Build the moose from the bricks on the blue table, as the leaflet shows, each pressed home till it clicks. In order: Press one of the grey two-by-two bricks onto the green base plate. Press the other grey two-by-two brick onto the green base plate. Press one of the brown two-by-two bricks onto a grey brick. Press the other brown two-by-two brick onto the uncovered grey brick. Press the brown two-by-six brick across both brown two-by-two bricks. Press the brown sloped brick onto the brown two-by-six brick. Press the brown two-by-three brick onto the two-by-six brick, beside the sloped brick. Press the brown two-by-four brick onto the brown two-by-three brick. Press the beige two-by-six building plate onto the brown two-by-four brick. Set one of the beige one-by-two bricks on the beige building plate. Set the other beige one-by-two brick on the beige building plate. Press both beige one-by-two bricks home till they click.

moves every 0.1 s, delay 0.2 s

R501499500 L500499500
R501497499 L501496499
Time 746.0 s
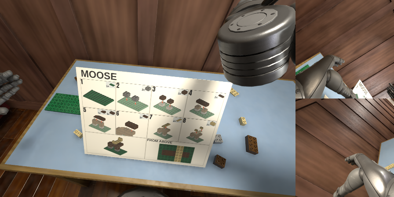C552 R544516340474494596596500526096t515488623i521606624m504606625r487607622l472604602e593485262 L416566305592485537538504408096t515512623i521394624m504394625r487393622l472396602e397619201 E484541

R501490498e500492497 L501490499e501493500
R501482497501500500500e498482497 L501482499501500500500e502485500
R501476497e497475496 L501476498e503478500
R501474498e498475495 L501473498e500475500
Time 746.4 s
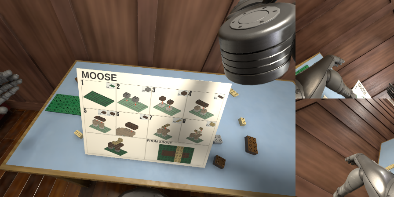C551 R544515341474494596596500526096t515488623i521606624m504606625r487607622l472604602e593486262 L416566306592485537538504408096t515512623i521394624m504394625r487393622l472396602e397620202 E484541

R501472499e500476494 L500472500e499475501
R501475500e500477497 L500475501e500476501
R500479501e499478500 L500479501e502477500
R500480501e499478501 L501480500e502478499
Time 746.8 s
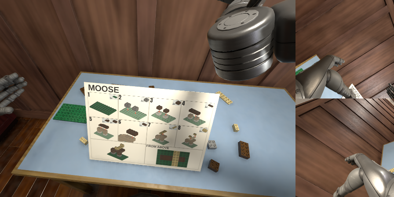C549 R542515346474493596596499526096t515488623i521606624m504606625r487607622l472604602e591487266 L414566312592484537538505408096t515512623i521394624m504394625r487393622l472396602e395621209 E484541

R500479501e499479501 L500479500e502478499
R500479501e500479501 L500479500e502478500
R500480501e499479501 L500480501e502478500
R501480501e499479501 L501480501e502478500
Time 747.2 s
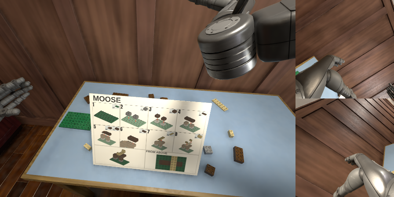C546 R541517352473493596596500527096t515488623i521606624m504606625r487607622l472604602e589488271 L413567317592485537538505408096t515512623i521394624m504394625r487393622l472396602e395622213 E484541

R501481501e500479501 L500480501e503478500
R500480502e500479501 L500479501e502477500
R500480502e499479502 L500481501e502478500
R500485502499500500500e498480504 L500485501499500500500e505480499
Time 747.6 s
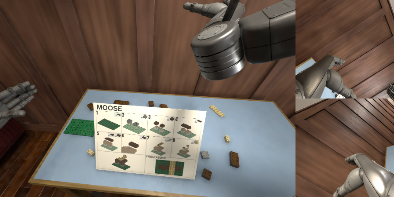C544 R540519356473493596596500527096t515488623i521606624m504606625r487607622l472604602e588490275 L412569321592484537538505408096t515512623i521394624m504394625r487393622l472396602e395623217 E484541

R500493501e498487504 Le505488499
R500499501 L501498501
hold
hold
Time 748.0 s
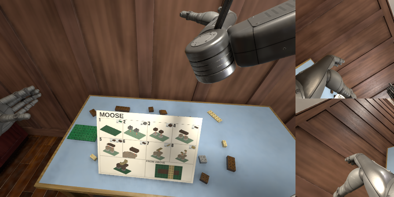C543 R539522359473494596596500527096t515488623i521606624m504606625r487607622l472604602e587490279 L411573324592485537538504408096t515512623i521394624m504394625r487393622l472396602e396623220 E484541

hold
hold
hold
R501500501499500501500
R502504502497500501500
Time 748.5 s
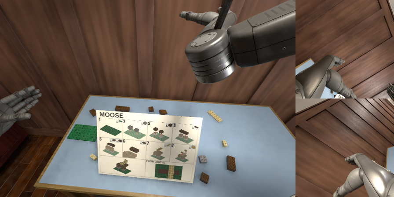C543 R539522359473494596596500527096t515488623i521606624m504606625r487607622l472604602e586490279 L412572324592485537538504408096t515512623i521394624m504394625r487393622l472396602e396623220 E484541

R503509502495500502500
R504514502492500504500e505502499
R505518502489499506500e507503498
R505522502487499508500e510505498
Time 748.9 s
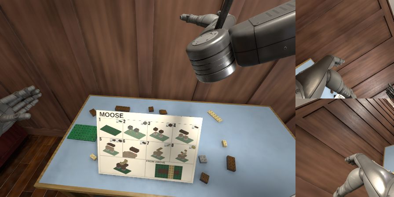C543 R540525360473498596596503527096t515488623i521606624m504606625r487607622l472604602e587490280 L412572324592485537538504408096t515512623i521394624m504394625r487393622l472396602e396623219 E484541

R504527501484499509500e512507499
R502532499482498511500e513508499
R499535496480497514500e515508498
R496536493479496517500e517510498
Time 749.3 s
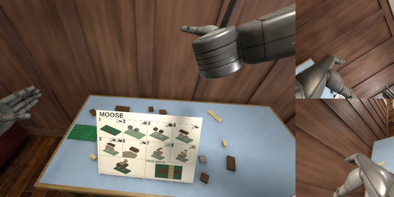C543 R541535360471514595594521526096t515488623i521606624m504606625r487607622l472604602e591492279 L412572324592485537538504408096t515512623i521394624m504394625r487393622l472396602e396623219 E484541

R492536489477495520500e518512497
R486535485476494523500e519513497
R481532481476494526500e519515497
R476526479477494529500e520517497
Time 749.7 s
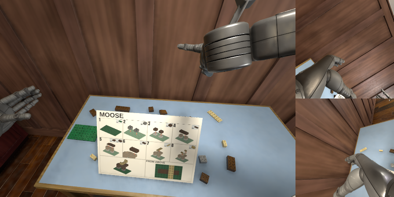C543 R538552356460532586583552520096t515488623i521606624m504606625r487607622l472604602e598496278 L411572324592485537538504408096t515512623i521394624m504394625r487393622l472396602e396623220 E484541

R472518478477495532500e521519496
R470507478478496536500e521520495
R469495480480498539500e522522495
R469483483481500541500e522523495
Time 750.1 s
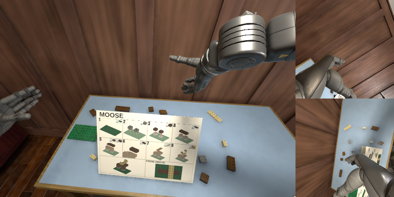C543 R526561347438535571551586502096t515488623i521606624m504606625r487607622l472604602e605503277 L412572324592485537538504408096t515512623i521394624m504394625r487393622l472396602e396623219 E484541

R471472487482501544500e521526495
R477461494484503546500e521527495
R484451500485505548500e520529495
R494446507485508549500e519531496
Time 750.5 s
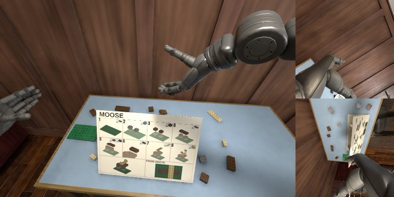C543 R513552340425509566493597478096t515488623i521606624m504606625r487607622l472604602e614512274 L412572324592485537538504408096t515512623i521394624m504394625r487393622l472396602e396623220 E484541

R506444515485511548500e518533497
R519444523485513548500e516533497
R532450528485516547500
R543459533484518546500
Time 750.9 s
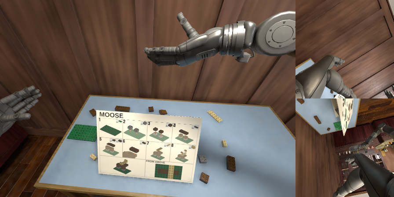C543 R513529345441475577430563467096t515488623i521606624m504606625r487607622l472604602e621523272 L411572324592485537538504408096t515512623i521394624m504394625r487393622l472396602e396623220 E484541

R551470536482519544500e511535499
R557485537479520541500e509534499
R560500536477521538500e507534499
R558514533475520535500e505533500
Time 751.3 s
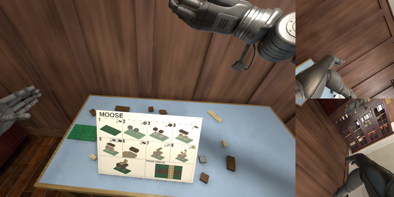C543 R533513359483470594402500483096t515488623i521606624m504606625r487607622l472604602e626536271 L411572324592485537538504408096t515512623i521394624m504394625r487393622l472396602e395623220 E484541

R554527528474519531500
R547537522473517528500
R539545516471515526500
R531550510471512523500
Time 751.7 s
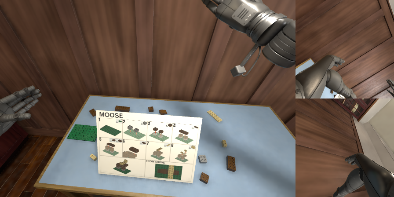C543 R559522371518505598414453518096t515488623i521606624m504606625r487607622l472604602e628550271 L411572324592485537538504408096t515512623i521394624m504394625r487393622l472396602e395623219 E484541

R523552504471510520500
R515553499471508517500e498523502
R507550494472505515500e497522503
R501547490474503513500e497521502
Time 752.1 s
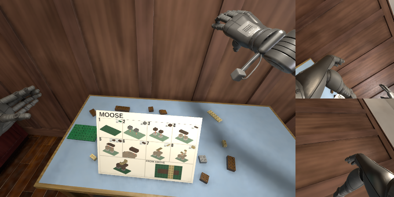C543 R571545374524550583437443553096t515488623i521606624m504606625r487607622l472604602e628561271 L411572324592485537538504408096t515512623i521394624m504394625r487393622l472396602e395623219 E484541

R498541487476501511500e497516501
R495536485478500510500e497514501
R494531485481499508500e497514501
R493526485483499507500e497511502 L499500500
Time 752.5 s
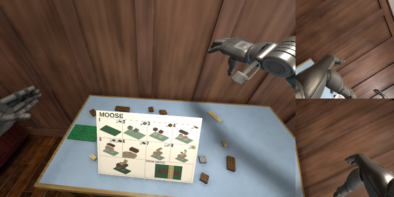C543 R572565368514580558449455573096t515488623i521606624m504606625r487607622l472604602e627570272 L411572324592485537538504408096t515512623i521394624m504394625r487393622l472396602e395623219 E484541

R493520487486498505500e497508502
R493515488488498504500e498506502
R495511491491498503500e499504500
R496507494494499502500e499503501
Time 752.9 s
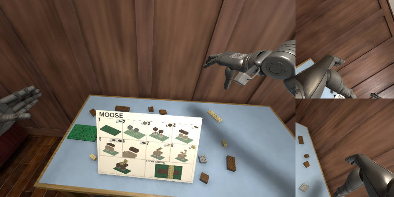C543 R569576362505592539451468581096t515488623i521606624m504606625r487607622l472604602e625575273 L411572324592485537538504408096t515512623i521394624m504394625r487393622l472396602e395623219 E484541

R498502497
hold
R499499500
hold
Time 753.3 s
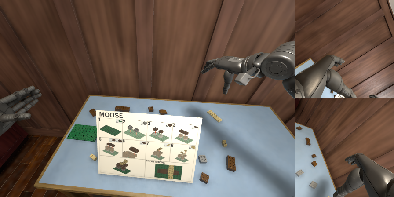C543 R567579359502595533451472583096t515488623i521606624m504606625r487607622l472604602e625577273 L411572324592485537538504408096t515512623i521394624m504394625r487393622l472396602e395623219 E484541

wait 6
R499499500
Ri501500500r500495501
Rm501500500r500472499l501485506
Ri502500500m502500500r501440477l505454502
Rr502441452l507436478
Rr504465447l506452454
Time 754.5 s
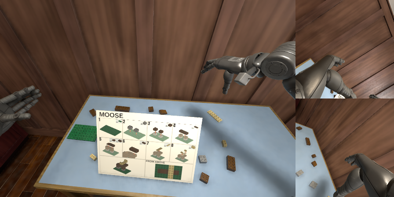C543 R567579359502595533451472583096t515488623i522605624m504606625r487598623l472602604e625576273 L411572324592485537538504408096t515512623i521394624m504394625r487393622l472396602e395623219 E484541

Rr502491466l504480458
Rr500500488l501499477
Rr500500497l501500495
R498501501499499500500t500504501i501493501m500496500l501501497
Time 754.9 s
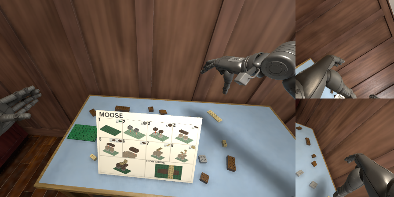C543 R567579359502595533451472583096t515488623i523606624m506606625r490540569l478538567e625576273 L411572324592485537538504408096t515512623i521394624m504394625r487393622l472396602e395623219 E484541

R496507501499495500500t500510501i501487501m500490500
R492517502498490500500t500511501i500486501m500488500l500501498
R485531503496483500500t500512500i500488500m500488500
R480543504495476500500t500512500i500488500m500488500
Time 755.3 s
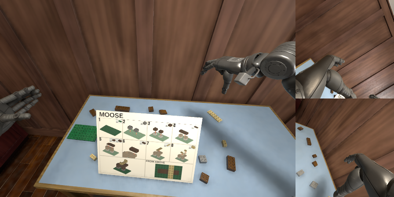C543 R567580359501595532449473581093t515492624i524598625m506602625r490540566l479539561e625577273 L411572324592485537538504408096t515512623i521394624m504394625r487393622l472396602e395623219 E484541

R476552506494471500500t500513500i500489500m500488500e487522512
R474557506493468499500t500513500i500490500m500488500e478530521
R472559506493466498500t500505500i500495500m501495500
R471559506494466497500t500503500i500497500m501495500
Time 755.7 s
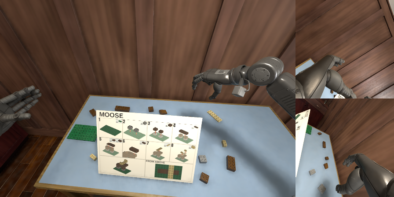C543 R559597361492597524426478563062t515507624i524583626m506587625r490540566l479539560e622583276 L411572324592485537538504408096t515512623i521394624m504394625r487393622l472396602e395623220 E484541

R471558506495467496500t500503500m500496500
R471558505496467495500t500506499i500496499m500496499r500500499l500500499
R471559505496467495500t499500500i500500499m500499500r500501500
R474556505497470495500t500501500i500501500
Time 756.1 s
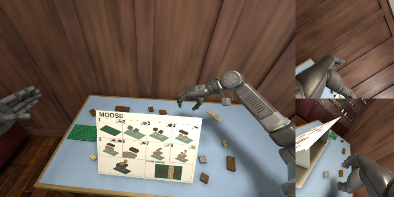C543 R547622363488599509404486524049t515514624i524577626m507579625r490540566l479539560e608596288 L411572324592485537538504408096t515512623i521394624m504394625r487393622l472396602e395623219 E484541

R478553504498474495500
R484544502499481496500l500500501
R492531501500489498500r500499500
R498518500500496499500
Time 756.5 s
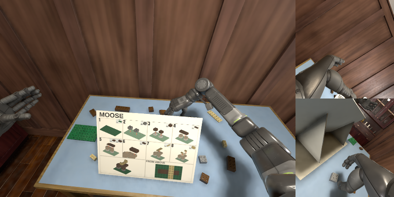C543 R537646364492600499402492481046t515516624i524577625m507577625r490541566l478539559e589602301 L411572324592485537538504408096t515512623i521394624m504394625r487393622l472396602e396623219 E484541

R501507499l501500500
hold
hold
hold
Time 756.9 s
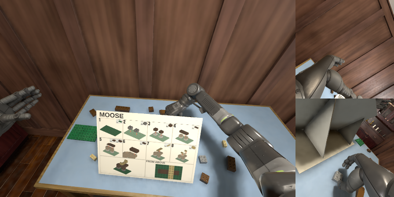C543 R535655365495600498404494472046t515517624i524577625m507578625r490540566l478539560e583603304 L411572324592485537538504408096t515512623i521394624m504394625r487393622l472396602e396623219 E484541

hold
hold
hold
R501499499
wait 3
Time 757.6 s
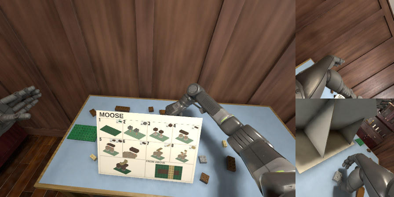C543 R535655365495600498404494472046t515517624i524577625m507578625r490540566l479539560e583603304 L411572324592485537538504408096t515512623i521394624m504394625r487393622l472396602e396623219 E484541

R500506501
R501513502501500500500
R500516501
R500515500t500502500i500497500m500497500
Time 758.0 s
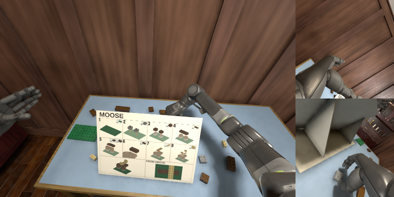C543 R535657365495600498404494472046t515517624i524577625m507578625r490540566l479539560e583603304 L411572324592485537538504408096t515512623i521394624m504394625r487393622l472396602e396623219 E484541

R500511499t500505500i500495500m500495500
R500507499i500495500m500495500
R500503500t500504500i500495500m500495500
Rt500504500i500495500m500495500
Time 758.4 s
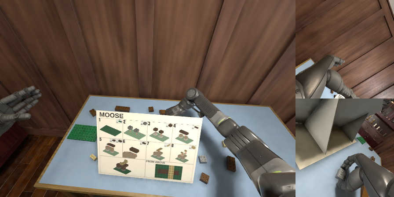C543 R535663365495600499404494472039t515520624i524574625m507574625r490540566l479539560e581605304 L411572324592485537538504408096t515512623i521394624m504394625r487393622l472396602e396623219 E484541

Ri500495500m500495500
Rt500504500i500495500m500495500
Rt500501500i500495500m500495500
Rt500504499i500498499m500498499
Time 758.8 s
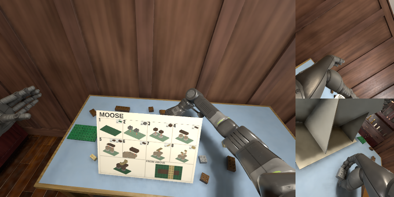C543 R535663365495600499404494472030t515523624i524568625m507568625r490540566l479539560e580605304 L411572324592485537538504408096t515512623i521394624m504394625r487393622l472396602e396623219 E484541

Rt501517496i499493498m499493497r500501498l500500498
Rt503529491i498489496m499489495r500500497
Rt503531489i498486495m499487494r500500497l501500497
R500495500t503531489i498484495m500485494r500500497 L500495499
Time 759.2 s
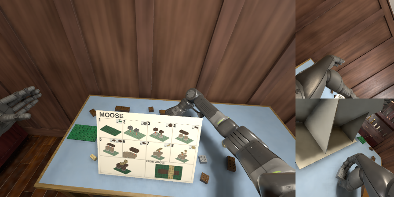C543 R535663365495600499404495472027t515524624i524566625m506567625r490540565l479539559e580605304 L411572324592485537538504408096t515512623i521394624m504394625r487393622l472396602e396623219 E484541

R500488500r500500497l501501497 L500488499
R497475504500501499500r500500497 L500476499
R492461510499502498500r500500497l500500498 L501463499
R486449517498503498500r500500497l500500498 L501461499
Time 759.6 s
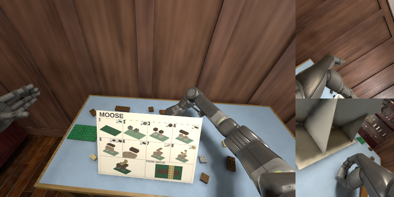C543 R535660366495600499404495472026t515526624i524566625m507566625r490540562l479540556e581605304 L411569324592485537538504408096t515512623i521394624m504394625r487393622l472396602e395622220 E484541

R482442522497503497500 L500469499
R477441524497504497500r500501498l500501498 L500482499
R470442525498506496500 L500491499
R461448522498508496500
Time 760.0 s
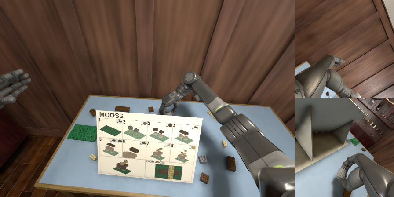C543 R529640373498600496403497476026t515526624i524566625m507566625r490540559l479540553e577597311 L412556324592485537538504408096t515512623i521394624m504394625r487393622l472396602e387616223 E484541

R453455518498509495500r500501499l500501499
R445462513499511495500
R439469509500513495500
R436477505501515495500r499501499
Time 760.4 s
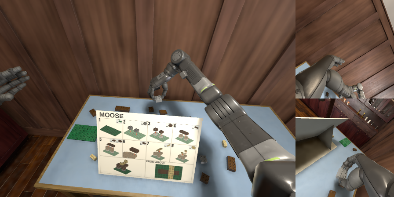C543 R512619382504600492401503488026t515526624i524566625m507566625r490541557l478541552e563584321 L412555324592485537538504408096t515512623i521394624m504394625r487393622l472396602e386615223 E484541

R434482500502517495500e461484503 L501499499
R433487495503519495500e464490499
R434491490504521495500e467495496
R434494484506524495500
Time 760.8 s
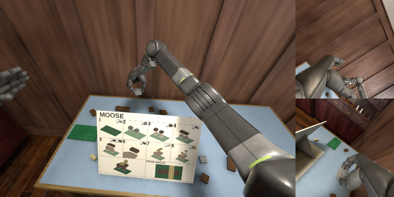C543 R486611385510599491401511510026t515526624i524566625m507566625r490542556l478542551e546576325 L412555323592485537538504408096t515512623i521394624m504394625r487393622l472396602e387615223 E484541

R435497479507526495500
R438504474507527496500
R442511469506529498500e468502489
R448519463505530501500e477499491
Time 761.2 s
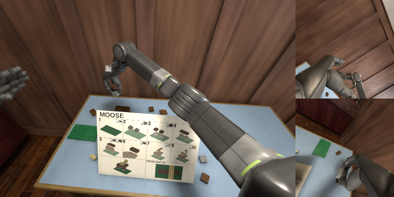C543 R458609379516599495412516544026t515526624i524566625m507566625r490542556l478542551e532574323 L412555323592485537538504408096t515512623i521394624m504394625r487393622l472396602e387615223 E484541

R456525459505531503500e483496493
R464532455505530506500e485498494
R471537452505529508500e484498494
R478540453506527508500e482508489
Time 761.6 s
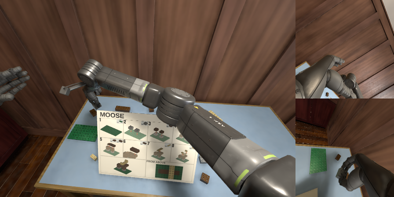C543 R437618364513599496438511577026t515526624i524566625m507566625r490542556l478542551e521574320 L412555324592485537538504408096t515512623i521394624m504394625r487393622l472396602e387615224 E484541

R483538456506524508500e480519484
R488531463505519507500e482525482
R493519476504513505500e487520485
R497510487502508503500
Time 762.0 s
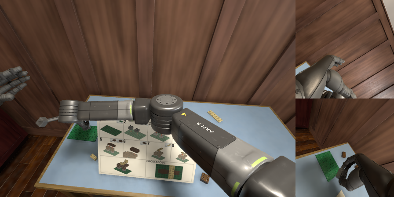C543 R427634346502600502468498595026t515526624i524566625m507566625r490542556l478542551e514578316 L412555324592485537538504408096t515512623i521394624m504394625r487393622l472396602e387615224 E484541

R500504495
hold
hold
hold
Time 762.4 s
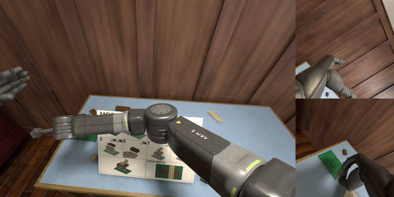C543 R425639341499600505478495597026t515526624i524566625m507566625r490542556l478542551e511583312 L412555324592485537538504408096t515512623i521394624m504394625r487393622l472396602e387615224 E484541

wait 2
L502498499
R502498499 L503497499
hold
Rt504530489r500501499
hold
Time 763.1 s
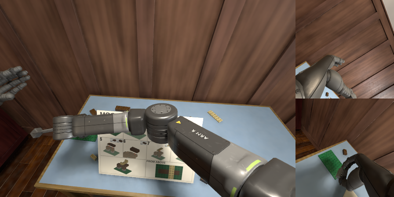C543 R425638341499600505478495597026t515526624i524566625m507566625r490542556l478542551e511583312 L412555324592485537538504408096t515512623i521394624m504394625r487393622l472396602e387615224 E484541

L501499499
B500502498
B501508494
B502518487
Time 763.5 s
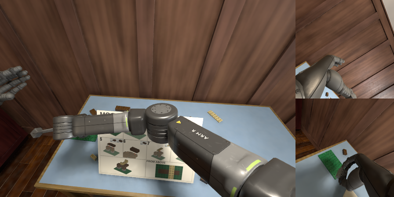C543 R425638341499600505478495597026t516526624i524566625m507566625r490543556l478542551e511583312 L412555324592485537538504408096t515512623i521394624m504394625r487393622l472396602e387615224 E484541

B502527481
B503536475
B504543470
B505548465
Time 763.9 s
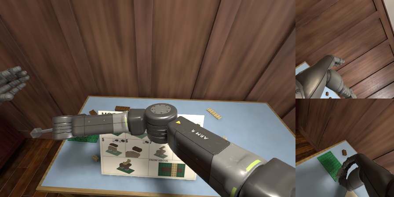C543 R424638341499600505478495597026t516526624i524566625m507566625r490543556l478542551e511583312 L412554323592485537538504408096t515512623i521394624m504394625r487393622l472396602e387615223 E484541

B506552462
B507554460
B507555460
B506554461
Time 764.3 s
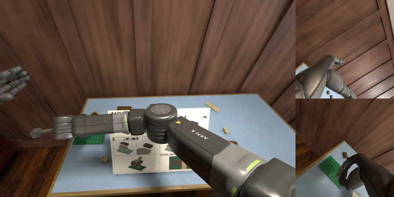C543 R425638341499600505478495597026t516526624i524566625m507566625r490543556l478542551e512583313 L412555324592485537538504408096t515512623i521394624m504394625r487393622l472396602e389615223 E484541

B505552463
B505549465
B505544468
R501499500 B504536473
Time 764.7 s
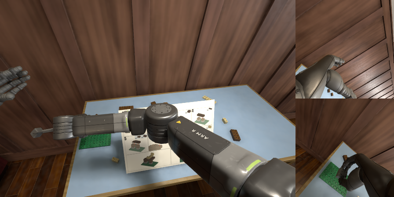C543 R425638341499600505478495597026t516526624i524566625m507566625r490543556l478542551e513583313 L412555324592485537538504408096t515512623i521394624m504394625r487393622l472396602e390615223 E484541

B503529479
B502520486
B501510493
hold
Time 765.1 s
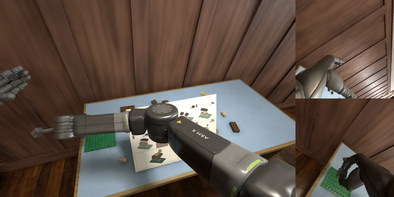C543 R426639341499600505478495597026t516526624i524566625m507566625r490543556l478542551e513583312 L413555324592485537538504408096t515512623i521394624m504394625r487393622l472396602e389615224 E484541

hold
hold
hold
hold
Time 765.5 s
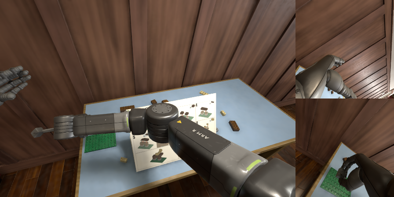C543 R425638341499600505478495597026t516526624i524566625m507566625r490543556l478542551e511583312 L413554324592485537538504408096t515512623i521394624m504394625r487393622l472396602e386615224 E484541

hold
hold
hold
R502507501
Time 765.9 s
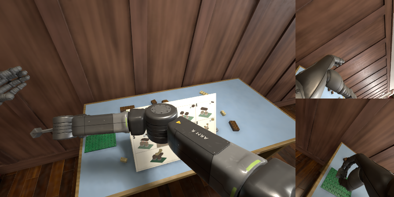C543 R425639341499600505478495597026t516526624i524566625m507566625r490543556l478542551e511583312 L412555324592485537538504408096t515512623i521394624m504394625r487393622l472396602e387615224 E484541

R502517502
R503533503500501499500
R504542504
R504538503
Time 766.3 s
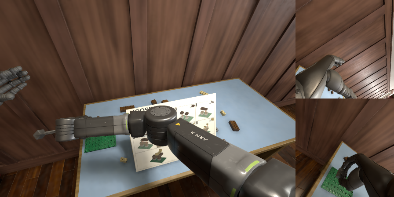C543 R425643342499600505478495597026t516526624i524566625m507566625r490543556l478542551e511585311 L412555324592485537538504408096t515512623i521394624m504394625r487393622l472396602e387615224 E484541

R502526502
R501512500
hold
hold
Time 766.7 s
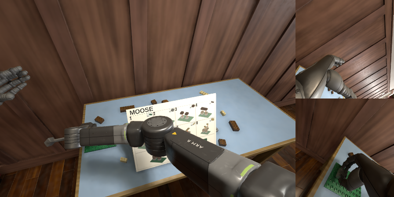C543 R426658343500600505479495598026t516526624i524566625m507566625r490543556l478542551e509592306 L412555324592485537538504408096t515512623i521394624m504394625r487393622l472396602e387615224 E484541

R502502500499500501500
R503505500498500501500
R503505500
R501504499
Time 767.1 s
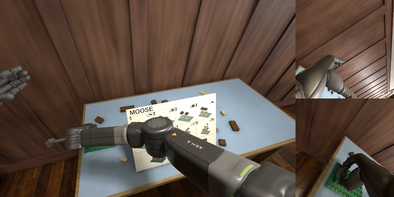C543 R426659343499600504479496598026t516526624i524566625m507566625r490543556l478542551e509592306 L412555324592485537538504408096t515512623i521394624m504394625r487393622l472396602e387615224 E484541

R500503499500500501500 L501499499
hold
R501500501
hold
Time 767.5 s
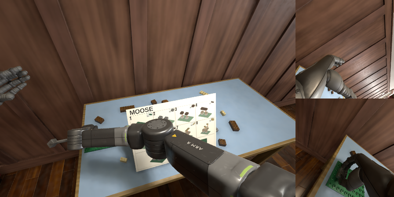C543 R426661343498600503479497598026t516526624i524566625m507566625r490543556l478542551e509594305 L412555324592485537538504408096t515512623i521394624m504394625r487393622l472396602e387615224 E484541

hold
R501499498e498497501
R502499498
R503500499
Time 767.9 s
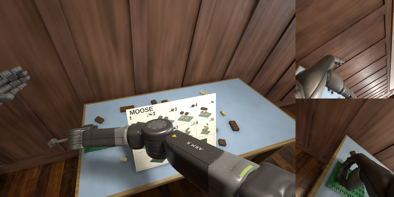C543 R426661343498600503479497598026t516526624i524566625m507566625r490543556l478542551e509594305 L412555324592485537538504408096t515512623i521394624m504394625r487393622l472396602e387615224 E484541

R502503500
R502506500
R502509499
R502512499
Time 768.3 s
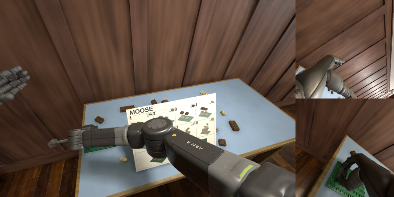C543 R426661343498600503479496598026t516526624i524566625m507566625r490543556l478542551e509593306 L412555324592485537538504408096t515512623i521394624m504394625r487393622l472396602e387615224 E484541

R502511499
hold
hold
R502504499
R502499499500500500500t502523493i498488497m499489496
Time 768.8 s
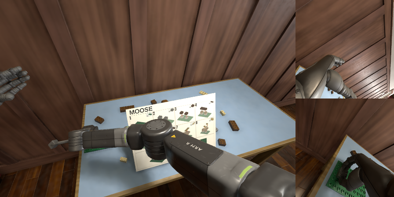C543 R426662344498600504478496598025t516526624i524566625m507566625r490543556l478542551e508594305 L412554324592485537538504408096t515512623i521394624m504394625r487393622l472396602e386615224 E484541

R501498500t500508498i499496499m499496499
Rt500499500i500501500m500500499
Rt500499500m500501500
R501497499t500499500i500502500m501502500
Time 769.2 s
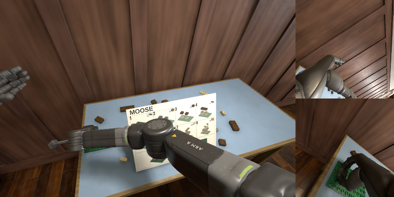C543 R427662343498600504478496598026t516525624i524567625m507566625r490543556l478542551e510594305 L412555323592485537538504408096t515512623i521394624m504394625r487393622l472396602e387615224 E484541

R501491499t500499500i500502500m500502500
R502484500t500495500i500506500m500506500r500499501l500499501
R504477501t500493500i500508500m500508500r500497503l500498504
R508474504499499500500m499507500r500498506l500499503
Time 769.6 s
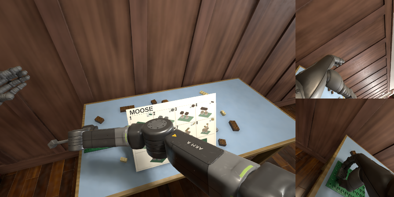C543 R426661343498600504478496598031t516523624i524569625m507569625r490543556l478542551e510593306 L412555324592485537538504408096t515512623i521394624m504394625r487393622l472396602e387615224 E484541

R520469512498498499500t500497500r500499504l501498504e520484521
R532467520497497497500r500500503l501499504e530481526
R541465526496497497500r500500502l501499504e538480527
R547465529495496496500r500500502e543480525
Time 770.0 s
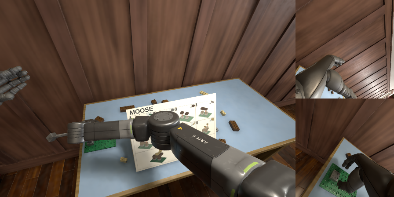C543 R430651345498600503477497597045t515516624i524577625m506577625r490540561l478540555e516589312 L412555324592485537538504408096t515512623i521394624m504394625r487393622l472396602e387615224 E484541

R550466530496495496500r500500502e545480522
R552469530496495497500r500500502l500500501e547481518
R555472529496495498500r500500502e550483514
R556477528497494499500r500500502e552486509
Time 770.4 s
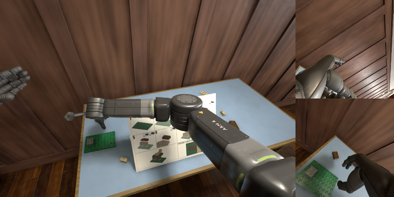C543 R449637356503600497472504596046t515516624i524577625m506577625r490540563l479539559e533581322 L412555324592485537538504408096t515512623i521394624m504394625r487393622l472396602e387615224 E484541

R558482527498493500500e554489504
R561485526498493501500e555491500
R563488524498493501500e555492496
R563493523498492502500e554494491
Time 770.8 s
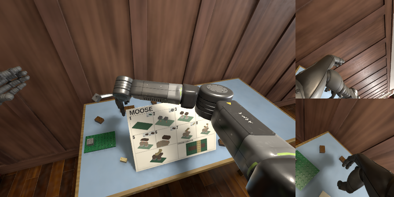C543 R472627367505600493464508593046t515516624i524577625m506577625r490540566l478539559e555575325 L412555323592485537538504408096t515512623i521394624m504394625r487393622l472396602e387615224 E484541

R564495522498492503500
R565497521498492503500
R565499519498493503500
R566501518498493504500
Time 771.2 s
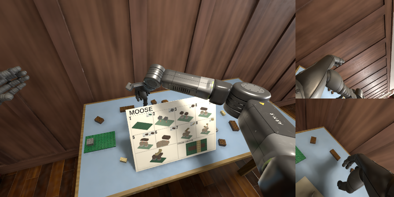C543 R498624377503600491453509588046t515516624i524577625m506577625r490540566l478539559e577572322 L412555323592485537538504408096t515512623i521394624m504394625r487393622l472396602e386615223 E484541

R565503516498493504500
R566504515498493503500e529497483
R567505512497494503500
R566507510497495503500
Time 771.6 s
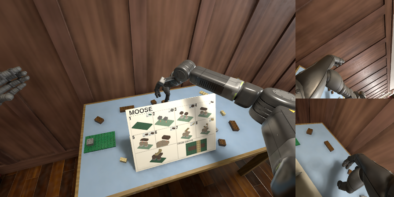C543 R524624384499599488444509582046t515516624i524577625m506577625r490540566l478539559e593572314 L412555323592485537538504408096t515512623i521394624m504394625r487393622l472396602e386615224 E484541

R566510507497496503500
R565512503497496502500
R565514497499499502500
R564517490500502502500
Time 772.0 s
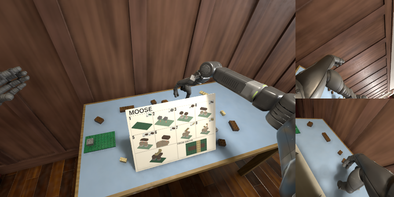C543 R552628388495599484438509578046t515516624i524577625m506577625r490540566l478539559e602573307 L412555323592485537538504408096t515512623i521394624m504394625r487393622l472396602e386615224 E484541

R559521480503506500500e531497468
R554524470506510499500
R545527460509514497500
R538529454511517496500
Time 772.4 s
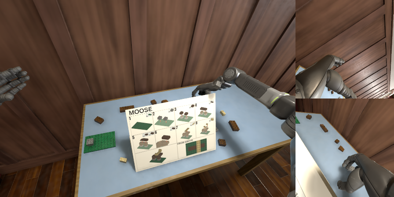C543 R578635384492599485440508579046t515516624i524577625m506577625r490540566l478539559e611573298 L412555323592485537538504408096t515512623i521394624m504394625r487393622l472396602e386615223 E484541

R530530455510517496500
R523529462508515497500
R512524477506509498500
R504518490503504499500
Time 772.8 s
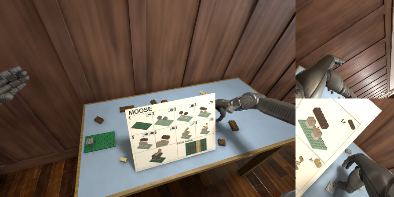C543 R594647367496600499459499591046t515516624i524577625m506577625r490540566l478539559e625566279 L412554323592485537538504408096t515512623i521394624m504394625r487393622l472396602e385615224 E484541

R500510498
hold
hold
hold
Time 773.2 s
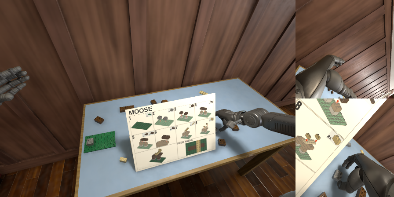C543 R598656361498600505467495594046t515516624i524577625m506577625r490540566l478539559e627564275 L412554323592485537538504408096t515512623i521394624m504394625r487393622l472396602e386615224 E484541

hold
hold
R499499501
R498499501
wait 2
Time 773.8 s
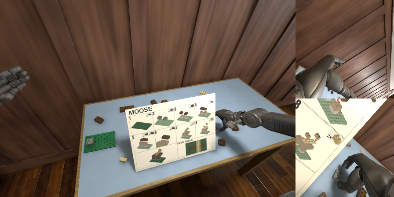C543 R598656361498600505467495594046t515516624i524577625m506577625r490540566l478539559e626565275 L412554323592485537538504408096t515512623i521394624m504394625r487393622l472396602e386615224 E484541

hold
R499505500
R498511499
R498515499
R499515500t500503500i500497500m500498500
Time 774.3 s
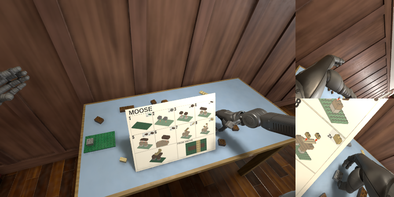C543 R597657361498600505467495594046t515516624i524577625m506577625r490540566l478539559e626565276 L412554323592485537538504408096t515512623i521394624m504394625r487393622l472396602e386615224 E484541

R499512500t500505500i500495500m500496500
R500507500i500495500m500496500
Rt499504500i500495500m500496500
Rt499504500i500495500m500496500
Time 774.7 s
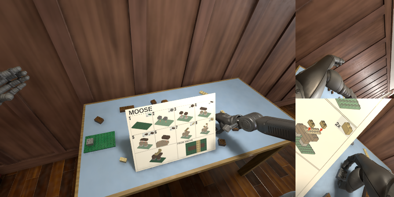C543 R597663361498600505467495594040t516519624i524573625m506574625r490540566l478539559e625569277 L412554323592485537538504408096t515512623i521394624m504394625r487393622l472396602e386615224 E484541

Ri500495500m500496500
Rt500504500i500495500m500496500
Rt500504500i500495500m500496500
Rt500499500i500501500m500496500
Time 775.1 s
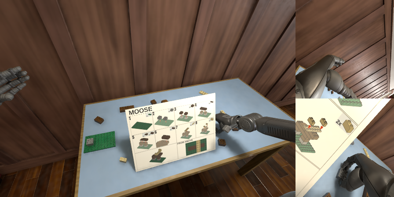C543 R597663361498600505467495594031t515523624i524568625m506570625r490540566l478539559e625569277 L412554323592485537538504408096t515512623i521394624m504394625r487393622l472396602e386615224 E484541

Rt500501500i500498500m500501500
Rt501513497i499493498m500496498r500500499l501500499
Rt503526492i498487496m500491496r500500497l501500497
R499496500t504533489i498484495m499486495
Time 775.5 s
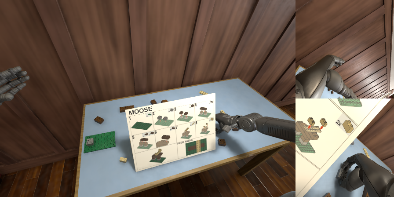C543 R597663361498600505467495594030t514522625i524567626m506568625r490540566l478539559e625569277 L412554323592485537538504408096t515512623i521394624m504394625r487393622l472396602e386615224 E484541

R498489501t504531489i498484495r500500497
R494478509498497501500i498483495m499486495r500500497l501501497
R487468520496491503500
R478460532494486505500r500500497
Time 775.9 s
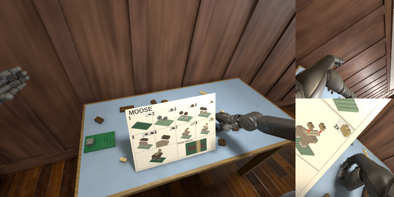C543 R597661361498600505467495594026t514526624i524566625m506567625r490540562l479539556e625568277 L412554323592485537538504408096t515512623i521394624m504394625r487393622l472396602e386615224 E484541

R471458540491482506500i497483494r500501497l500500498
R464457543490481506500
R457459539491483504500
R450463531493487502500r500501498l500501498
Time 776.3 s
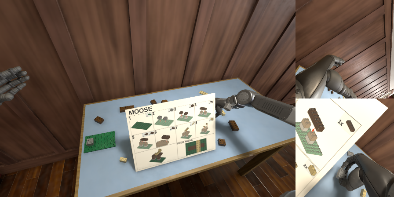C543 R588645375491599493448501586026t514526624i524566626m506567625r490540559l479540553e621571284 L412554324592485537538504408096t515512623i521394624m504394625r487393622l472396602e386615224 E484541

R443468522496491499500
R438474512499496497500
R434478504501501496500r499501499l500501499
R432483497503505496500
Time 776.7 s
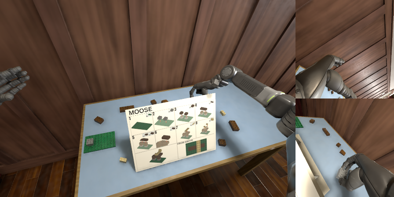C543 R567631387491598483434507575026t514526624i524566626m506567625r490541557l479541551e607575302 L412555323592485537538504408096t515512623i521394624m504394625r487393622l472396602e386615223 E484541

R431486492504507496500e486493513
R431489488505508495500
R431491486504508495500
R430494483503509495500
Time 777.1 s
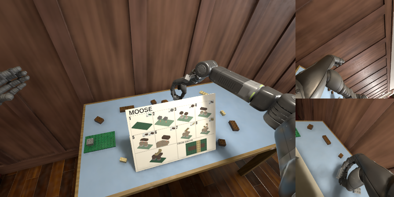C543 R539624386496599487440508580026t514526624i524566626m506567625r490542556l478542551e600573309 L412555323592485537538504408096t515512623i521394624m504394625r487393622l472396602e386615224 E484541

R432496482503510495500
R433497480503511494500e455500522
R433499478502512494500e448499521
R433501476502512494500e442501518
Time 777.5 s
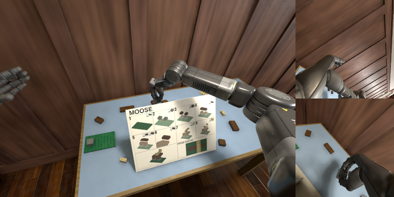C543 R511623381503600492451508587026t514526624i524566626m506567625r490542556l478542551e588573317 L412555323592485537538504408096t515512623i521394624m504394625r487393622l472396602e386615223 E484541

R435504475502511495500e438504513
R437509473502511496500e437506508
R438514472502510498500e437508502
R443521471503508500500e442513496
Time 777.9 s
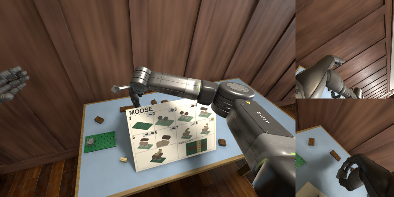C543 R483624371510599494467509594026t514526624i524566626m506567625r490542556l478542551e565573325 L412555323592485537538504408096t515512623i521394624m504394625r487393622l472396602e386615224 E484541

R446527469504507502500e448518490
R452534467504505504500e455523486
R457540467505503506500e463527483
R463544469505502507500e469528481
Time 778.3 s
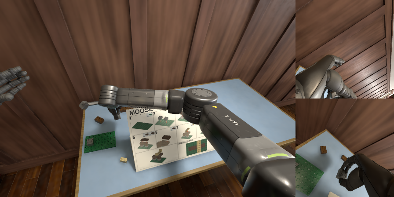C543 R459634360509600497478505597026t514526624i524566626m506567625r490542556l478542551e541578324 L412555323592485537538504408096t515512623i521394624m504394625r487393622l472396602e387615224 E484541

R469544472505502506500e473527480
R477537479504501505500
R487528487
R495516495501500502500
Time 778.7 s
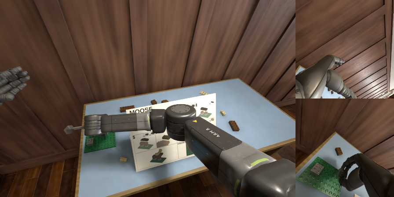C543 R443652349501600503481497598026t514526624i524566626m506567625r490542556l478542551e528589317 L412555323592485537538504408096t515512623i521394624m504394625r487393622l472396602e387615224 E484541

R500507498
hold
hold
hold
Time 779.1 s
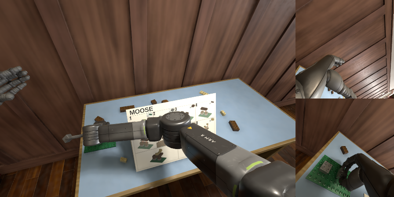C543 R441658347499600505481495598026t514526624i524566626m506567625r490542556l478542551e524594313 L412555324592485537538504408096t515512623i521394624m504394625r487393622l472396602e387615224 E484541

hold
Rt503530489m500487495r500501500
R503499499
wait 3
R502501499500501501500
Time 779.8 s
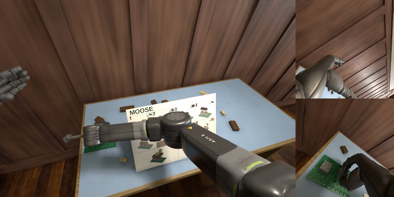C543 R441658346499600505481495598026t514526624i524566626m506567625r490543556l478542551e525594313 L412555324592485537538504408096t515512623i521394624m504394625r487393622l472396602e387615224 E484541

R502503499500502502500
R502504499500502502500
R501504499
R501503500
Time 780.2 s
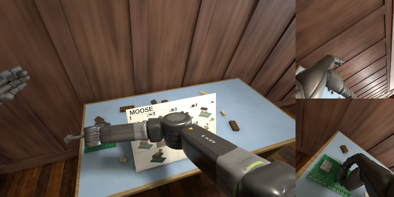C543 R441659346497600504483495598026t514526624i524566626m506567625r490543556l478542551e525595313 L412555324592485537538504408096t515512623i521394624m504394625r487393622l472396602e387615224 E484541

R501502500
R501500500
hold
R500499499
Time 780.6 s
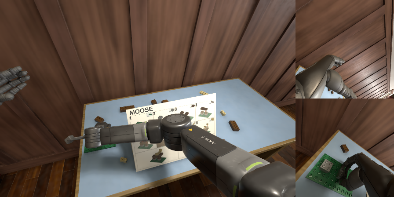C543 R441661346497600505484495599026t514526624i524566626m506567625r490543556l478542551e525596312 L412555324592485537538504408096t515512623i521394624m504394625r487393622l472396602e387615224 E484541

R501499498
hold
R502500500
R502503500
R502506500
R502510500
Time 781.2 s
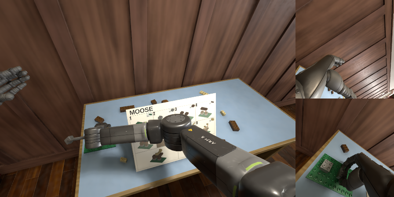C543 R441661346497600505484495599026t514526624i524566625m506567625r490543556l478542551e525596312 L412555324592485537538504408096t515512623i521394624m504394625r487393622l472396602e387615224 E484541

R502512499
R502511499
hold
hold
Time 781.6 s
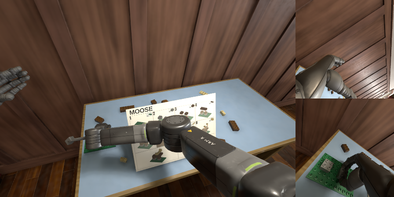C543 R441662347497600505484494599025t514525624i523565625m506566624r490543556l478542551e524597312 L412555324592485537538504408096t515512623i521394624m504394625r487393622l472396602e386615224 E484541

R502504500
R502499500500500500500t503524493i499488497m500490497
R501498500t501508498i500496499m500496499
Rt500499500i500501500m500500499e499497501
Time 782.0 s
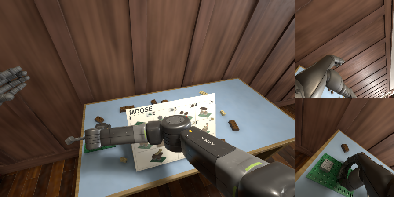C543 R441662346497600505484495599026t514526624i524566625m506567624r490543556l478542551e524597312 L412555324592485537538504408096t515512623i521394624m504394625r487393622l472396602e386615224 E484541

Rt500499500m500501500
R501497499t500499500i499502500m500502500
R501491499t500499500i500502500m500502500
R501484500t500495500i500506500m500506500r500499501l500499501
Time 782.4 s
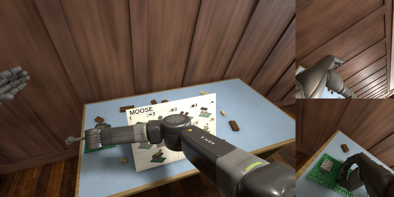C543 R441662346497600505484494599030t514523624i524567626m506568625r490543556l478542551e525596312 L412555324592485537538504408096t515512623i521394624m504394625r487393622l472396602e387615224 E484541

R504476502t500492500i500509500m500509500r500498504
R508470505499499499500t501494500m500506501r500499503l500499504
R517463513498499497500t501497500r500499507l501499504e515479516
R526457522496498496500t501500500r500499505l501499506e521473520
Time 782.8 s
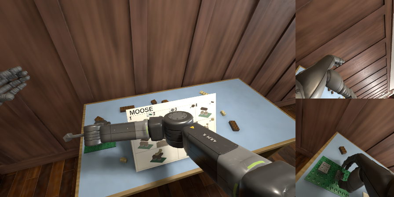C543 R442655347497600505484494598043t514518624i524575626m506576625r490541558l478541552e526594314 L412555324592485537538504408096t515512623i521394624m504394625r487393622l472396602e387615224 E484541

R534455529494497495500r500500504e527470521
R540456531494496494500r500500502l500500503
R545461531494494496500r500500502l500500502
R550466530494492498500
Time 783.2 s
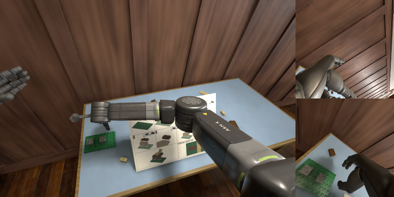C543 R454638356503600499480502598046t515516624i524577626m506577626r490541564l479539558e535584321 L412555323592485537538504408096t515512623i521394624m504394625r487393622l472396602e387615224 E484541

R556474530494490500500
R559481527495489502500e556487502
R563487526495488504500e559490496
R563491524494486505500e556494491
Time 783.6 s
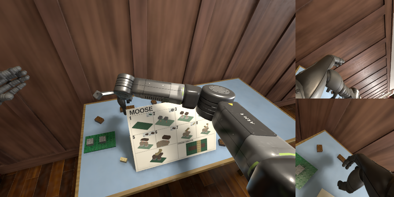C543 R475625367505599491468510594045t515516624i524577626m506577626r490540566l478539559e554576325 L412555323592485537538504408096t515512623i521394624m504394625r487393622l472396602e386615224 E484541

R565496523494486506500e553497487
R565500521494486506500
R566502518494486506500
R567504515495486506500
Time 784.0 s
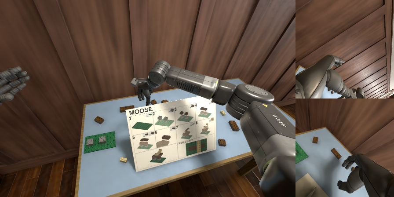C543 R501623377500599484450514586045t515516624i524577626m506577626r490540566l478539559e577573321 L412555323592485537538504408096t515512623i521394624m504394625r487393622l472396602e386615223 E484541

R566507511496487506500
R567508508496488506500
R567510504496490506500
R567512500497491506500
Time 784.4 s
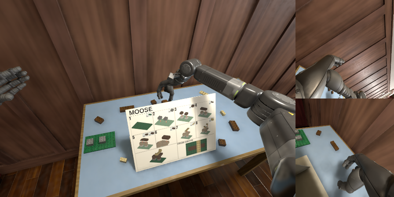C543 R528625382495597477434514574045t515516624i524577626m506577626r490540566l478539559e592575314 L412555323592485537538504408096t515512623i521394624m504394625r487393622l472396602e386615223 E484541

R565514496498492506500e518503487
R565516494498492506500e514502488
R564517491499493505500
R563518487499493505500
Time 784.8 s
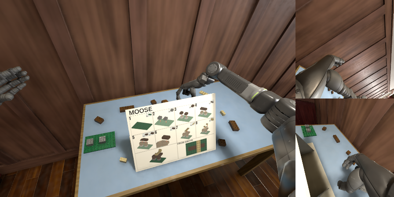C543 R555630381489595472424510564045t515516624i524577626m506577626r490540566l478539559e600577308 L412555323592485537538504408096t515512623i521394624m504394625r487393622l472396602e386615223 E484541

R562519481500492505500
R558520476500491505500
R553520468501489505500
R546519460501486504500
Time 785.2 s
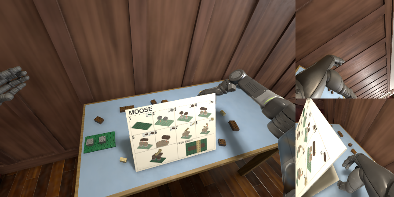C543 R581638375485594470417504556045t515516624i524577626m506577626r490540566l478539559e604579304 L412555323592485537538504408096t515512623i521394624m504394625r487393622l472396602e386615224 E484541

R534519450503484503500
R521517444504483502500e534496463
R512518445504484502500
R507519453503486502500
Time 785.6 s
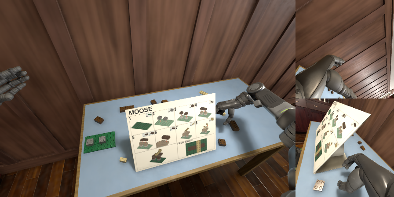C543 R598647357485594470408498539045t515516624i524577626m506577626r490540566l478539559e609582296 L412555323592485537538504408096t515512623i521394624m504394625r487393622l472396602e386615223 E484541

R503518471501491501500
R501515487500496500500
R499509496
R499503499
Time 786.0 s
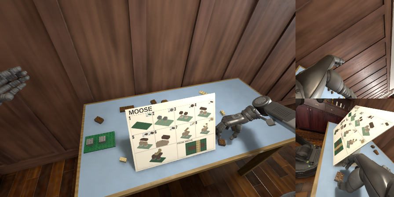C543 R601654341489595471403495523045t515516624i524577626m506577626r490540566l478539559e618580285 L412554324592485537538504408096t515512623i521394624m504394625r487393622l472396602e386615224 E484541

R500499500500500500500
hold
hold
hold
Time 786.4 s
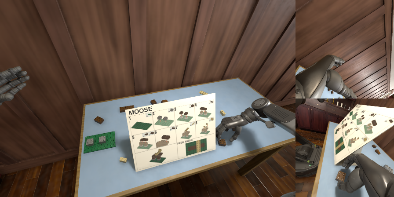C543 R601656340489595471403495522045t515516624i524577626m506577626r490540566l478539559e618581285 L412554323592485537538504408096t515512623i521394624m504394625r487393622l472396602e386615224 E484541

R498499500
R497499500
hold
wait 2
R499505500
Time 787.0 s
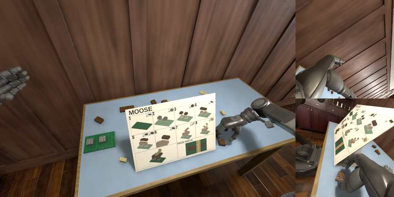C543 R600656340489595471403495522045t515516624i524577626m506577626r490540566l478539559e618581285 L412554323592485537538504408096t515512623i521394624m504394625r487393622l472396602e386615224 E484541

R499512500
R499516500
R499515500t500503500i500497500m500497500
R499511500t500505500i500494500m500494500
R499507500
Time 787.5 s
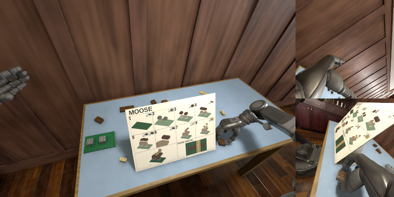C543 R600660341488595471403495522045t515516624i524577626m506577626r490540566l478539559e616583286 L412554323592485537538504408096t515512623i521394624m504394625r487393622l472396602e386615224 E484541

Rt500504500i500494500m500494500
R499500499t500504500i500494500m500494500
Ri500494500m500494500
Rt500504500i500494500m500494500
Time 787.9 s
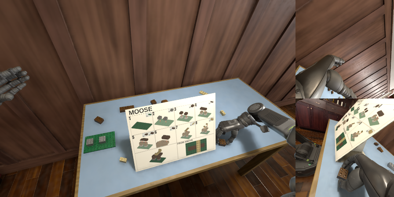C543 R600664341488595471403495522035t515521624i524571626m506570626r490540566l478539559e615586287 L412554323592485537538504408096t515512623i521394624m504394625r487393622l472396602e386615224 E484541

Rt500499500m500499500
Rt501512497i499494498m500495497r500500499l501500499
Rt502524493i499490496m499490495r500500497l501500497
Rt503533489i498486495m499486494
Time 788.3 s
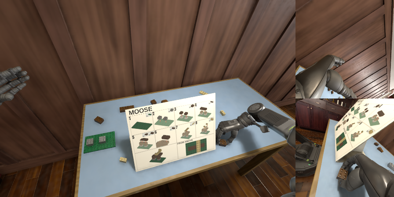C543 R600664340488595471403495522029t515522625i524566626m506566626r490540566l478539559e615586287 L412554323592485537538504408096t515512623i521394624m504394625r487393622l472396602e386615224 E484541

Rm499486494r500500497
R499495501i498485495m499485494r500500497l500500498
R499489502l500500498
R497481512499503499500i498484495r500500497l501501498
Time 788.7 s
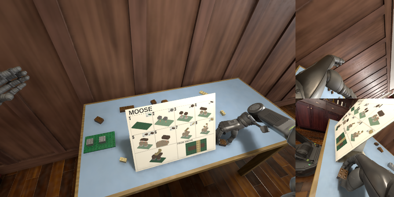C543 R600664340489595471403495522026t515524624i524565625m506565625r490540563l479539556e615586287 L412554323592485537538504408096t515512623i521394624m504394625r487393622l472396602e386615224 E484541

R493474527498508499500r500501497l501501498
R488472543497512498500
R484473554496515498500r500501497l500500498
R475474555495516497500
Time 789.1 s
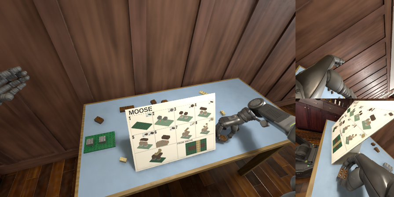C543 R599658346488595470404496527026t515524624i524565625m505565625r490541560l479540554e614584289 L412554323592485537538504408096t515512623i521394624m504394625r487393622l472396602e386615224 E484541

R464472549496515497500e474491531
R454472539497512496500r499501499l500501499e485488519
R448472529498509496500e493489511
R443472520498508497500e496492507
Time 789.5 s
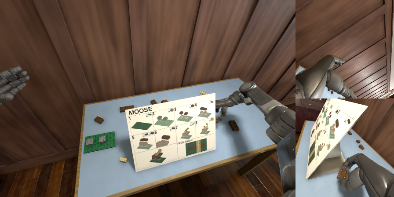C543 R589647367484593467412501547026t515524624i524565625m505565625r490541557l479540552e603582303 L412555323592485537538504408096t515512623i521394624m504394625r487393622l472396602e386615223 E484541

R439472514499506497500m500486494r500501499l500501499e496493506
R437474509499505497500e494493507
R435476506499505497500e490494509
R435477502500506497500e489495510
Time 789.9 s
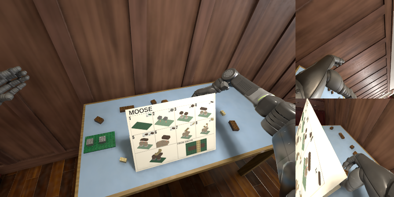C543 R567635377485593466418507557026t515524624i524565625m506565625r490542556l478542551e600578307 L412554323592485537538504408096t515512623i521394624m504394625r487393622l472396602e386615224 E484541

R435479499501507497500e489494509
R436483495502508497500
R435485493502509497500
R435488490502510497500
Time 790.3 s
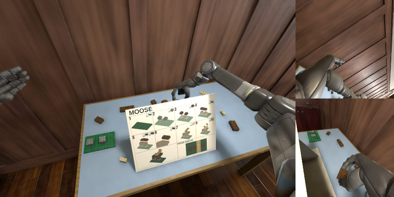C543 R540627380487593467423512563026t515524624i524565625m506565625r490543556l478542551e596576311 L412555323592485537538504408096t515512623i521394624m504394625r487393622l472396602e386615223 E484541

R433490487503511497500
R434493484504512496500e475494514
R435494482504513496500
R435497480504513496500
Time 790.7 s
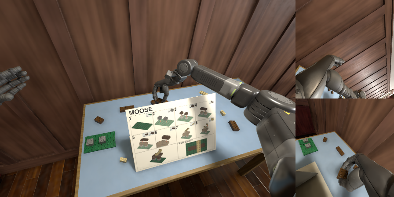C543 R513622377488595471433513573026t515524624i524565625m506565625r490543556l478542551e588575316 L412555323592485537538504408096t515512623i521394624m504394625r487393622l472396602e386615223 E484541

R436500478504513496500
R436503477505513497500
R437506477504513498500e448503509
R439511476503513499500e446505505
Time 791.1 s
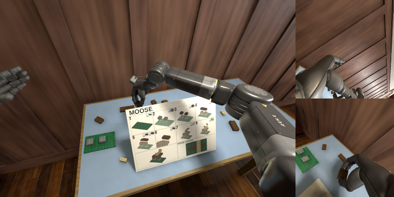C543 R486621370489597479448513584026t515524624i524565625m506565625r490543556l478542551e574574322 L412555323592485537538504408096t515512623i521394624m504394625r487393622l472396602e386615224 E484541

R440515474503512501500e446511500
R445521473503510503500e451517495
R448526472503509506500e455521490
R452531471504508508500e461525486
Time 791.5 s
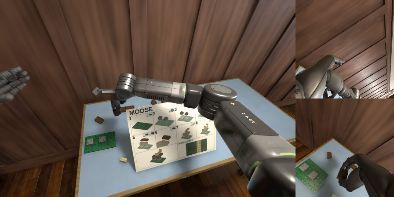C543 R460626361488598486464509593026t515524624i524565625m506565625r490543556l478542551e552576325 L412555323592485537538504408096t515512623i521394624m504394625r487393622l472396602e387615224 E484541

R455537470504506510500e465529482
R460539472503505510500
R465537475503504509500
R475532481502503507500
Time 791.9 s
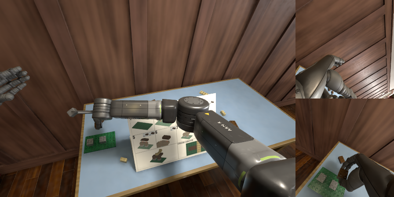C543 R438639350477597493474501597026t515524624i524565625m506565625r490543556l478542551e535586320 L412555323592485537538504408096t515512623i521394624m504394625r487393622l472396602e387615224 E484541

R487524489501502504500
R496514497
R500505499
hold
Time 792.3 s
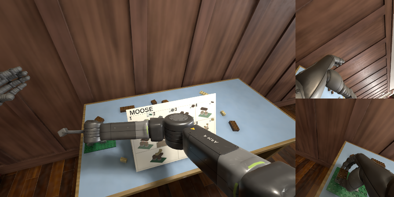C543 R426653343468595496478496598026t515524624i524565625m506565625r490543556l478542551e526596313 L412555324592485537538504408096t515512623i521394624m504394625r487393622l472396602e387615224 E484541

hold
hold
hold
R501499500
R501500500
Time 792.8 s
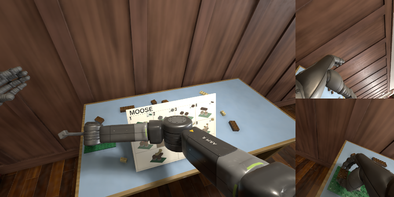C543 R426654343468595497479496598026t515524624i524565625m506565625r490543556l478542551e525597312 L412555324592485537538504408096t515512623i521394624m504394625r487393622l472396602e387615224 E484541

R502503501
R502505501
R502505501
R501503500
R501502499
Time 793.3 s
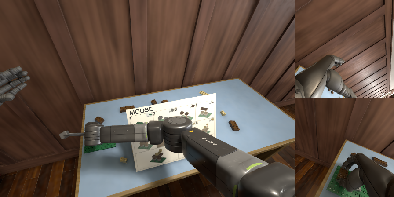C543 R426656343468595497479496598026t515524624i524565625m506565625r490543556l478542551e525598311 L412555324592485537538504408096t515512623i521394624m504394625r487393622l472396602e387615224 E484541

R501501499
R500500500t502531489m500487495
hold
R501499499
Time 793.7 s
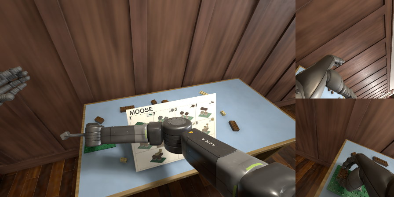C543 R426657343468595497479496598026t515524624i524565625m506565625r490543556l478542551e525598311 L412555324592485537538504408096t515512623i521394624m504394625r487393622l472396602e387615224 E484541

R502500498e500498502
R502500499
R502502500
R502505500
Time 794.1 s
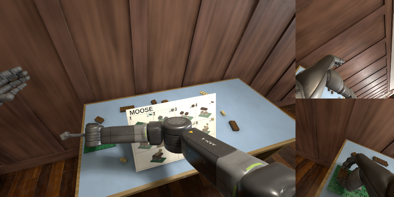C543 R426657343468595497479496598026t515525624i524565625m507565625r490543556l478542551e525598311 L412555324592485537538504408096t515512623i521394624m504394625r487393622l472396602e387615224 E484541

R502508499
R502511499
R502511499
R502510499
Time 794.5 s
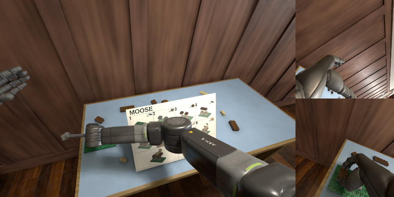C543 R426658343467594497479496598025t515525624i524565625m507565625r490543556l478542551e525598311 L412555324592485537538504408096t515512623i521394624m504394625r487393622l472396602e386615224 E484541

hold
Rt503530490m498485494
R502510499
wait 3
Li501500500r500508501l500501501
Li502500500m501500500r500538496l502520507
Lm502500500r502563471l505552499
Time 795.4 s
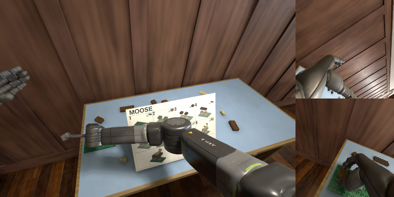C543 R426658344467594497478495598025t515525624i524565625m506565625r490543556l478542551e524598311 L412555324592485537538504408096t515512623i521394624m504394625r487393622l472396602e386615224 E484541

Li502500500r502555450l507563471
Lr503528451l505543452
Ll502514460
Ll500500484
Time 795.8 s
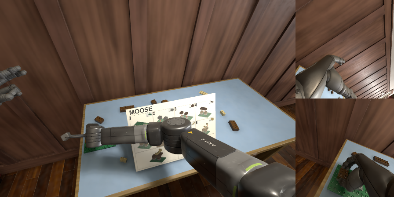C543 R426658344467594497478495597025t515525624i524565625m506565625r490543556l478542551e524598311 L412554324592485537538504408096t515512623i523395624m506394625r489459585l478457590e386615224 E484541

Lr500499497l501500498
R502507499 Lr500500498l501500497
R501502500500500500500 Ll500499497
R501499500t501516496i499492498m500492497
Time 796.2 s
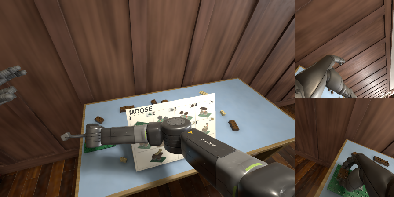C543 R426658344467594497478495597025t515525624i524565625m506565625r490543556l478542551e524598311 L412554324592485537538504408096t515512623i524395624m506394625r490460567l479462563e386615224 E484541

R501498500t501500500i501500500m500499500 Ll500500499
Rt500499500i500501500m500501500
Rt500499500i500502500m500502500
R501495499t500499500i499502500m500502500
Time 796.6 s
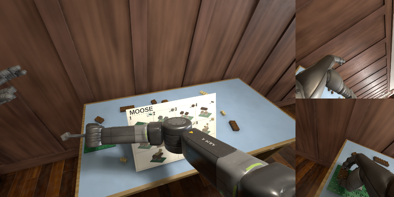C543 R426658343467594497478496597028t515523624i524566626m506566625r490543556l478542551e525598311 L412555323592485537538504408096t515512623i524395624m506394625r490460566l479461560e387615224 E484541

R501487499t500498500i500503500m500503500
R502478501t500493500i500509500m500508500r500500503l500498503
R504473502t500494500m500509500r500499504e504486510
R512468507500498497500t500496500r500498507l501498506
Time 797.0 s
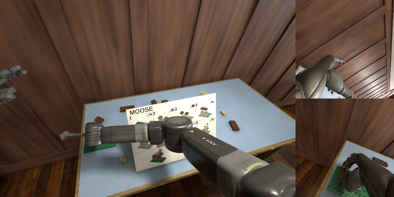C543 R426655343467594497478495598033t515521624i524569626m506569625r490543556l478542551e526598311 L412555323592485537538504408096t515512623i524395624m506394625r490460566l479461560e387615224 E484541

R524465515500496494500l500500504
R537463525500494491500r500500504l501500502
R544462530499492489500t500501500r500500502l500500502
R549464532500491488500m501500500r500500502e534466519
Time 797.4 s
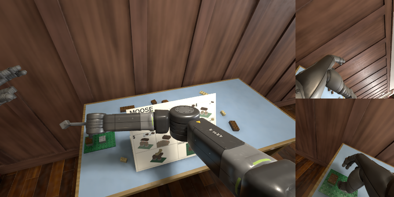C543 R433642348473596496475497597046t515516624i524577626m506577626r490541563l478540556e531591317 L412555324592485537538504408096t515512623i524395624m506394625r490460566l479461560e387615224 E484541

R553467532501490489500e539468516
R558473531501489491500r500500502l500500501e545474511
R560479529501488494500l501500501e551481506
R562483527502488497500e556485500
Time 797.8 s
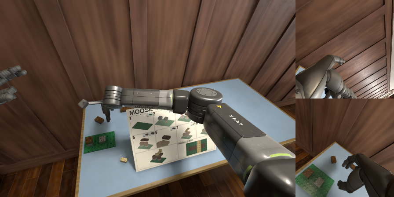C543 R454628360489599494462501592045t515517624i524577626m507577626r490541565l478540558e545578324 L412555323592485537538504408096t515512623i524395624m506394625r490460566l479461560e387615224 E484541

R565488526502487499500e557490495
R566491524502487500500l500499501e556492490
R567496523503487501500r500499500e555495485
R567498522503486503500e552497482
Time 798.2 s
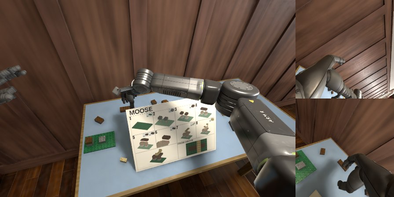C543 R480622371494600495446501584045t515517624i524577626m507577626r490541566l479540559e568572324 L412555323592485537538504408096t515512623i524395624m506394625r490460566l479461560e386615224 E484541

R568500521502486504500
R568501520502487503500
R569502519503488503500
R568504517503489503500
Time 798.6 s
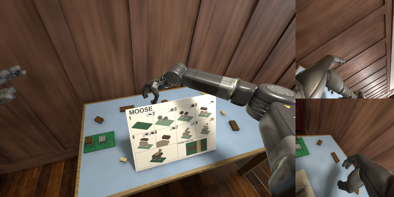C543 R508621380490599497431495572045t515517624i524577626m507577626r490540566l478539560e589570317 L412554323592485537538504408096t515512623i524395624m506394625r490460566l479461560e386615224 E484541

R570506515503489503500
R569508512503490503500
R569510510504491503500e516505484
R568511508506493503500e514505485
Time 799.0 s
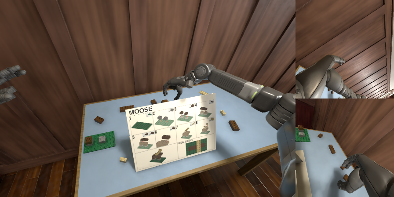C543 R537623386486599500421489561045t515517624i524577626m507577626r490540566l478539560e601572308 L412554323592485537538504408096t515512623i524395624m506394625r490460566l479461560e386615224 E484541

R569513505507495503500e513506486
R567517499509499502500
R566519494512504501500
R562521487515508500500
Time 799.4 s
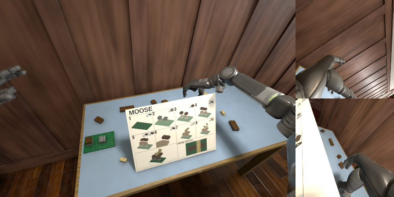C543 R565629389481598507417481553045t515517624i524577626m507577626r490540566l478539560e607575302 L412555323592485537538504408096t515512623i524395624m506394625r490460566l479461560e386615224 E484541

R554522480517513499500
R541519479515514498500
R527514483511511498500
R513508490506507498500
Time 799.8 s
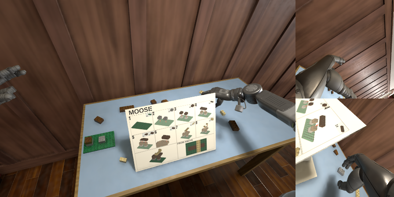C543 R590638384485594530425469558045t515517624i524577626m507577626r490540566l478539560e618577287 L412554323592485537538504408096t515512623i524395624m506394625r490460566l479461560e385615224 E484541

R504504496
hold
hold
R499499499
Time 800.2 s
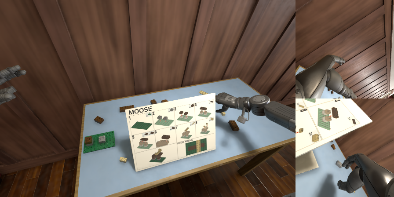C543 R595641381490592538429466562045t515517624i524577626m507577626r490540566l478539560e623575279 L412554323592485537538504408096t515512623i524395624m506394625r490460566l479461560e385615224 E484541

hold
hold
B505495500
B515487500
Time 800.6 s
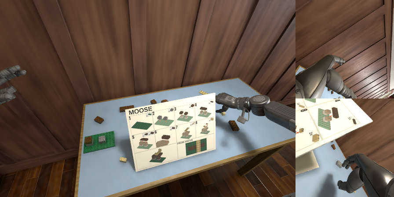C543 R595641380490592538429466562045t515517624i524577626m507577626r490540566l478539560e623575278 L412554323592485537538504408096t515512623i524395624m506394625r490460566l479461560e385615224 E484541

B525477501
B534469501
B540463501
B544459500
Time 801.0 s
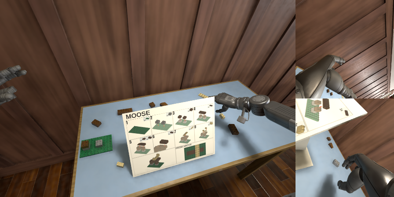C543 R596640382490592538429466562045t515517624i524577626m507577626r490540566l478539560e623575278 L412554324592484537538504408096t515512623i524395624m506394625r490460566l479461560e385615224 E484541

B546458500
B544460501
B540464501
B534469501
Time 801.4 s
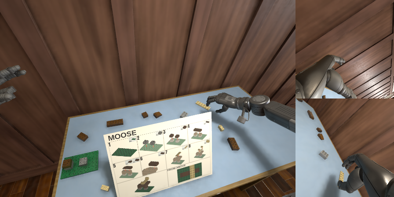C543 R595641380489592538429466562045t515517624i524577626m507577626r490540566l478539560e621575275 L411554323592485537538504408096t515512623i524395624m506394625r490460566l479461560e384615221 E484541

B526476500
B516485500
hold
hold
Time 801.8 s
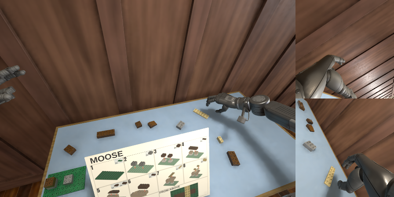C544 R594642380489592537429467562045t515517624i524577626m507577626r490540566l478539560e622574276 L411554323592485537538504408096t515512623i524395624m506394625r490460566l479461560e384615221 E484541

hold
hold
hold
hold
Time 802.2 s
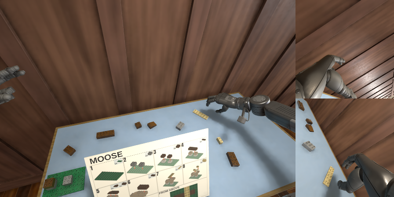C543 R595640381490592538429466562045t515517624i524577626m507577626r490540566l478539560e624574279 L411554323592485537538504408096t515512623i524395624m506394625r490460566l479461560e386615224 E484541

hold
hold
R499498499
hold
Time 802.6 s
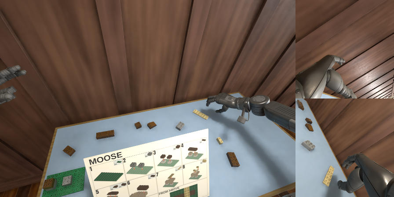C543 R595641380489592538429466562045t515517624i524577626m507577626r490540566l478539560e623575278 L412554323592485537538504408096t515512623i524395624m506394625r490460566l479461560e385615224 E484541

Li500502501
L502503502499502502500t500494501i500509501m500506500
L506508505498504505500t500489501i500514501m500512500
L514518511496508512500t500489501i500512500m500512500
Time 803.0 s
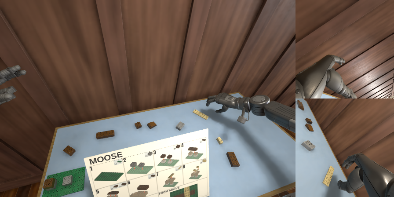C543 R595641380490592538429466562045t515517624i524577626m507577626r490540566l478539560e623575279 L412554323592485537538504408096t515512623i524396625m506394625r490460566l479461560e386615224 E484541

L524529518494514519500t500487500i500510499m500512500
L531538524494518525500t500487500i500511500m500512500
L537544528495520530500t500487500i500512500m500512500
L540546529497521532500t500488500i500506500m500512500
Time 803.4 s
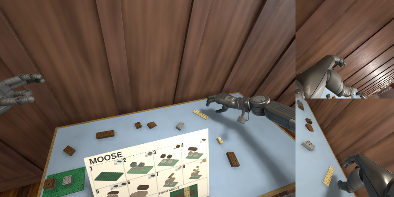C543 R595641381490592538429466562045t515517624i524577626m507577626r490540566l478539560e623575279 L420564328597506523523504403072t515497624i524412625m506409625r490460566l479461560e383612229 E484541

L541547528500522533500t500496500i500505500m500505500
L542547528503522532500t500497500m500505500
L543547527505521532500t500501500i500501500m500501500
L543547527508521532500t500491499i500504500m500505499r500500499l500500499
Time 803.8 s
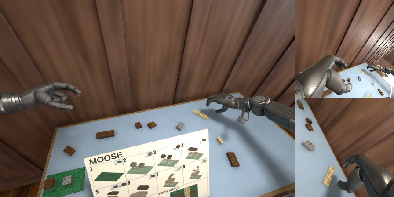C543 R595641380490592538429466562045t515517624i524577626m507577626r490540566l478539560e623575278 L436586338587549493489506401050t515486624i524421625m506421625r490460566l479461560e383605248 E484541

L543547525511521531500t500498500i500501500m501501500r499500500l501500500
L543547524513521529500t500493499i500504499m500504499
L543548523515520528500t500502500i500499500m500499500r500500501l500500501
L544549523518521527500
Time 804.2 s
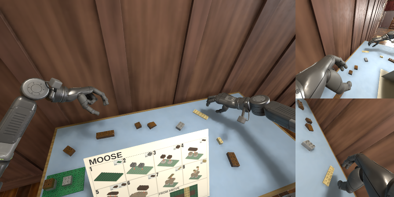C543 R595641380490592538429466562045t515517624i524577626m507577626r490540566l478539560e623575278 L453607349552583480456506410042t515481624i524424625m506424625r490460566l479461559e393600267 E484541

L544550522521521526500
L543550521523521523500
L543552521524521521500
L538551518523519517500
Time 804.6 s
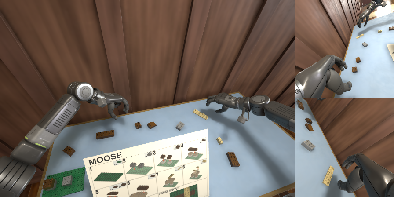C543 R595641380490592538429466562045t515517624i524577626m507577626r490540566l478539560e623574278 L470629359513599494429505430044t515483624i524424625m506424625r490460566l478461560e407599279 E484541

L534550515522517514500
L524541510516512509500
L513529505509506504500
L504517501504502501500
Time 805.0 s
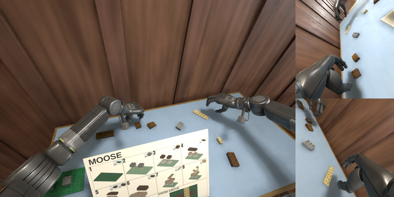C544 R595641380490592538429466562045t515517624i524577626m507577626r490540566l478539560e623574278 L484650367491597524412504453044t515483624i524423625m506423625r490460566l479461560e422603282 E484541

hold
L499500499
hold
hold
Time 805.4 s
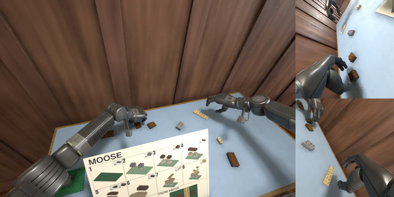C543 R595641380490592538429466562045t515517624i524577626m507577626r490540566l478539560e623574278 L487656368490595530410504457044t515483624i524423625m506423625r490460566l479461560e426605281 E484541

hold
hold
hold
L498499499
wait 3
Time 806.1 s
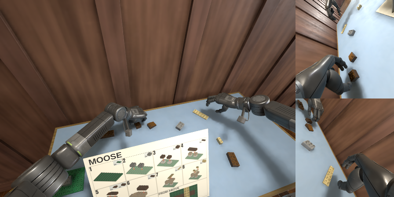C543 R595641380490592538429466562045t515517624i524577626m507577626r490540566l478539560e623574278 L486656369490595529410505456044t515483624i524423625m506423625r490460566l479461560e426605281 E484541

L500505498
L501511498501500499500
L501515498
L500514499t500498500i500503500m500502500
L500511499t500495500i500505500m500504500
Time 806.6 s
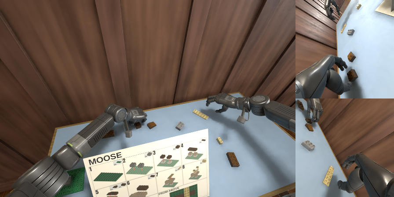C543 R595641380490592538429466562045t515517624i524577626m507577626r490540566l478539560e623574278 L486659368491595530410505456044t515483624i524423625m506423625r490460566l479461560e426606281 E484541

L500507498i500505500
L499503499i500505500m500504500
L499500499t500497500i500505500m500504500
Lt500497500i500505500m500504500
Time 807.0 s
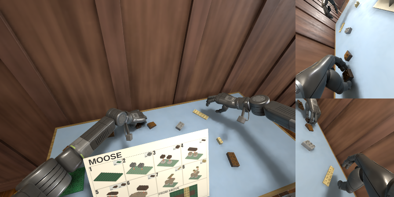C543 R595641380490592538429466562045t515517624i524577626m507577626r490540566l478539560e623574278 L487664368491595530410506456037t515479624i524428625m506427625r490460566l479461560e428608280 E484541

Li500505500m500504500
Lt500497500i500505500m500504500
Lt500501500i499500500m500504500
Lt500499500i500502499m500499500
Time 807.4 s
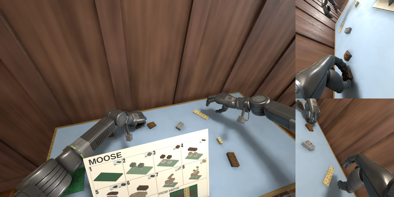C543 R595641380490592538429466562045t515517624i524577626m507577626r490540566l478539560e623574278 L487664368491595530410506456030t515477624i524433626m506431625r490460566l479461560e428608280 E484541

Lt501487497i499507498m500504498r500499498l500500498
Lt502475493i499512496m500509496r500500497l501500497
L499495499t503468489i498516495m500514494
L499489499t503470490r500500497l501499497
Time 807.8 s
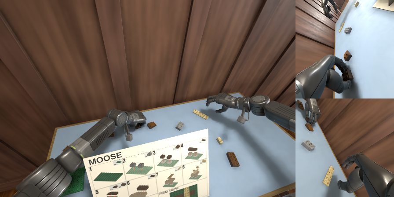C543 R595641380490592538429466562045t515517624i524577626m507577626r490540566l478539560e623574278 L487664368491595530410506456029t515477624i524434625m506433625r490460566l478461560e428608280 E484541

L493481493500501500500m499514495r500500497
L484477483i497516495r500500497l501500498
L471479471500502500500r500500497l500500498e457502482
L461484460500503500500
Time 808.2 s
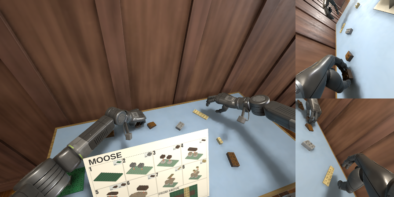C544 R595641380490592538429466562045t515517624i524577626m507577626r490540566l478539560e623574278 L486660367491595530410506457026t515475624i524435625m507433624r490460562l479460556e425607279 E484541

L455489453500504500500t504470489m500513495r500499497l500500498
L453492450500504500500
L452495450500505500500r500499498l500499498
L453496450499505500500
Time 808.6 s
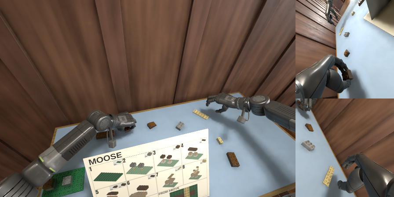C544 R595641380490592538429466562045t515517624i524577626m507577626r490540566l478539560e623574278 L471653353492595531408506460026t515475624i523435625m506434624r490460559l479460554e405609269 E484541

L452497450499504499500
L452497451500504499500r499499499l500499499
L452497451500504500500
L452496451499504500500
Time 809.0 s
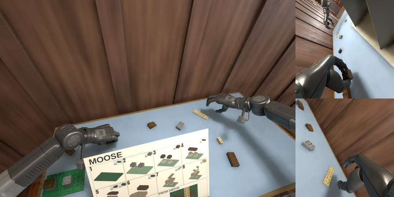C543 R595641380489592538429466562045t515517624i524577626m507577626r490540566l478539560e623574278 L452651333494595532406506466026t515475624i523435625m506434625r490459557l478459552e385606250 E484541

L451497451499504500500r500499499
L452499452500504500500
L456501455500504500500
L462504462500503500500
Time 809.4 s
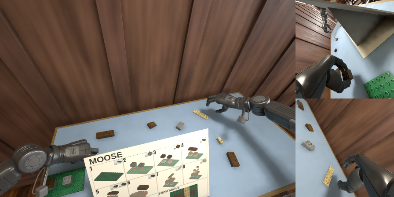C543 R595641380489592538429466562045t515517624i524577626m507577626r490540566l478539560e623575278 L432650314496595532404506471026t515475624i523435625m506434625r490458556l478459551e371594228 E484541

L473507473499502500500
L484511485499501500500
L494509495
L498505499
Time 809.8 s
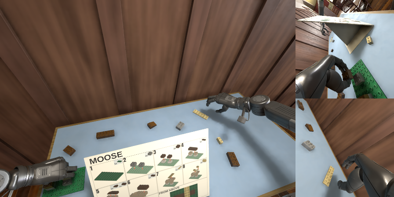C543 R595641381489592538429466562045t515517624i524577626m507577626r490540566l478539560e623575279 L416651298497595533403506476026t515475624i523435625m506434625r490458556l478459551e364581213 E484541

hold
hold
hold
hold
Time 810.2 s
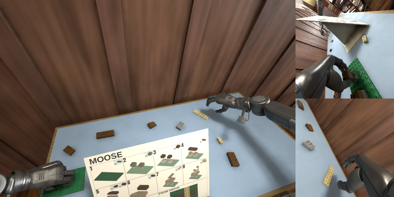C543 R595641380490592538429466562045t515517624i524577626m507577626r490540566l478539560e623575279 L415654297498595532403506476026t515475624i523435625m506434625r490458556l478459551e364581212 E484541

hold
L500500501
hold
L499500501
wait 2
L500500500
L500502500
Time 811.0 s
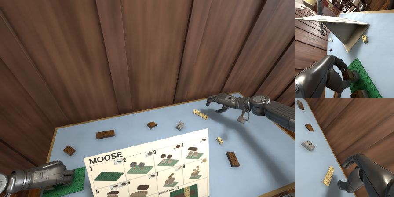C543 R595641380490592538429466562045t515517624i524577626m507577626r490540566l478539560e623575279 L415654297498595532403506476026t515475624i523435625m506434625r490458556l478459551e364581213 E484541

L500504499499500500500
L499505499498500500500
L499505500
L499504500
L499503500
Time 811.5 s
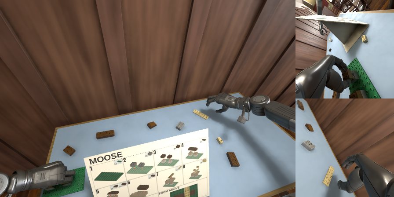C543 R595641381490592538429466562045t515517624i524577626m507577626r490540566l478539560e623575279 L415655297497595531403505476026t515475624i523435625m506434625r490458556l478459551e365582213 E484541

L499502500
L499501501
L499501500
L499501499
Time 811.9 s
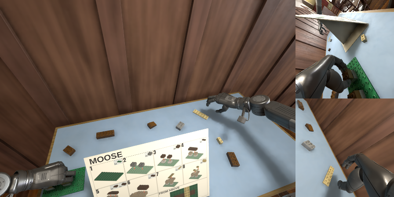C543 R595641381490592538429466562045t515517624i524577626m507577626r490540566l478539560e623575279 L415657297497595530403505476026t515475624i523435625m506434625r490458556l478459551e365583213 E484541

hold
L500501500
L500503500
L500506500
L499510499
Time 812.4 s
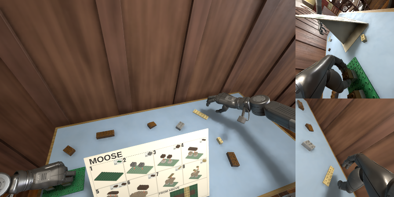C543 R595641381490592538429466562045t515517624i524577626m507577626r490540566l478539560e623575279 L415657297497595531403505476026t515475624i523435625m506434625r490458556l478459551e365583213 E484541

L499513499
L499512499
hold
hold
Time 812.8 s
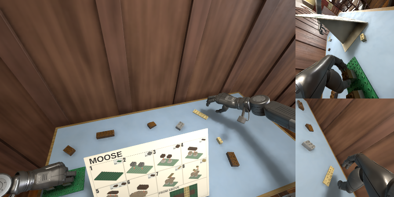C543 R595641381489592538429466562045t515517624i524577626m507577626r490540566l478539560e623575279 L414658298497595531403505476025t515475624i523435625m506434624r490458556l478459551e365584214 E484541

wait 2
L499506500
L500501500500500500500t502477494i499512497m499509497
L500500500t501492498i500504499m500503499
L500500500t500501500i500499500m500500499
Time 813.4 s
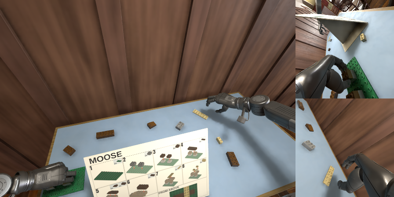C543 R595641381489592538429466562045t515517624i524577626m507577626r490540566l478539560e623575279 L414658298497595531403505476025t515475624i523435625m506434624r490458556l478459551e365584214 E484541

Lt500501500m500499500
L499499500t500501500i499498500m500498500
L499492500t500501500i500498500m500498500
L499483501t500505500i500493500m500494500r500501501l500501501
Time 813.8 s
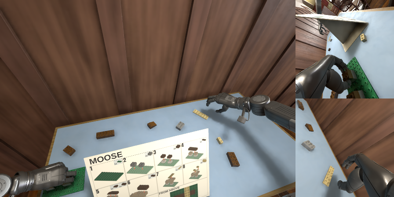C543 R595641380490592538429466562045t515517624i524577626m507577626r490540566l478539560e623575279 L415658297497595531403505475029t515478624i523434625m506433624r490458556l478459551e365583213 E484541

L500475503500499500500t500507500i500491500m500492500r500503503l501502503
L502471509498497499500t500505500i500492500m500493501r500502506l501502506
L506471526494489497500l500500504
L510475544489481496500r500500503l500500502e505518537
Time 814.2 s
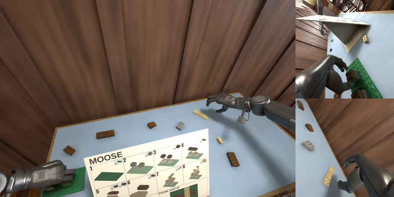C543 R595641380490592538429466562045t515517624i524577626m507577626r490540566l478539560e623575279 L415652297497595531403505475039t515482624i523427625m506427624r490459557l478460552e364580212 E484541

L514481557486473496500r500500502l500500502
L517484562486467498500r500500502
L519489559487463500500r500500502
L520493555488461503500r500500502l500500502
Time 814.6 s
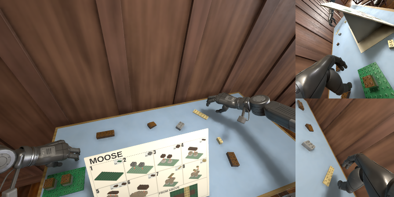C543 R595641381490592538429466562045t515517624i524577626m507577626r490540566l478539560e623575279 L419642313495598517412504452046t515484624i523423625m506423625r490460562l478460556e366586226 E484541

L522499548491459505500r500500502
L524505543495459507500r500500502l501500501
L525512540500459507500l501500501
L526518537505461508500
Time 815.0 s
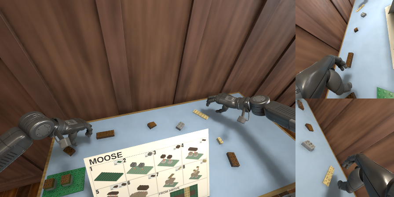C543 R595641380490592538429466562045t515517624i524577626m507577626r490540566l478539560e623575278 L427639334488599495450490414046t515484624i523423625m506423625r490460565l478461559e378595251 E484541

L526527531511466508500
L524533525515473508500
L516532514512484506500
L507525505507493504500
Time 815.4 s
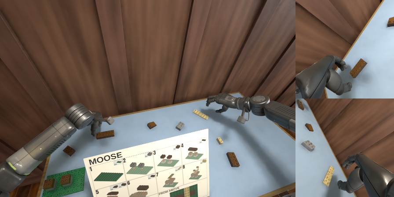C543 R595641380490592538429466562045t515517624i524577626m507577626r490540566l478539560e623575278 L438646350482598493503493400046t515484624i523423625m506423625r490460566l479461560e397604267 E484541

L501514500
L499506498
hold
hold
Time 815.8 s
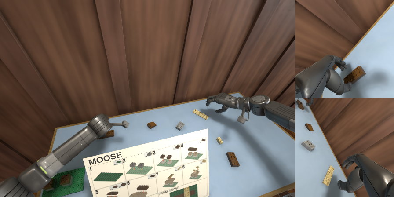C543 R595641380490592538429466562045t515517624i524577626m507577626r490540566l478539560e623574278 L442656354477597501518505402046t515484624i523423625m506423625r490460566l479461560e406610269 E484541

hold
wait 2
L499499498
hold
hold
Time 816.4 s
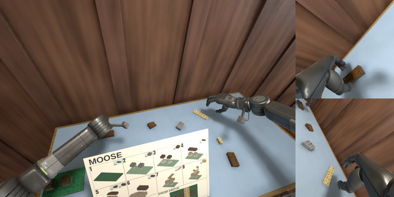C543 R595641380490592538429466562045t515517624i524577626m507577626r490540566l478539560e623574278 L442656354477597501518505402046t515484624i523423625m506423625r490460566l479461560e406610268 E484541

hold
L500506499
L500512499
L500516499
L500515500t500498501i501503500m500503500
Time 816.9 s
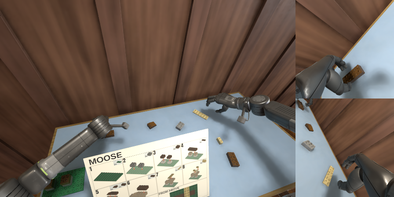C543 R595641380490592538429466562045t515517624i524577626m507577626r490540566l478539560e623575278 L442658354477597501518505402046t515484624i523423625m506423625r490460566l479461560e406610268 E484541

L500512499t500495501i501505500m500505500
L500507499t500495500m500505500
Lt500495500i500505500m500505500e499498502
L499500499t500495500i500505500m500505500
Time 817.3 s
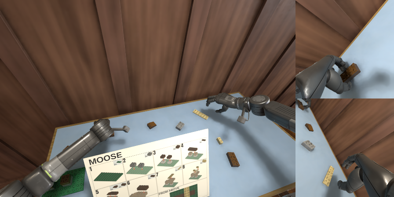C543 R595641380490592538429466562045t515517624i524577626m507577626r490540566l478539560e623574278 L442664354477597501518505402039t515481625i524426625m506427625r490460566l479461560e408612267 E484541

Lt500496500i500505500m500505500
Lt500495500i500505500m500505500
Lt500499500i500506500m500501500
Lt501492498i499503499m500503499l500500499
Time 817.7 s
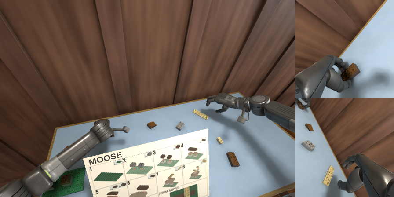C543 R595641380490592538429466562045t515517624i524577626m507577626r490540566l478539560e623574278 L442664354477597501518505402030t515477625i524432626m506432626r490460566l479461560e408611267 E484541

Lt502478494i498509497m500509496r500500497l500500498
Lt504466488i498514495m499515494l500500497
Lt504465486i498517494m499516493r500500497
L499495499t504465486i498518494m499517493r500500497l501499497
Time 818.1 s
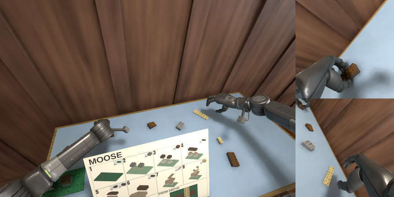C543 R595641380490592538429466562045t515517624i524577626m507577626r490540566l478539560e623574278 L442664354477597501518505402027t515475624i524433625m506433625r490460565l479461558e408612267 E484541

L498488499r500500497
L491480493500501499500r500500497l501499498
L479475483499502499500r500500497l500500498
L465474472499504499500
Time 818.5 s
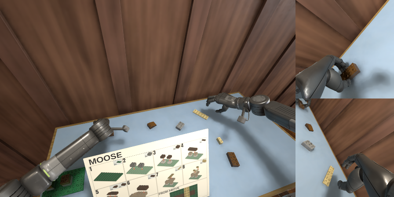C543 R595641380490592538429466562045t515517624i524577626m507577626r490540566l478539560e623574278 L442661354477597501518505402025t515474624i524433625m506433625r490460561l479460555e407611267 E484541

L455477463499505498500t503466486r500499497l500500498
L451481457499505498500e449481455
L450485454499505497500e451476450
L454488451500504497500r499499499l500499499e456473444
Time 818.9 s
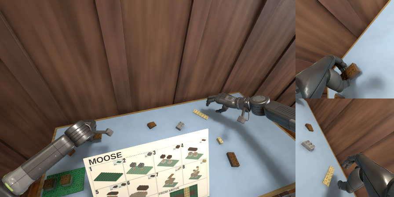C543 R595641380490592538429466562045t515517624i524577626m507577626r490540566l478539560e623574278 L427651342479598501512504401025t515474624i524433625m506433625r490460558l479460553e392607258 E484541

L459491446500503496500e461469440
L469492441500500498500
L481493437501496500500r500498499l500499499
L493495441501493503500
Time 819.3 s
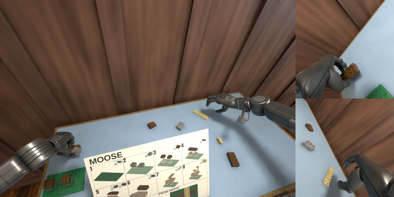C543 R595641380489592538429466562045t515517624i524577626m507577626r490540566l478539560e623575278 L409647321483599502507504400025t515474624i524433625m506433625r490459557l478459552e373596235 E484541

L502500449500491505500
L505506465499492504500
L504511482
L501511494499498501500
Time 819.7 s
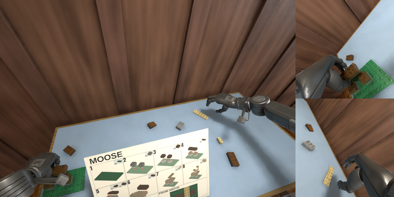C543 R595641381489592538429466562045t515517624i524577626m507577626r490540566l478539560e623575279 L406646299479598502516506402025t515474624i524433625m506433625r490457556l478458551e366587217 E484541

hold
L499502500
hold
hold
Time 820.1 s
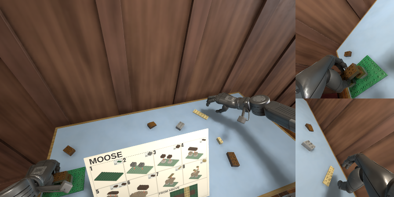C543 R595641380490592538429466562045t515517624i524577626m507577626r490540566l478539560e623575278 L407649296477597501519505402025t515474624i524433625m506433625r490457556l478458551e367589215 E484541

hold
hold
L499500501
hold
L499500501
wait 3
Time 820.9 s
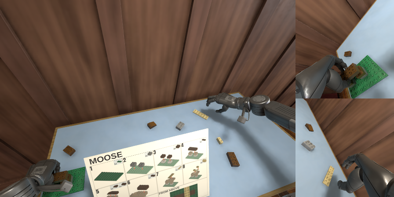C543 R595641381490592538429466562045t515517624i524577626m507577626r490540566l478539560e623575279 L407649296477597501519505402025t515474624i524433625m506433625r490457556l478458551e367589216 E484541

L500502499
L500505499501499500500
L500506499
L500505499
L500504500
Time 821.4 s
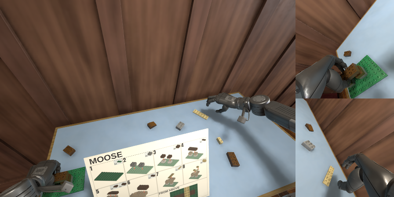C543 R595641380490592538429466562045t515517624i524577626m507577626r490540566l478539560e623575279 L407650296477597501520506402025t515474624i524433625m506433625r490457556l478458551e367590216 E484541

L499503500
hold
L498501501
L498501500
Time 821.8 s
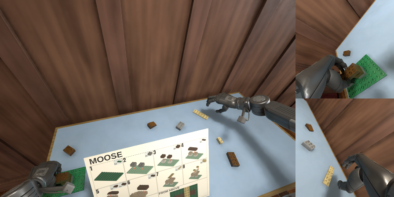C543 R595641381490592538429466562045t515517624i524577626m507577626r490540566l478539560e623575279 L407652296477597501520506402025t515474624i524433625m506433625r490457556l478458551e368591215 E484541

L499501499
L500501499
L500502500
L500505500499500499500
L500510499
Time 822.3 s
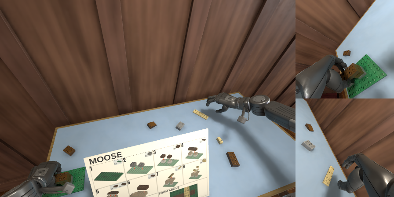C543 R595641380490592538429466562045t515517624i524577626m507577626r490540566l478539560e623575279 L407652296477597501520506402025t515474624i524433625m506433625r490457556l478458551e368591215 E484541

L500515499
L500519498
L499518498
L499516497
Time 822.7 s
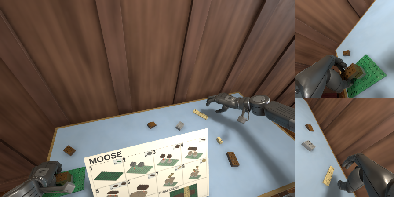C543 R595641381489592538429466562045t515517624i524577626m507577626r490540566l478539560e623575279 L407653297477597502520506402025t514474624i524434625m506434625r490457556l478458551e368591216 E484541

hold
hold
L499507499499500499500
L499500500500500500500t504473492i498513497m500512496
L499499500t501491498i499505499m500505499e499497501
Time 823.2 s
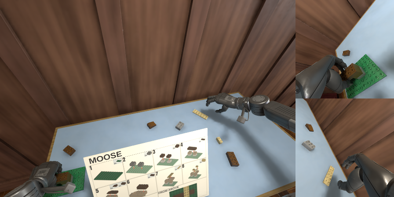C543 R595641381489592538429466562045t515517624i524577626m507577626r490540566l478539560e622575279 L406654297477597502520507402025t513474624i524434625m505434624r490457556l478458551e368592216 E484541

L500499500t499500500i500499500m500500499
Lt499501500m500499500
L500498500t499501499i500498499m500498499
L499491500t500502500i500498500m500498500
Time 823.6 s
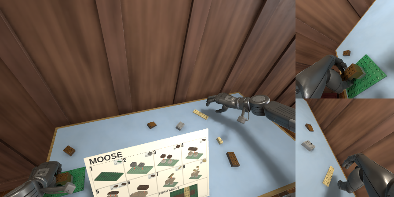C543 R595641381490592538429466562045t515517624i524577626m507577626r490540566l478539560e623575278 L407653296477597502521507402028t513476624i524433625m506433625r490457556l478458551e368591216 E484541

L499483501t500505500i500494500m500495500r500501501l500501501
L498478501500502500500t501508500i500492500m500492500r500501502l500500503
L497478502500505499500t502505500r500502506l500501504
L492484505500514499500i500496500m500496500r500501504l501502506
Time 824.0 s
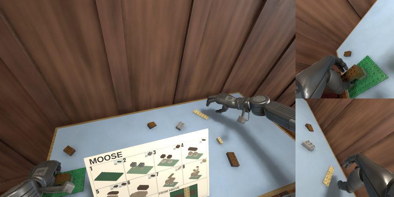C543 R595641381490592538429466562045t515517624i524577626m507577626r490540566l478539560e623575279 L407650296477597502521507402033t513479624i524430625m506430625r490457556l478458551e368590216 E484541

L487492508500523499500r500503504
L481498510499532498500r500502503l500501502
L480500512499536497500r500501503l500500502
L481500511500533497500r500500502
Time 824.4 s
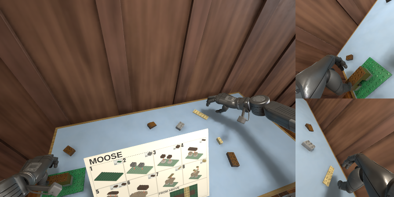C543 R595641381490592538429466562045t515517624i524577626m507577626r490540566l478539560e623575279 L404643298478597506502507400045t515484624i524423625m506423625r490459561l478460557e364580213 E484541

L484500510500527498500
L486501509500523499500r500499502
L487502509500522499500l501501501
L487503508499522499500
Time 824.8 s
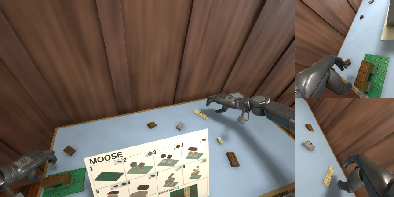C543 R595641381490592538429466562045t515517624i524577626m507577626r490540566l478539560e623575279 L398644303486598513458506409045t515484624i524423625m506423625r490461564l478460559e362570210 E484541

L488502508499522499500
L489502508499522499500
L488503509499524499500e501511518
L485504511499529499500
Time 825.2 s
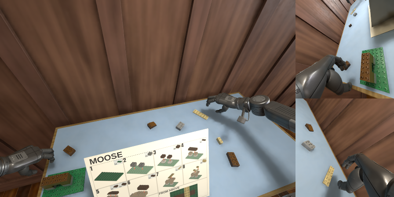C543 R595641381490592538429466562045t515517624i524577626m507577626r490540566l478539560e623575279 L393645307491598515433505426045t515484624i524423625m506423625r490460566l479461560e362570213 E484541

L484503512499531499500
L488501509499525499500
L493501505499515500500
L497500502500507500500
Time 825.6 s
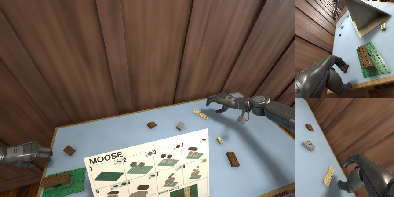C543 R595641380490592538429466562045t515517624i524577626m507577626r490540566l478539560e623575279 L387646311499599516410506457045t515484624i524423625m506423625r490460566l479461560e363577223 E484541

hold
hold
hold
hold
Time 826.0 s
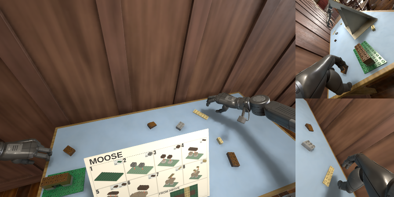C543 R595641380490592538429466562045t515517624i524577626m507577626r490540566l478539560e623575278 L386646313501599515405506470045t515484624i524423625m506423625r490460566l479461560e364579228 E484541

hold
L499500499
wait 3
B500500499
B500497492
B499494481
B498490469
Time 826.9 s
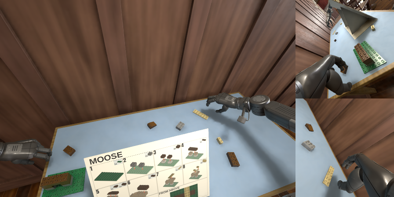C543 R595641380490592538429466562045t515517624i524577626m507577626r490540566l478539560e623575278 L386646312501599515405506470045t515484624i524423625m506423625r490460566l479461560e364579228 E484541

B497486459
B497482449
B497479441
B496477434
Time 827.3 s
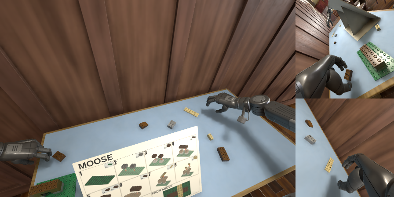C543 R596641380490592538429467562045t515517624i524577626m507577626r490540566l478539560e624575278 L386646312502599515405506470045t515484624i524423625m506423625r490460566l479461560e365579228 E484541

B495476428
B494475424
B494474422
B494474422
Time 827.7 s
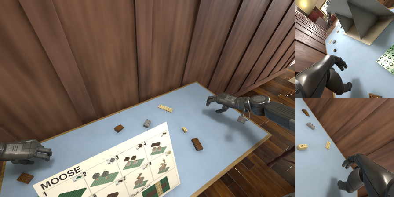C544 R595641380490592538429466562045t515517624i524577626m507577626r490540566l478539560e623575278 L386646312501599515405506470045t515484624i524423625m506423625r490460566l479461560e364579227 E484541

B495475425
B495475427
B496477433
B496480440
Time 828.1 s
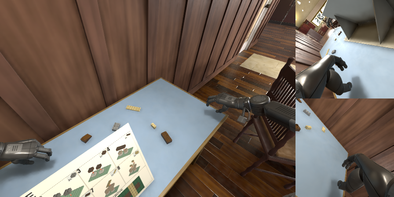C543 R595641380489592538429466562045t515517624i524577626m507577626r490540566l478539560e623575278 L386646312501599515405506470045t515484624i524423625m506423625r490460566l479461560e364579228 E484541

B497483449
L499500498500500500500 B497486458
B498489468
L499500499 B499493480
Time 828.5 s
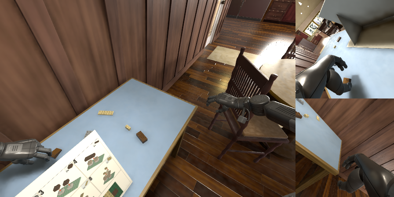C543 R595641380489592538429466562045t515517624i524577626m507577626r490540566l478539560e623575278 L385646312501599515405506470045t515484624i524423625m506423625r490460566l479461560e364579227 E484541

B500497491
hold
hold
hold
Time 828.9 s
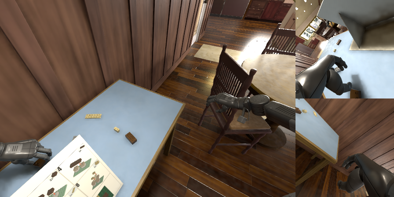C543 R595641380489592538429466562045t515517624i524577626m507577626r490540566l478539560e623575278 L385646312501599515405505470045t515484624i524423625m506423625r490460566l479461560e364579228 E484541

hold
hold
E505501
E524503
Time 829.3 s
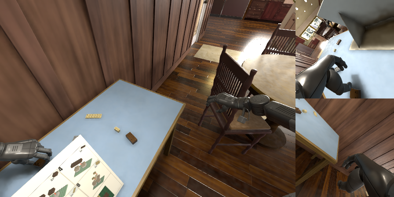C543 R595641380490592538429466562045t515517624i524577626m507577626r490540566l478539560e623575278 L386646312501599515405506470045t515484624i524423625m506423625r490460566l479461560e364579228 E484541

E553506
E587510
E616514
E639517
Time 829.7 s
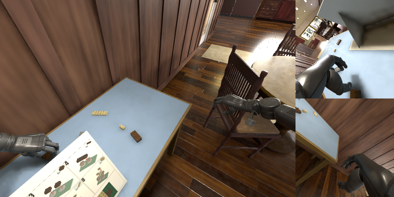C544 R608641372493592539435466568045t515517624i524577626m507577626r490540566l478539560e627574267 L393646322502599515403506478045t515484624i524423625m506423625r490460566l479461560e365579239 E489542

E650518
E651518
E641517
E621514
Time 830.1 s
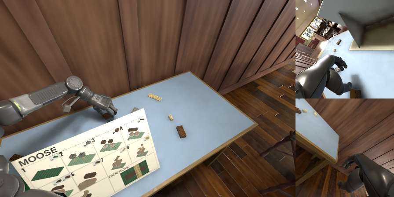C548 R666639294514592537480466592045t515517624i524577626m507577626r490540566l478539560e628573195 L456645363510599511405506532045t515484624i524423625m506423625r490460566l479461560e389578307 E521546

E591511
E555507
hold
hold
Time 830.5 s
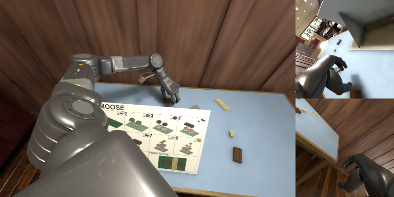C551 R675638197531592524531466589045t515517624i524577626m507577626r490540566l478539560e591572132 L533644365514599505436506577045t515484624i524423625m506423625r490460566l479461560e446577353 E552549

hold
hold
hold
hold
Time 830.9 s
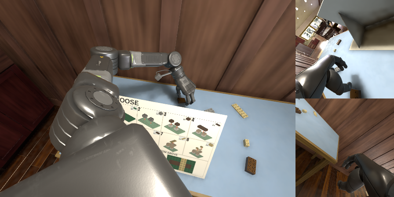C552 R671638181533592521539466586045t515517624i524577626m507577626r490540566l478539560e581572124 L545643361515599503444506582045t515484624i524423625m506423625r490460566l479461560e458576357 E558550

L500501504500504500500
L500502510500510500500
L502505519500519500500
L503508526501526500500
L503513528501529500500
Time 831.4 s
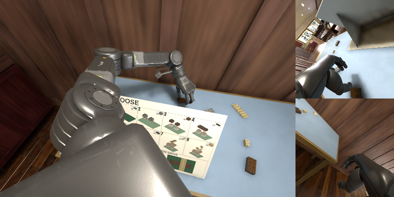C551 R671638181533592521539466586045t515517624i524577626m507577626r490540566l478539560e581572124 L545644364515599502452506587045t515484624i524423625m506423625r490460566l479461560e460578358 E558550

L502516526500527500500
L501517516500519501500
L500515507501509501500
L499510502501503501500
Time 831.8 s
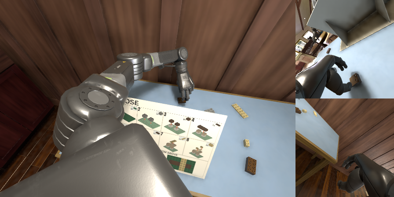C552 R671638181533592521539466586045t515517624i524577626m507577626r490540566l478539560e581572124 L546650374515599496488506599045t515484624i524423625m506423625r490460566l479461560e481582356 E558550

hold
hold
hold
L499506501
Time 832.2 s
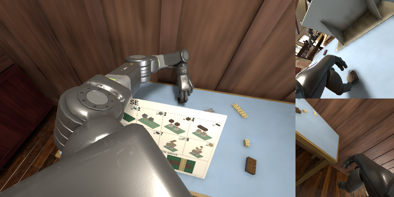C552 R671638181533592521539466586045t515517624i524577626m507577626r490540566l478539560e581572124 L546653375514599496493505600045t515484624i524423625m506423625r490460566l479461560e489584354 E558550

L499512501
L499516501
L500515501t500498500i500502500m501502500
L500512500t500495500i500504500m501504500
L499508500500500499500i500504500
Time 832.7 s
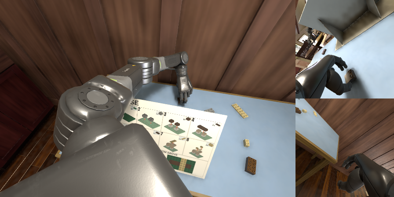C552 R671638181533592521539466586045t515517624i524577626m507577626r490540566l478539560e581572124 L546658376514599496492505600045t515484624i524423625m506423625r490460566l479461560e491585353 E558550

Lt500496500i500504500m500504500
Lt500497500i500504500m500504500
Lt500497500i500504500m500504500
Li500504500m500504500
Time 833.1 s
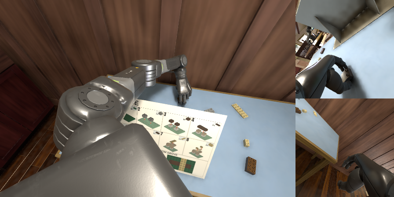C552 R671638181533592521539466586045t515517624i524577626m507577626r490540566l478539560e581572124 L546662376515599496492505600037t515479624i524427625m507427625r490460566l479461560e494587351 E558550

Lt500497500i500504500m500504500
Lt500497500i500504500m500504500
Lt500501500i500501500m500499500
Lt501488498i499505499m499504499r500500499l500500499
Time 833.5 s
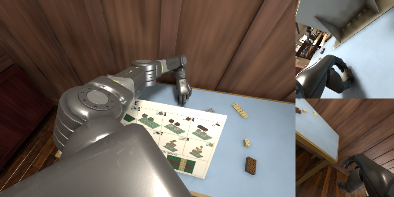C552 R671638181533592521539466586045t515517624i524577626m507577626r490540566l478539560e581572124 L546661376515599496493505600030t515477624i524432625m507432625r490460566l479461560e494587351 E558550

Lt502475493i498510497m499510496r500500497l500500497
L500496500t504465487i498516494m499516493l501500497
L500491500t503468488r500500497
L501481497500496500500t503467487i498518494m499517493r500500497l501499497
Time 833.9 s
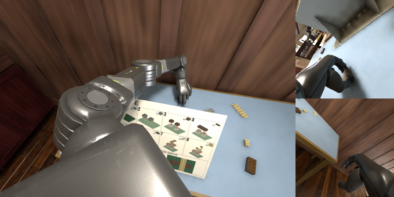C552 R671638181533592521539466586045t515517624i524577626m507577626r490540566l478539560e581572124 L546661376515599496493505600026t515474624i523433625m506433625r490460564l479461558e494587351 E558550

L503470491500488500500e460488513
L506464484500480500500r500500497
L509462478500472500500r500500497l500500498
L510465474500469500500
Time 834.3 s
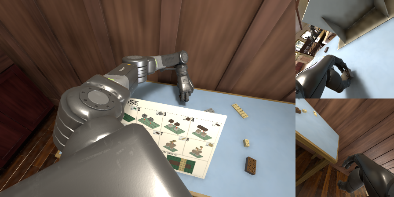C552 R671638181533592521539466586045t515517624i524577626m507577626r490540566l478539560e581572124 L548653373515599498482505598025t515474624i523433625m505434624r490460561l479460555e485585354 E558550

L511469475499469499500r500499497l500500498
L510477479499474499500
L507485486499482499500
L503492492500490499500r499499499l500499499
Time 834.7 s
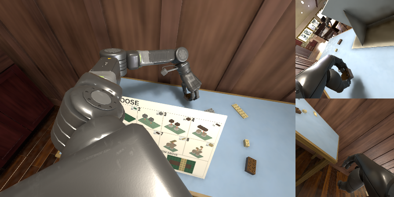C551 R671638181533592521539466586045t515517624i524577626m507577626r490540566l478539560e581572124 L552640364514599504443504582025t515474624i523433625m505434624r491460558l479460553e466579358 E558550

L501496496
hold
L500500500499500500500r500498499l500499499
hold
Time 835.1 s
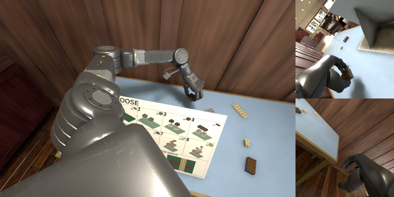C551 R671638181533592521539466586045t515517624i524577626m507577626r490540566l478539560e581572124 L553636360514599506433505574025t515474624i523433625m505434624r490459557l479459552e460576358 E558550

hold
B500501504
B499504512
L499499501 B498507523
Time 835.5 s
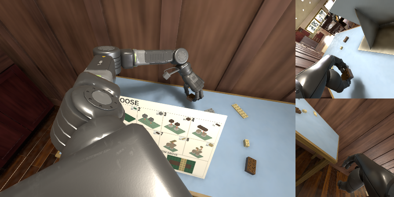C551 R671638181533592521539466586045t515517624i524577626m507577626r490540566l478539560e581572124 L553637360514599505433505574025t515474624i523433625m505434624r490457556l478458551e460576358 E558550

B496510533
B495513543
B494516552
B494517559
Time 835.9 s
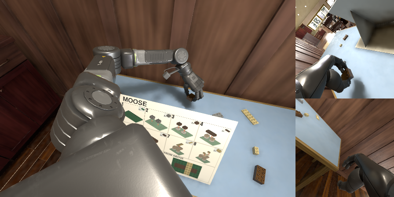C551 R671638181533592521539466586045t515517624i524577626m507577626r490540566l478539560e580572123 L553637361514599505433505574025t515474624i523433625m505434624r490457556l478458551e463576358 E558550

B493519565
B492521571
B491522574
Lt502467487m500516494 B491523578
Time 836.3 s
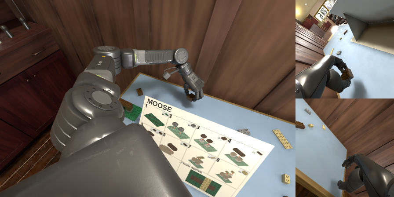C551 R671638181533592521539466586045t515517624i524577626m507577626r490540566l478539560e579572121 L553637361514599505433505574025t515474624i523433625m505434624r490457556l478458551e464576358 E558550

B491523579
B490523580
B490523579
B491523576
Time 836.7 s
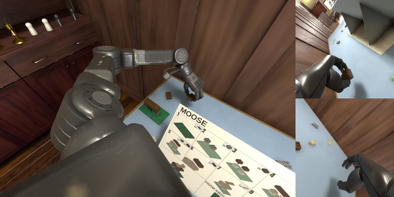C552 R671638181533592521539466586045t515517624i524577626m507577626r490540566l478539560e579572121 L553637360514599505433505574025t514474624i523433625m506433625r490457556l478458551e465576358 E558550

B492521571
B493520567
B494518560
B494515553
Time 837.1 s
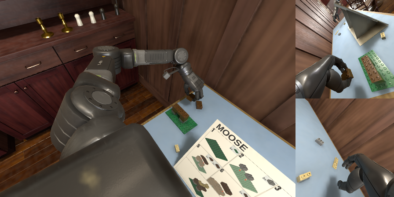C552 R671638180533592521539467586045t515517624i524577626m507577626r490540566l478539560e580572121 L553637360514599505433505574025t514474624i523434625m506433625r490457556l478458551e465576358 E558550

B495513544
B496511535
B497508525
B498504515
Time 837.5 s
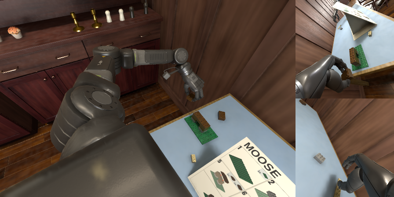C552 R671638181533592521539467586045t515517624i524577626m507577626r490540566l478539560e581572123 L553636360514599505433505574025t514474624i523434625m506433625r490457556l478458551e463576358 E558550

hold
hold
hold
hold
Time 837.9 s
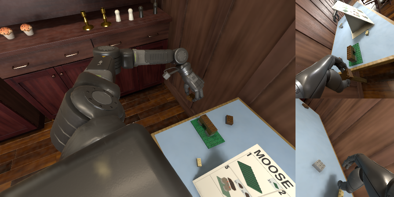C552 R671638181533592521539467586045t515517624i524577626m507577626r490540566l478539560e582572124 L553637360514599505433505574025t514474624i523434625m506433625r490457556l478458551e461576358 E558550

hold
L501499496500495500500
L505500491500489500500
L510500482500480500500
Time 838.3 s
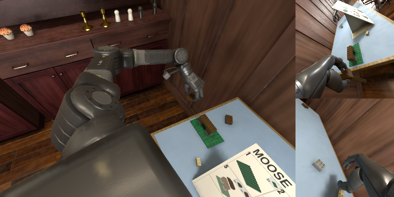C552 R671638181533592521539466586045t515517624i524577626m507577626r490540566l478539560e581572124 L553636360514599506433505574025t514474624i523434625m506433625r490457556l478458551e460576358 E558550

L513500476500473500500
L514499474500471499500
L514500474500472499500
L514500475500472499500e505518495
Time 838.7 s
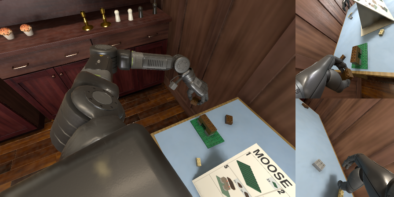C551 R671638181533592521539466586045t515517624i524577626m507577626r490540566l478539560e581572124 L557637353511599510414504550025t514474624i523434625m506433625r490457556l478458551e458575358 E558550

L516501473500470500500e511536489
L518503471500466500500e520549483
L518503472500464499500e529549480
L517505474500466499500
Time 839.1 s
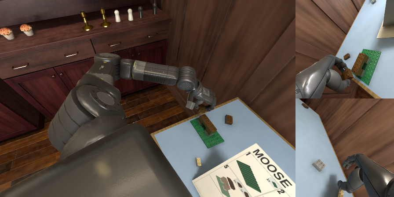C551 R671638181533592521539466586045t515517624i524577626m507577626r490540566l478539560e581572125 L564638341506599513401505512025t514474624i523434625m506433625r490457556l478458551e460582356 E558550

L513506479501473499500
L508509488501483500500t505467487m500517493
L503509495500492500500
hold
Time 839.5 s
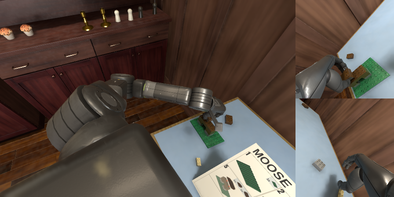C551 R671638181533592521539466586045t515517624i524577626m507577626r490540566l478539560e581572125 L569640331502599515405506469025t514474624i523434625m506433625r490457556l478458551e471600348 E558550

hold
L499500501
hold
hold
L500503501500500502500
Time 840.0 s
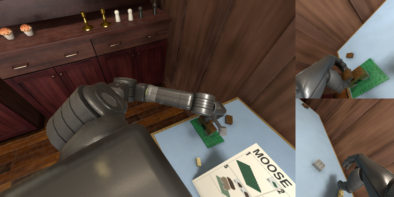C551 R671638181533592521539466586045t515517624i524577626m507577626r490540566l478539560e581572125 L570642330501599515406506466025t515474624i524434625m506433625r490457556l478458551e474603345 E558550

L500506501
L499507500500501502500
L499506500
L499504500500500500500
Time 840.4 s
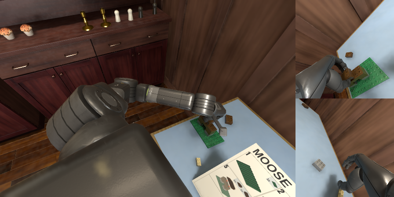C551 R671638181533592521539466586045t515517624i524577626m507577626r490540566l478539560e581572125 L570643330499599515406504466025t515474624i524434625m506433625r490457556l478458551e474603345 E558550

L500502501
L500501501
hold
hold
L499501501
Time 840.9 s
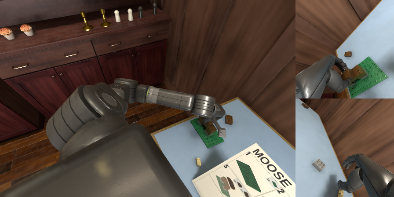C551 R671638181533592521539466586045t515517624i524577626m507577626r490540566l478539560e581572125 L570645330499599515406504466025t514474624i523434625m506433625r490457556l478458551e474604345 E558550

L499501500
L500502500
L499505500
L499509500
L498513500
L498516501
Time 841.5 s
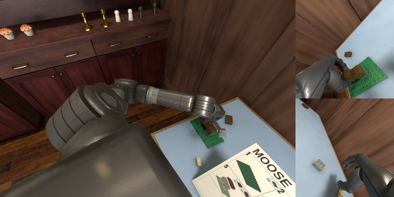C551 R671638181533592521539466586045t515517624i524577626m507577626r490540566l478539560e581572125 L570645330499599516406505466025t514474624i523434625m506433625r490457556l478458551e474604345 E558550

L498515500
hold
hold
L498507501500500501500
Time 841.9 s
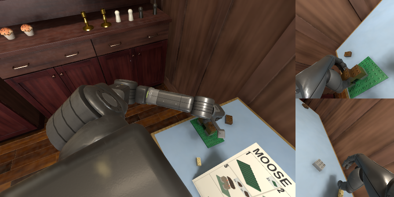C551 R671638181533592521539466586045t515517624i524577626m507577626r490540566l478539560e582572125 L571646331500599516406506466025t514474624i523434625m506434624r490457556l478458551e474605345 E558550

L499501501t504474492i499512497m499512496
L499499501500500500500t501491498i500504499m500505499
Lt500501500i499500500m500500499
Lt499501500i500499500m500499500
L499499500t499501500i500498500m500498500
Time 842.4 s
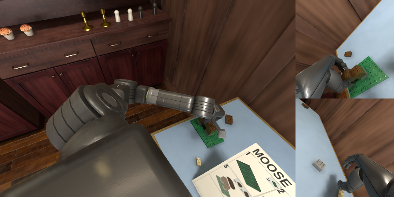C551 R671638181533592521539466586045t515517624i524577626m507577626r490540566l478539560e581572125 L570646330499599516406505466026t514475624i524434625m506433625r490457556l478458551e474604344 E558550

L500493500t500502500i500498500m500498500
L500486500t500506500i500494500m500495500r500501501l500501501
L500479501t501508500i500492500m500492500r500501502
L501477502500501500500t501506500r500502506l501502505
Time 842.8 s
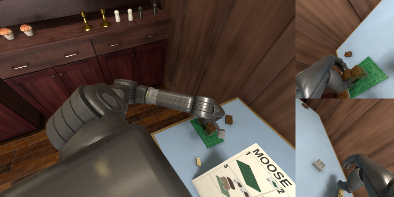C551 R671638181533592521539466586045t515517624i524577626m507577626r490540566l478539560e581572125 L570645330500599516406505466031t514477624i524431625m506431625r490457556l478458551e474604344 E558550

L510482505497506499500t501502500r500501504l501501504e506488509
L521492509495513499500r500503505
L534504515492521499500r500502503l501502503
L544512519489526499500r500501503l501501503
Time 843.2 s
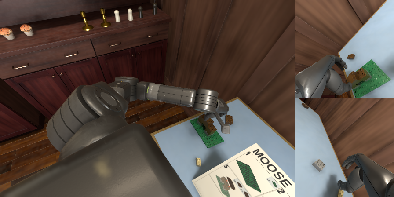C551 R671638181533592521539466586045t515517624i524577626m507577626r490540566l478539560e581572125 L572637331501599515405506469046t515484624i524424625m506423625r490459561l479460555e476601347 E558550

L547515520488527499500r500500502
L545516519489526499500
L540518517490523499500r500499501l500500501
L533518514492519500500r500499501l500500501
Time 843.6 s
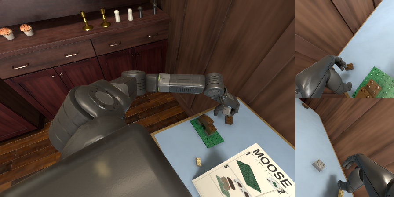C551 R671638181533592521539466586045t515517624i524577626m507577626r490540566l478539560e581572124 L588641336503600501400503501045t515484624i524423625m506423625r490461564l479461558e485596348 E558550

L527519511493516500500r500499501l500500501
L519518507495511500500
L509516503498506500500
L501510502
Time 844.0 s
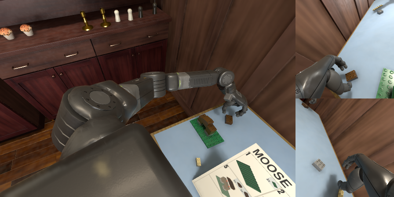C551 R671638181533592521539466586045t515517624i524577626m507577626r490540566l478539560e581572124 L603648342501599487404504529045t515484624i524423625m506423625r490460565l479461559e505595342 E558550

L498504501
hold
hold
hold
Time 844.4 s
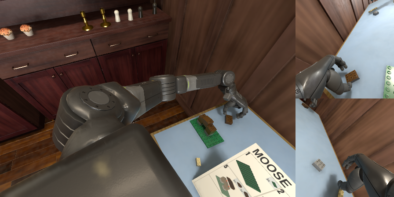C551 R671638181533592521539466586045t515517624i524577626m507577626r490540566l478539560e581572124 L605653342500599485406505534045t515484624i524423625m506423625r490460566l479461559e511595338 E558550

hold
hold
L499498500
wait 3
L499505501
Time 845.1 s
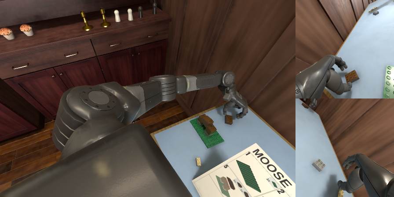C551 R671638181533592521539466586045t515517624i524577626m507577626r490540566l478539560e581572124 L605653342500599485406505534045t515484624i524423625m506423625r490460566l479461559e511595338 E558550

L499511501
L499515500
L499515500t500497500i500502500m500502500
L499512500t500495500i500504500m500505500
L499507500i500504500
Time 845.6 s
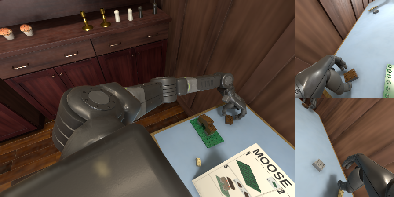C551 R671638181533592521539466586045t515517624i524577626m507577626r490540566l478539560e581572124 L605657342500599485406505534045t515484624i524423625m506423625r490460566l479461559e512596337 E558550

Lt500496500i500504500m500505500
L498500500t500496500i500504500m500505500
Li500504500m500505500
Lt500496500i500504500m500505500
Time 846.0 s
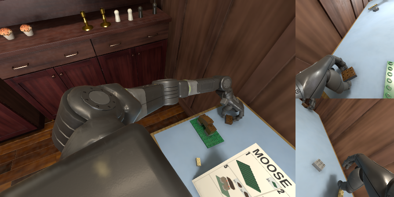C551 R671638181533592521539466586045t515517624i524577626m507577626r490540566l478539560e581572124 L605661342500599485406505534036t515479624i524427625m506428625r490460566l479461559e513597335 E558550

L499499501t500496500i500504500m500505500
Lt500501500i500504500m500499500
Lt500495499i500501500m500502499
Lt501482495i499506498m500508497r500500498l500499498
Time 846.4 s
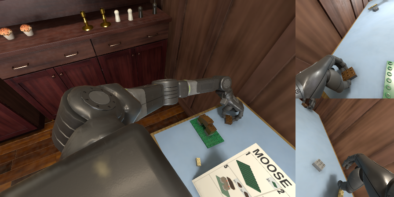C551 R671638181533592521539466586045t515517624i524577626m507577626r490540566l478539560e581572124 L605661342500599485406505534029t515476624i524432625m506433625r490460566l479461559e513597335 E558550

Lt503471491i498511497m499513495r500500497
L499495500t503469489i498514495m499515494l501500497
L498487499i498515496m499516494r500500497l501499498
L493478497500497499500r500500497l501499498
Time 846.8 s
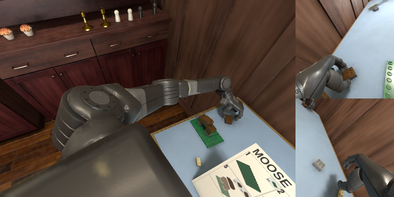C551 R671638181533592521539466586045t515517624i524577626m507577626r490540566l478539560e581572124 L605661342500599485406505534026t515474624i523433625m506433625r490460564l479461558e513597335 E558550

L485472492500492499500l500500498
L479469487500488500500i499515495r500500497l500500498
L473467483499484500500
L468468478499481500500r500499497l500499498
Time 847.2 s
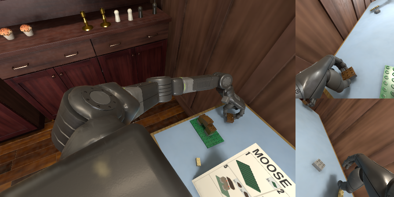C551 R671638181533592521539466586045t515517624i524577626m507577626r490540566l478539560e581572124 L603654341501599486404505529026t515474624i523433625m506433625r491460561l479460555e505597340 E558550

L463470474499478500500
L458472469499475500500
L454475467499473500500r499499498l500499498
L460488472499476500500
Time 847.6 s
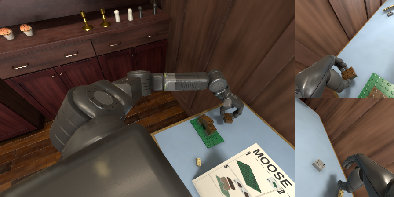C551 R671638181533592521539466586045t515517624i524577626m507577626r490540566l478539560e581572124 L590641333505599487400505503026t515474624i524433625m506434625r491459558l479459553e486596348 E558550

L472503481499482500500e480508495
L485515490499490500500r500498499
L494518496
L499512500
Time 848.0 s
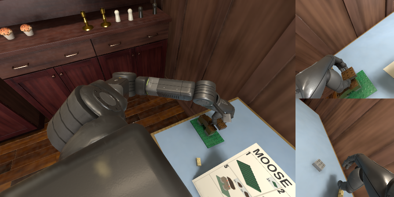C551 R671638181533592521539466586045t515517624i524577626m507577626r490540566l478539560e581572125 L575636322509599489405506471025t515474624i524433625m506434625r490458556l478458551e473599348 E558550

L500505501
L500500500
hold
hold
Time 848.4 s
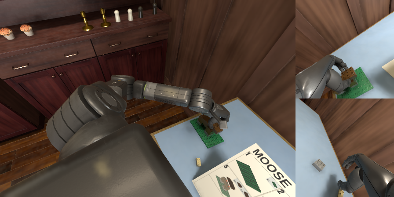C551 R671638181533592521539466586045t515517624i524577626m507577626r490540566l478539560e581572125 L573641321510599489406506468025t515474624i524433625m506434625r490457555l478458551e471601347 E558550

L498501503
L497503505500501501500
L497503504
L499503502
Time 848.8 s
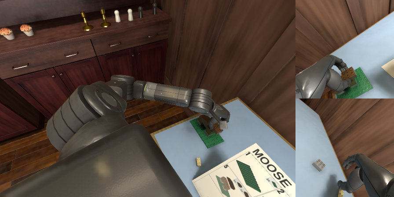C551 R671638181533592521539466586045t515517624i524577626m507577626r490540566l478539560e581572125 L573642321510599489406505468025t515474624i524433625m506434625r490457555l478458551e471601347 E558550

L499503501
L499504501
L499503501
L499503501
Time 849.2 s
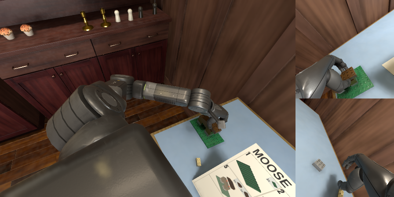C551 R671638181533592521539466586045t515517624i524577626m507577626r490540566l478539560e581572125 L573643322509599488405504468025t515474624i524433625m506434625r490457555l478458551e471601347 E558550

L500501501
hold
L499500500
L498500500
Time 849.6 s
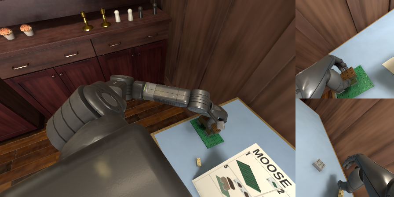C551 R671638181533592521539466586045t515517624i524577626m507577626r490540566l478539560e581572125 L573644322509599489405505468025t515474624i524433625m506434625r490457555l478458551e470601347 E558550

L499500501
L500501502
L499504501
L499507501
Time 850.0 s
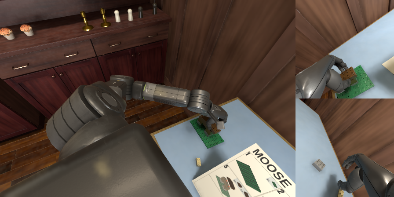C551 R671638181533592521539466586045t515517624i524577626m507577626r490540566l478539560e581572125 L573644322509599489405505469025t515474624i524433625m506434625r490457555l478458551e470601347 E558550

L498510501
L498513500
hold
hold
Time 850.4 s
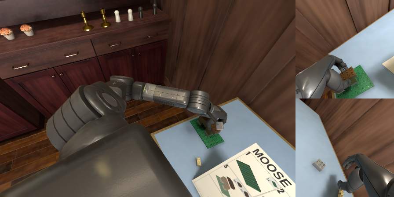C551 R671638181533592521539466586045t515517624i524577626m507577626r490540566l478539560e582572125 L573646323510599489405506469025t515474624i524433625m506434625r490457555l478458551e470601347 E558550

hold
E499500
E486499
E463499
E432499
E401498
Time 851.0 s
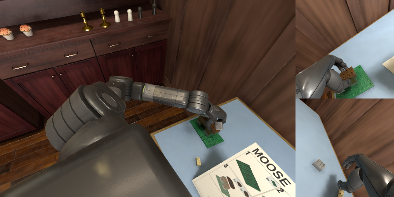C551 R672638183533592521538466586045t515517624i524577626m507577626r490540566l478539560e583572126 L572646324510599489406506467025t515474624i524433625m506434625r490457555l478458551e469602346 E557550

E375498
L498511500 E355497
E343497
E340497
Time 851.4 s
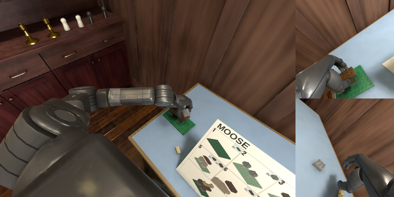C551 R677638248523592532505466594045t515517624i524577626m507577626r490540566l478539560e615572163 L534646344513599493423506436025t515474624i524433625m506434625r490457555l478458551e429602328 E536550

E346498
E360498
E383498
E412498
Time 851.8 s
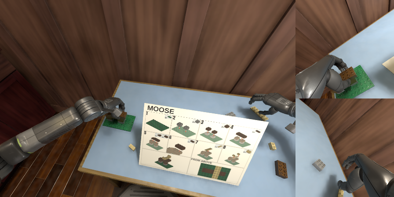C551 R626638357498592539445466576045t515517624i524577626m507577626r490540566l478539560e631572252 L454646341515599503481506402025t515474624i524433625m506434625r490457555l478458551e383602264 E497549

E446499
hold
hold
hold
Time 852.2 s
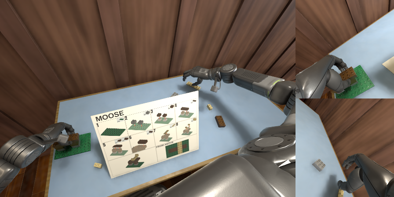C550 R560639399482592535418466546045t515517624i524577626m507577626r490540566l478539560e609572306 L411646313512599509524506403025t515474624i524433625m506434625r490457555l478458551e379602212 E472549

hold
hold
hold
R503500495498498500500 L499505499499500500500
R509501488496496499500 L500500499500500500500t502477493i499511497m500511496
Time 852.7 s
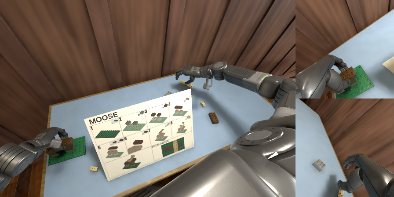C550 R554639401480592534416466543045t515517624i524577626m507577626r490540566l478539560e606572310 L409646310512599509527506404025t515474624i524433625m506434625r490457555l478458551e380602208 E470549

R520503476493492498500 L500499499t501492498i500504499m500504499
R529505464490487498500 L500499499t500501500i500499500m500499500
R537506455487484497500 Lt500501500
R540507450486483496500 L500498499t500502500i500498500m500499500
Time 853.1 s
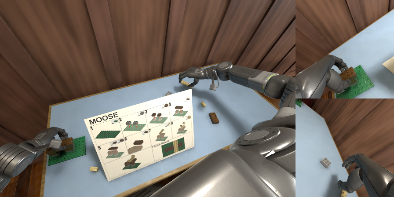C551 R561640393479594526412470538045t515517624i524577626m507577626r490540566l478539560e609570307 L409646309512599509527506404027t515475624i524433625m506433625r490457555l478458551e381602207 E470549

R541508449485483495500 L499492500t500502500i500498500m500498500
R541508448485482494500 L498485500t500499500i500501500m500501500
R541510448485482493500 L498480500
R539511449486482492500 L495479498500500501500m500501500r500501502l500501501
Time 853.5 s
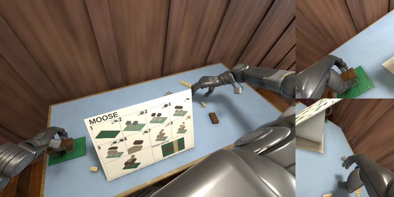C551 R576643373481598502404481521045t515517624i524577626m507577626r490540566l478539560e612563304 L409644309512599509527506404032t515478624i524430625m506431625r490457555l478458551e380602208 E470549

R534514454488484493500 L483483495502502504500m500499500r500504503l501503503
R528516463491487494500 L469489490504503507500i500499500r500501505l501502505
R517517476494492495500 L455496485505504511500r500501504l500501504
R507514488 L445500482507505514500r500500507e488472465
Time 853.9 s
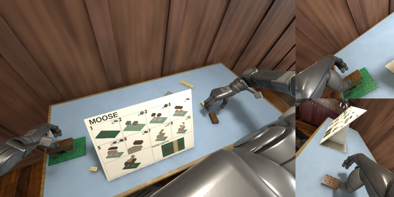C551 R592648352492598482400492500045t515517624i524577626m507577626r490540566l478539560e614560303 L404636308508599511525509404029t515476624i524432625m506432625r490459558l479460553e377598207 E470549

R501508496499499499500 L440504481508506515500r500501505l500499503
R500503499 L439506480508507515500r500500504
L444506482508506513500l500500502
L451505485507505511500r500500501l500500501
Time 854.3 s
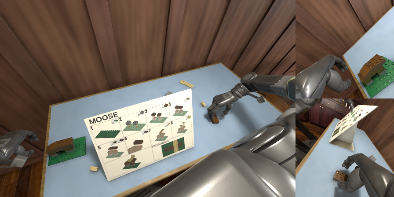C551 R595653347496597478400495495045t515517624i524577626m507577626r490540566l478539560e614562303 L382636302490597521515523404030t515476624i524431625m506431625r490460565l478460557e373587194 E470549

L465504489505503508500
L477502493504502506500l501500501
L490501497
hold
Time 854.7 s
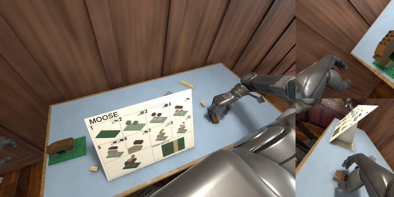C551 R596653348496597478400495495045t515517624i524577626m507577626r490540566l478539560e614563303 L363638297478593531505533406030t515476624i524431625m506431625r490460566l478460558e372580184 E470549

Ll500501501
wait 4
L499501501
hold
L499501501
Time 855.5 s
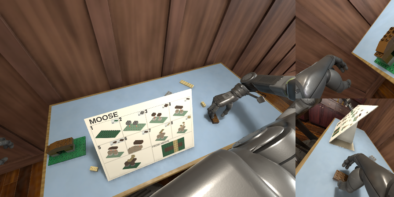C551 R596653348496597478400495495045t515517624i524577626m507577626r490540566l478539560e613563303 L362638296477592532504534406030t515476624i524431625m506431625r490460566l479461560e372579183 E470549

hold
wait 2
R499506500499500500500
R498513500
R498516500
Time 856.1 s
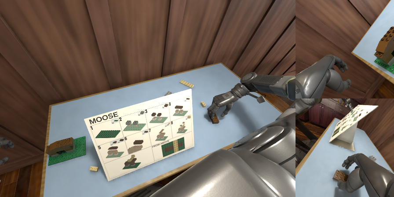C551 R596653348496597478400495495045t515517624i524577626m507577626r490540566l478539560e613563303 L362638297477592532504534406030t515476624i524431625m506431625r490460566l479461560e372580184 E470549

R499515500t500503500i500496500m500497500
R499511500t500505500i500494500m500495500
R499507500i500494500m500494500
R499503501t500504500i500494500m500494500
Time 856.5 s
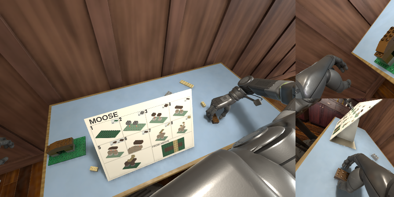C551 R595659347496597477400495495044t515517624i524576626m507577626r490540566l478539560e612569304 L362638297477592532504534406030t515476624i524431625m506431625r490460566l479461560e372580184 E470549

Rt500504500i500494500m500494500
R499499500t500504500i500494500m500494500
Rt500504500i500493500m500494500
Rt500501500i500498500m500499500
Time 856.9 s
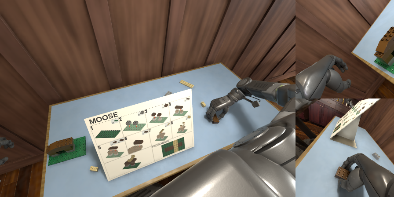C551 R595662348496597477400495495031t515522624i524568626m507569626r490540566l478539560e611571304 L362638297477592532504534406030t515476624i524431625m506431625r490460566l479461560e372580184 E470549

Rt501514497i499493498m499494498r500501499l500501499
Rt503528491i498487495m499489494r500500497l501500497
Rt504537486i497482493m499484492
Rt504535487r500500497l501501497
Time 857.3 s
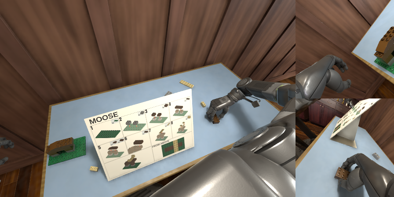C551 R595661348496597477400495495027t515523625i524565626m506566626r490540566l478539559e611571304 L362638297477592532504534406030t515476624i524431625m506431625r490460566l479461560e372580184 E470549

R499495500t504535486i497481493m499483493r500500497l501501497
R497489501r500500497
R490478503t504535486r500500497l500500498
R478467506500499501500
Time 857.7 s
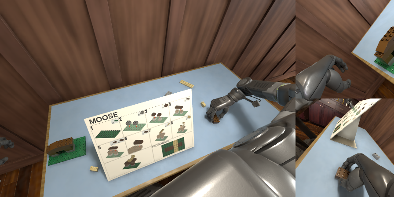C551 R595660347496597477400495495025t515525624i524565626m506565625r490540562l479540555e611570304 L362638297477592532504534406030t515476624i524431625m506431625r490460566l479461560e372580184 E470549

R466459509r500501497l500500498
R457454511500499502500
R453454513500498502500
R451454513500498502500r500501498l500501499
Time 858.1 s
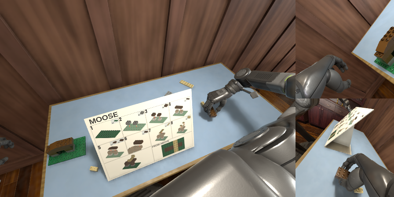C551 R585647351496597477400494494025t515525624i524565626m506565625r490540559l479540553e613562303 L362638297477592532504534406030t515476624i524431625m506431625r490460566l479461560e372580184 E470549

R450456513500499502500
R449455511501499503500
R449456509503500503500r499501499l500501499
R448456508505500503500
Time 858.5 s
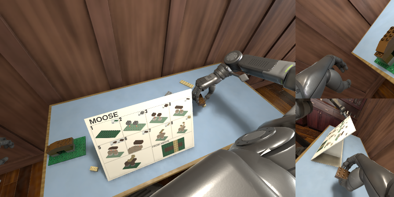C551 R565628356494597477401492492025t515525624i524565626m506565625r490541557l478541552e613558304 L362638297477592532504534406030t515476624i524431625m506431625r490460566l479461560e372580184 E470549

R448457506506501504500
R448457504508502505500
R447457502510502505500
R447457500511502505500
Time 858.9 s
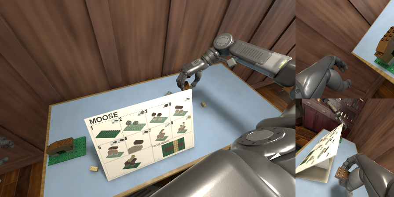C551 R544610360489598485401488491025t515525624i524565626m506565625r490542556l478542551e611561307 L362638297477592532504534406030t515476624i524431625m506431625r490460566l479461560e372580184 E470549

R447458499512503505500e487508514
R447458498513503506500e484509516
R446459496514504506500e481509518
R446460495514504506500e477509521
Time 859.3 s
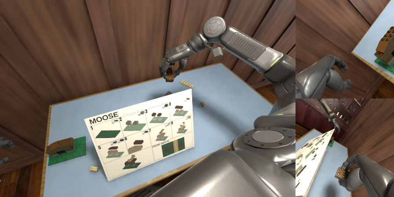C551 R522593361483599502402483492025t515525624i524565626m506565625r490542556l478542551e607565312 L362638297477592532504534406030t515476624i524431625m506431625r490460566l479461560e372580184 E470549

R446462493515505506500
R444463492516506507500
R443467490517508507500
R440471487517510507500
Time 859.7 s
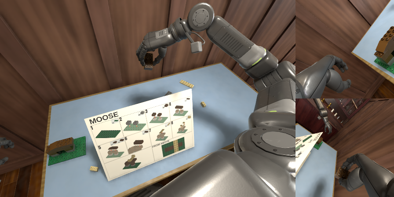C551 R499577360476594523403477494025t515525624i524565626m506565625r490542556l478542551e598568321 L362638297477592532504534406030t515476624i524431625m506431625r490460566l479461560e373580184 E470549

R440476484517511507500
R439480482517513507500
R437485480518515507500
R436491477519517507500
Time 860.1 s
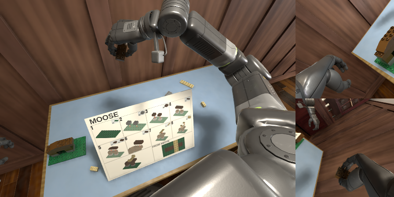C551 R474565356474583549405469501025t515525624i524565626m506565625r490542556l478542551e580571332 L362638297477592532504534406030t515476624i524431625m506431625r490460566l479461560e373580184 E470549

R437497474519519507500
R437502471519521507500
R438509470517522505500
R440515469515523503500
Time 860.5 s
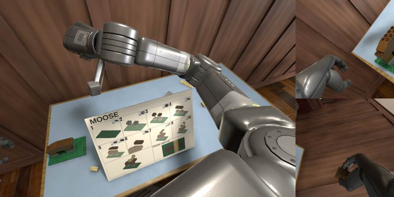C551 R448561348482565574410458515025t515525624i524565626m506565625r490542556l478542551e546573339 L362639297477592532504534406030t515476624i524431625m506431625r490460566l479461560e373580184 E470549

R444522468510523502500e413501461
R449530467503523502500e422492456
R457538469495522503500e434484456
R466545471487521506500t503535486m500484493r500501500e448485458
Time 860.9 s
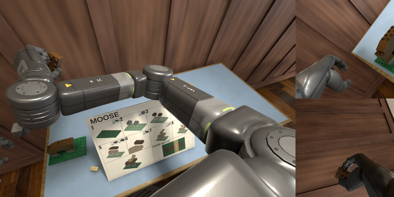C551 R423568336506551586420451534025t515525624i524565626m506565625r490542556l478542551e508575330 L362639297477592532504534406030t515476624i524431625m506431625r490460566l479461560e373580184 E470549

R478550475479518510500e464493465
R489554479472515514500e481501478
R499556483469512517500e496508493
R505557485467510520500e509512506
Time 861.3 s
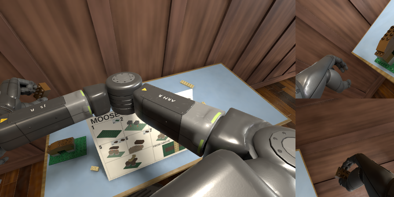C550 R411588324522569569439454565025t514525624i524565626m507566625r490543556l478542551e486570314 L363639297477592532504534406030t515476624i524431625m506431625r490460566l479461560e374580184 E470549

R508557486468509522500e518515515
R509558486469509523500e525521518
R509558487472508523500e529529516
R508554488475508522500e532537510
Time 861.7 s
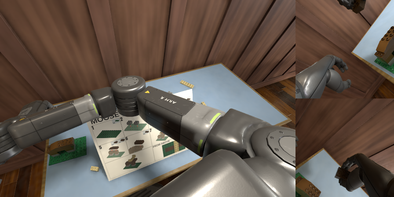C550 R411613316505595530461474589025t514525624i524565626m508566625r490543556l478542551e489575315 L363639297477592532504534406030t515476624i524431625m506431625r490460566l479461560e374580184 E470549

R507544491482506517500e527535503
R504530495490503510500e517524499
R502516498496501504500
R501506499
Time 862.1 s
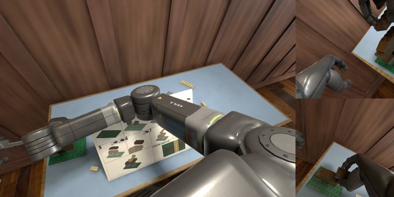C551 R412634310479598501475494597025t514525624i524565626m508566625r490543556l478542551e501588319 L362639297477592532504534406030t515476624i524431625m506431625r490460566l479461560e373580184 E470549

hold
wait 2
Rt505535486
hold
R503499500
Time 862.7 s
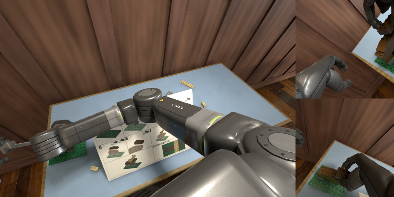C550 R412637310477597499475496597025t514525624i524565626m508566625r490543556l478542551e503591319 L363639297477592532504534406030t515476624i524431625m506431625r490460566l479461560e373580184 E470549

hold
hold
hold
R501502501499501501500
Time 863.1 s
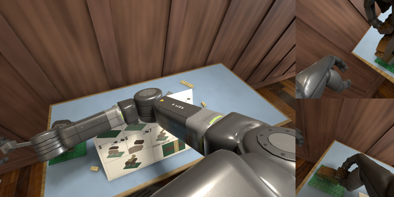C550 R413637310477597499475495597025t514525624i524565626m508566625r490543556l478542551e503592319 L363639297477592532504534406030t515476624i524431625m506431625r490460566l479461560e373580184 E470549

R501505501498502501500
R501505501
R501504500
R501503500
R501502500
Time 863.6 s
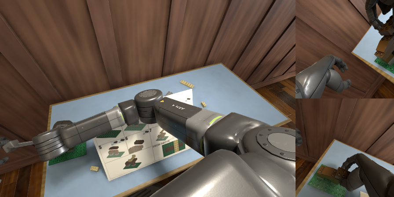C551 R413639310476597497477497597025t514525624i524565626m508566625r490543556l478542551e504593318 L363639297477592532504534406030t515476624i524431625m506431625r490460566l479461560e373580184 E470549

hold
Rt506535486
hold
R501500499
hold
R502500500
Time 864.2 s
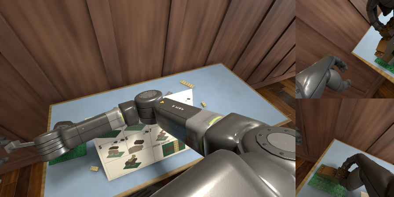C550 R413640310476597498477497597025t515525624i524565626m508566625r490543556l478542551e504593318 L362639297477592532504534406030t515476624i524431625m506431625r490460566l479461560e373580184 E470549

R502504500
R501508500
R501512499
R502515499
R502514499
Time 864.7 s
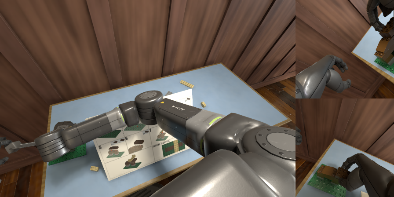C550 R412641311476597498477496597025t515525624i524565626m508565625r490543556l478542551e504594318 L362639297477592532504534406030t515476624i524431625m506431625r490460566l479461560e373580184 E470549

Rt503535486m498483493
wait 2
R502505500499500499500
R502499500500500500500t503527491i498485495m499487495e500497502
R501498500t501509498i499495499m499495499
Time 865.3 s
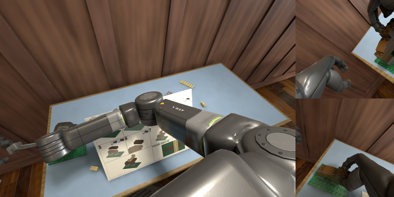C550 R412641311475597498477496597025t515525624i524565625m507566625r490543556l478542551e503594318 L362639297477592532504534406030t515476624i524431625m506431625r490460566l479461560e373580184 E470549

R501498500t500499500i500501500m500500499
Rt500499500m500501500
R501498500500500501500t500499500i500502500m500502500
R501494500t500499500i500502500m500502500
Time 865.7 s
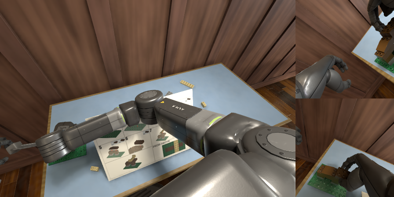C551 R413641310475597498477496597028t515524624i524566626m507567625r490543556l478542551e504593318 L363639297477592532504534406030t515476624i524431625m506431625r490460566l479461560e374580184 E470549

R502488500t500496500i500506500m500506500r500499501l500499501
R501479500t500492500i500509500m500509500r500500503
R501474500t500494500m500507500r500499504l501498505
R501476500t500497500m499504500r500498507l501499504
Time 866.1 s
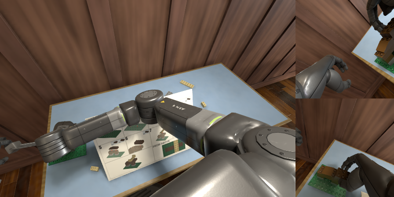C550 R413639310474597498477496597033t515521624i524569626m507570625r490543556l478541551e504593319 L363639297477592532504534406030t515476624i524431625m506431625r490460566l479461560e373580184 E470549

R502484500
R501491500r500499504l501499503
Rr500500502
Rr500500502l500499503
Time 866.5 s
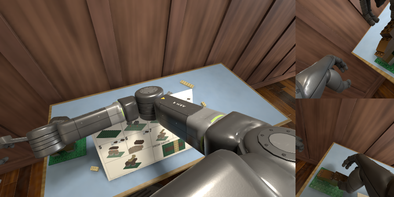C550 R413630310474597498477496597046t515516624i524577626m506577625r490540563l479540555e504590320 L363639297477592532504534406030t515476624i524431625m506431625r490460566l479461560e373580184 E470549

Rl500500502
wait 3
Rt501498501i499504501m500496498
Rt500489501i496514501m499480487
Rt500479500i495520500m499472471
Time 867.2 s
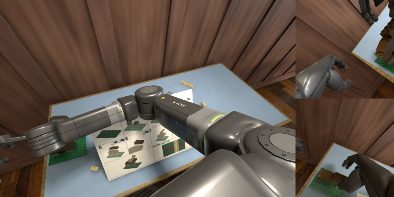C550 R413630310474597498477496597046t515516624i524577626m506577625r490540566l479539559e503590320 L363639297477592532504534406030t515476624i524431625m506431625r490460566l479461560e373580184 E470549

Rt500477498i494520498m500473458
Rt500482498i494516497m501486464
Rm501495479
Rm501499492
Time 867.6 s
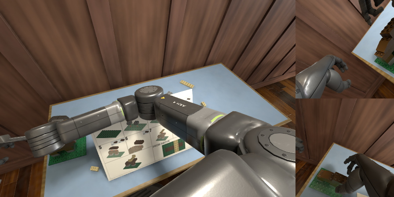C550 R413630310474597498477496597060t515498625i519596626m505548596r490540566l479539559e503590320 L363639297477592532504534406030t515476624i524431625m506431625r490460566l479461560e373580184 E470549

Rm500500497
hold
Rm500500499
hold
R503497502500500499500t500509501i500490501
R507494508500499498500t500514501i500485501e503493507
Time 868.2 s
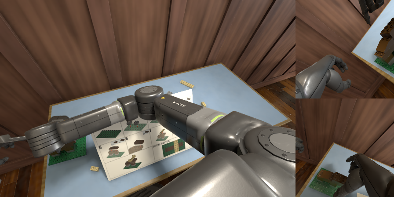C550 R413630310474597498477496597071t515488623i515605624m506544574r490540566l479539559e503590320 L363639297477592532504534406030t515476624i524431625m506431625r490460566l479461560e373580184 E470549

R514489517501498496500t500515499i500484497e510488514
R524483529501496493500t500511494i500487489e518483520
R533477539501495491500t501511487i501487483e527480525
R541476546502496490500t501511484i501490486e534479527
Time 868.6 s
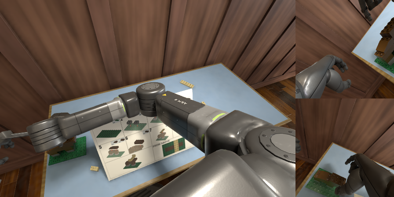C550 R416628314478597498475496597051t515501624i515590624m506544574r490540566l479539559e506587323 L363639297477592532504534406030t515476624i524431625m506431625r490460566l479461560e374580184 E470549

R546479548502497490500t500506490i500497493e539481525
R549483548501499492500t500505493i500499498e544483522
R550488546501501494500t500504498i500498499e546488517
R553493545501503496500t500501499i500499500e551490514
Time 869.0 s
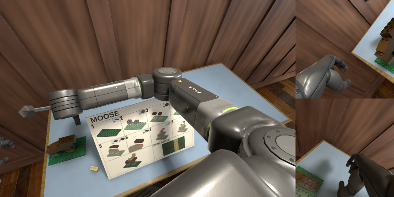C551 R432619331491600499470498595031t516514609i516577608m506544574r490540566l479539559e520579333 L363639297477592532504534406030t515476624i524431625m506431625r490460566l479461560e373580184 E470549

R556498543500505498500t500502500i500497500e553493509
R558503542500507499500t500500499i500500501e556495505
R558506539499509500500
R558508539499510501500
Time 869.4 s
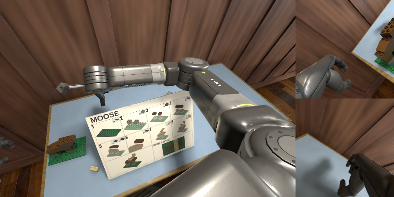C551 R454616350497600500473499596028t516517607i516576607m506544574r490540566l479539559e541575339 L362639297477592532504534406030t515476624i524431625m506431625r490460566l479461560e373580184 E470549

R558509539500511501500i500501500
R558512538500511500500e547496491
R558513537499511500500e543494489
R559514537499512500500e539494488
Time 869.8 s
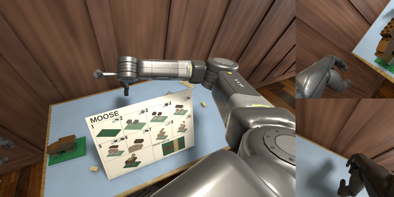C551 R478619366496600500486500599027t516518606i516576608m506544574r490540566l479539559e563575337 L362639297477592532504534406030t515476624i524431625m506431625r490460566l479461560e373580184 E470549

R559515537500513500500
R558518535500513500500
R557518535499513500500
R558519535499514500500
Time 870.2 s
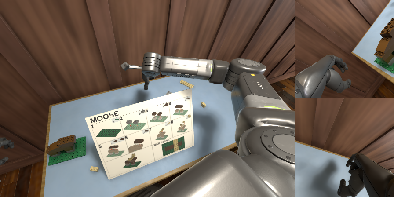C551 R502626381496600499504501600027t516518606i516576608m506544574r490540566l479539559e579572332 L362639297477592532504534406030t515476624i524431625m506431625r490460566l479461560e373580184 E470549

R558520535500514500500
R557521534501514499500e512498493
R558522534501515499500
R557522533501515499500
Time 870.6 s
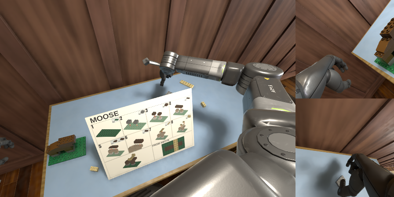C551 R526634395496600499523502597027t516518606i516576608m506544574r490540566l479539559e588573327 L362639297477592532504534406030t515476624i524431625m506431625r490460566l479461560e373580184 E470549

R556525532501515498500
R555526531501515497500
R552528530501515497500
R546529526501513498500e479513508
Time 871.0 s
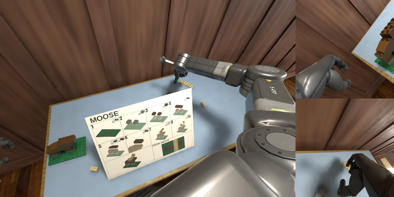C551 R550644408497600500543501590027t516518606i516576608m506544574r490540566l479539559e589574326 L362639297477592532504534406030t515476624i524431625m506431625r490460566l479461560e373580184 E470549

R535527520502510498500
R520521512502506498500
R507514504501503499500
R500506500
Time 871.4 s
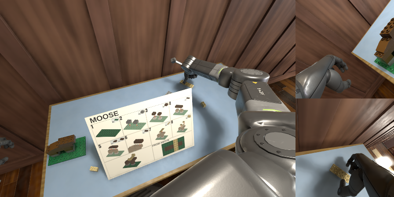C551 R570655419500600501559499581027t516518606i516576608m506544574r490540566l479539559e581579328 L362638297477592532504534406030t515476624i524431625m506431625r490460566l479461560e372580183 E470549

hold
hold
hold
R500499500
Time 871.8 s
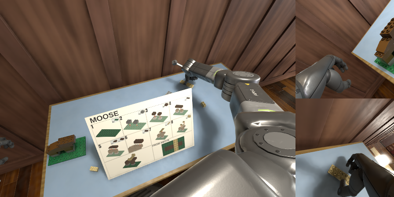C551 R572659420501600502561498579027t516518606i516576608m506544574r490540566l479539559e578581329 L362638297477592532504534406030t515476624i524431625m506431625r490460566l479461560e373580183 E470549

R500502500
R499506500
R499511499
R499513499
R500512499
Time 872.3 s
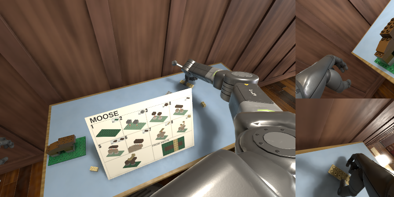C551 R572661420501600502561498579027t516518606i516576608m506544574r490540566l479539559e577582329 L362638297477592532504534406030t515476624i524431625m506431625r490460566l479461560e373580183 E470549

R500509500
R500506500
R500504499
R500503499
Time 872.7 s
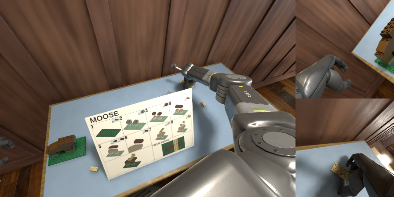C551 R572666420501600502561498579027t516518606i516576608m506544574r490540566l479539559e574585329 L362638297477592532504534406030t515476624i524431625m506431625r490460566l479461560e373580183 E470549

hold
hold
hold
Rt501504500i500495500
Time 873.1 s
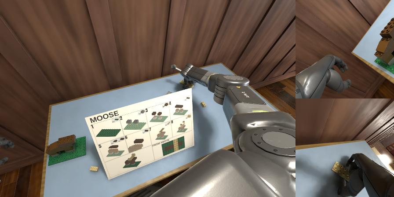C551 R572667420501600502561498579027t516518606i516576608m506544574r490540566l479539559e573586330 L362638297477592532504534406030t515476624i524431625m506431625r490460566l479461560e373580184 E470549

hold
Ri501495500 L500499500
Rt501503500i501495500
Ri501495500
Ri500495500
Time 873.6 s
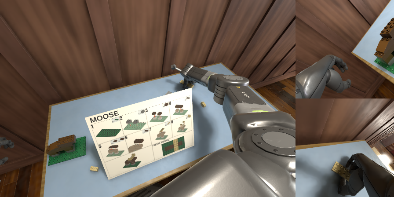C551 R572667420501600502561498579022t516521606i517572608m506544574r490540566l479539559e573586330 L362638297477592532504534406030t515476624i524431625m506431625r490460566l479461560e373580184 E470549

Rt500503500i500495500
Rt500504500i500495500
Rt500502500i500498499
Rt500505499i501495498m500500497r500500497l500501498
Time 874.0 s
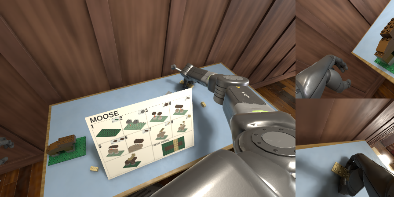C551 R572667420501600502561498579017t517523606i517566608m506544574r490540566l479539559e573586330 L362638297477592532504534406030t515476624i524431625m506431625r490460566l479461560e373580184 E470549

Rt501508497i502492496l501500497
Rt501507498m500500497r500500497l501501497
Rt501509497i502490496m500500497r500500497l501501498
Ri501489496m500500497r500500497l501501498
Rt500508497m500500497l500500498
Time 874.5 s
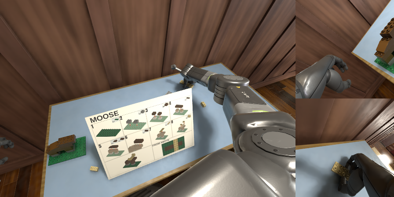C551 R572667420501600502561498579016t517525606i518567608m506544571r490540563l479540556e573586330 L362638297477592532504534406030t515476624i524431625m506431625r490460566l479461560e373580184 E470549

Rm500500497r500500497l500500498
hold
Rt501508497m500500497r500501497l500501498
hold
R500501499m500500497l500501498
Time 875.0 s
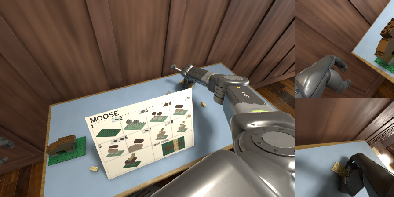C551 R572667420501600502561498579016t517525607i517567608m506544567r490540559l479540553e573586330 L362638297477592532504534406030t515476624i524431625m506431625r490460566l479461560e373580184 E470549

R499495499
R496487497499499499500m500501498r500501499l500501499
R484476493498496499500
R469469486497492499500
R456466481497489499500r499501499e517481499
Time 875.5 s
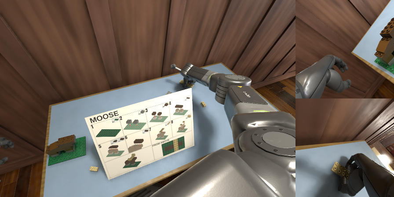C551 R571665420501600501560498580016t517525607i517567608m506544563r490541557l478541551e575585329 L362638297477592532504534406030t515476624i524431625m506431625r490460566l479461560e373579183 E470549

R448466477496487499500e510482502
R444468475496486498500
R443470473496485498500
R443472471497484498500
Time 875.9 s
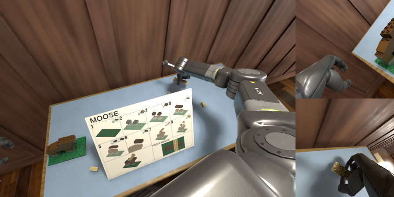C551 R555652413503600498548500587016t518525607i517567608m506545563r490542556l478542551e581578329 L362638297477592532504534406030t515476624i524431625m506431625r490460566l479461560e372580184 E470549

R443474469499483498500
R444476467501482498500e493494505
R444477466502481499500e491494506
R444479464502480499500e489497506
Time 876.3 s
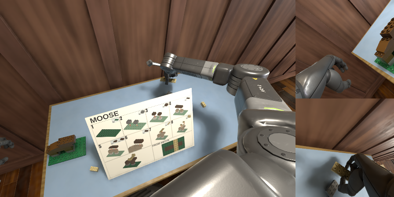C551 R531641402508600496528502596016t518525607i517567608m506545563r490542556l478542551e581575330 L362639297477592532504534406030t515476624i524431625m506431625r490460566l479461560e373580184 E470549

R445481463503479499500e487500506
R447482462504479500500e485500506
R447483461505478501500e485501505
R447485460504475502500e484502505
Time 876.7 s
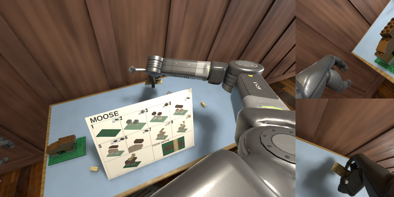C551 R508632388510599502499498600016t518525607i517567608m506545563r490542556l478542551e576574333 L362639297477592532504534406030t515476624i524431625m506431625r490460566l479461560e373580184 E470549

R447486460504473503500e484502505
R447487459503471504500e484501505
R448488458503469504500e483501504
R449491459502467504500e483500504
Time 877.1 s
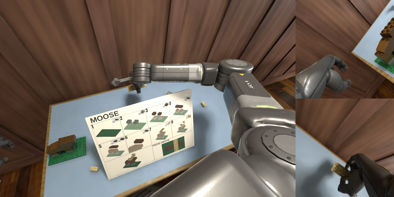C551 R485626373506599512465491593016t518525607i517567608m506545563r490542556l478542551e570574335 L362639297477592532504534406030t515476624i524431625m506431625r490460566l479461560e373580184 E470549

R449493459500465505500t499509496r500501500e482500504
R450495458499463505500e480499504
R450496458498462504500e476497505
R450499458497463503500e468493506
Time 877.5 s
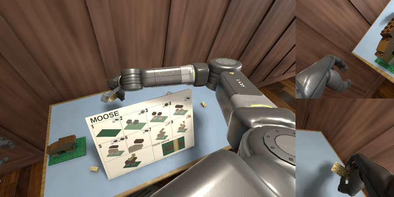C551 R462622356494599515427485567016t518525607i517567608m506545563r490543556l478542551e562574337 L362639297477592532504534406030t515476624i524431625m506431625r490460566l479461560e373580184 E470549

R450503457496465502500
R450506456497468500500
R451509455497472497500
R453514453498476495500
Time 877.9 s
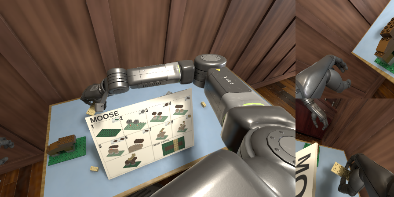C551 R440622338485599506404484522016t517525607i517567608m506545563r490543556l478542551e549572340 L362639297477592532504534406030t515476624i524431625m506431625r490460566l479461560e373580184 E470549

R456518453500480493500
R461522457501483493500
R468522463501487494500e449506479
R480520476501492496500
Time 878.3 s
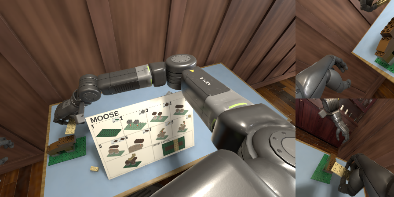C551 R420628319491600499401491487016t517525607i517567608m506545563r490543556l478542551e525572337 L362639297477592532504534406030t515476624i524431625m506431625r490460566l479461560e373580184 E470549

R490515488501496498500
R499510497
hold
R502499500500500501500
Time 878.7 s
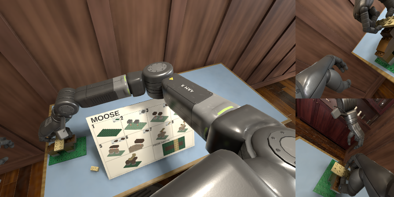C550 R411637309499600499404499474016t517525607i517567608m506545563r490543556l478542551e510575331 L363639297477592532504534406030t515476624i524431625m506431625r490460566l479461560e374580184 E470549

hold
hold
R500501501497500498500
R500503502494499497500
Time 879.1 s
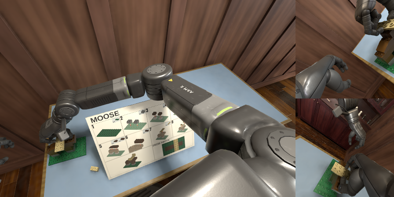C551 R411638308498600499404498473016t517525607i517567608m506545563r490543556l478542551e510576330 L362639297477592532504534406030t515476624i524431625m506431625r490460566l479461560e373580184 E470549

R501504502
R501504501
R501503500
R501502499
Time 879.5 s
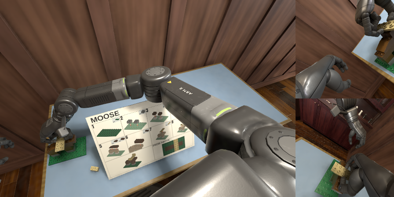C551 R410639309501600494404499472016t517525607i517567608m506545563r490543556l478542551e509578329 L362639297477592532504534406030t515476624i524431625m506431625r490460566l479461560e373580184 E470549

R501500500
hold
R501500499
hold
R502500499
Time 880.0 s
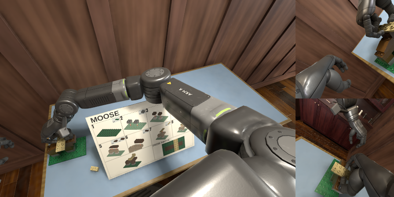C551 R410640309501600494404499473016t517525607i517567608m506545563r490543556l478542551e509578329 L362639297477592532504534406030t515476624i524431625m506431625r490460566l479461560e373580184 E470549

R502501500
R502502500
R501502500
hold
hold
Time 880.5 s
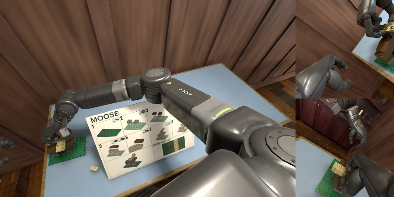C551 R410641309501600494404499473016t517525607i517567608m506545563r490543556l478542551e509579329 L362639297477592532504534406030t515476624i524431625m506431625r490460566l479461560e373580184 E470549

hold
R501500500t500514494i503485493m500500501
R501499500t501513495i503486494
R501498500t500504498i501495498m500500501
Rt500499500i499500500m500500499
Rt499498500i499502500m500500499
Rt499497500i499503500
R501499500t499497500
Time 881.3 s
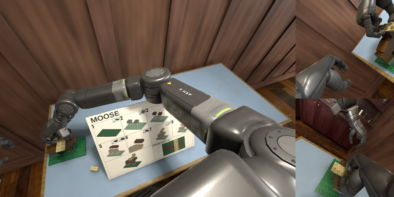C551 R410641309501600494404499473016t517525607i518567608m506545563r490543556l478542551e509579329 L362639297477592532504534406030t515476624i524431625m506431625r490460566l479461560e373580184 E470549

Rt499496500i499506500m500500502r500499501l500499501
Rt500498499i500505499m500499506r500500503l500500503
Ri500503499m500498507r500498506l500499504
Rm500499507r500499503l501498506
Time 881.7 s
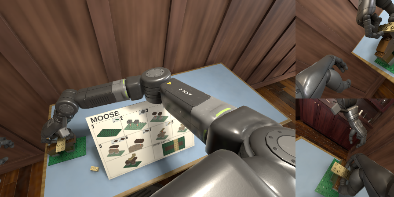C551 R410641309501600494404499473022t516521607i517571608m506545563r490543556l478542551e509579329 L362639297477592532504534406030t515476624i524431625m506431625r490460566l479461560e373580184 E470549

R501498499m500500506r500497504
R501495499r500498504l500499502
R501492500l500500502
R501491501501500501500m500500501
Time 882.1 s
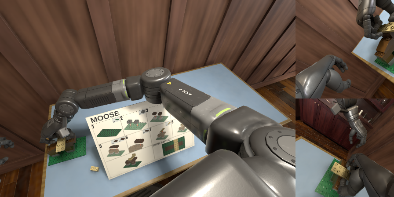C551 R410641309501600494404499473024t516520606i517574608m506543571r490541561l478540557e509579329 L362639297477592532504534406030t515476624i524431625m506431625r490460566l479461560e373580184 E470549

R501491501503500502500t500502500i500497500r500501502l501499502
R501494501504500502500t501507500i501492500
R501497501504500502500t501511500i501489500
Ri501495500
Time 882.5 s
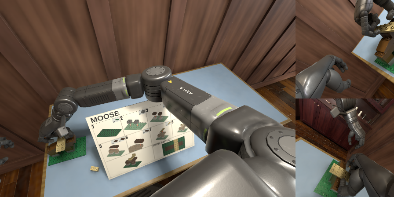C551 R410638309500600495404498472023t516520606i517573608m506543574r490540565l478539559e509577330 L362639297477592532504534406030t515476624i524431625m506431625r490460566l479461560e373580184 E470549

Rt500505500i500498500
Rt500499499i501496498m500500499r500500499l500501499
Rt500494500i500498500m500500501r500500501l500501500
Rt500500501i500497500r500500501
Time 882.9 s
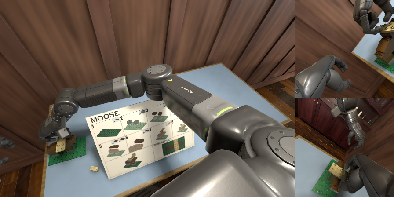C551 R410637310498600499404498472009t517531606i518565608m506543574r490540566l479539560e510576330 L362639297477592532504534406030t515476624i524431625m506431625r490460566l479461560e373580184 E470549

Rt500503501m500500501r500500501
Rt500504500
Rt500503499r500500499l500499500
Rt501505497i501494497m500500498r500500498l500500499
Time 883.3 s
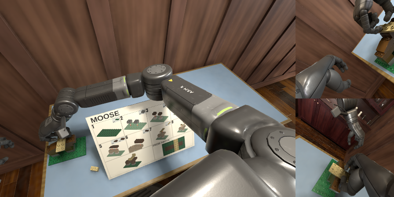C551 R410637310498600499404498472008t517529607i518562607m506543574r490540567l478540560e510576330 L362639297477592532504534406030t515476624i524431625m506431625r490460566l479461560e373580184 E470549

Rt500501500i500499500m500501500r500500499l501500500
Rt500502499i500497499m500501500l501500500
Rt500499502i500503502m500500501r500500501
R501501500t500500501i500502501
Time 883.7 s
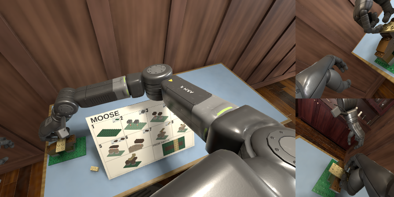C551 R410637310498600499404498472002t518534605i519558606m506543573r490540565l478539559e510576330 L362639297477592532504534406030t515476624i524431625m506431625r490460566l479461560e373580184 E470549

R501502500
R502503500
R502504500
R502507500e499501499
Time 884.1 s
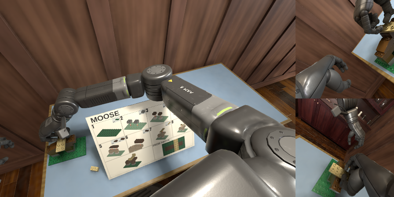C551 R410638310498600499404498472004t518533606i518561608m507543574r490540566l479539560e510577330 L362639297477592532504534406030t515476624i524431625m506431625r490460566l479461560e373580184 E470549

R502509500
R502512500t499499501
R502511500
Rt499498503i499499500
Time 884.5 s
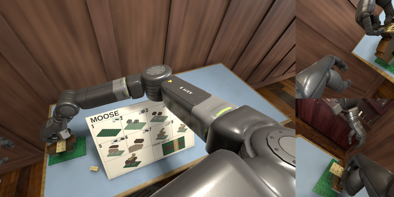C550 R410639310498600499404498472003t518534605i518562608m507543574r490540566l479539560e509577330 L362639297477592532504534406030t515476624i524431625m506431625r490460566l479461560e373580184 E470549

Rt499497504
hold
Rt500500503i500497499m500500499r500500499
Rt500502501i501495498m500500497r500500497l500500498
Rt500503501
Rm500500497r500500497l501500497 L502499500
R501503500m500500497r500500497 L507499498499501499500
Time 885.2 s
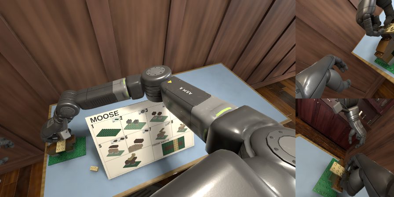C550 R410640310498600499404497473003t518535603i518562608m507543572r490540565l479539558e509577330 L362639297477592532504534406030t515476624i524431625m506431625r490460566l479461560e373580184 E470549

R501497500500500500500m500500497r500500497l501501497 L516499494498501497500
R502490500m500500497r500500497 L531499488497502494500
R505483501500500501500t500501501m500500497r500500497l500500498 L546499481496504491500
R516477507500501502500t500496502i500503501m500500503r500500502l499499502 L557499476495505489500
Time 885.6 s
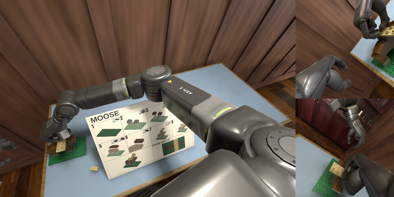C551 R410639309498600499404498472000t518537604i518559607m507543569r490540561l479540555e509577330 L367639295480593531504532405030t515476624i524431625m506431625r490460566l479461560e373579183 E470549

R530475513500501503500i499504502r500500503 L563500474494505488500
R535481517501501504500m500500506e537488518 L553501481495505490500
R521490510m500500504r500500502l501500502 L529500491
R507498503r500500502
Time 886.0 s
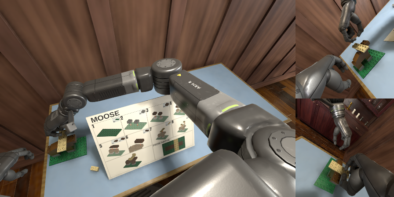C550 R418631313495600499404495474003t518534606i518561608m507543571r490540562l478539556e517574334 L390639285497597525502525403030t515476624i524431625m506431625r490460566l479461560e374574178 E470549

Rr500500502l501500502
Rr500500502l500500502
hold
hold
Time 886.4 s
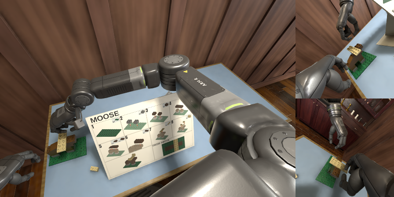C551 R421630315494600500404494474004t518533606i518561608m507543574r490540565l479539558e523572337 L394640283500597523501523403030t515476624i524431625m506431625r490460566l479461560e374573177 E470549

R520495509500501502500 L522499495498502497500
R538491517500502503500 L543501490497503493500
R553490525501503505500 L559504491495505490500
R560492528501503506500e568495507 L565508496494506489500
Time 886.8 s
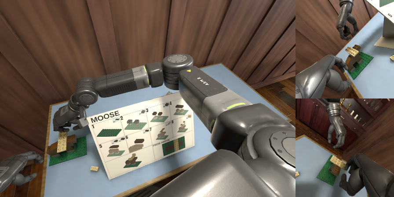C550 R426629317492600500404492475004t518533606i518561608m507543574r490540566l479539560e526572338 L400640282503598522500522402030t515476624i524431625m506431625r490460566l479461560e374574177 E470549

R562493530501503506500e571495501 L566511505493507488500
R562494530501503506500e571493495 L565514513492508488500
R561494530501502506500 L557517518492508489500
R562494530501502506500 L546520518493507491500
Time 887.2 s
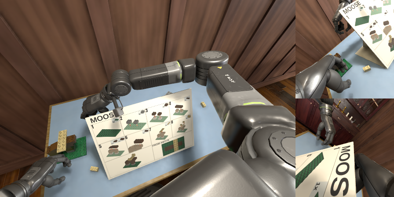C550 R449626328484599503404485479004t518533606i518561608m507543574r490540566l479539560e552570340 L425644281520597512494513401030t515476624i524431625m506431625r490460566l479461560e376585182 E470549

R562493530501503505500 L528520512495504494500
R562493529501503505500 L513517506
R561493529502503506500 L503509501
R560494529502503506500 L500503499500500500500
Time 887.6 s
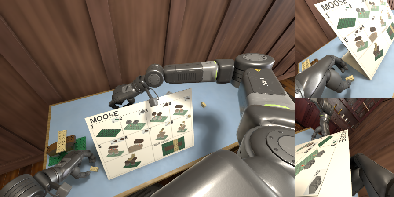C551 R474623340475597505404477482004t518533606i518561608m507543574r490540566l479539560e581567332 L442652286531595501487505401030t515476624i524431625m506431625r490460566l479461560e381601195 E470549

R560494530502502505500
R561494530502502505500
R560494529502502506500
R560494530502503506500
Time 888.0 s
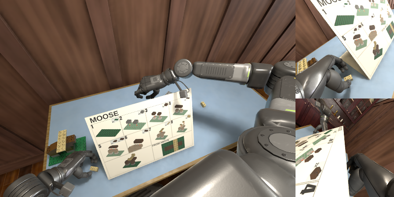C551 R500620352468594509406469485004t518533606i518561608m507543574r490540566l479539560e601565319 L442653286531595501487505401030t515476624i524431625m506431625r490460566l479461560e382602196 E470549

R560494530502503506500
R559494529502503506500
R554494527502502505500
R548494525502502504500
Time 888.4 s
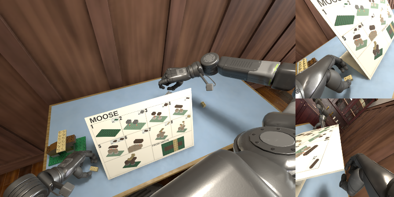C551 R525618364460591514408461488004t518533606i518561608m507543574r490540566l479539560e611559308 L442653286531595501487505401030t515476624i524431625m506431625r490460566l479461560e382602196 E470549

R535496518501501503500
R521497510501501502500
R508499504
R502499502
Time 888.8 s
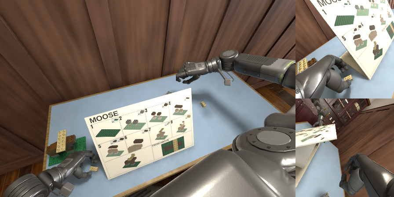C551 R543616373455588517411456490004t518533606i518561608m507543574r490540566l479539560e613557305 L442653286531595501487505401030t515476624i524431625m506431625r490460566l479461560e382602195 E470549

hold
hold
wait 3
R497500499
R496500499
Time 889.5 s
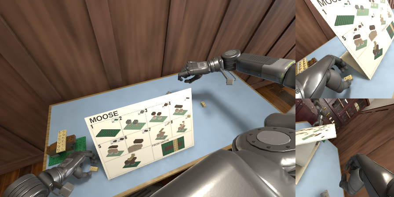C551 R545616374455587517411456490004t518533606i518561608m507543574r490540566l479539560e613557305 L442653286531595501487505401030t515476624i524431625m506431625r490460566l479461560e382602195 E470549

R497500499
hold
hold
L499506500
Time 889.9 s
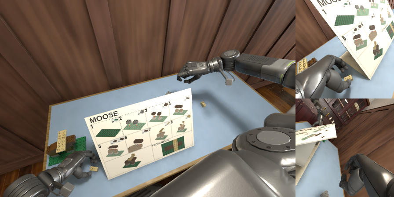C551 R544616373455587517411456490004t518533606i518561608m507543574r490540566l479539560e613557305 L442653286531595501487505401030t515476624i524431625m506431625r490460566l479461560e382602195 E470549

L498513500
L498517500
L498516500t500498500i500502500m500503500
L499512500t500496500i500504500m500505500
L500508500t500496500m500505500
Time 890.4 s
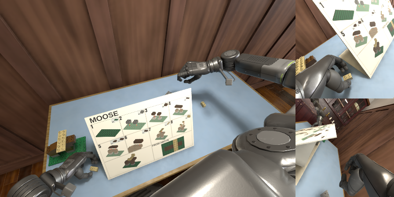C551 R544616373455587517411456490004t518533606i518561608m507543574r490540566l479539560e613557305 L442658286531595501487505401030t515476624i524431625m506431625r490460566l479461560e383604195 E470549

Lt500496500i500504500m500505500
Lt500496500i500504500m500505500
Li500504500m500505500
Lt500497500i500504500m500505500
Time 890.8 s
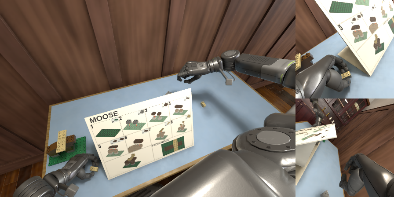C551 R544616373455587517411456490004t518533606i518561608m507543574r490540566l479539560e613557305 L442661286531595501487505401021t515472624i524435625m506436625r490460566l479461560e384605195 E470549

Lt500497500i500504500m500505500
Lt499501500i500504500m500501499
Li500505500m500500499
Lt500494498i499501499m500504498
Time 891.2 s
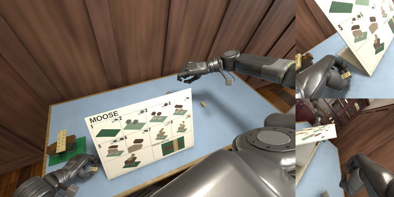C551 R544616373455587517411456490004t518533606i518561608m507543574r490540566l479539560e613557305 L442661286531595501487505401014t516469624i524440625m506442626r490460566l479461560e384605195 E470549

Lt501484496i499504498m500508497r500500497l500500498
Lt503477493i498506497m499511496l501500497
L499499500t502478493i498509497r500500497
L499493500m499511495r500500497l501499497
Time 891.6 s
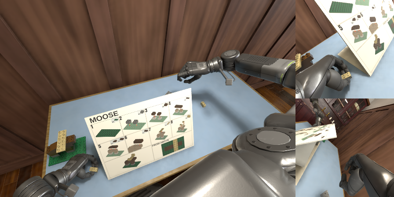C551 R544616373455587517411456490004t518533606i518561608m507543574r490540566l479539560e613557305 L442661286531595501487505401012t515469624i524441625m506443625r490460566l479461559e384605195 E470549

L498485500r500500497
L495472503500499500500l500500498
L490461508500497499500r500500497l500500498
L481455516500494499500
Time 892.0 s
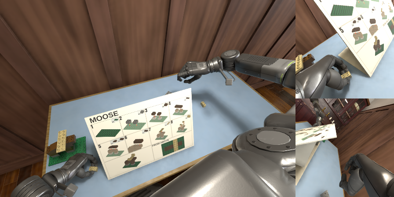C551 R544616373455587517411456490004t518533606i518561608m507543574r490540566l479539560e613557305 L442659286531595501487505401010t515467624i523441625m506443625r490460561l479460556e383604195 E470549

L472454524500491500500r500499497l500499498
L465457530500488500500
L461462533500487500500e490488521
L460468535500486500500r499499499l500499498e492490523
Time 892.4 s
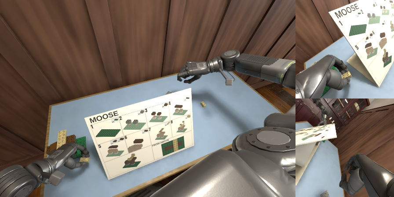C551 R544616373455587518411456490004t518533606i518561608m507543574r490540566l479539560e613557305 L435642293531595503495505400010t515467624i523441625m506443625r491460559l479460553e379599199 E470549

L458471537500486500500
L460478535500486500500
L462485532500487500500r500499499
L472499523500490500500
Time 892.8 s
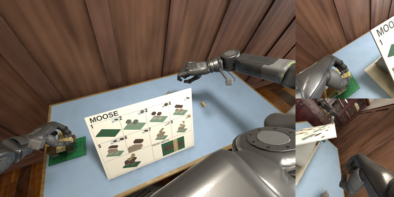C551 R544616373455588517411456490004t518533606i518561608m507543574r490540566l479539560e613557305 L419627307530595509515505401010t515467624i523441625m506443625r490459557l478459551e376595208 E470549

L481510515501494500500
L491516507501497501500
L496515502
L500509499
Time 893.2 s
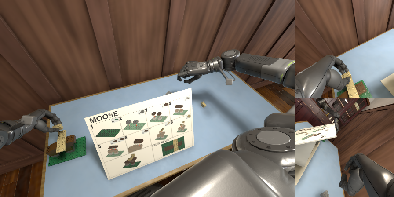C551 R544616373455588517411456490004t518533606i518561608m507543574r490540566l479539560e613557304 L408626318529595513529505404010t515467624i523441625m506443625r490458556l478459551e376595214 E470549

hold
hold
hold
L499500499
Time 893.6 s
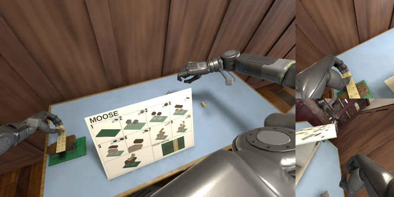C551 R544616373455588517411456490004t518533606i518561608m507543574r490540566l479539560e613557304 L407630319527595514530505405010t515467624i523441625m506443625r490458556l478459551e377597214 E470549

Lt501480493m500512494r500499499l500499500
hold
L499499498
hold
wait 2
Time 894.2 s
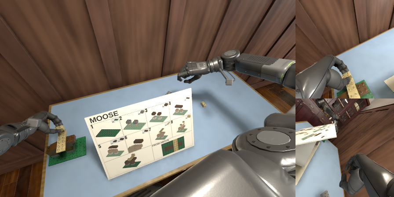C551 R544616373455588517411456490004t518533606i518561608m507543574r490540566l479539560e613557304 L407630319527595514530505405010t515467624i523441625m507443625r490457556l478458551e377597214 E470549

L499503499500503501500
L500506499501505502500
L500507499501504502500
L500505499
L499503499
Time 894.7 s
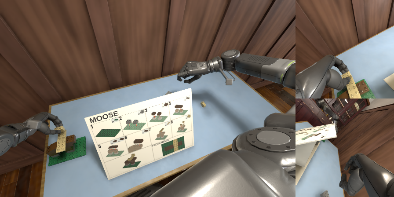C551 R544616373455588517411456490004t518533606i518561608m507543574r490540566l479539560e613557304 L407631319527596513526506404010t515467624i523441625m507443625r490457556l478458551e377597213 E470549

L499502499
hold
L499500500
L499500499
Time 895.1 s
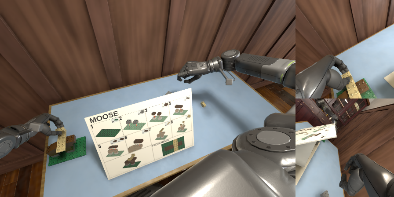C551 R544616373455588517411456490004t518533606i518561608m507543574r490540566l479539560e613557305 L407633318526596513525507403010t515467624i523441625m507443625r490457556l478458551e377597213 E470549

hold
L500500499
Li499508497m498513493
L500501499
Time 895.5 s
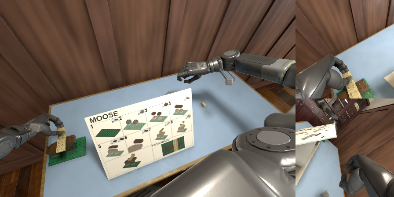C551 R544616373455588517411456490004t518533606i518561608m507543574r490540566l479539560e613557305 L407633318526596513525507403010t515467624i523442625m507443625r490457556l478458551e377597213 E470549

hold
L499501499
hold
hold
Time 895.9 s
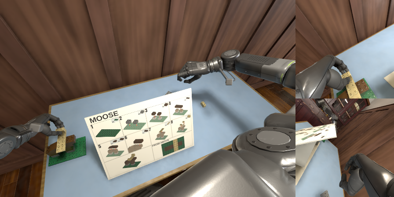C551 R544616373455588517411456490004t518533606i518561608m507543574r490540566l479539560e613557305 L407633318526596513525507403010t515467624i523442625m506443625r490457556l478458551e377597213 E470549

Rt500499501i500501502m499500501
Rt500493509i499510511m499501510
Rt500477518i499525517m498514535
Rt500463516i502537513m498544548
Rt500466508i506532505m499558539
Rt498476500m501544518
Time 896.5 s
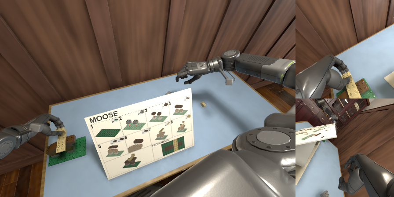C551 R544616373455588517411456490029t518519620i517579623m505547597r490540566l479539560e613557305 L407633318526596513525507403010t515467624i523442625m506443625r490457556l478458551e377597213 E470549

Rt497488498i505507498m502524501
Rm502511499
hold
hold
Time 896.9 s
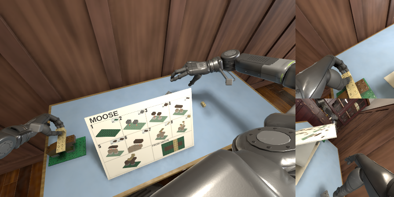C551 R544616373455588517411456490096t516488623i523604625m506601625r490540566l479539560e613557305 L407633318526596513525507403010t515467624i523442625m506443625r490457556l478458551e377597213 E470549

hold
R501500499500500499500t500503501i500499500m500496500
R504502500499499498500t500509502i500494500m500490500 Lt500485495i500506498m500509496
R509506500499498497500t500511501i500492499m500488500 L499500499t500495499i500502500m500503499
R512509500499498495500t500512501i500494499m500488500 Lt500501500i500499500m500499500
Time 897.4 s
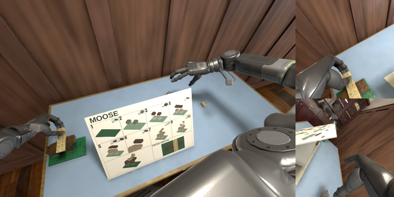C551 R545616373455588517410457490096t515489623i523599626m506604625r490540566l479539560e613556304 L407633318526596513525507403010t515467624i523441625m506443625r490457556l478458551e377597213 E470549

R518513500498497492500t500510500i500493499m500488500 Lt500501500i499499500
R522515500497497491500t500511500i500489500m500488500 L500498499t500502500i499498500m500498500
R527518501497496489500t500510500i500489500m500488500 L499491500t500502500i500498500m500498500
R530521500497496488500t500510500i500489500m500488500 L499483500t500505500i500494500m500493500r500501501l500501501
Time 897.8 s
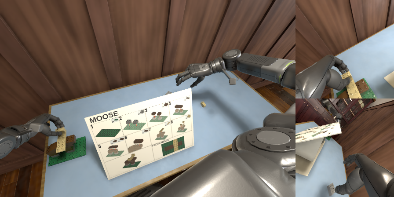C551 R551621373462592513408464487071t515503625i523590626m506588625r490540566l479539560e612558305 L407633318526596513525507403014t515469624i523440625m506441625r490457556l478458551e377597213 E470549

R530521501498495488500t500510500i500488500m500488500 L496479498t500506500i500493500m500491500r500501502l501503503
R530522500498495487500t500509500i500488500m500490500 L490482494501500502500t500504500i500494500r500502506l501503506
R530522500498495487500t500509500i500495500m500495500 L476488487502500506500r500501504l500501504
R530522500498496487500t500501500i500498500 L461497479502499510500r500503504l500500502
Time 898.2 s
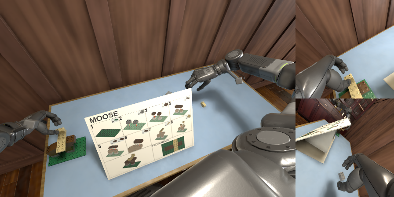C551 R564630373477597508404478483044t515515625i523575626m506573625r490540566l479539560e611560307 L406627318526596513525507403026t515475625i523434625m506433625r490458557l478460552e376595213 E470549

R529523500498496488500t501513497i499492498m500492498r500501499l500500498 L449505471503498512500i500499500r500502503l500500502
R527524499498496488500t500503500i500498500m500499500r500501500l501500500 L443511468504498514500r500501503e492476457
R525524500499496489500t500510498i500496499m500496499e491508508 L439514466504499515500r500500502
R521521500499497491500t499498501i501503501m500503501l500500501e491506509 L440514467504499515500r500500502l501500502
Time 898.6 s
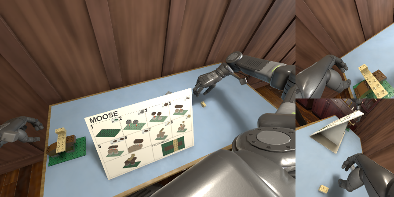C551 R578640373494600503403495477027t516525624i523567625m506567624r490540565l479539559e608564310 L389627309511598518525514404029t515475624i523431625m506431626r490461563l478461556e373589203 E470549

R515519501500497493500 L440515467504498515500r500500502
R510517500500498495500 L440516467504498515500
R505513500 L443515468503498514500r500499501l500500501
R502507500 L449513472503499513500
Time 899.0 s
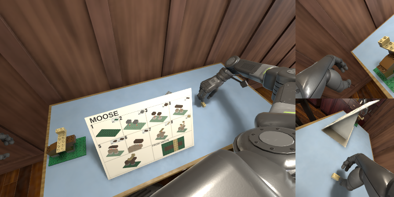C551 R586650373505600502404506473028t515526624i524568625m506568625r490541566l479539559e604567314 L363633297490597524522525406029t515476624i523431625m506431626r490461565l479461559e371579187 E470549

R499503500 L463509480503499510500
L476506487502499506500
L489503494
L496501498500500501500
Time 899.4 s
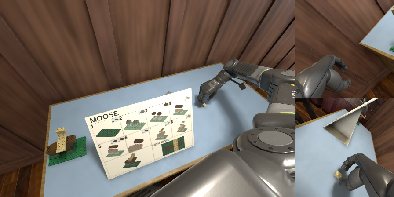C551 R587653373506600502404507472029t515525624i524569626m506569625r490541566l479539560e603569315 L344638287474592528519533408029t515476624i523431625m506431626r490460566l479461559e372574179 E470549

hold
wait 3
L500499501
R501499500
L501499501
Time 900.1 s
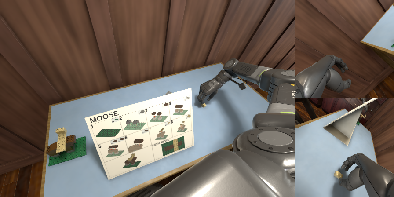C551 R587653373506600502404507473029t515525624i524569626m506569625r490541566l479539560e603569315 L342638286472592528519534408029t515476624i523431625m506431626r490460566l479461559e372574178 E470549

hold
L500500500
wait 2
R499505500
R498512500
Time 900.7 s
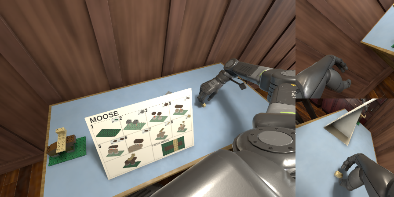C551 R587653373506600502404507473029t515525624i524569626m506569625r490541566l479539560e603569315 L342638286472592528519534408029t515476624i523431625m506431626r490460566l479461559e372574179 E470549

R498516500
R499515500t500504500i500497500m500497500
R500511500t500506500i500494500m500495500
R500507499m500495500
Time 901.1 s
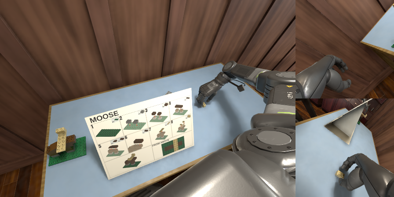C551 R587657373506600502404507473029t515525624i524569626m506569625r490541566l479539560e601572316 L342638286472592528519534408029t515476624i523431625m506431626r490460566l479461559e372574179 E470549

R500503500t500505500i500494500m500495500
Rt500504500i500494500m500495500
Rt500504500i500494500m500495500
Rt500500499i500494500m500495500
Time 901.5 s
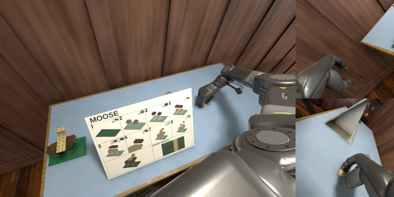C551 R587661373506600502404507473017t515531624i524563626m506563625r490541566l479539560e600574317 L342638286472592528519534408029t515476624i523431625m506431626r490460566l479461559e372574179 E470549

Rt500505499i499497499m500498499
Rt501514495i498494497m500496497r500500498l500500498
Rt503523492i498492496m499493496r500500497l501500497
Rt503523492i498490496m499491496
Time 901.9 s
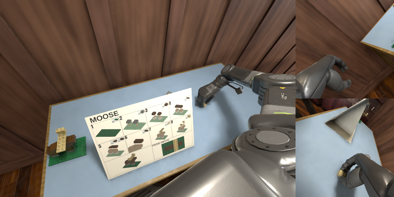C551 R587661373506600502404507473013t515531625i524558626m506559626r490541566l479539560e599574317 L342638286472592528519534408029t515476624i523431625m506431626r490460566l479461559e372574179 E470549

Rt503521493r499500497l501501497
R498496499t503520493i498489496r499500497
R497490499l500500498
R488482500499502499500r500501497l500500498
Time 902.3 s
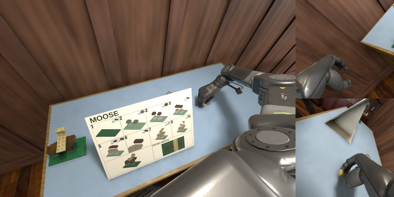C551 R587661373506600502404507473010t515534624i524559626m506560625r490541562l479539556e599574317 L342638286472592528519534408029t515476624i523431625m506431626r490460566l479461559e372574179 E470549

R472475500497503498500
R455472499496504498500r500501497l500501498
R444472499495505498500
R438474499494506498500
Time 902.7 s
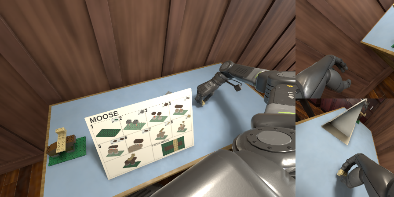C551 R581655373508600500404507475010t515534624i524559626m506560625r490541559l479540554e602570316 L342638286472592528519534408029t515476624i523431625m506431626r490460566l479461559e372574179 E470549

R435476498494507498500r500501498l500501498e489496511
R435477496495508498500e488495512
R435478494495509498500
R436479491496510498500
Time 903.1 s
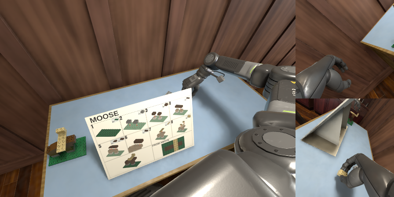C551 R557644373511599491402509482010t515534624i524559626m506560625r490542557l478541552e600568318 L342638286472592528519534408029t515476624i523431625m506431626r490460566l479461559e373574179 E470549

R436479489498511499500
R437479487499512499500
R437481484499512498500 L500499500
R437481482500513497500e480496514
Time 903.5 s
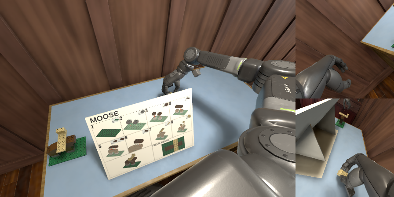C551 R531635370512598485401511495010t515534624i524559626m506560625r490542556l478541551e595567323 L342638286472592528519534408029t515476624i523431625m506431626r490460566l479461559e373575179 E470549

R437482480500514497500e475495516
R438482479501515498500e472496516
R438483477501516498500e467497517
R439484475502517497500
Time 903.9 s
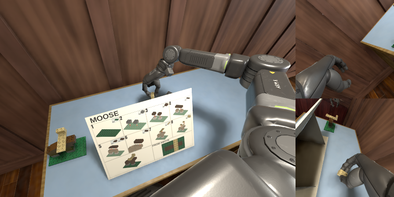C551 R505628363513598482402515512010t515534624i524559626m506560625r490542556l478541551e586566329 L342638286472592528519534408029t515476624i523431625m506431626r490460566l479461559e373575179 E470549

R440486473502517497500
R440487471502518498500
R441489470503519498500
R441490467503520497500e438494510
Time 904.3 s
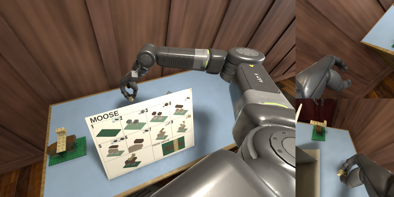C551 R479621354513597482408519535010t515534624i524559626m506560625r490542556l478541551e571565337 L342638286472592528519534408029t515476624i523431625m506431626r490460566l479461559e373574179 E470549

R442491466504520497500
R445494464504521497500
R447497460504521498500
R450500457504522499500e429499485
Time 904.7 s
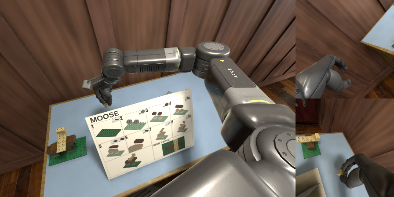C551 R454617341512598483422520559010t515534624i524559626m506560625r490542556l478541551e546563341 L342638286473592528519534408029t515476624i523431625m506431626r490460566l479461559e373574179 E470549

R452503454505522501500
R456507450506522503500
R462512447507522504500t502519493m500490495r500501500
R468516448507521504500e443512461
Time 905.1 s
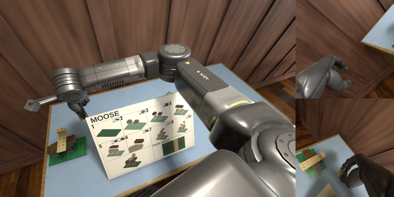C551 R432618324510598485444517581010t515534624i524559626m506560625r490542556l478541551e517563336 L342638287472592528519534408029t515476624i523431625m506431626r490460566l479461559e373575179 E470549

R473520453507519504500e451513459
R481520465506514504500e466517465
R491517481503507502500e483521477
R498512493501503501500e495518488
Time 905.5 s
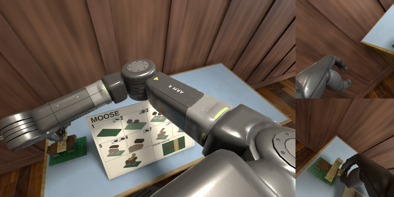C550 R417625304502600494470507595010t515534624i524559625m507560625r490543556l478541551e494569322 L343639287473592528519534408029t515476624i523431625m506431626r490460566l479461559e374575179 E470549

Re499510495
hold
hold
hold
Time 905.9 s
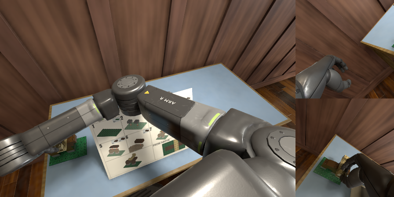C550 R414630300499600497476503597010t515534624i524559625m507560625r490543556l478541551e489575316 L343638287472592528519534408029t515476624i523431625m506431626r490460566l479461559e374575179 E470549

hold
R501499500
hold
R502499500
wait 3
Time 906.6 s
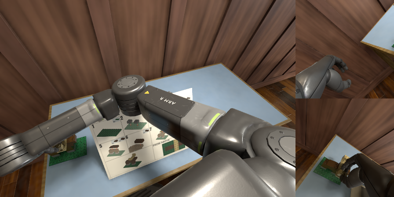C550 R414630299499600497476503597010t515534624i524559625m507560625r490543556l478541551e489575316 L343638287473592528519534408029t515476624i523431625m506431626r490460566l479461559e374575179 E470549

R502502500501499500500
R503505501501498501500
R503506500
R502504500e501509497
R501502500e500511495
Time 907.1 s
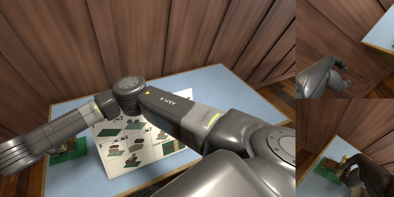C550 R414632300499600498475502597010t515534624i524559625m507560625r490543556l478541551e490576316 L343639287473592528519534408029t515476624i523431625m506431626r490460566l479461559e374575179 E470549

R501502500e500510496
R501501501501500500500e499505497
hold
R501499500
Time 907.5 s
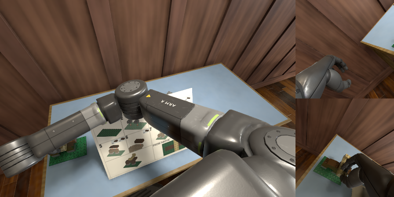C550 R414633300499600498474502597010t515534624i524559625m507560625r490543556l478541551e491580315 L343639287473592528519534408029t515476624i523431625m506431626r490460566l479461559e374575179 E470549

R501499499
R502499499
R502500500
hold
R501501500
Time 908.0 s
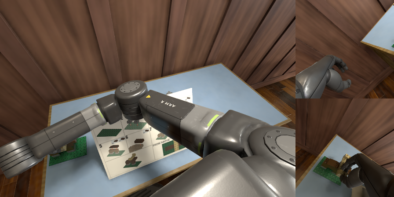C550 R414633300499600498474501597010t515534624i524559625m507560625r490543556l478541551e491580315 L343638287473592528519534408029t515476624i523431625m506431626r490460566l479461559e374575179 E470549

hold
hold
hold
Rt501510497i499494498m499495498
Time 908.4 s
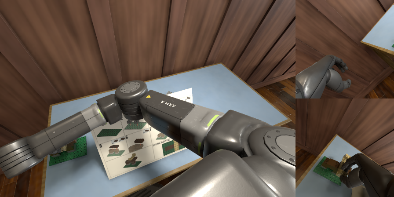C550 R414633300499600498474501597010t515534624i524559625m507560625r490543556l478541551e491580315 L343638287473592528519534408029t515476624i523431625m506431626r490460566l479461559e374575179 E470549

Rt500501500i500500501m500499500
R502500500t500499500i500501500m500501500
R502499500t500499500i500502500m500502500
Rt500498499i500502499m500502499
R501498500t500498500i500503500m500503500
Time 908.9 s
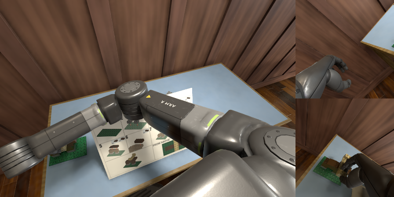C550 R414633300499600498474501597013t515532624i524560626m507561625r490543556l478541551e491580315 L343638287473592528519534408029t515476624i523431625m506431626r490460566l479461559e374575179 E470549

R501494500t500491500i500509500m500508500r500499504l500500502
R501488500t500487501i500514500m500513501l500499503
R501486500t500483500i500517499m500517500r500498507l501498506
R501486501t500483500i500517500m500517500r500500504l501499503
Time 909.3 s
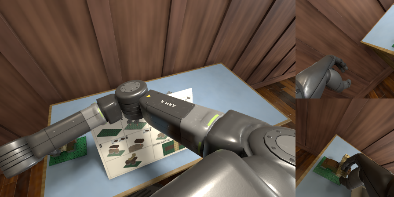C550 R414632300499600498474501597025t515527624i524566626m507567625r490542558l478541552e491580315 L343638287473592528519534408029t515476624i523431625m506431626r490460566l479461559e374575179 E470549

R499491506500499500500r500501503
R497496511i500506500r500500502l500500502
R496499516501498499500
R495499517
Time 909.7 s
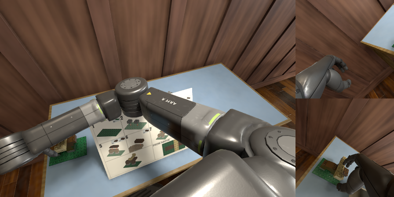C550 R414628301499600498474501596061t515509624i524585626m507585625r490542563l479540556e491578316 L343638287473592528519534408029t515476624i523431625m506431626r490460566l479461559e374575179 E470549

R495499516501498500500r500499501l500500502
R497499514501498500500r500499501
R499498508r500499501
R500499503r500500501
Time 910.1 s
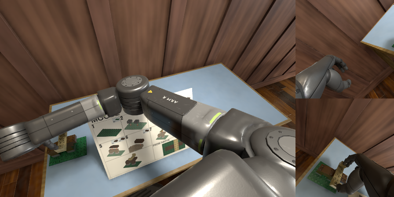C550 R412628308500600499471501596063t515508624i524586625m507586625r490541565l478540558e492577317 L343638287473592528519534408029t515476624i523431625m506431626r490460566l479461559e374575179 E470549

R501500500
R501502499
R501502499
R501503500
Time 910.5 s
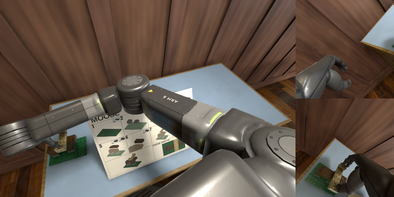C550 R411628309500600500471500596064t515507624i524586625m507586625r490541566l478540559e492576318 L343638287473592528519534408029t515476624i523431625m506431626r490460566l479461559e374575179 E470549

R501502500
R502503500
R502504499e498499499
R502506499
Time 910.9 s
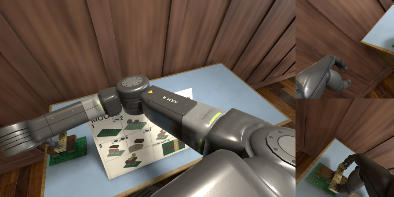C550 R411629310500600500471500596064t515507624i524586625m507586625r490541566l478540559e492577317 L343638287473592528519534408029t515476624i523431625m506431626r490460566l479461559e374575179 E470549

R502508499t501500500
R502508500m499500501
R502510500
R502511500t502502500
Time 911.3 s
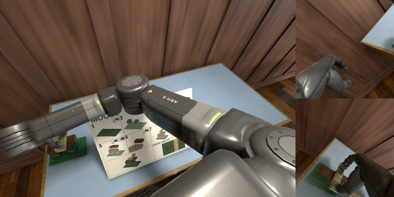C550 R411630309499600500471499596065t514506624i524586625m507586625r490541566l478540559e492577318 L343638287472592528519534408029t515476624i523431625m506431626r490460566l479461559e373575179 E470549

R503512499
Rt502502501
Rt503501501
hold
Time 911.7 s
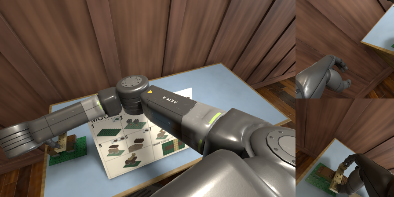C550 R411630310499600501470499596064t514508624i524586625m506587625r490541566l478540559e491577318 L342638287472592528519534408029t515476624i523431625m506431626r490460566l479461559e373575179 E470549

Rm500499502
hold
Rt504500501m500498502
R502508500
R502502500
R502495500499500500500m500498501
R502488500
R509477501t499500499
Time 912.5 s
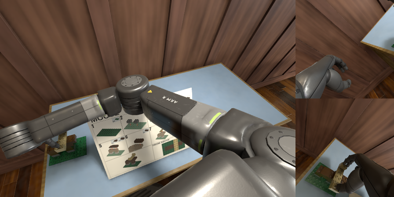C550 R411629309500600501470499595064t516508625i524586625m506587626r490541566l478540559e491576318 L343638287473592528519534408029t515476624i523431625m506431626r490460566l479461559e373575179 E470549

R522466500t498499499m500501499e511484515
R536460501e519473524
R547459501t498499500e526462529
R553462502500500500500t499500500e530454529
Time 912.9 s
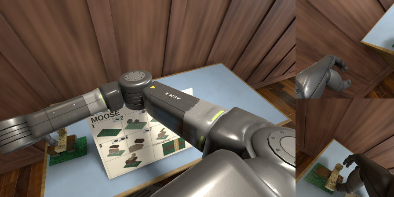C550 R415621309500600500470500595063t517508625i524586625m506585626r490541566l478540559e495573321 L343638287473592528519534408029t515476624i523431625m506431626r490460566l479461559e374574179 E470549

R552467501e530448524
R543476501e524456515
R529484500e516471508
R516491500e508483503
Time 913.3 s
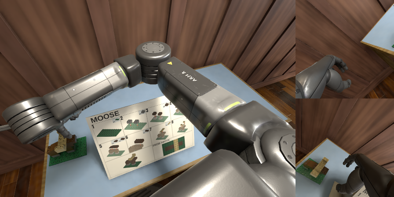C551 R434606309498600501470499595064t515507624i524586625m506586625r490541566l478540559e506556332 L343639287473592528519534408029t515476624i523431625m506431626r490460566l479461559e373575179 E470549

R507496500e502490500
Re499497499
hold
hold
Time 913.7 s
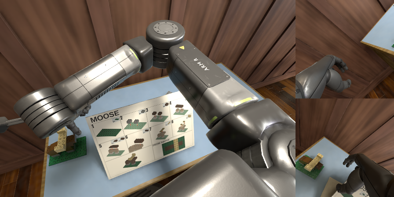C551 R442602309499600500470499595064t515507624i524586625m506586625r490541566l478540559e512547335 L342638287473592528519534408029t515476624i523431625m506431626r490460566l479461559e373574179 E470549

hold
R502499500
hold
hold
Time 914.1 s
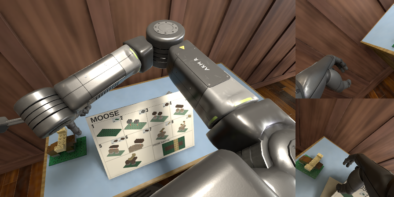C551 R442602309499600500470500595064t515507624i524586625m506586625r490541566l478540559e512547335 L343638287473592528519534408029t515476624i523431625m506431626r490460566l479461559e373574179 E470549

hold
hold
hold
hold
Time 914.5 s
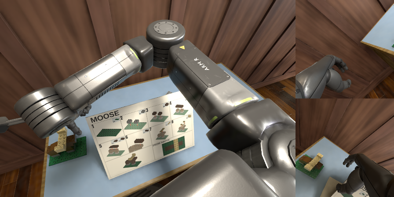C551 R442602309499600500470500595064t515507624i524586625m506586625r490541566l478540559e512547335 L343638287473592528519534408029t515476624i523431625m506431626r490460566l479461559e373574179 E470549

hold
hold
hold
hold
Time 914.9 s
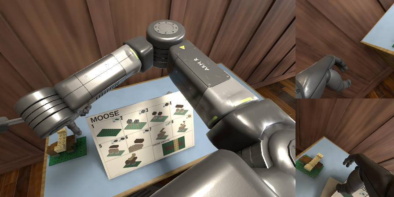C551 R442602309499600500470500595064t515507624i524586625m506586625r490541566l478540559e512547335 L343638287473592528519534408029t515476624i523431625m506431626r490460566l479461559e373574179 E470549

done
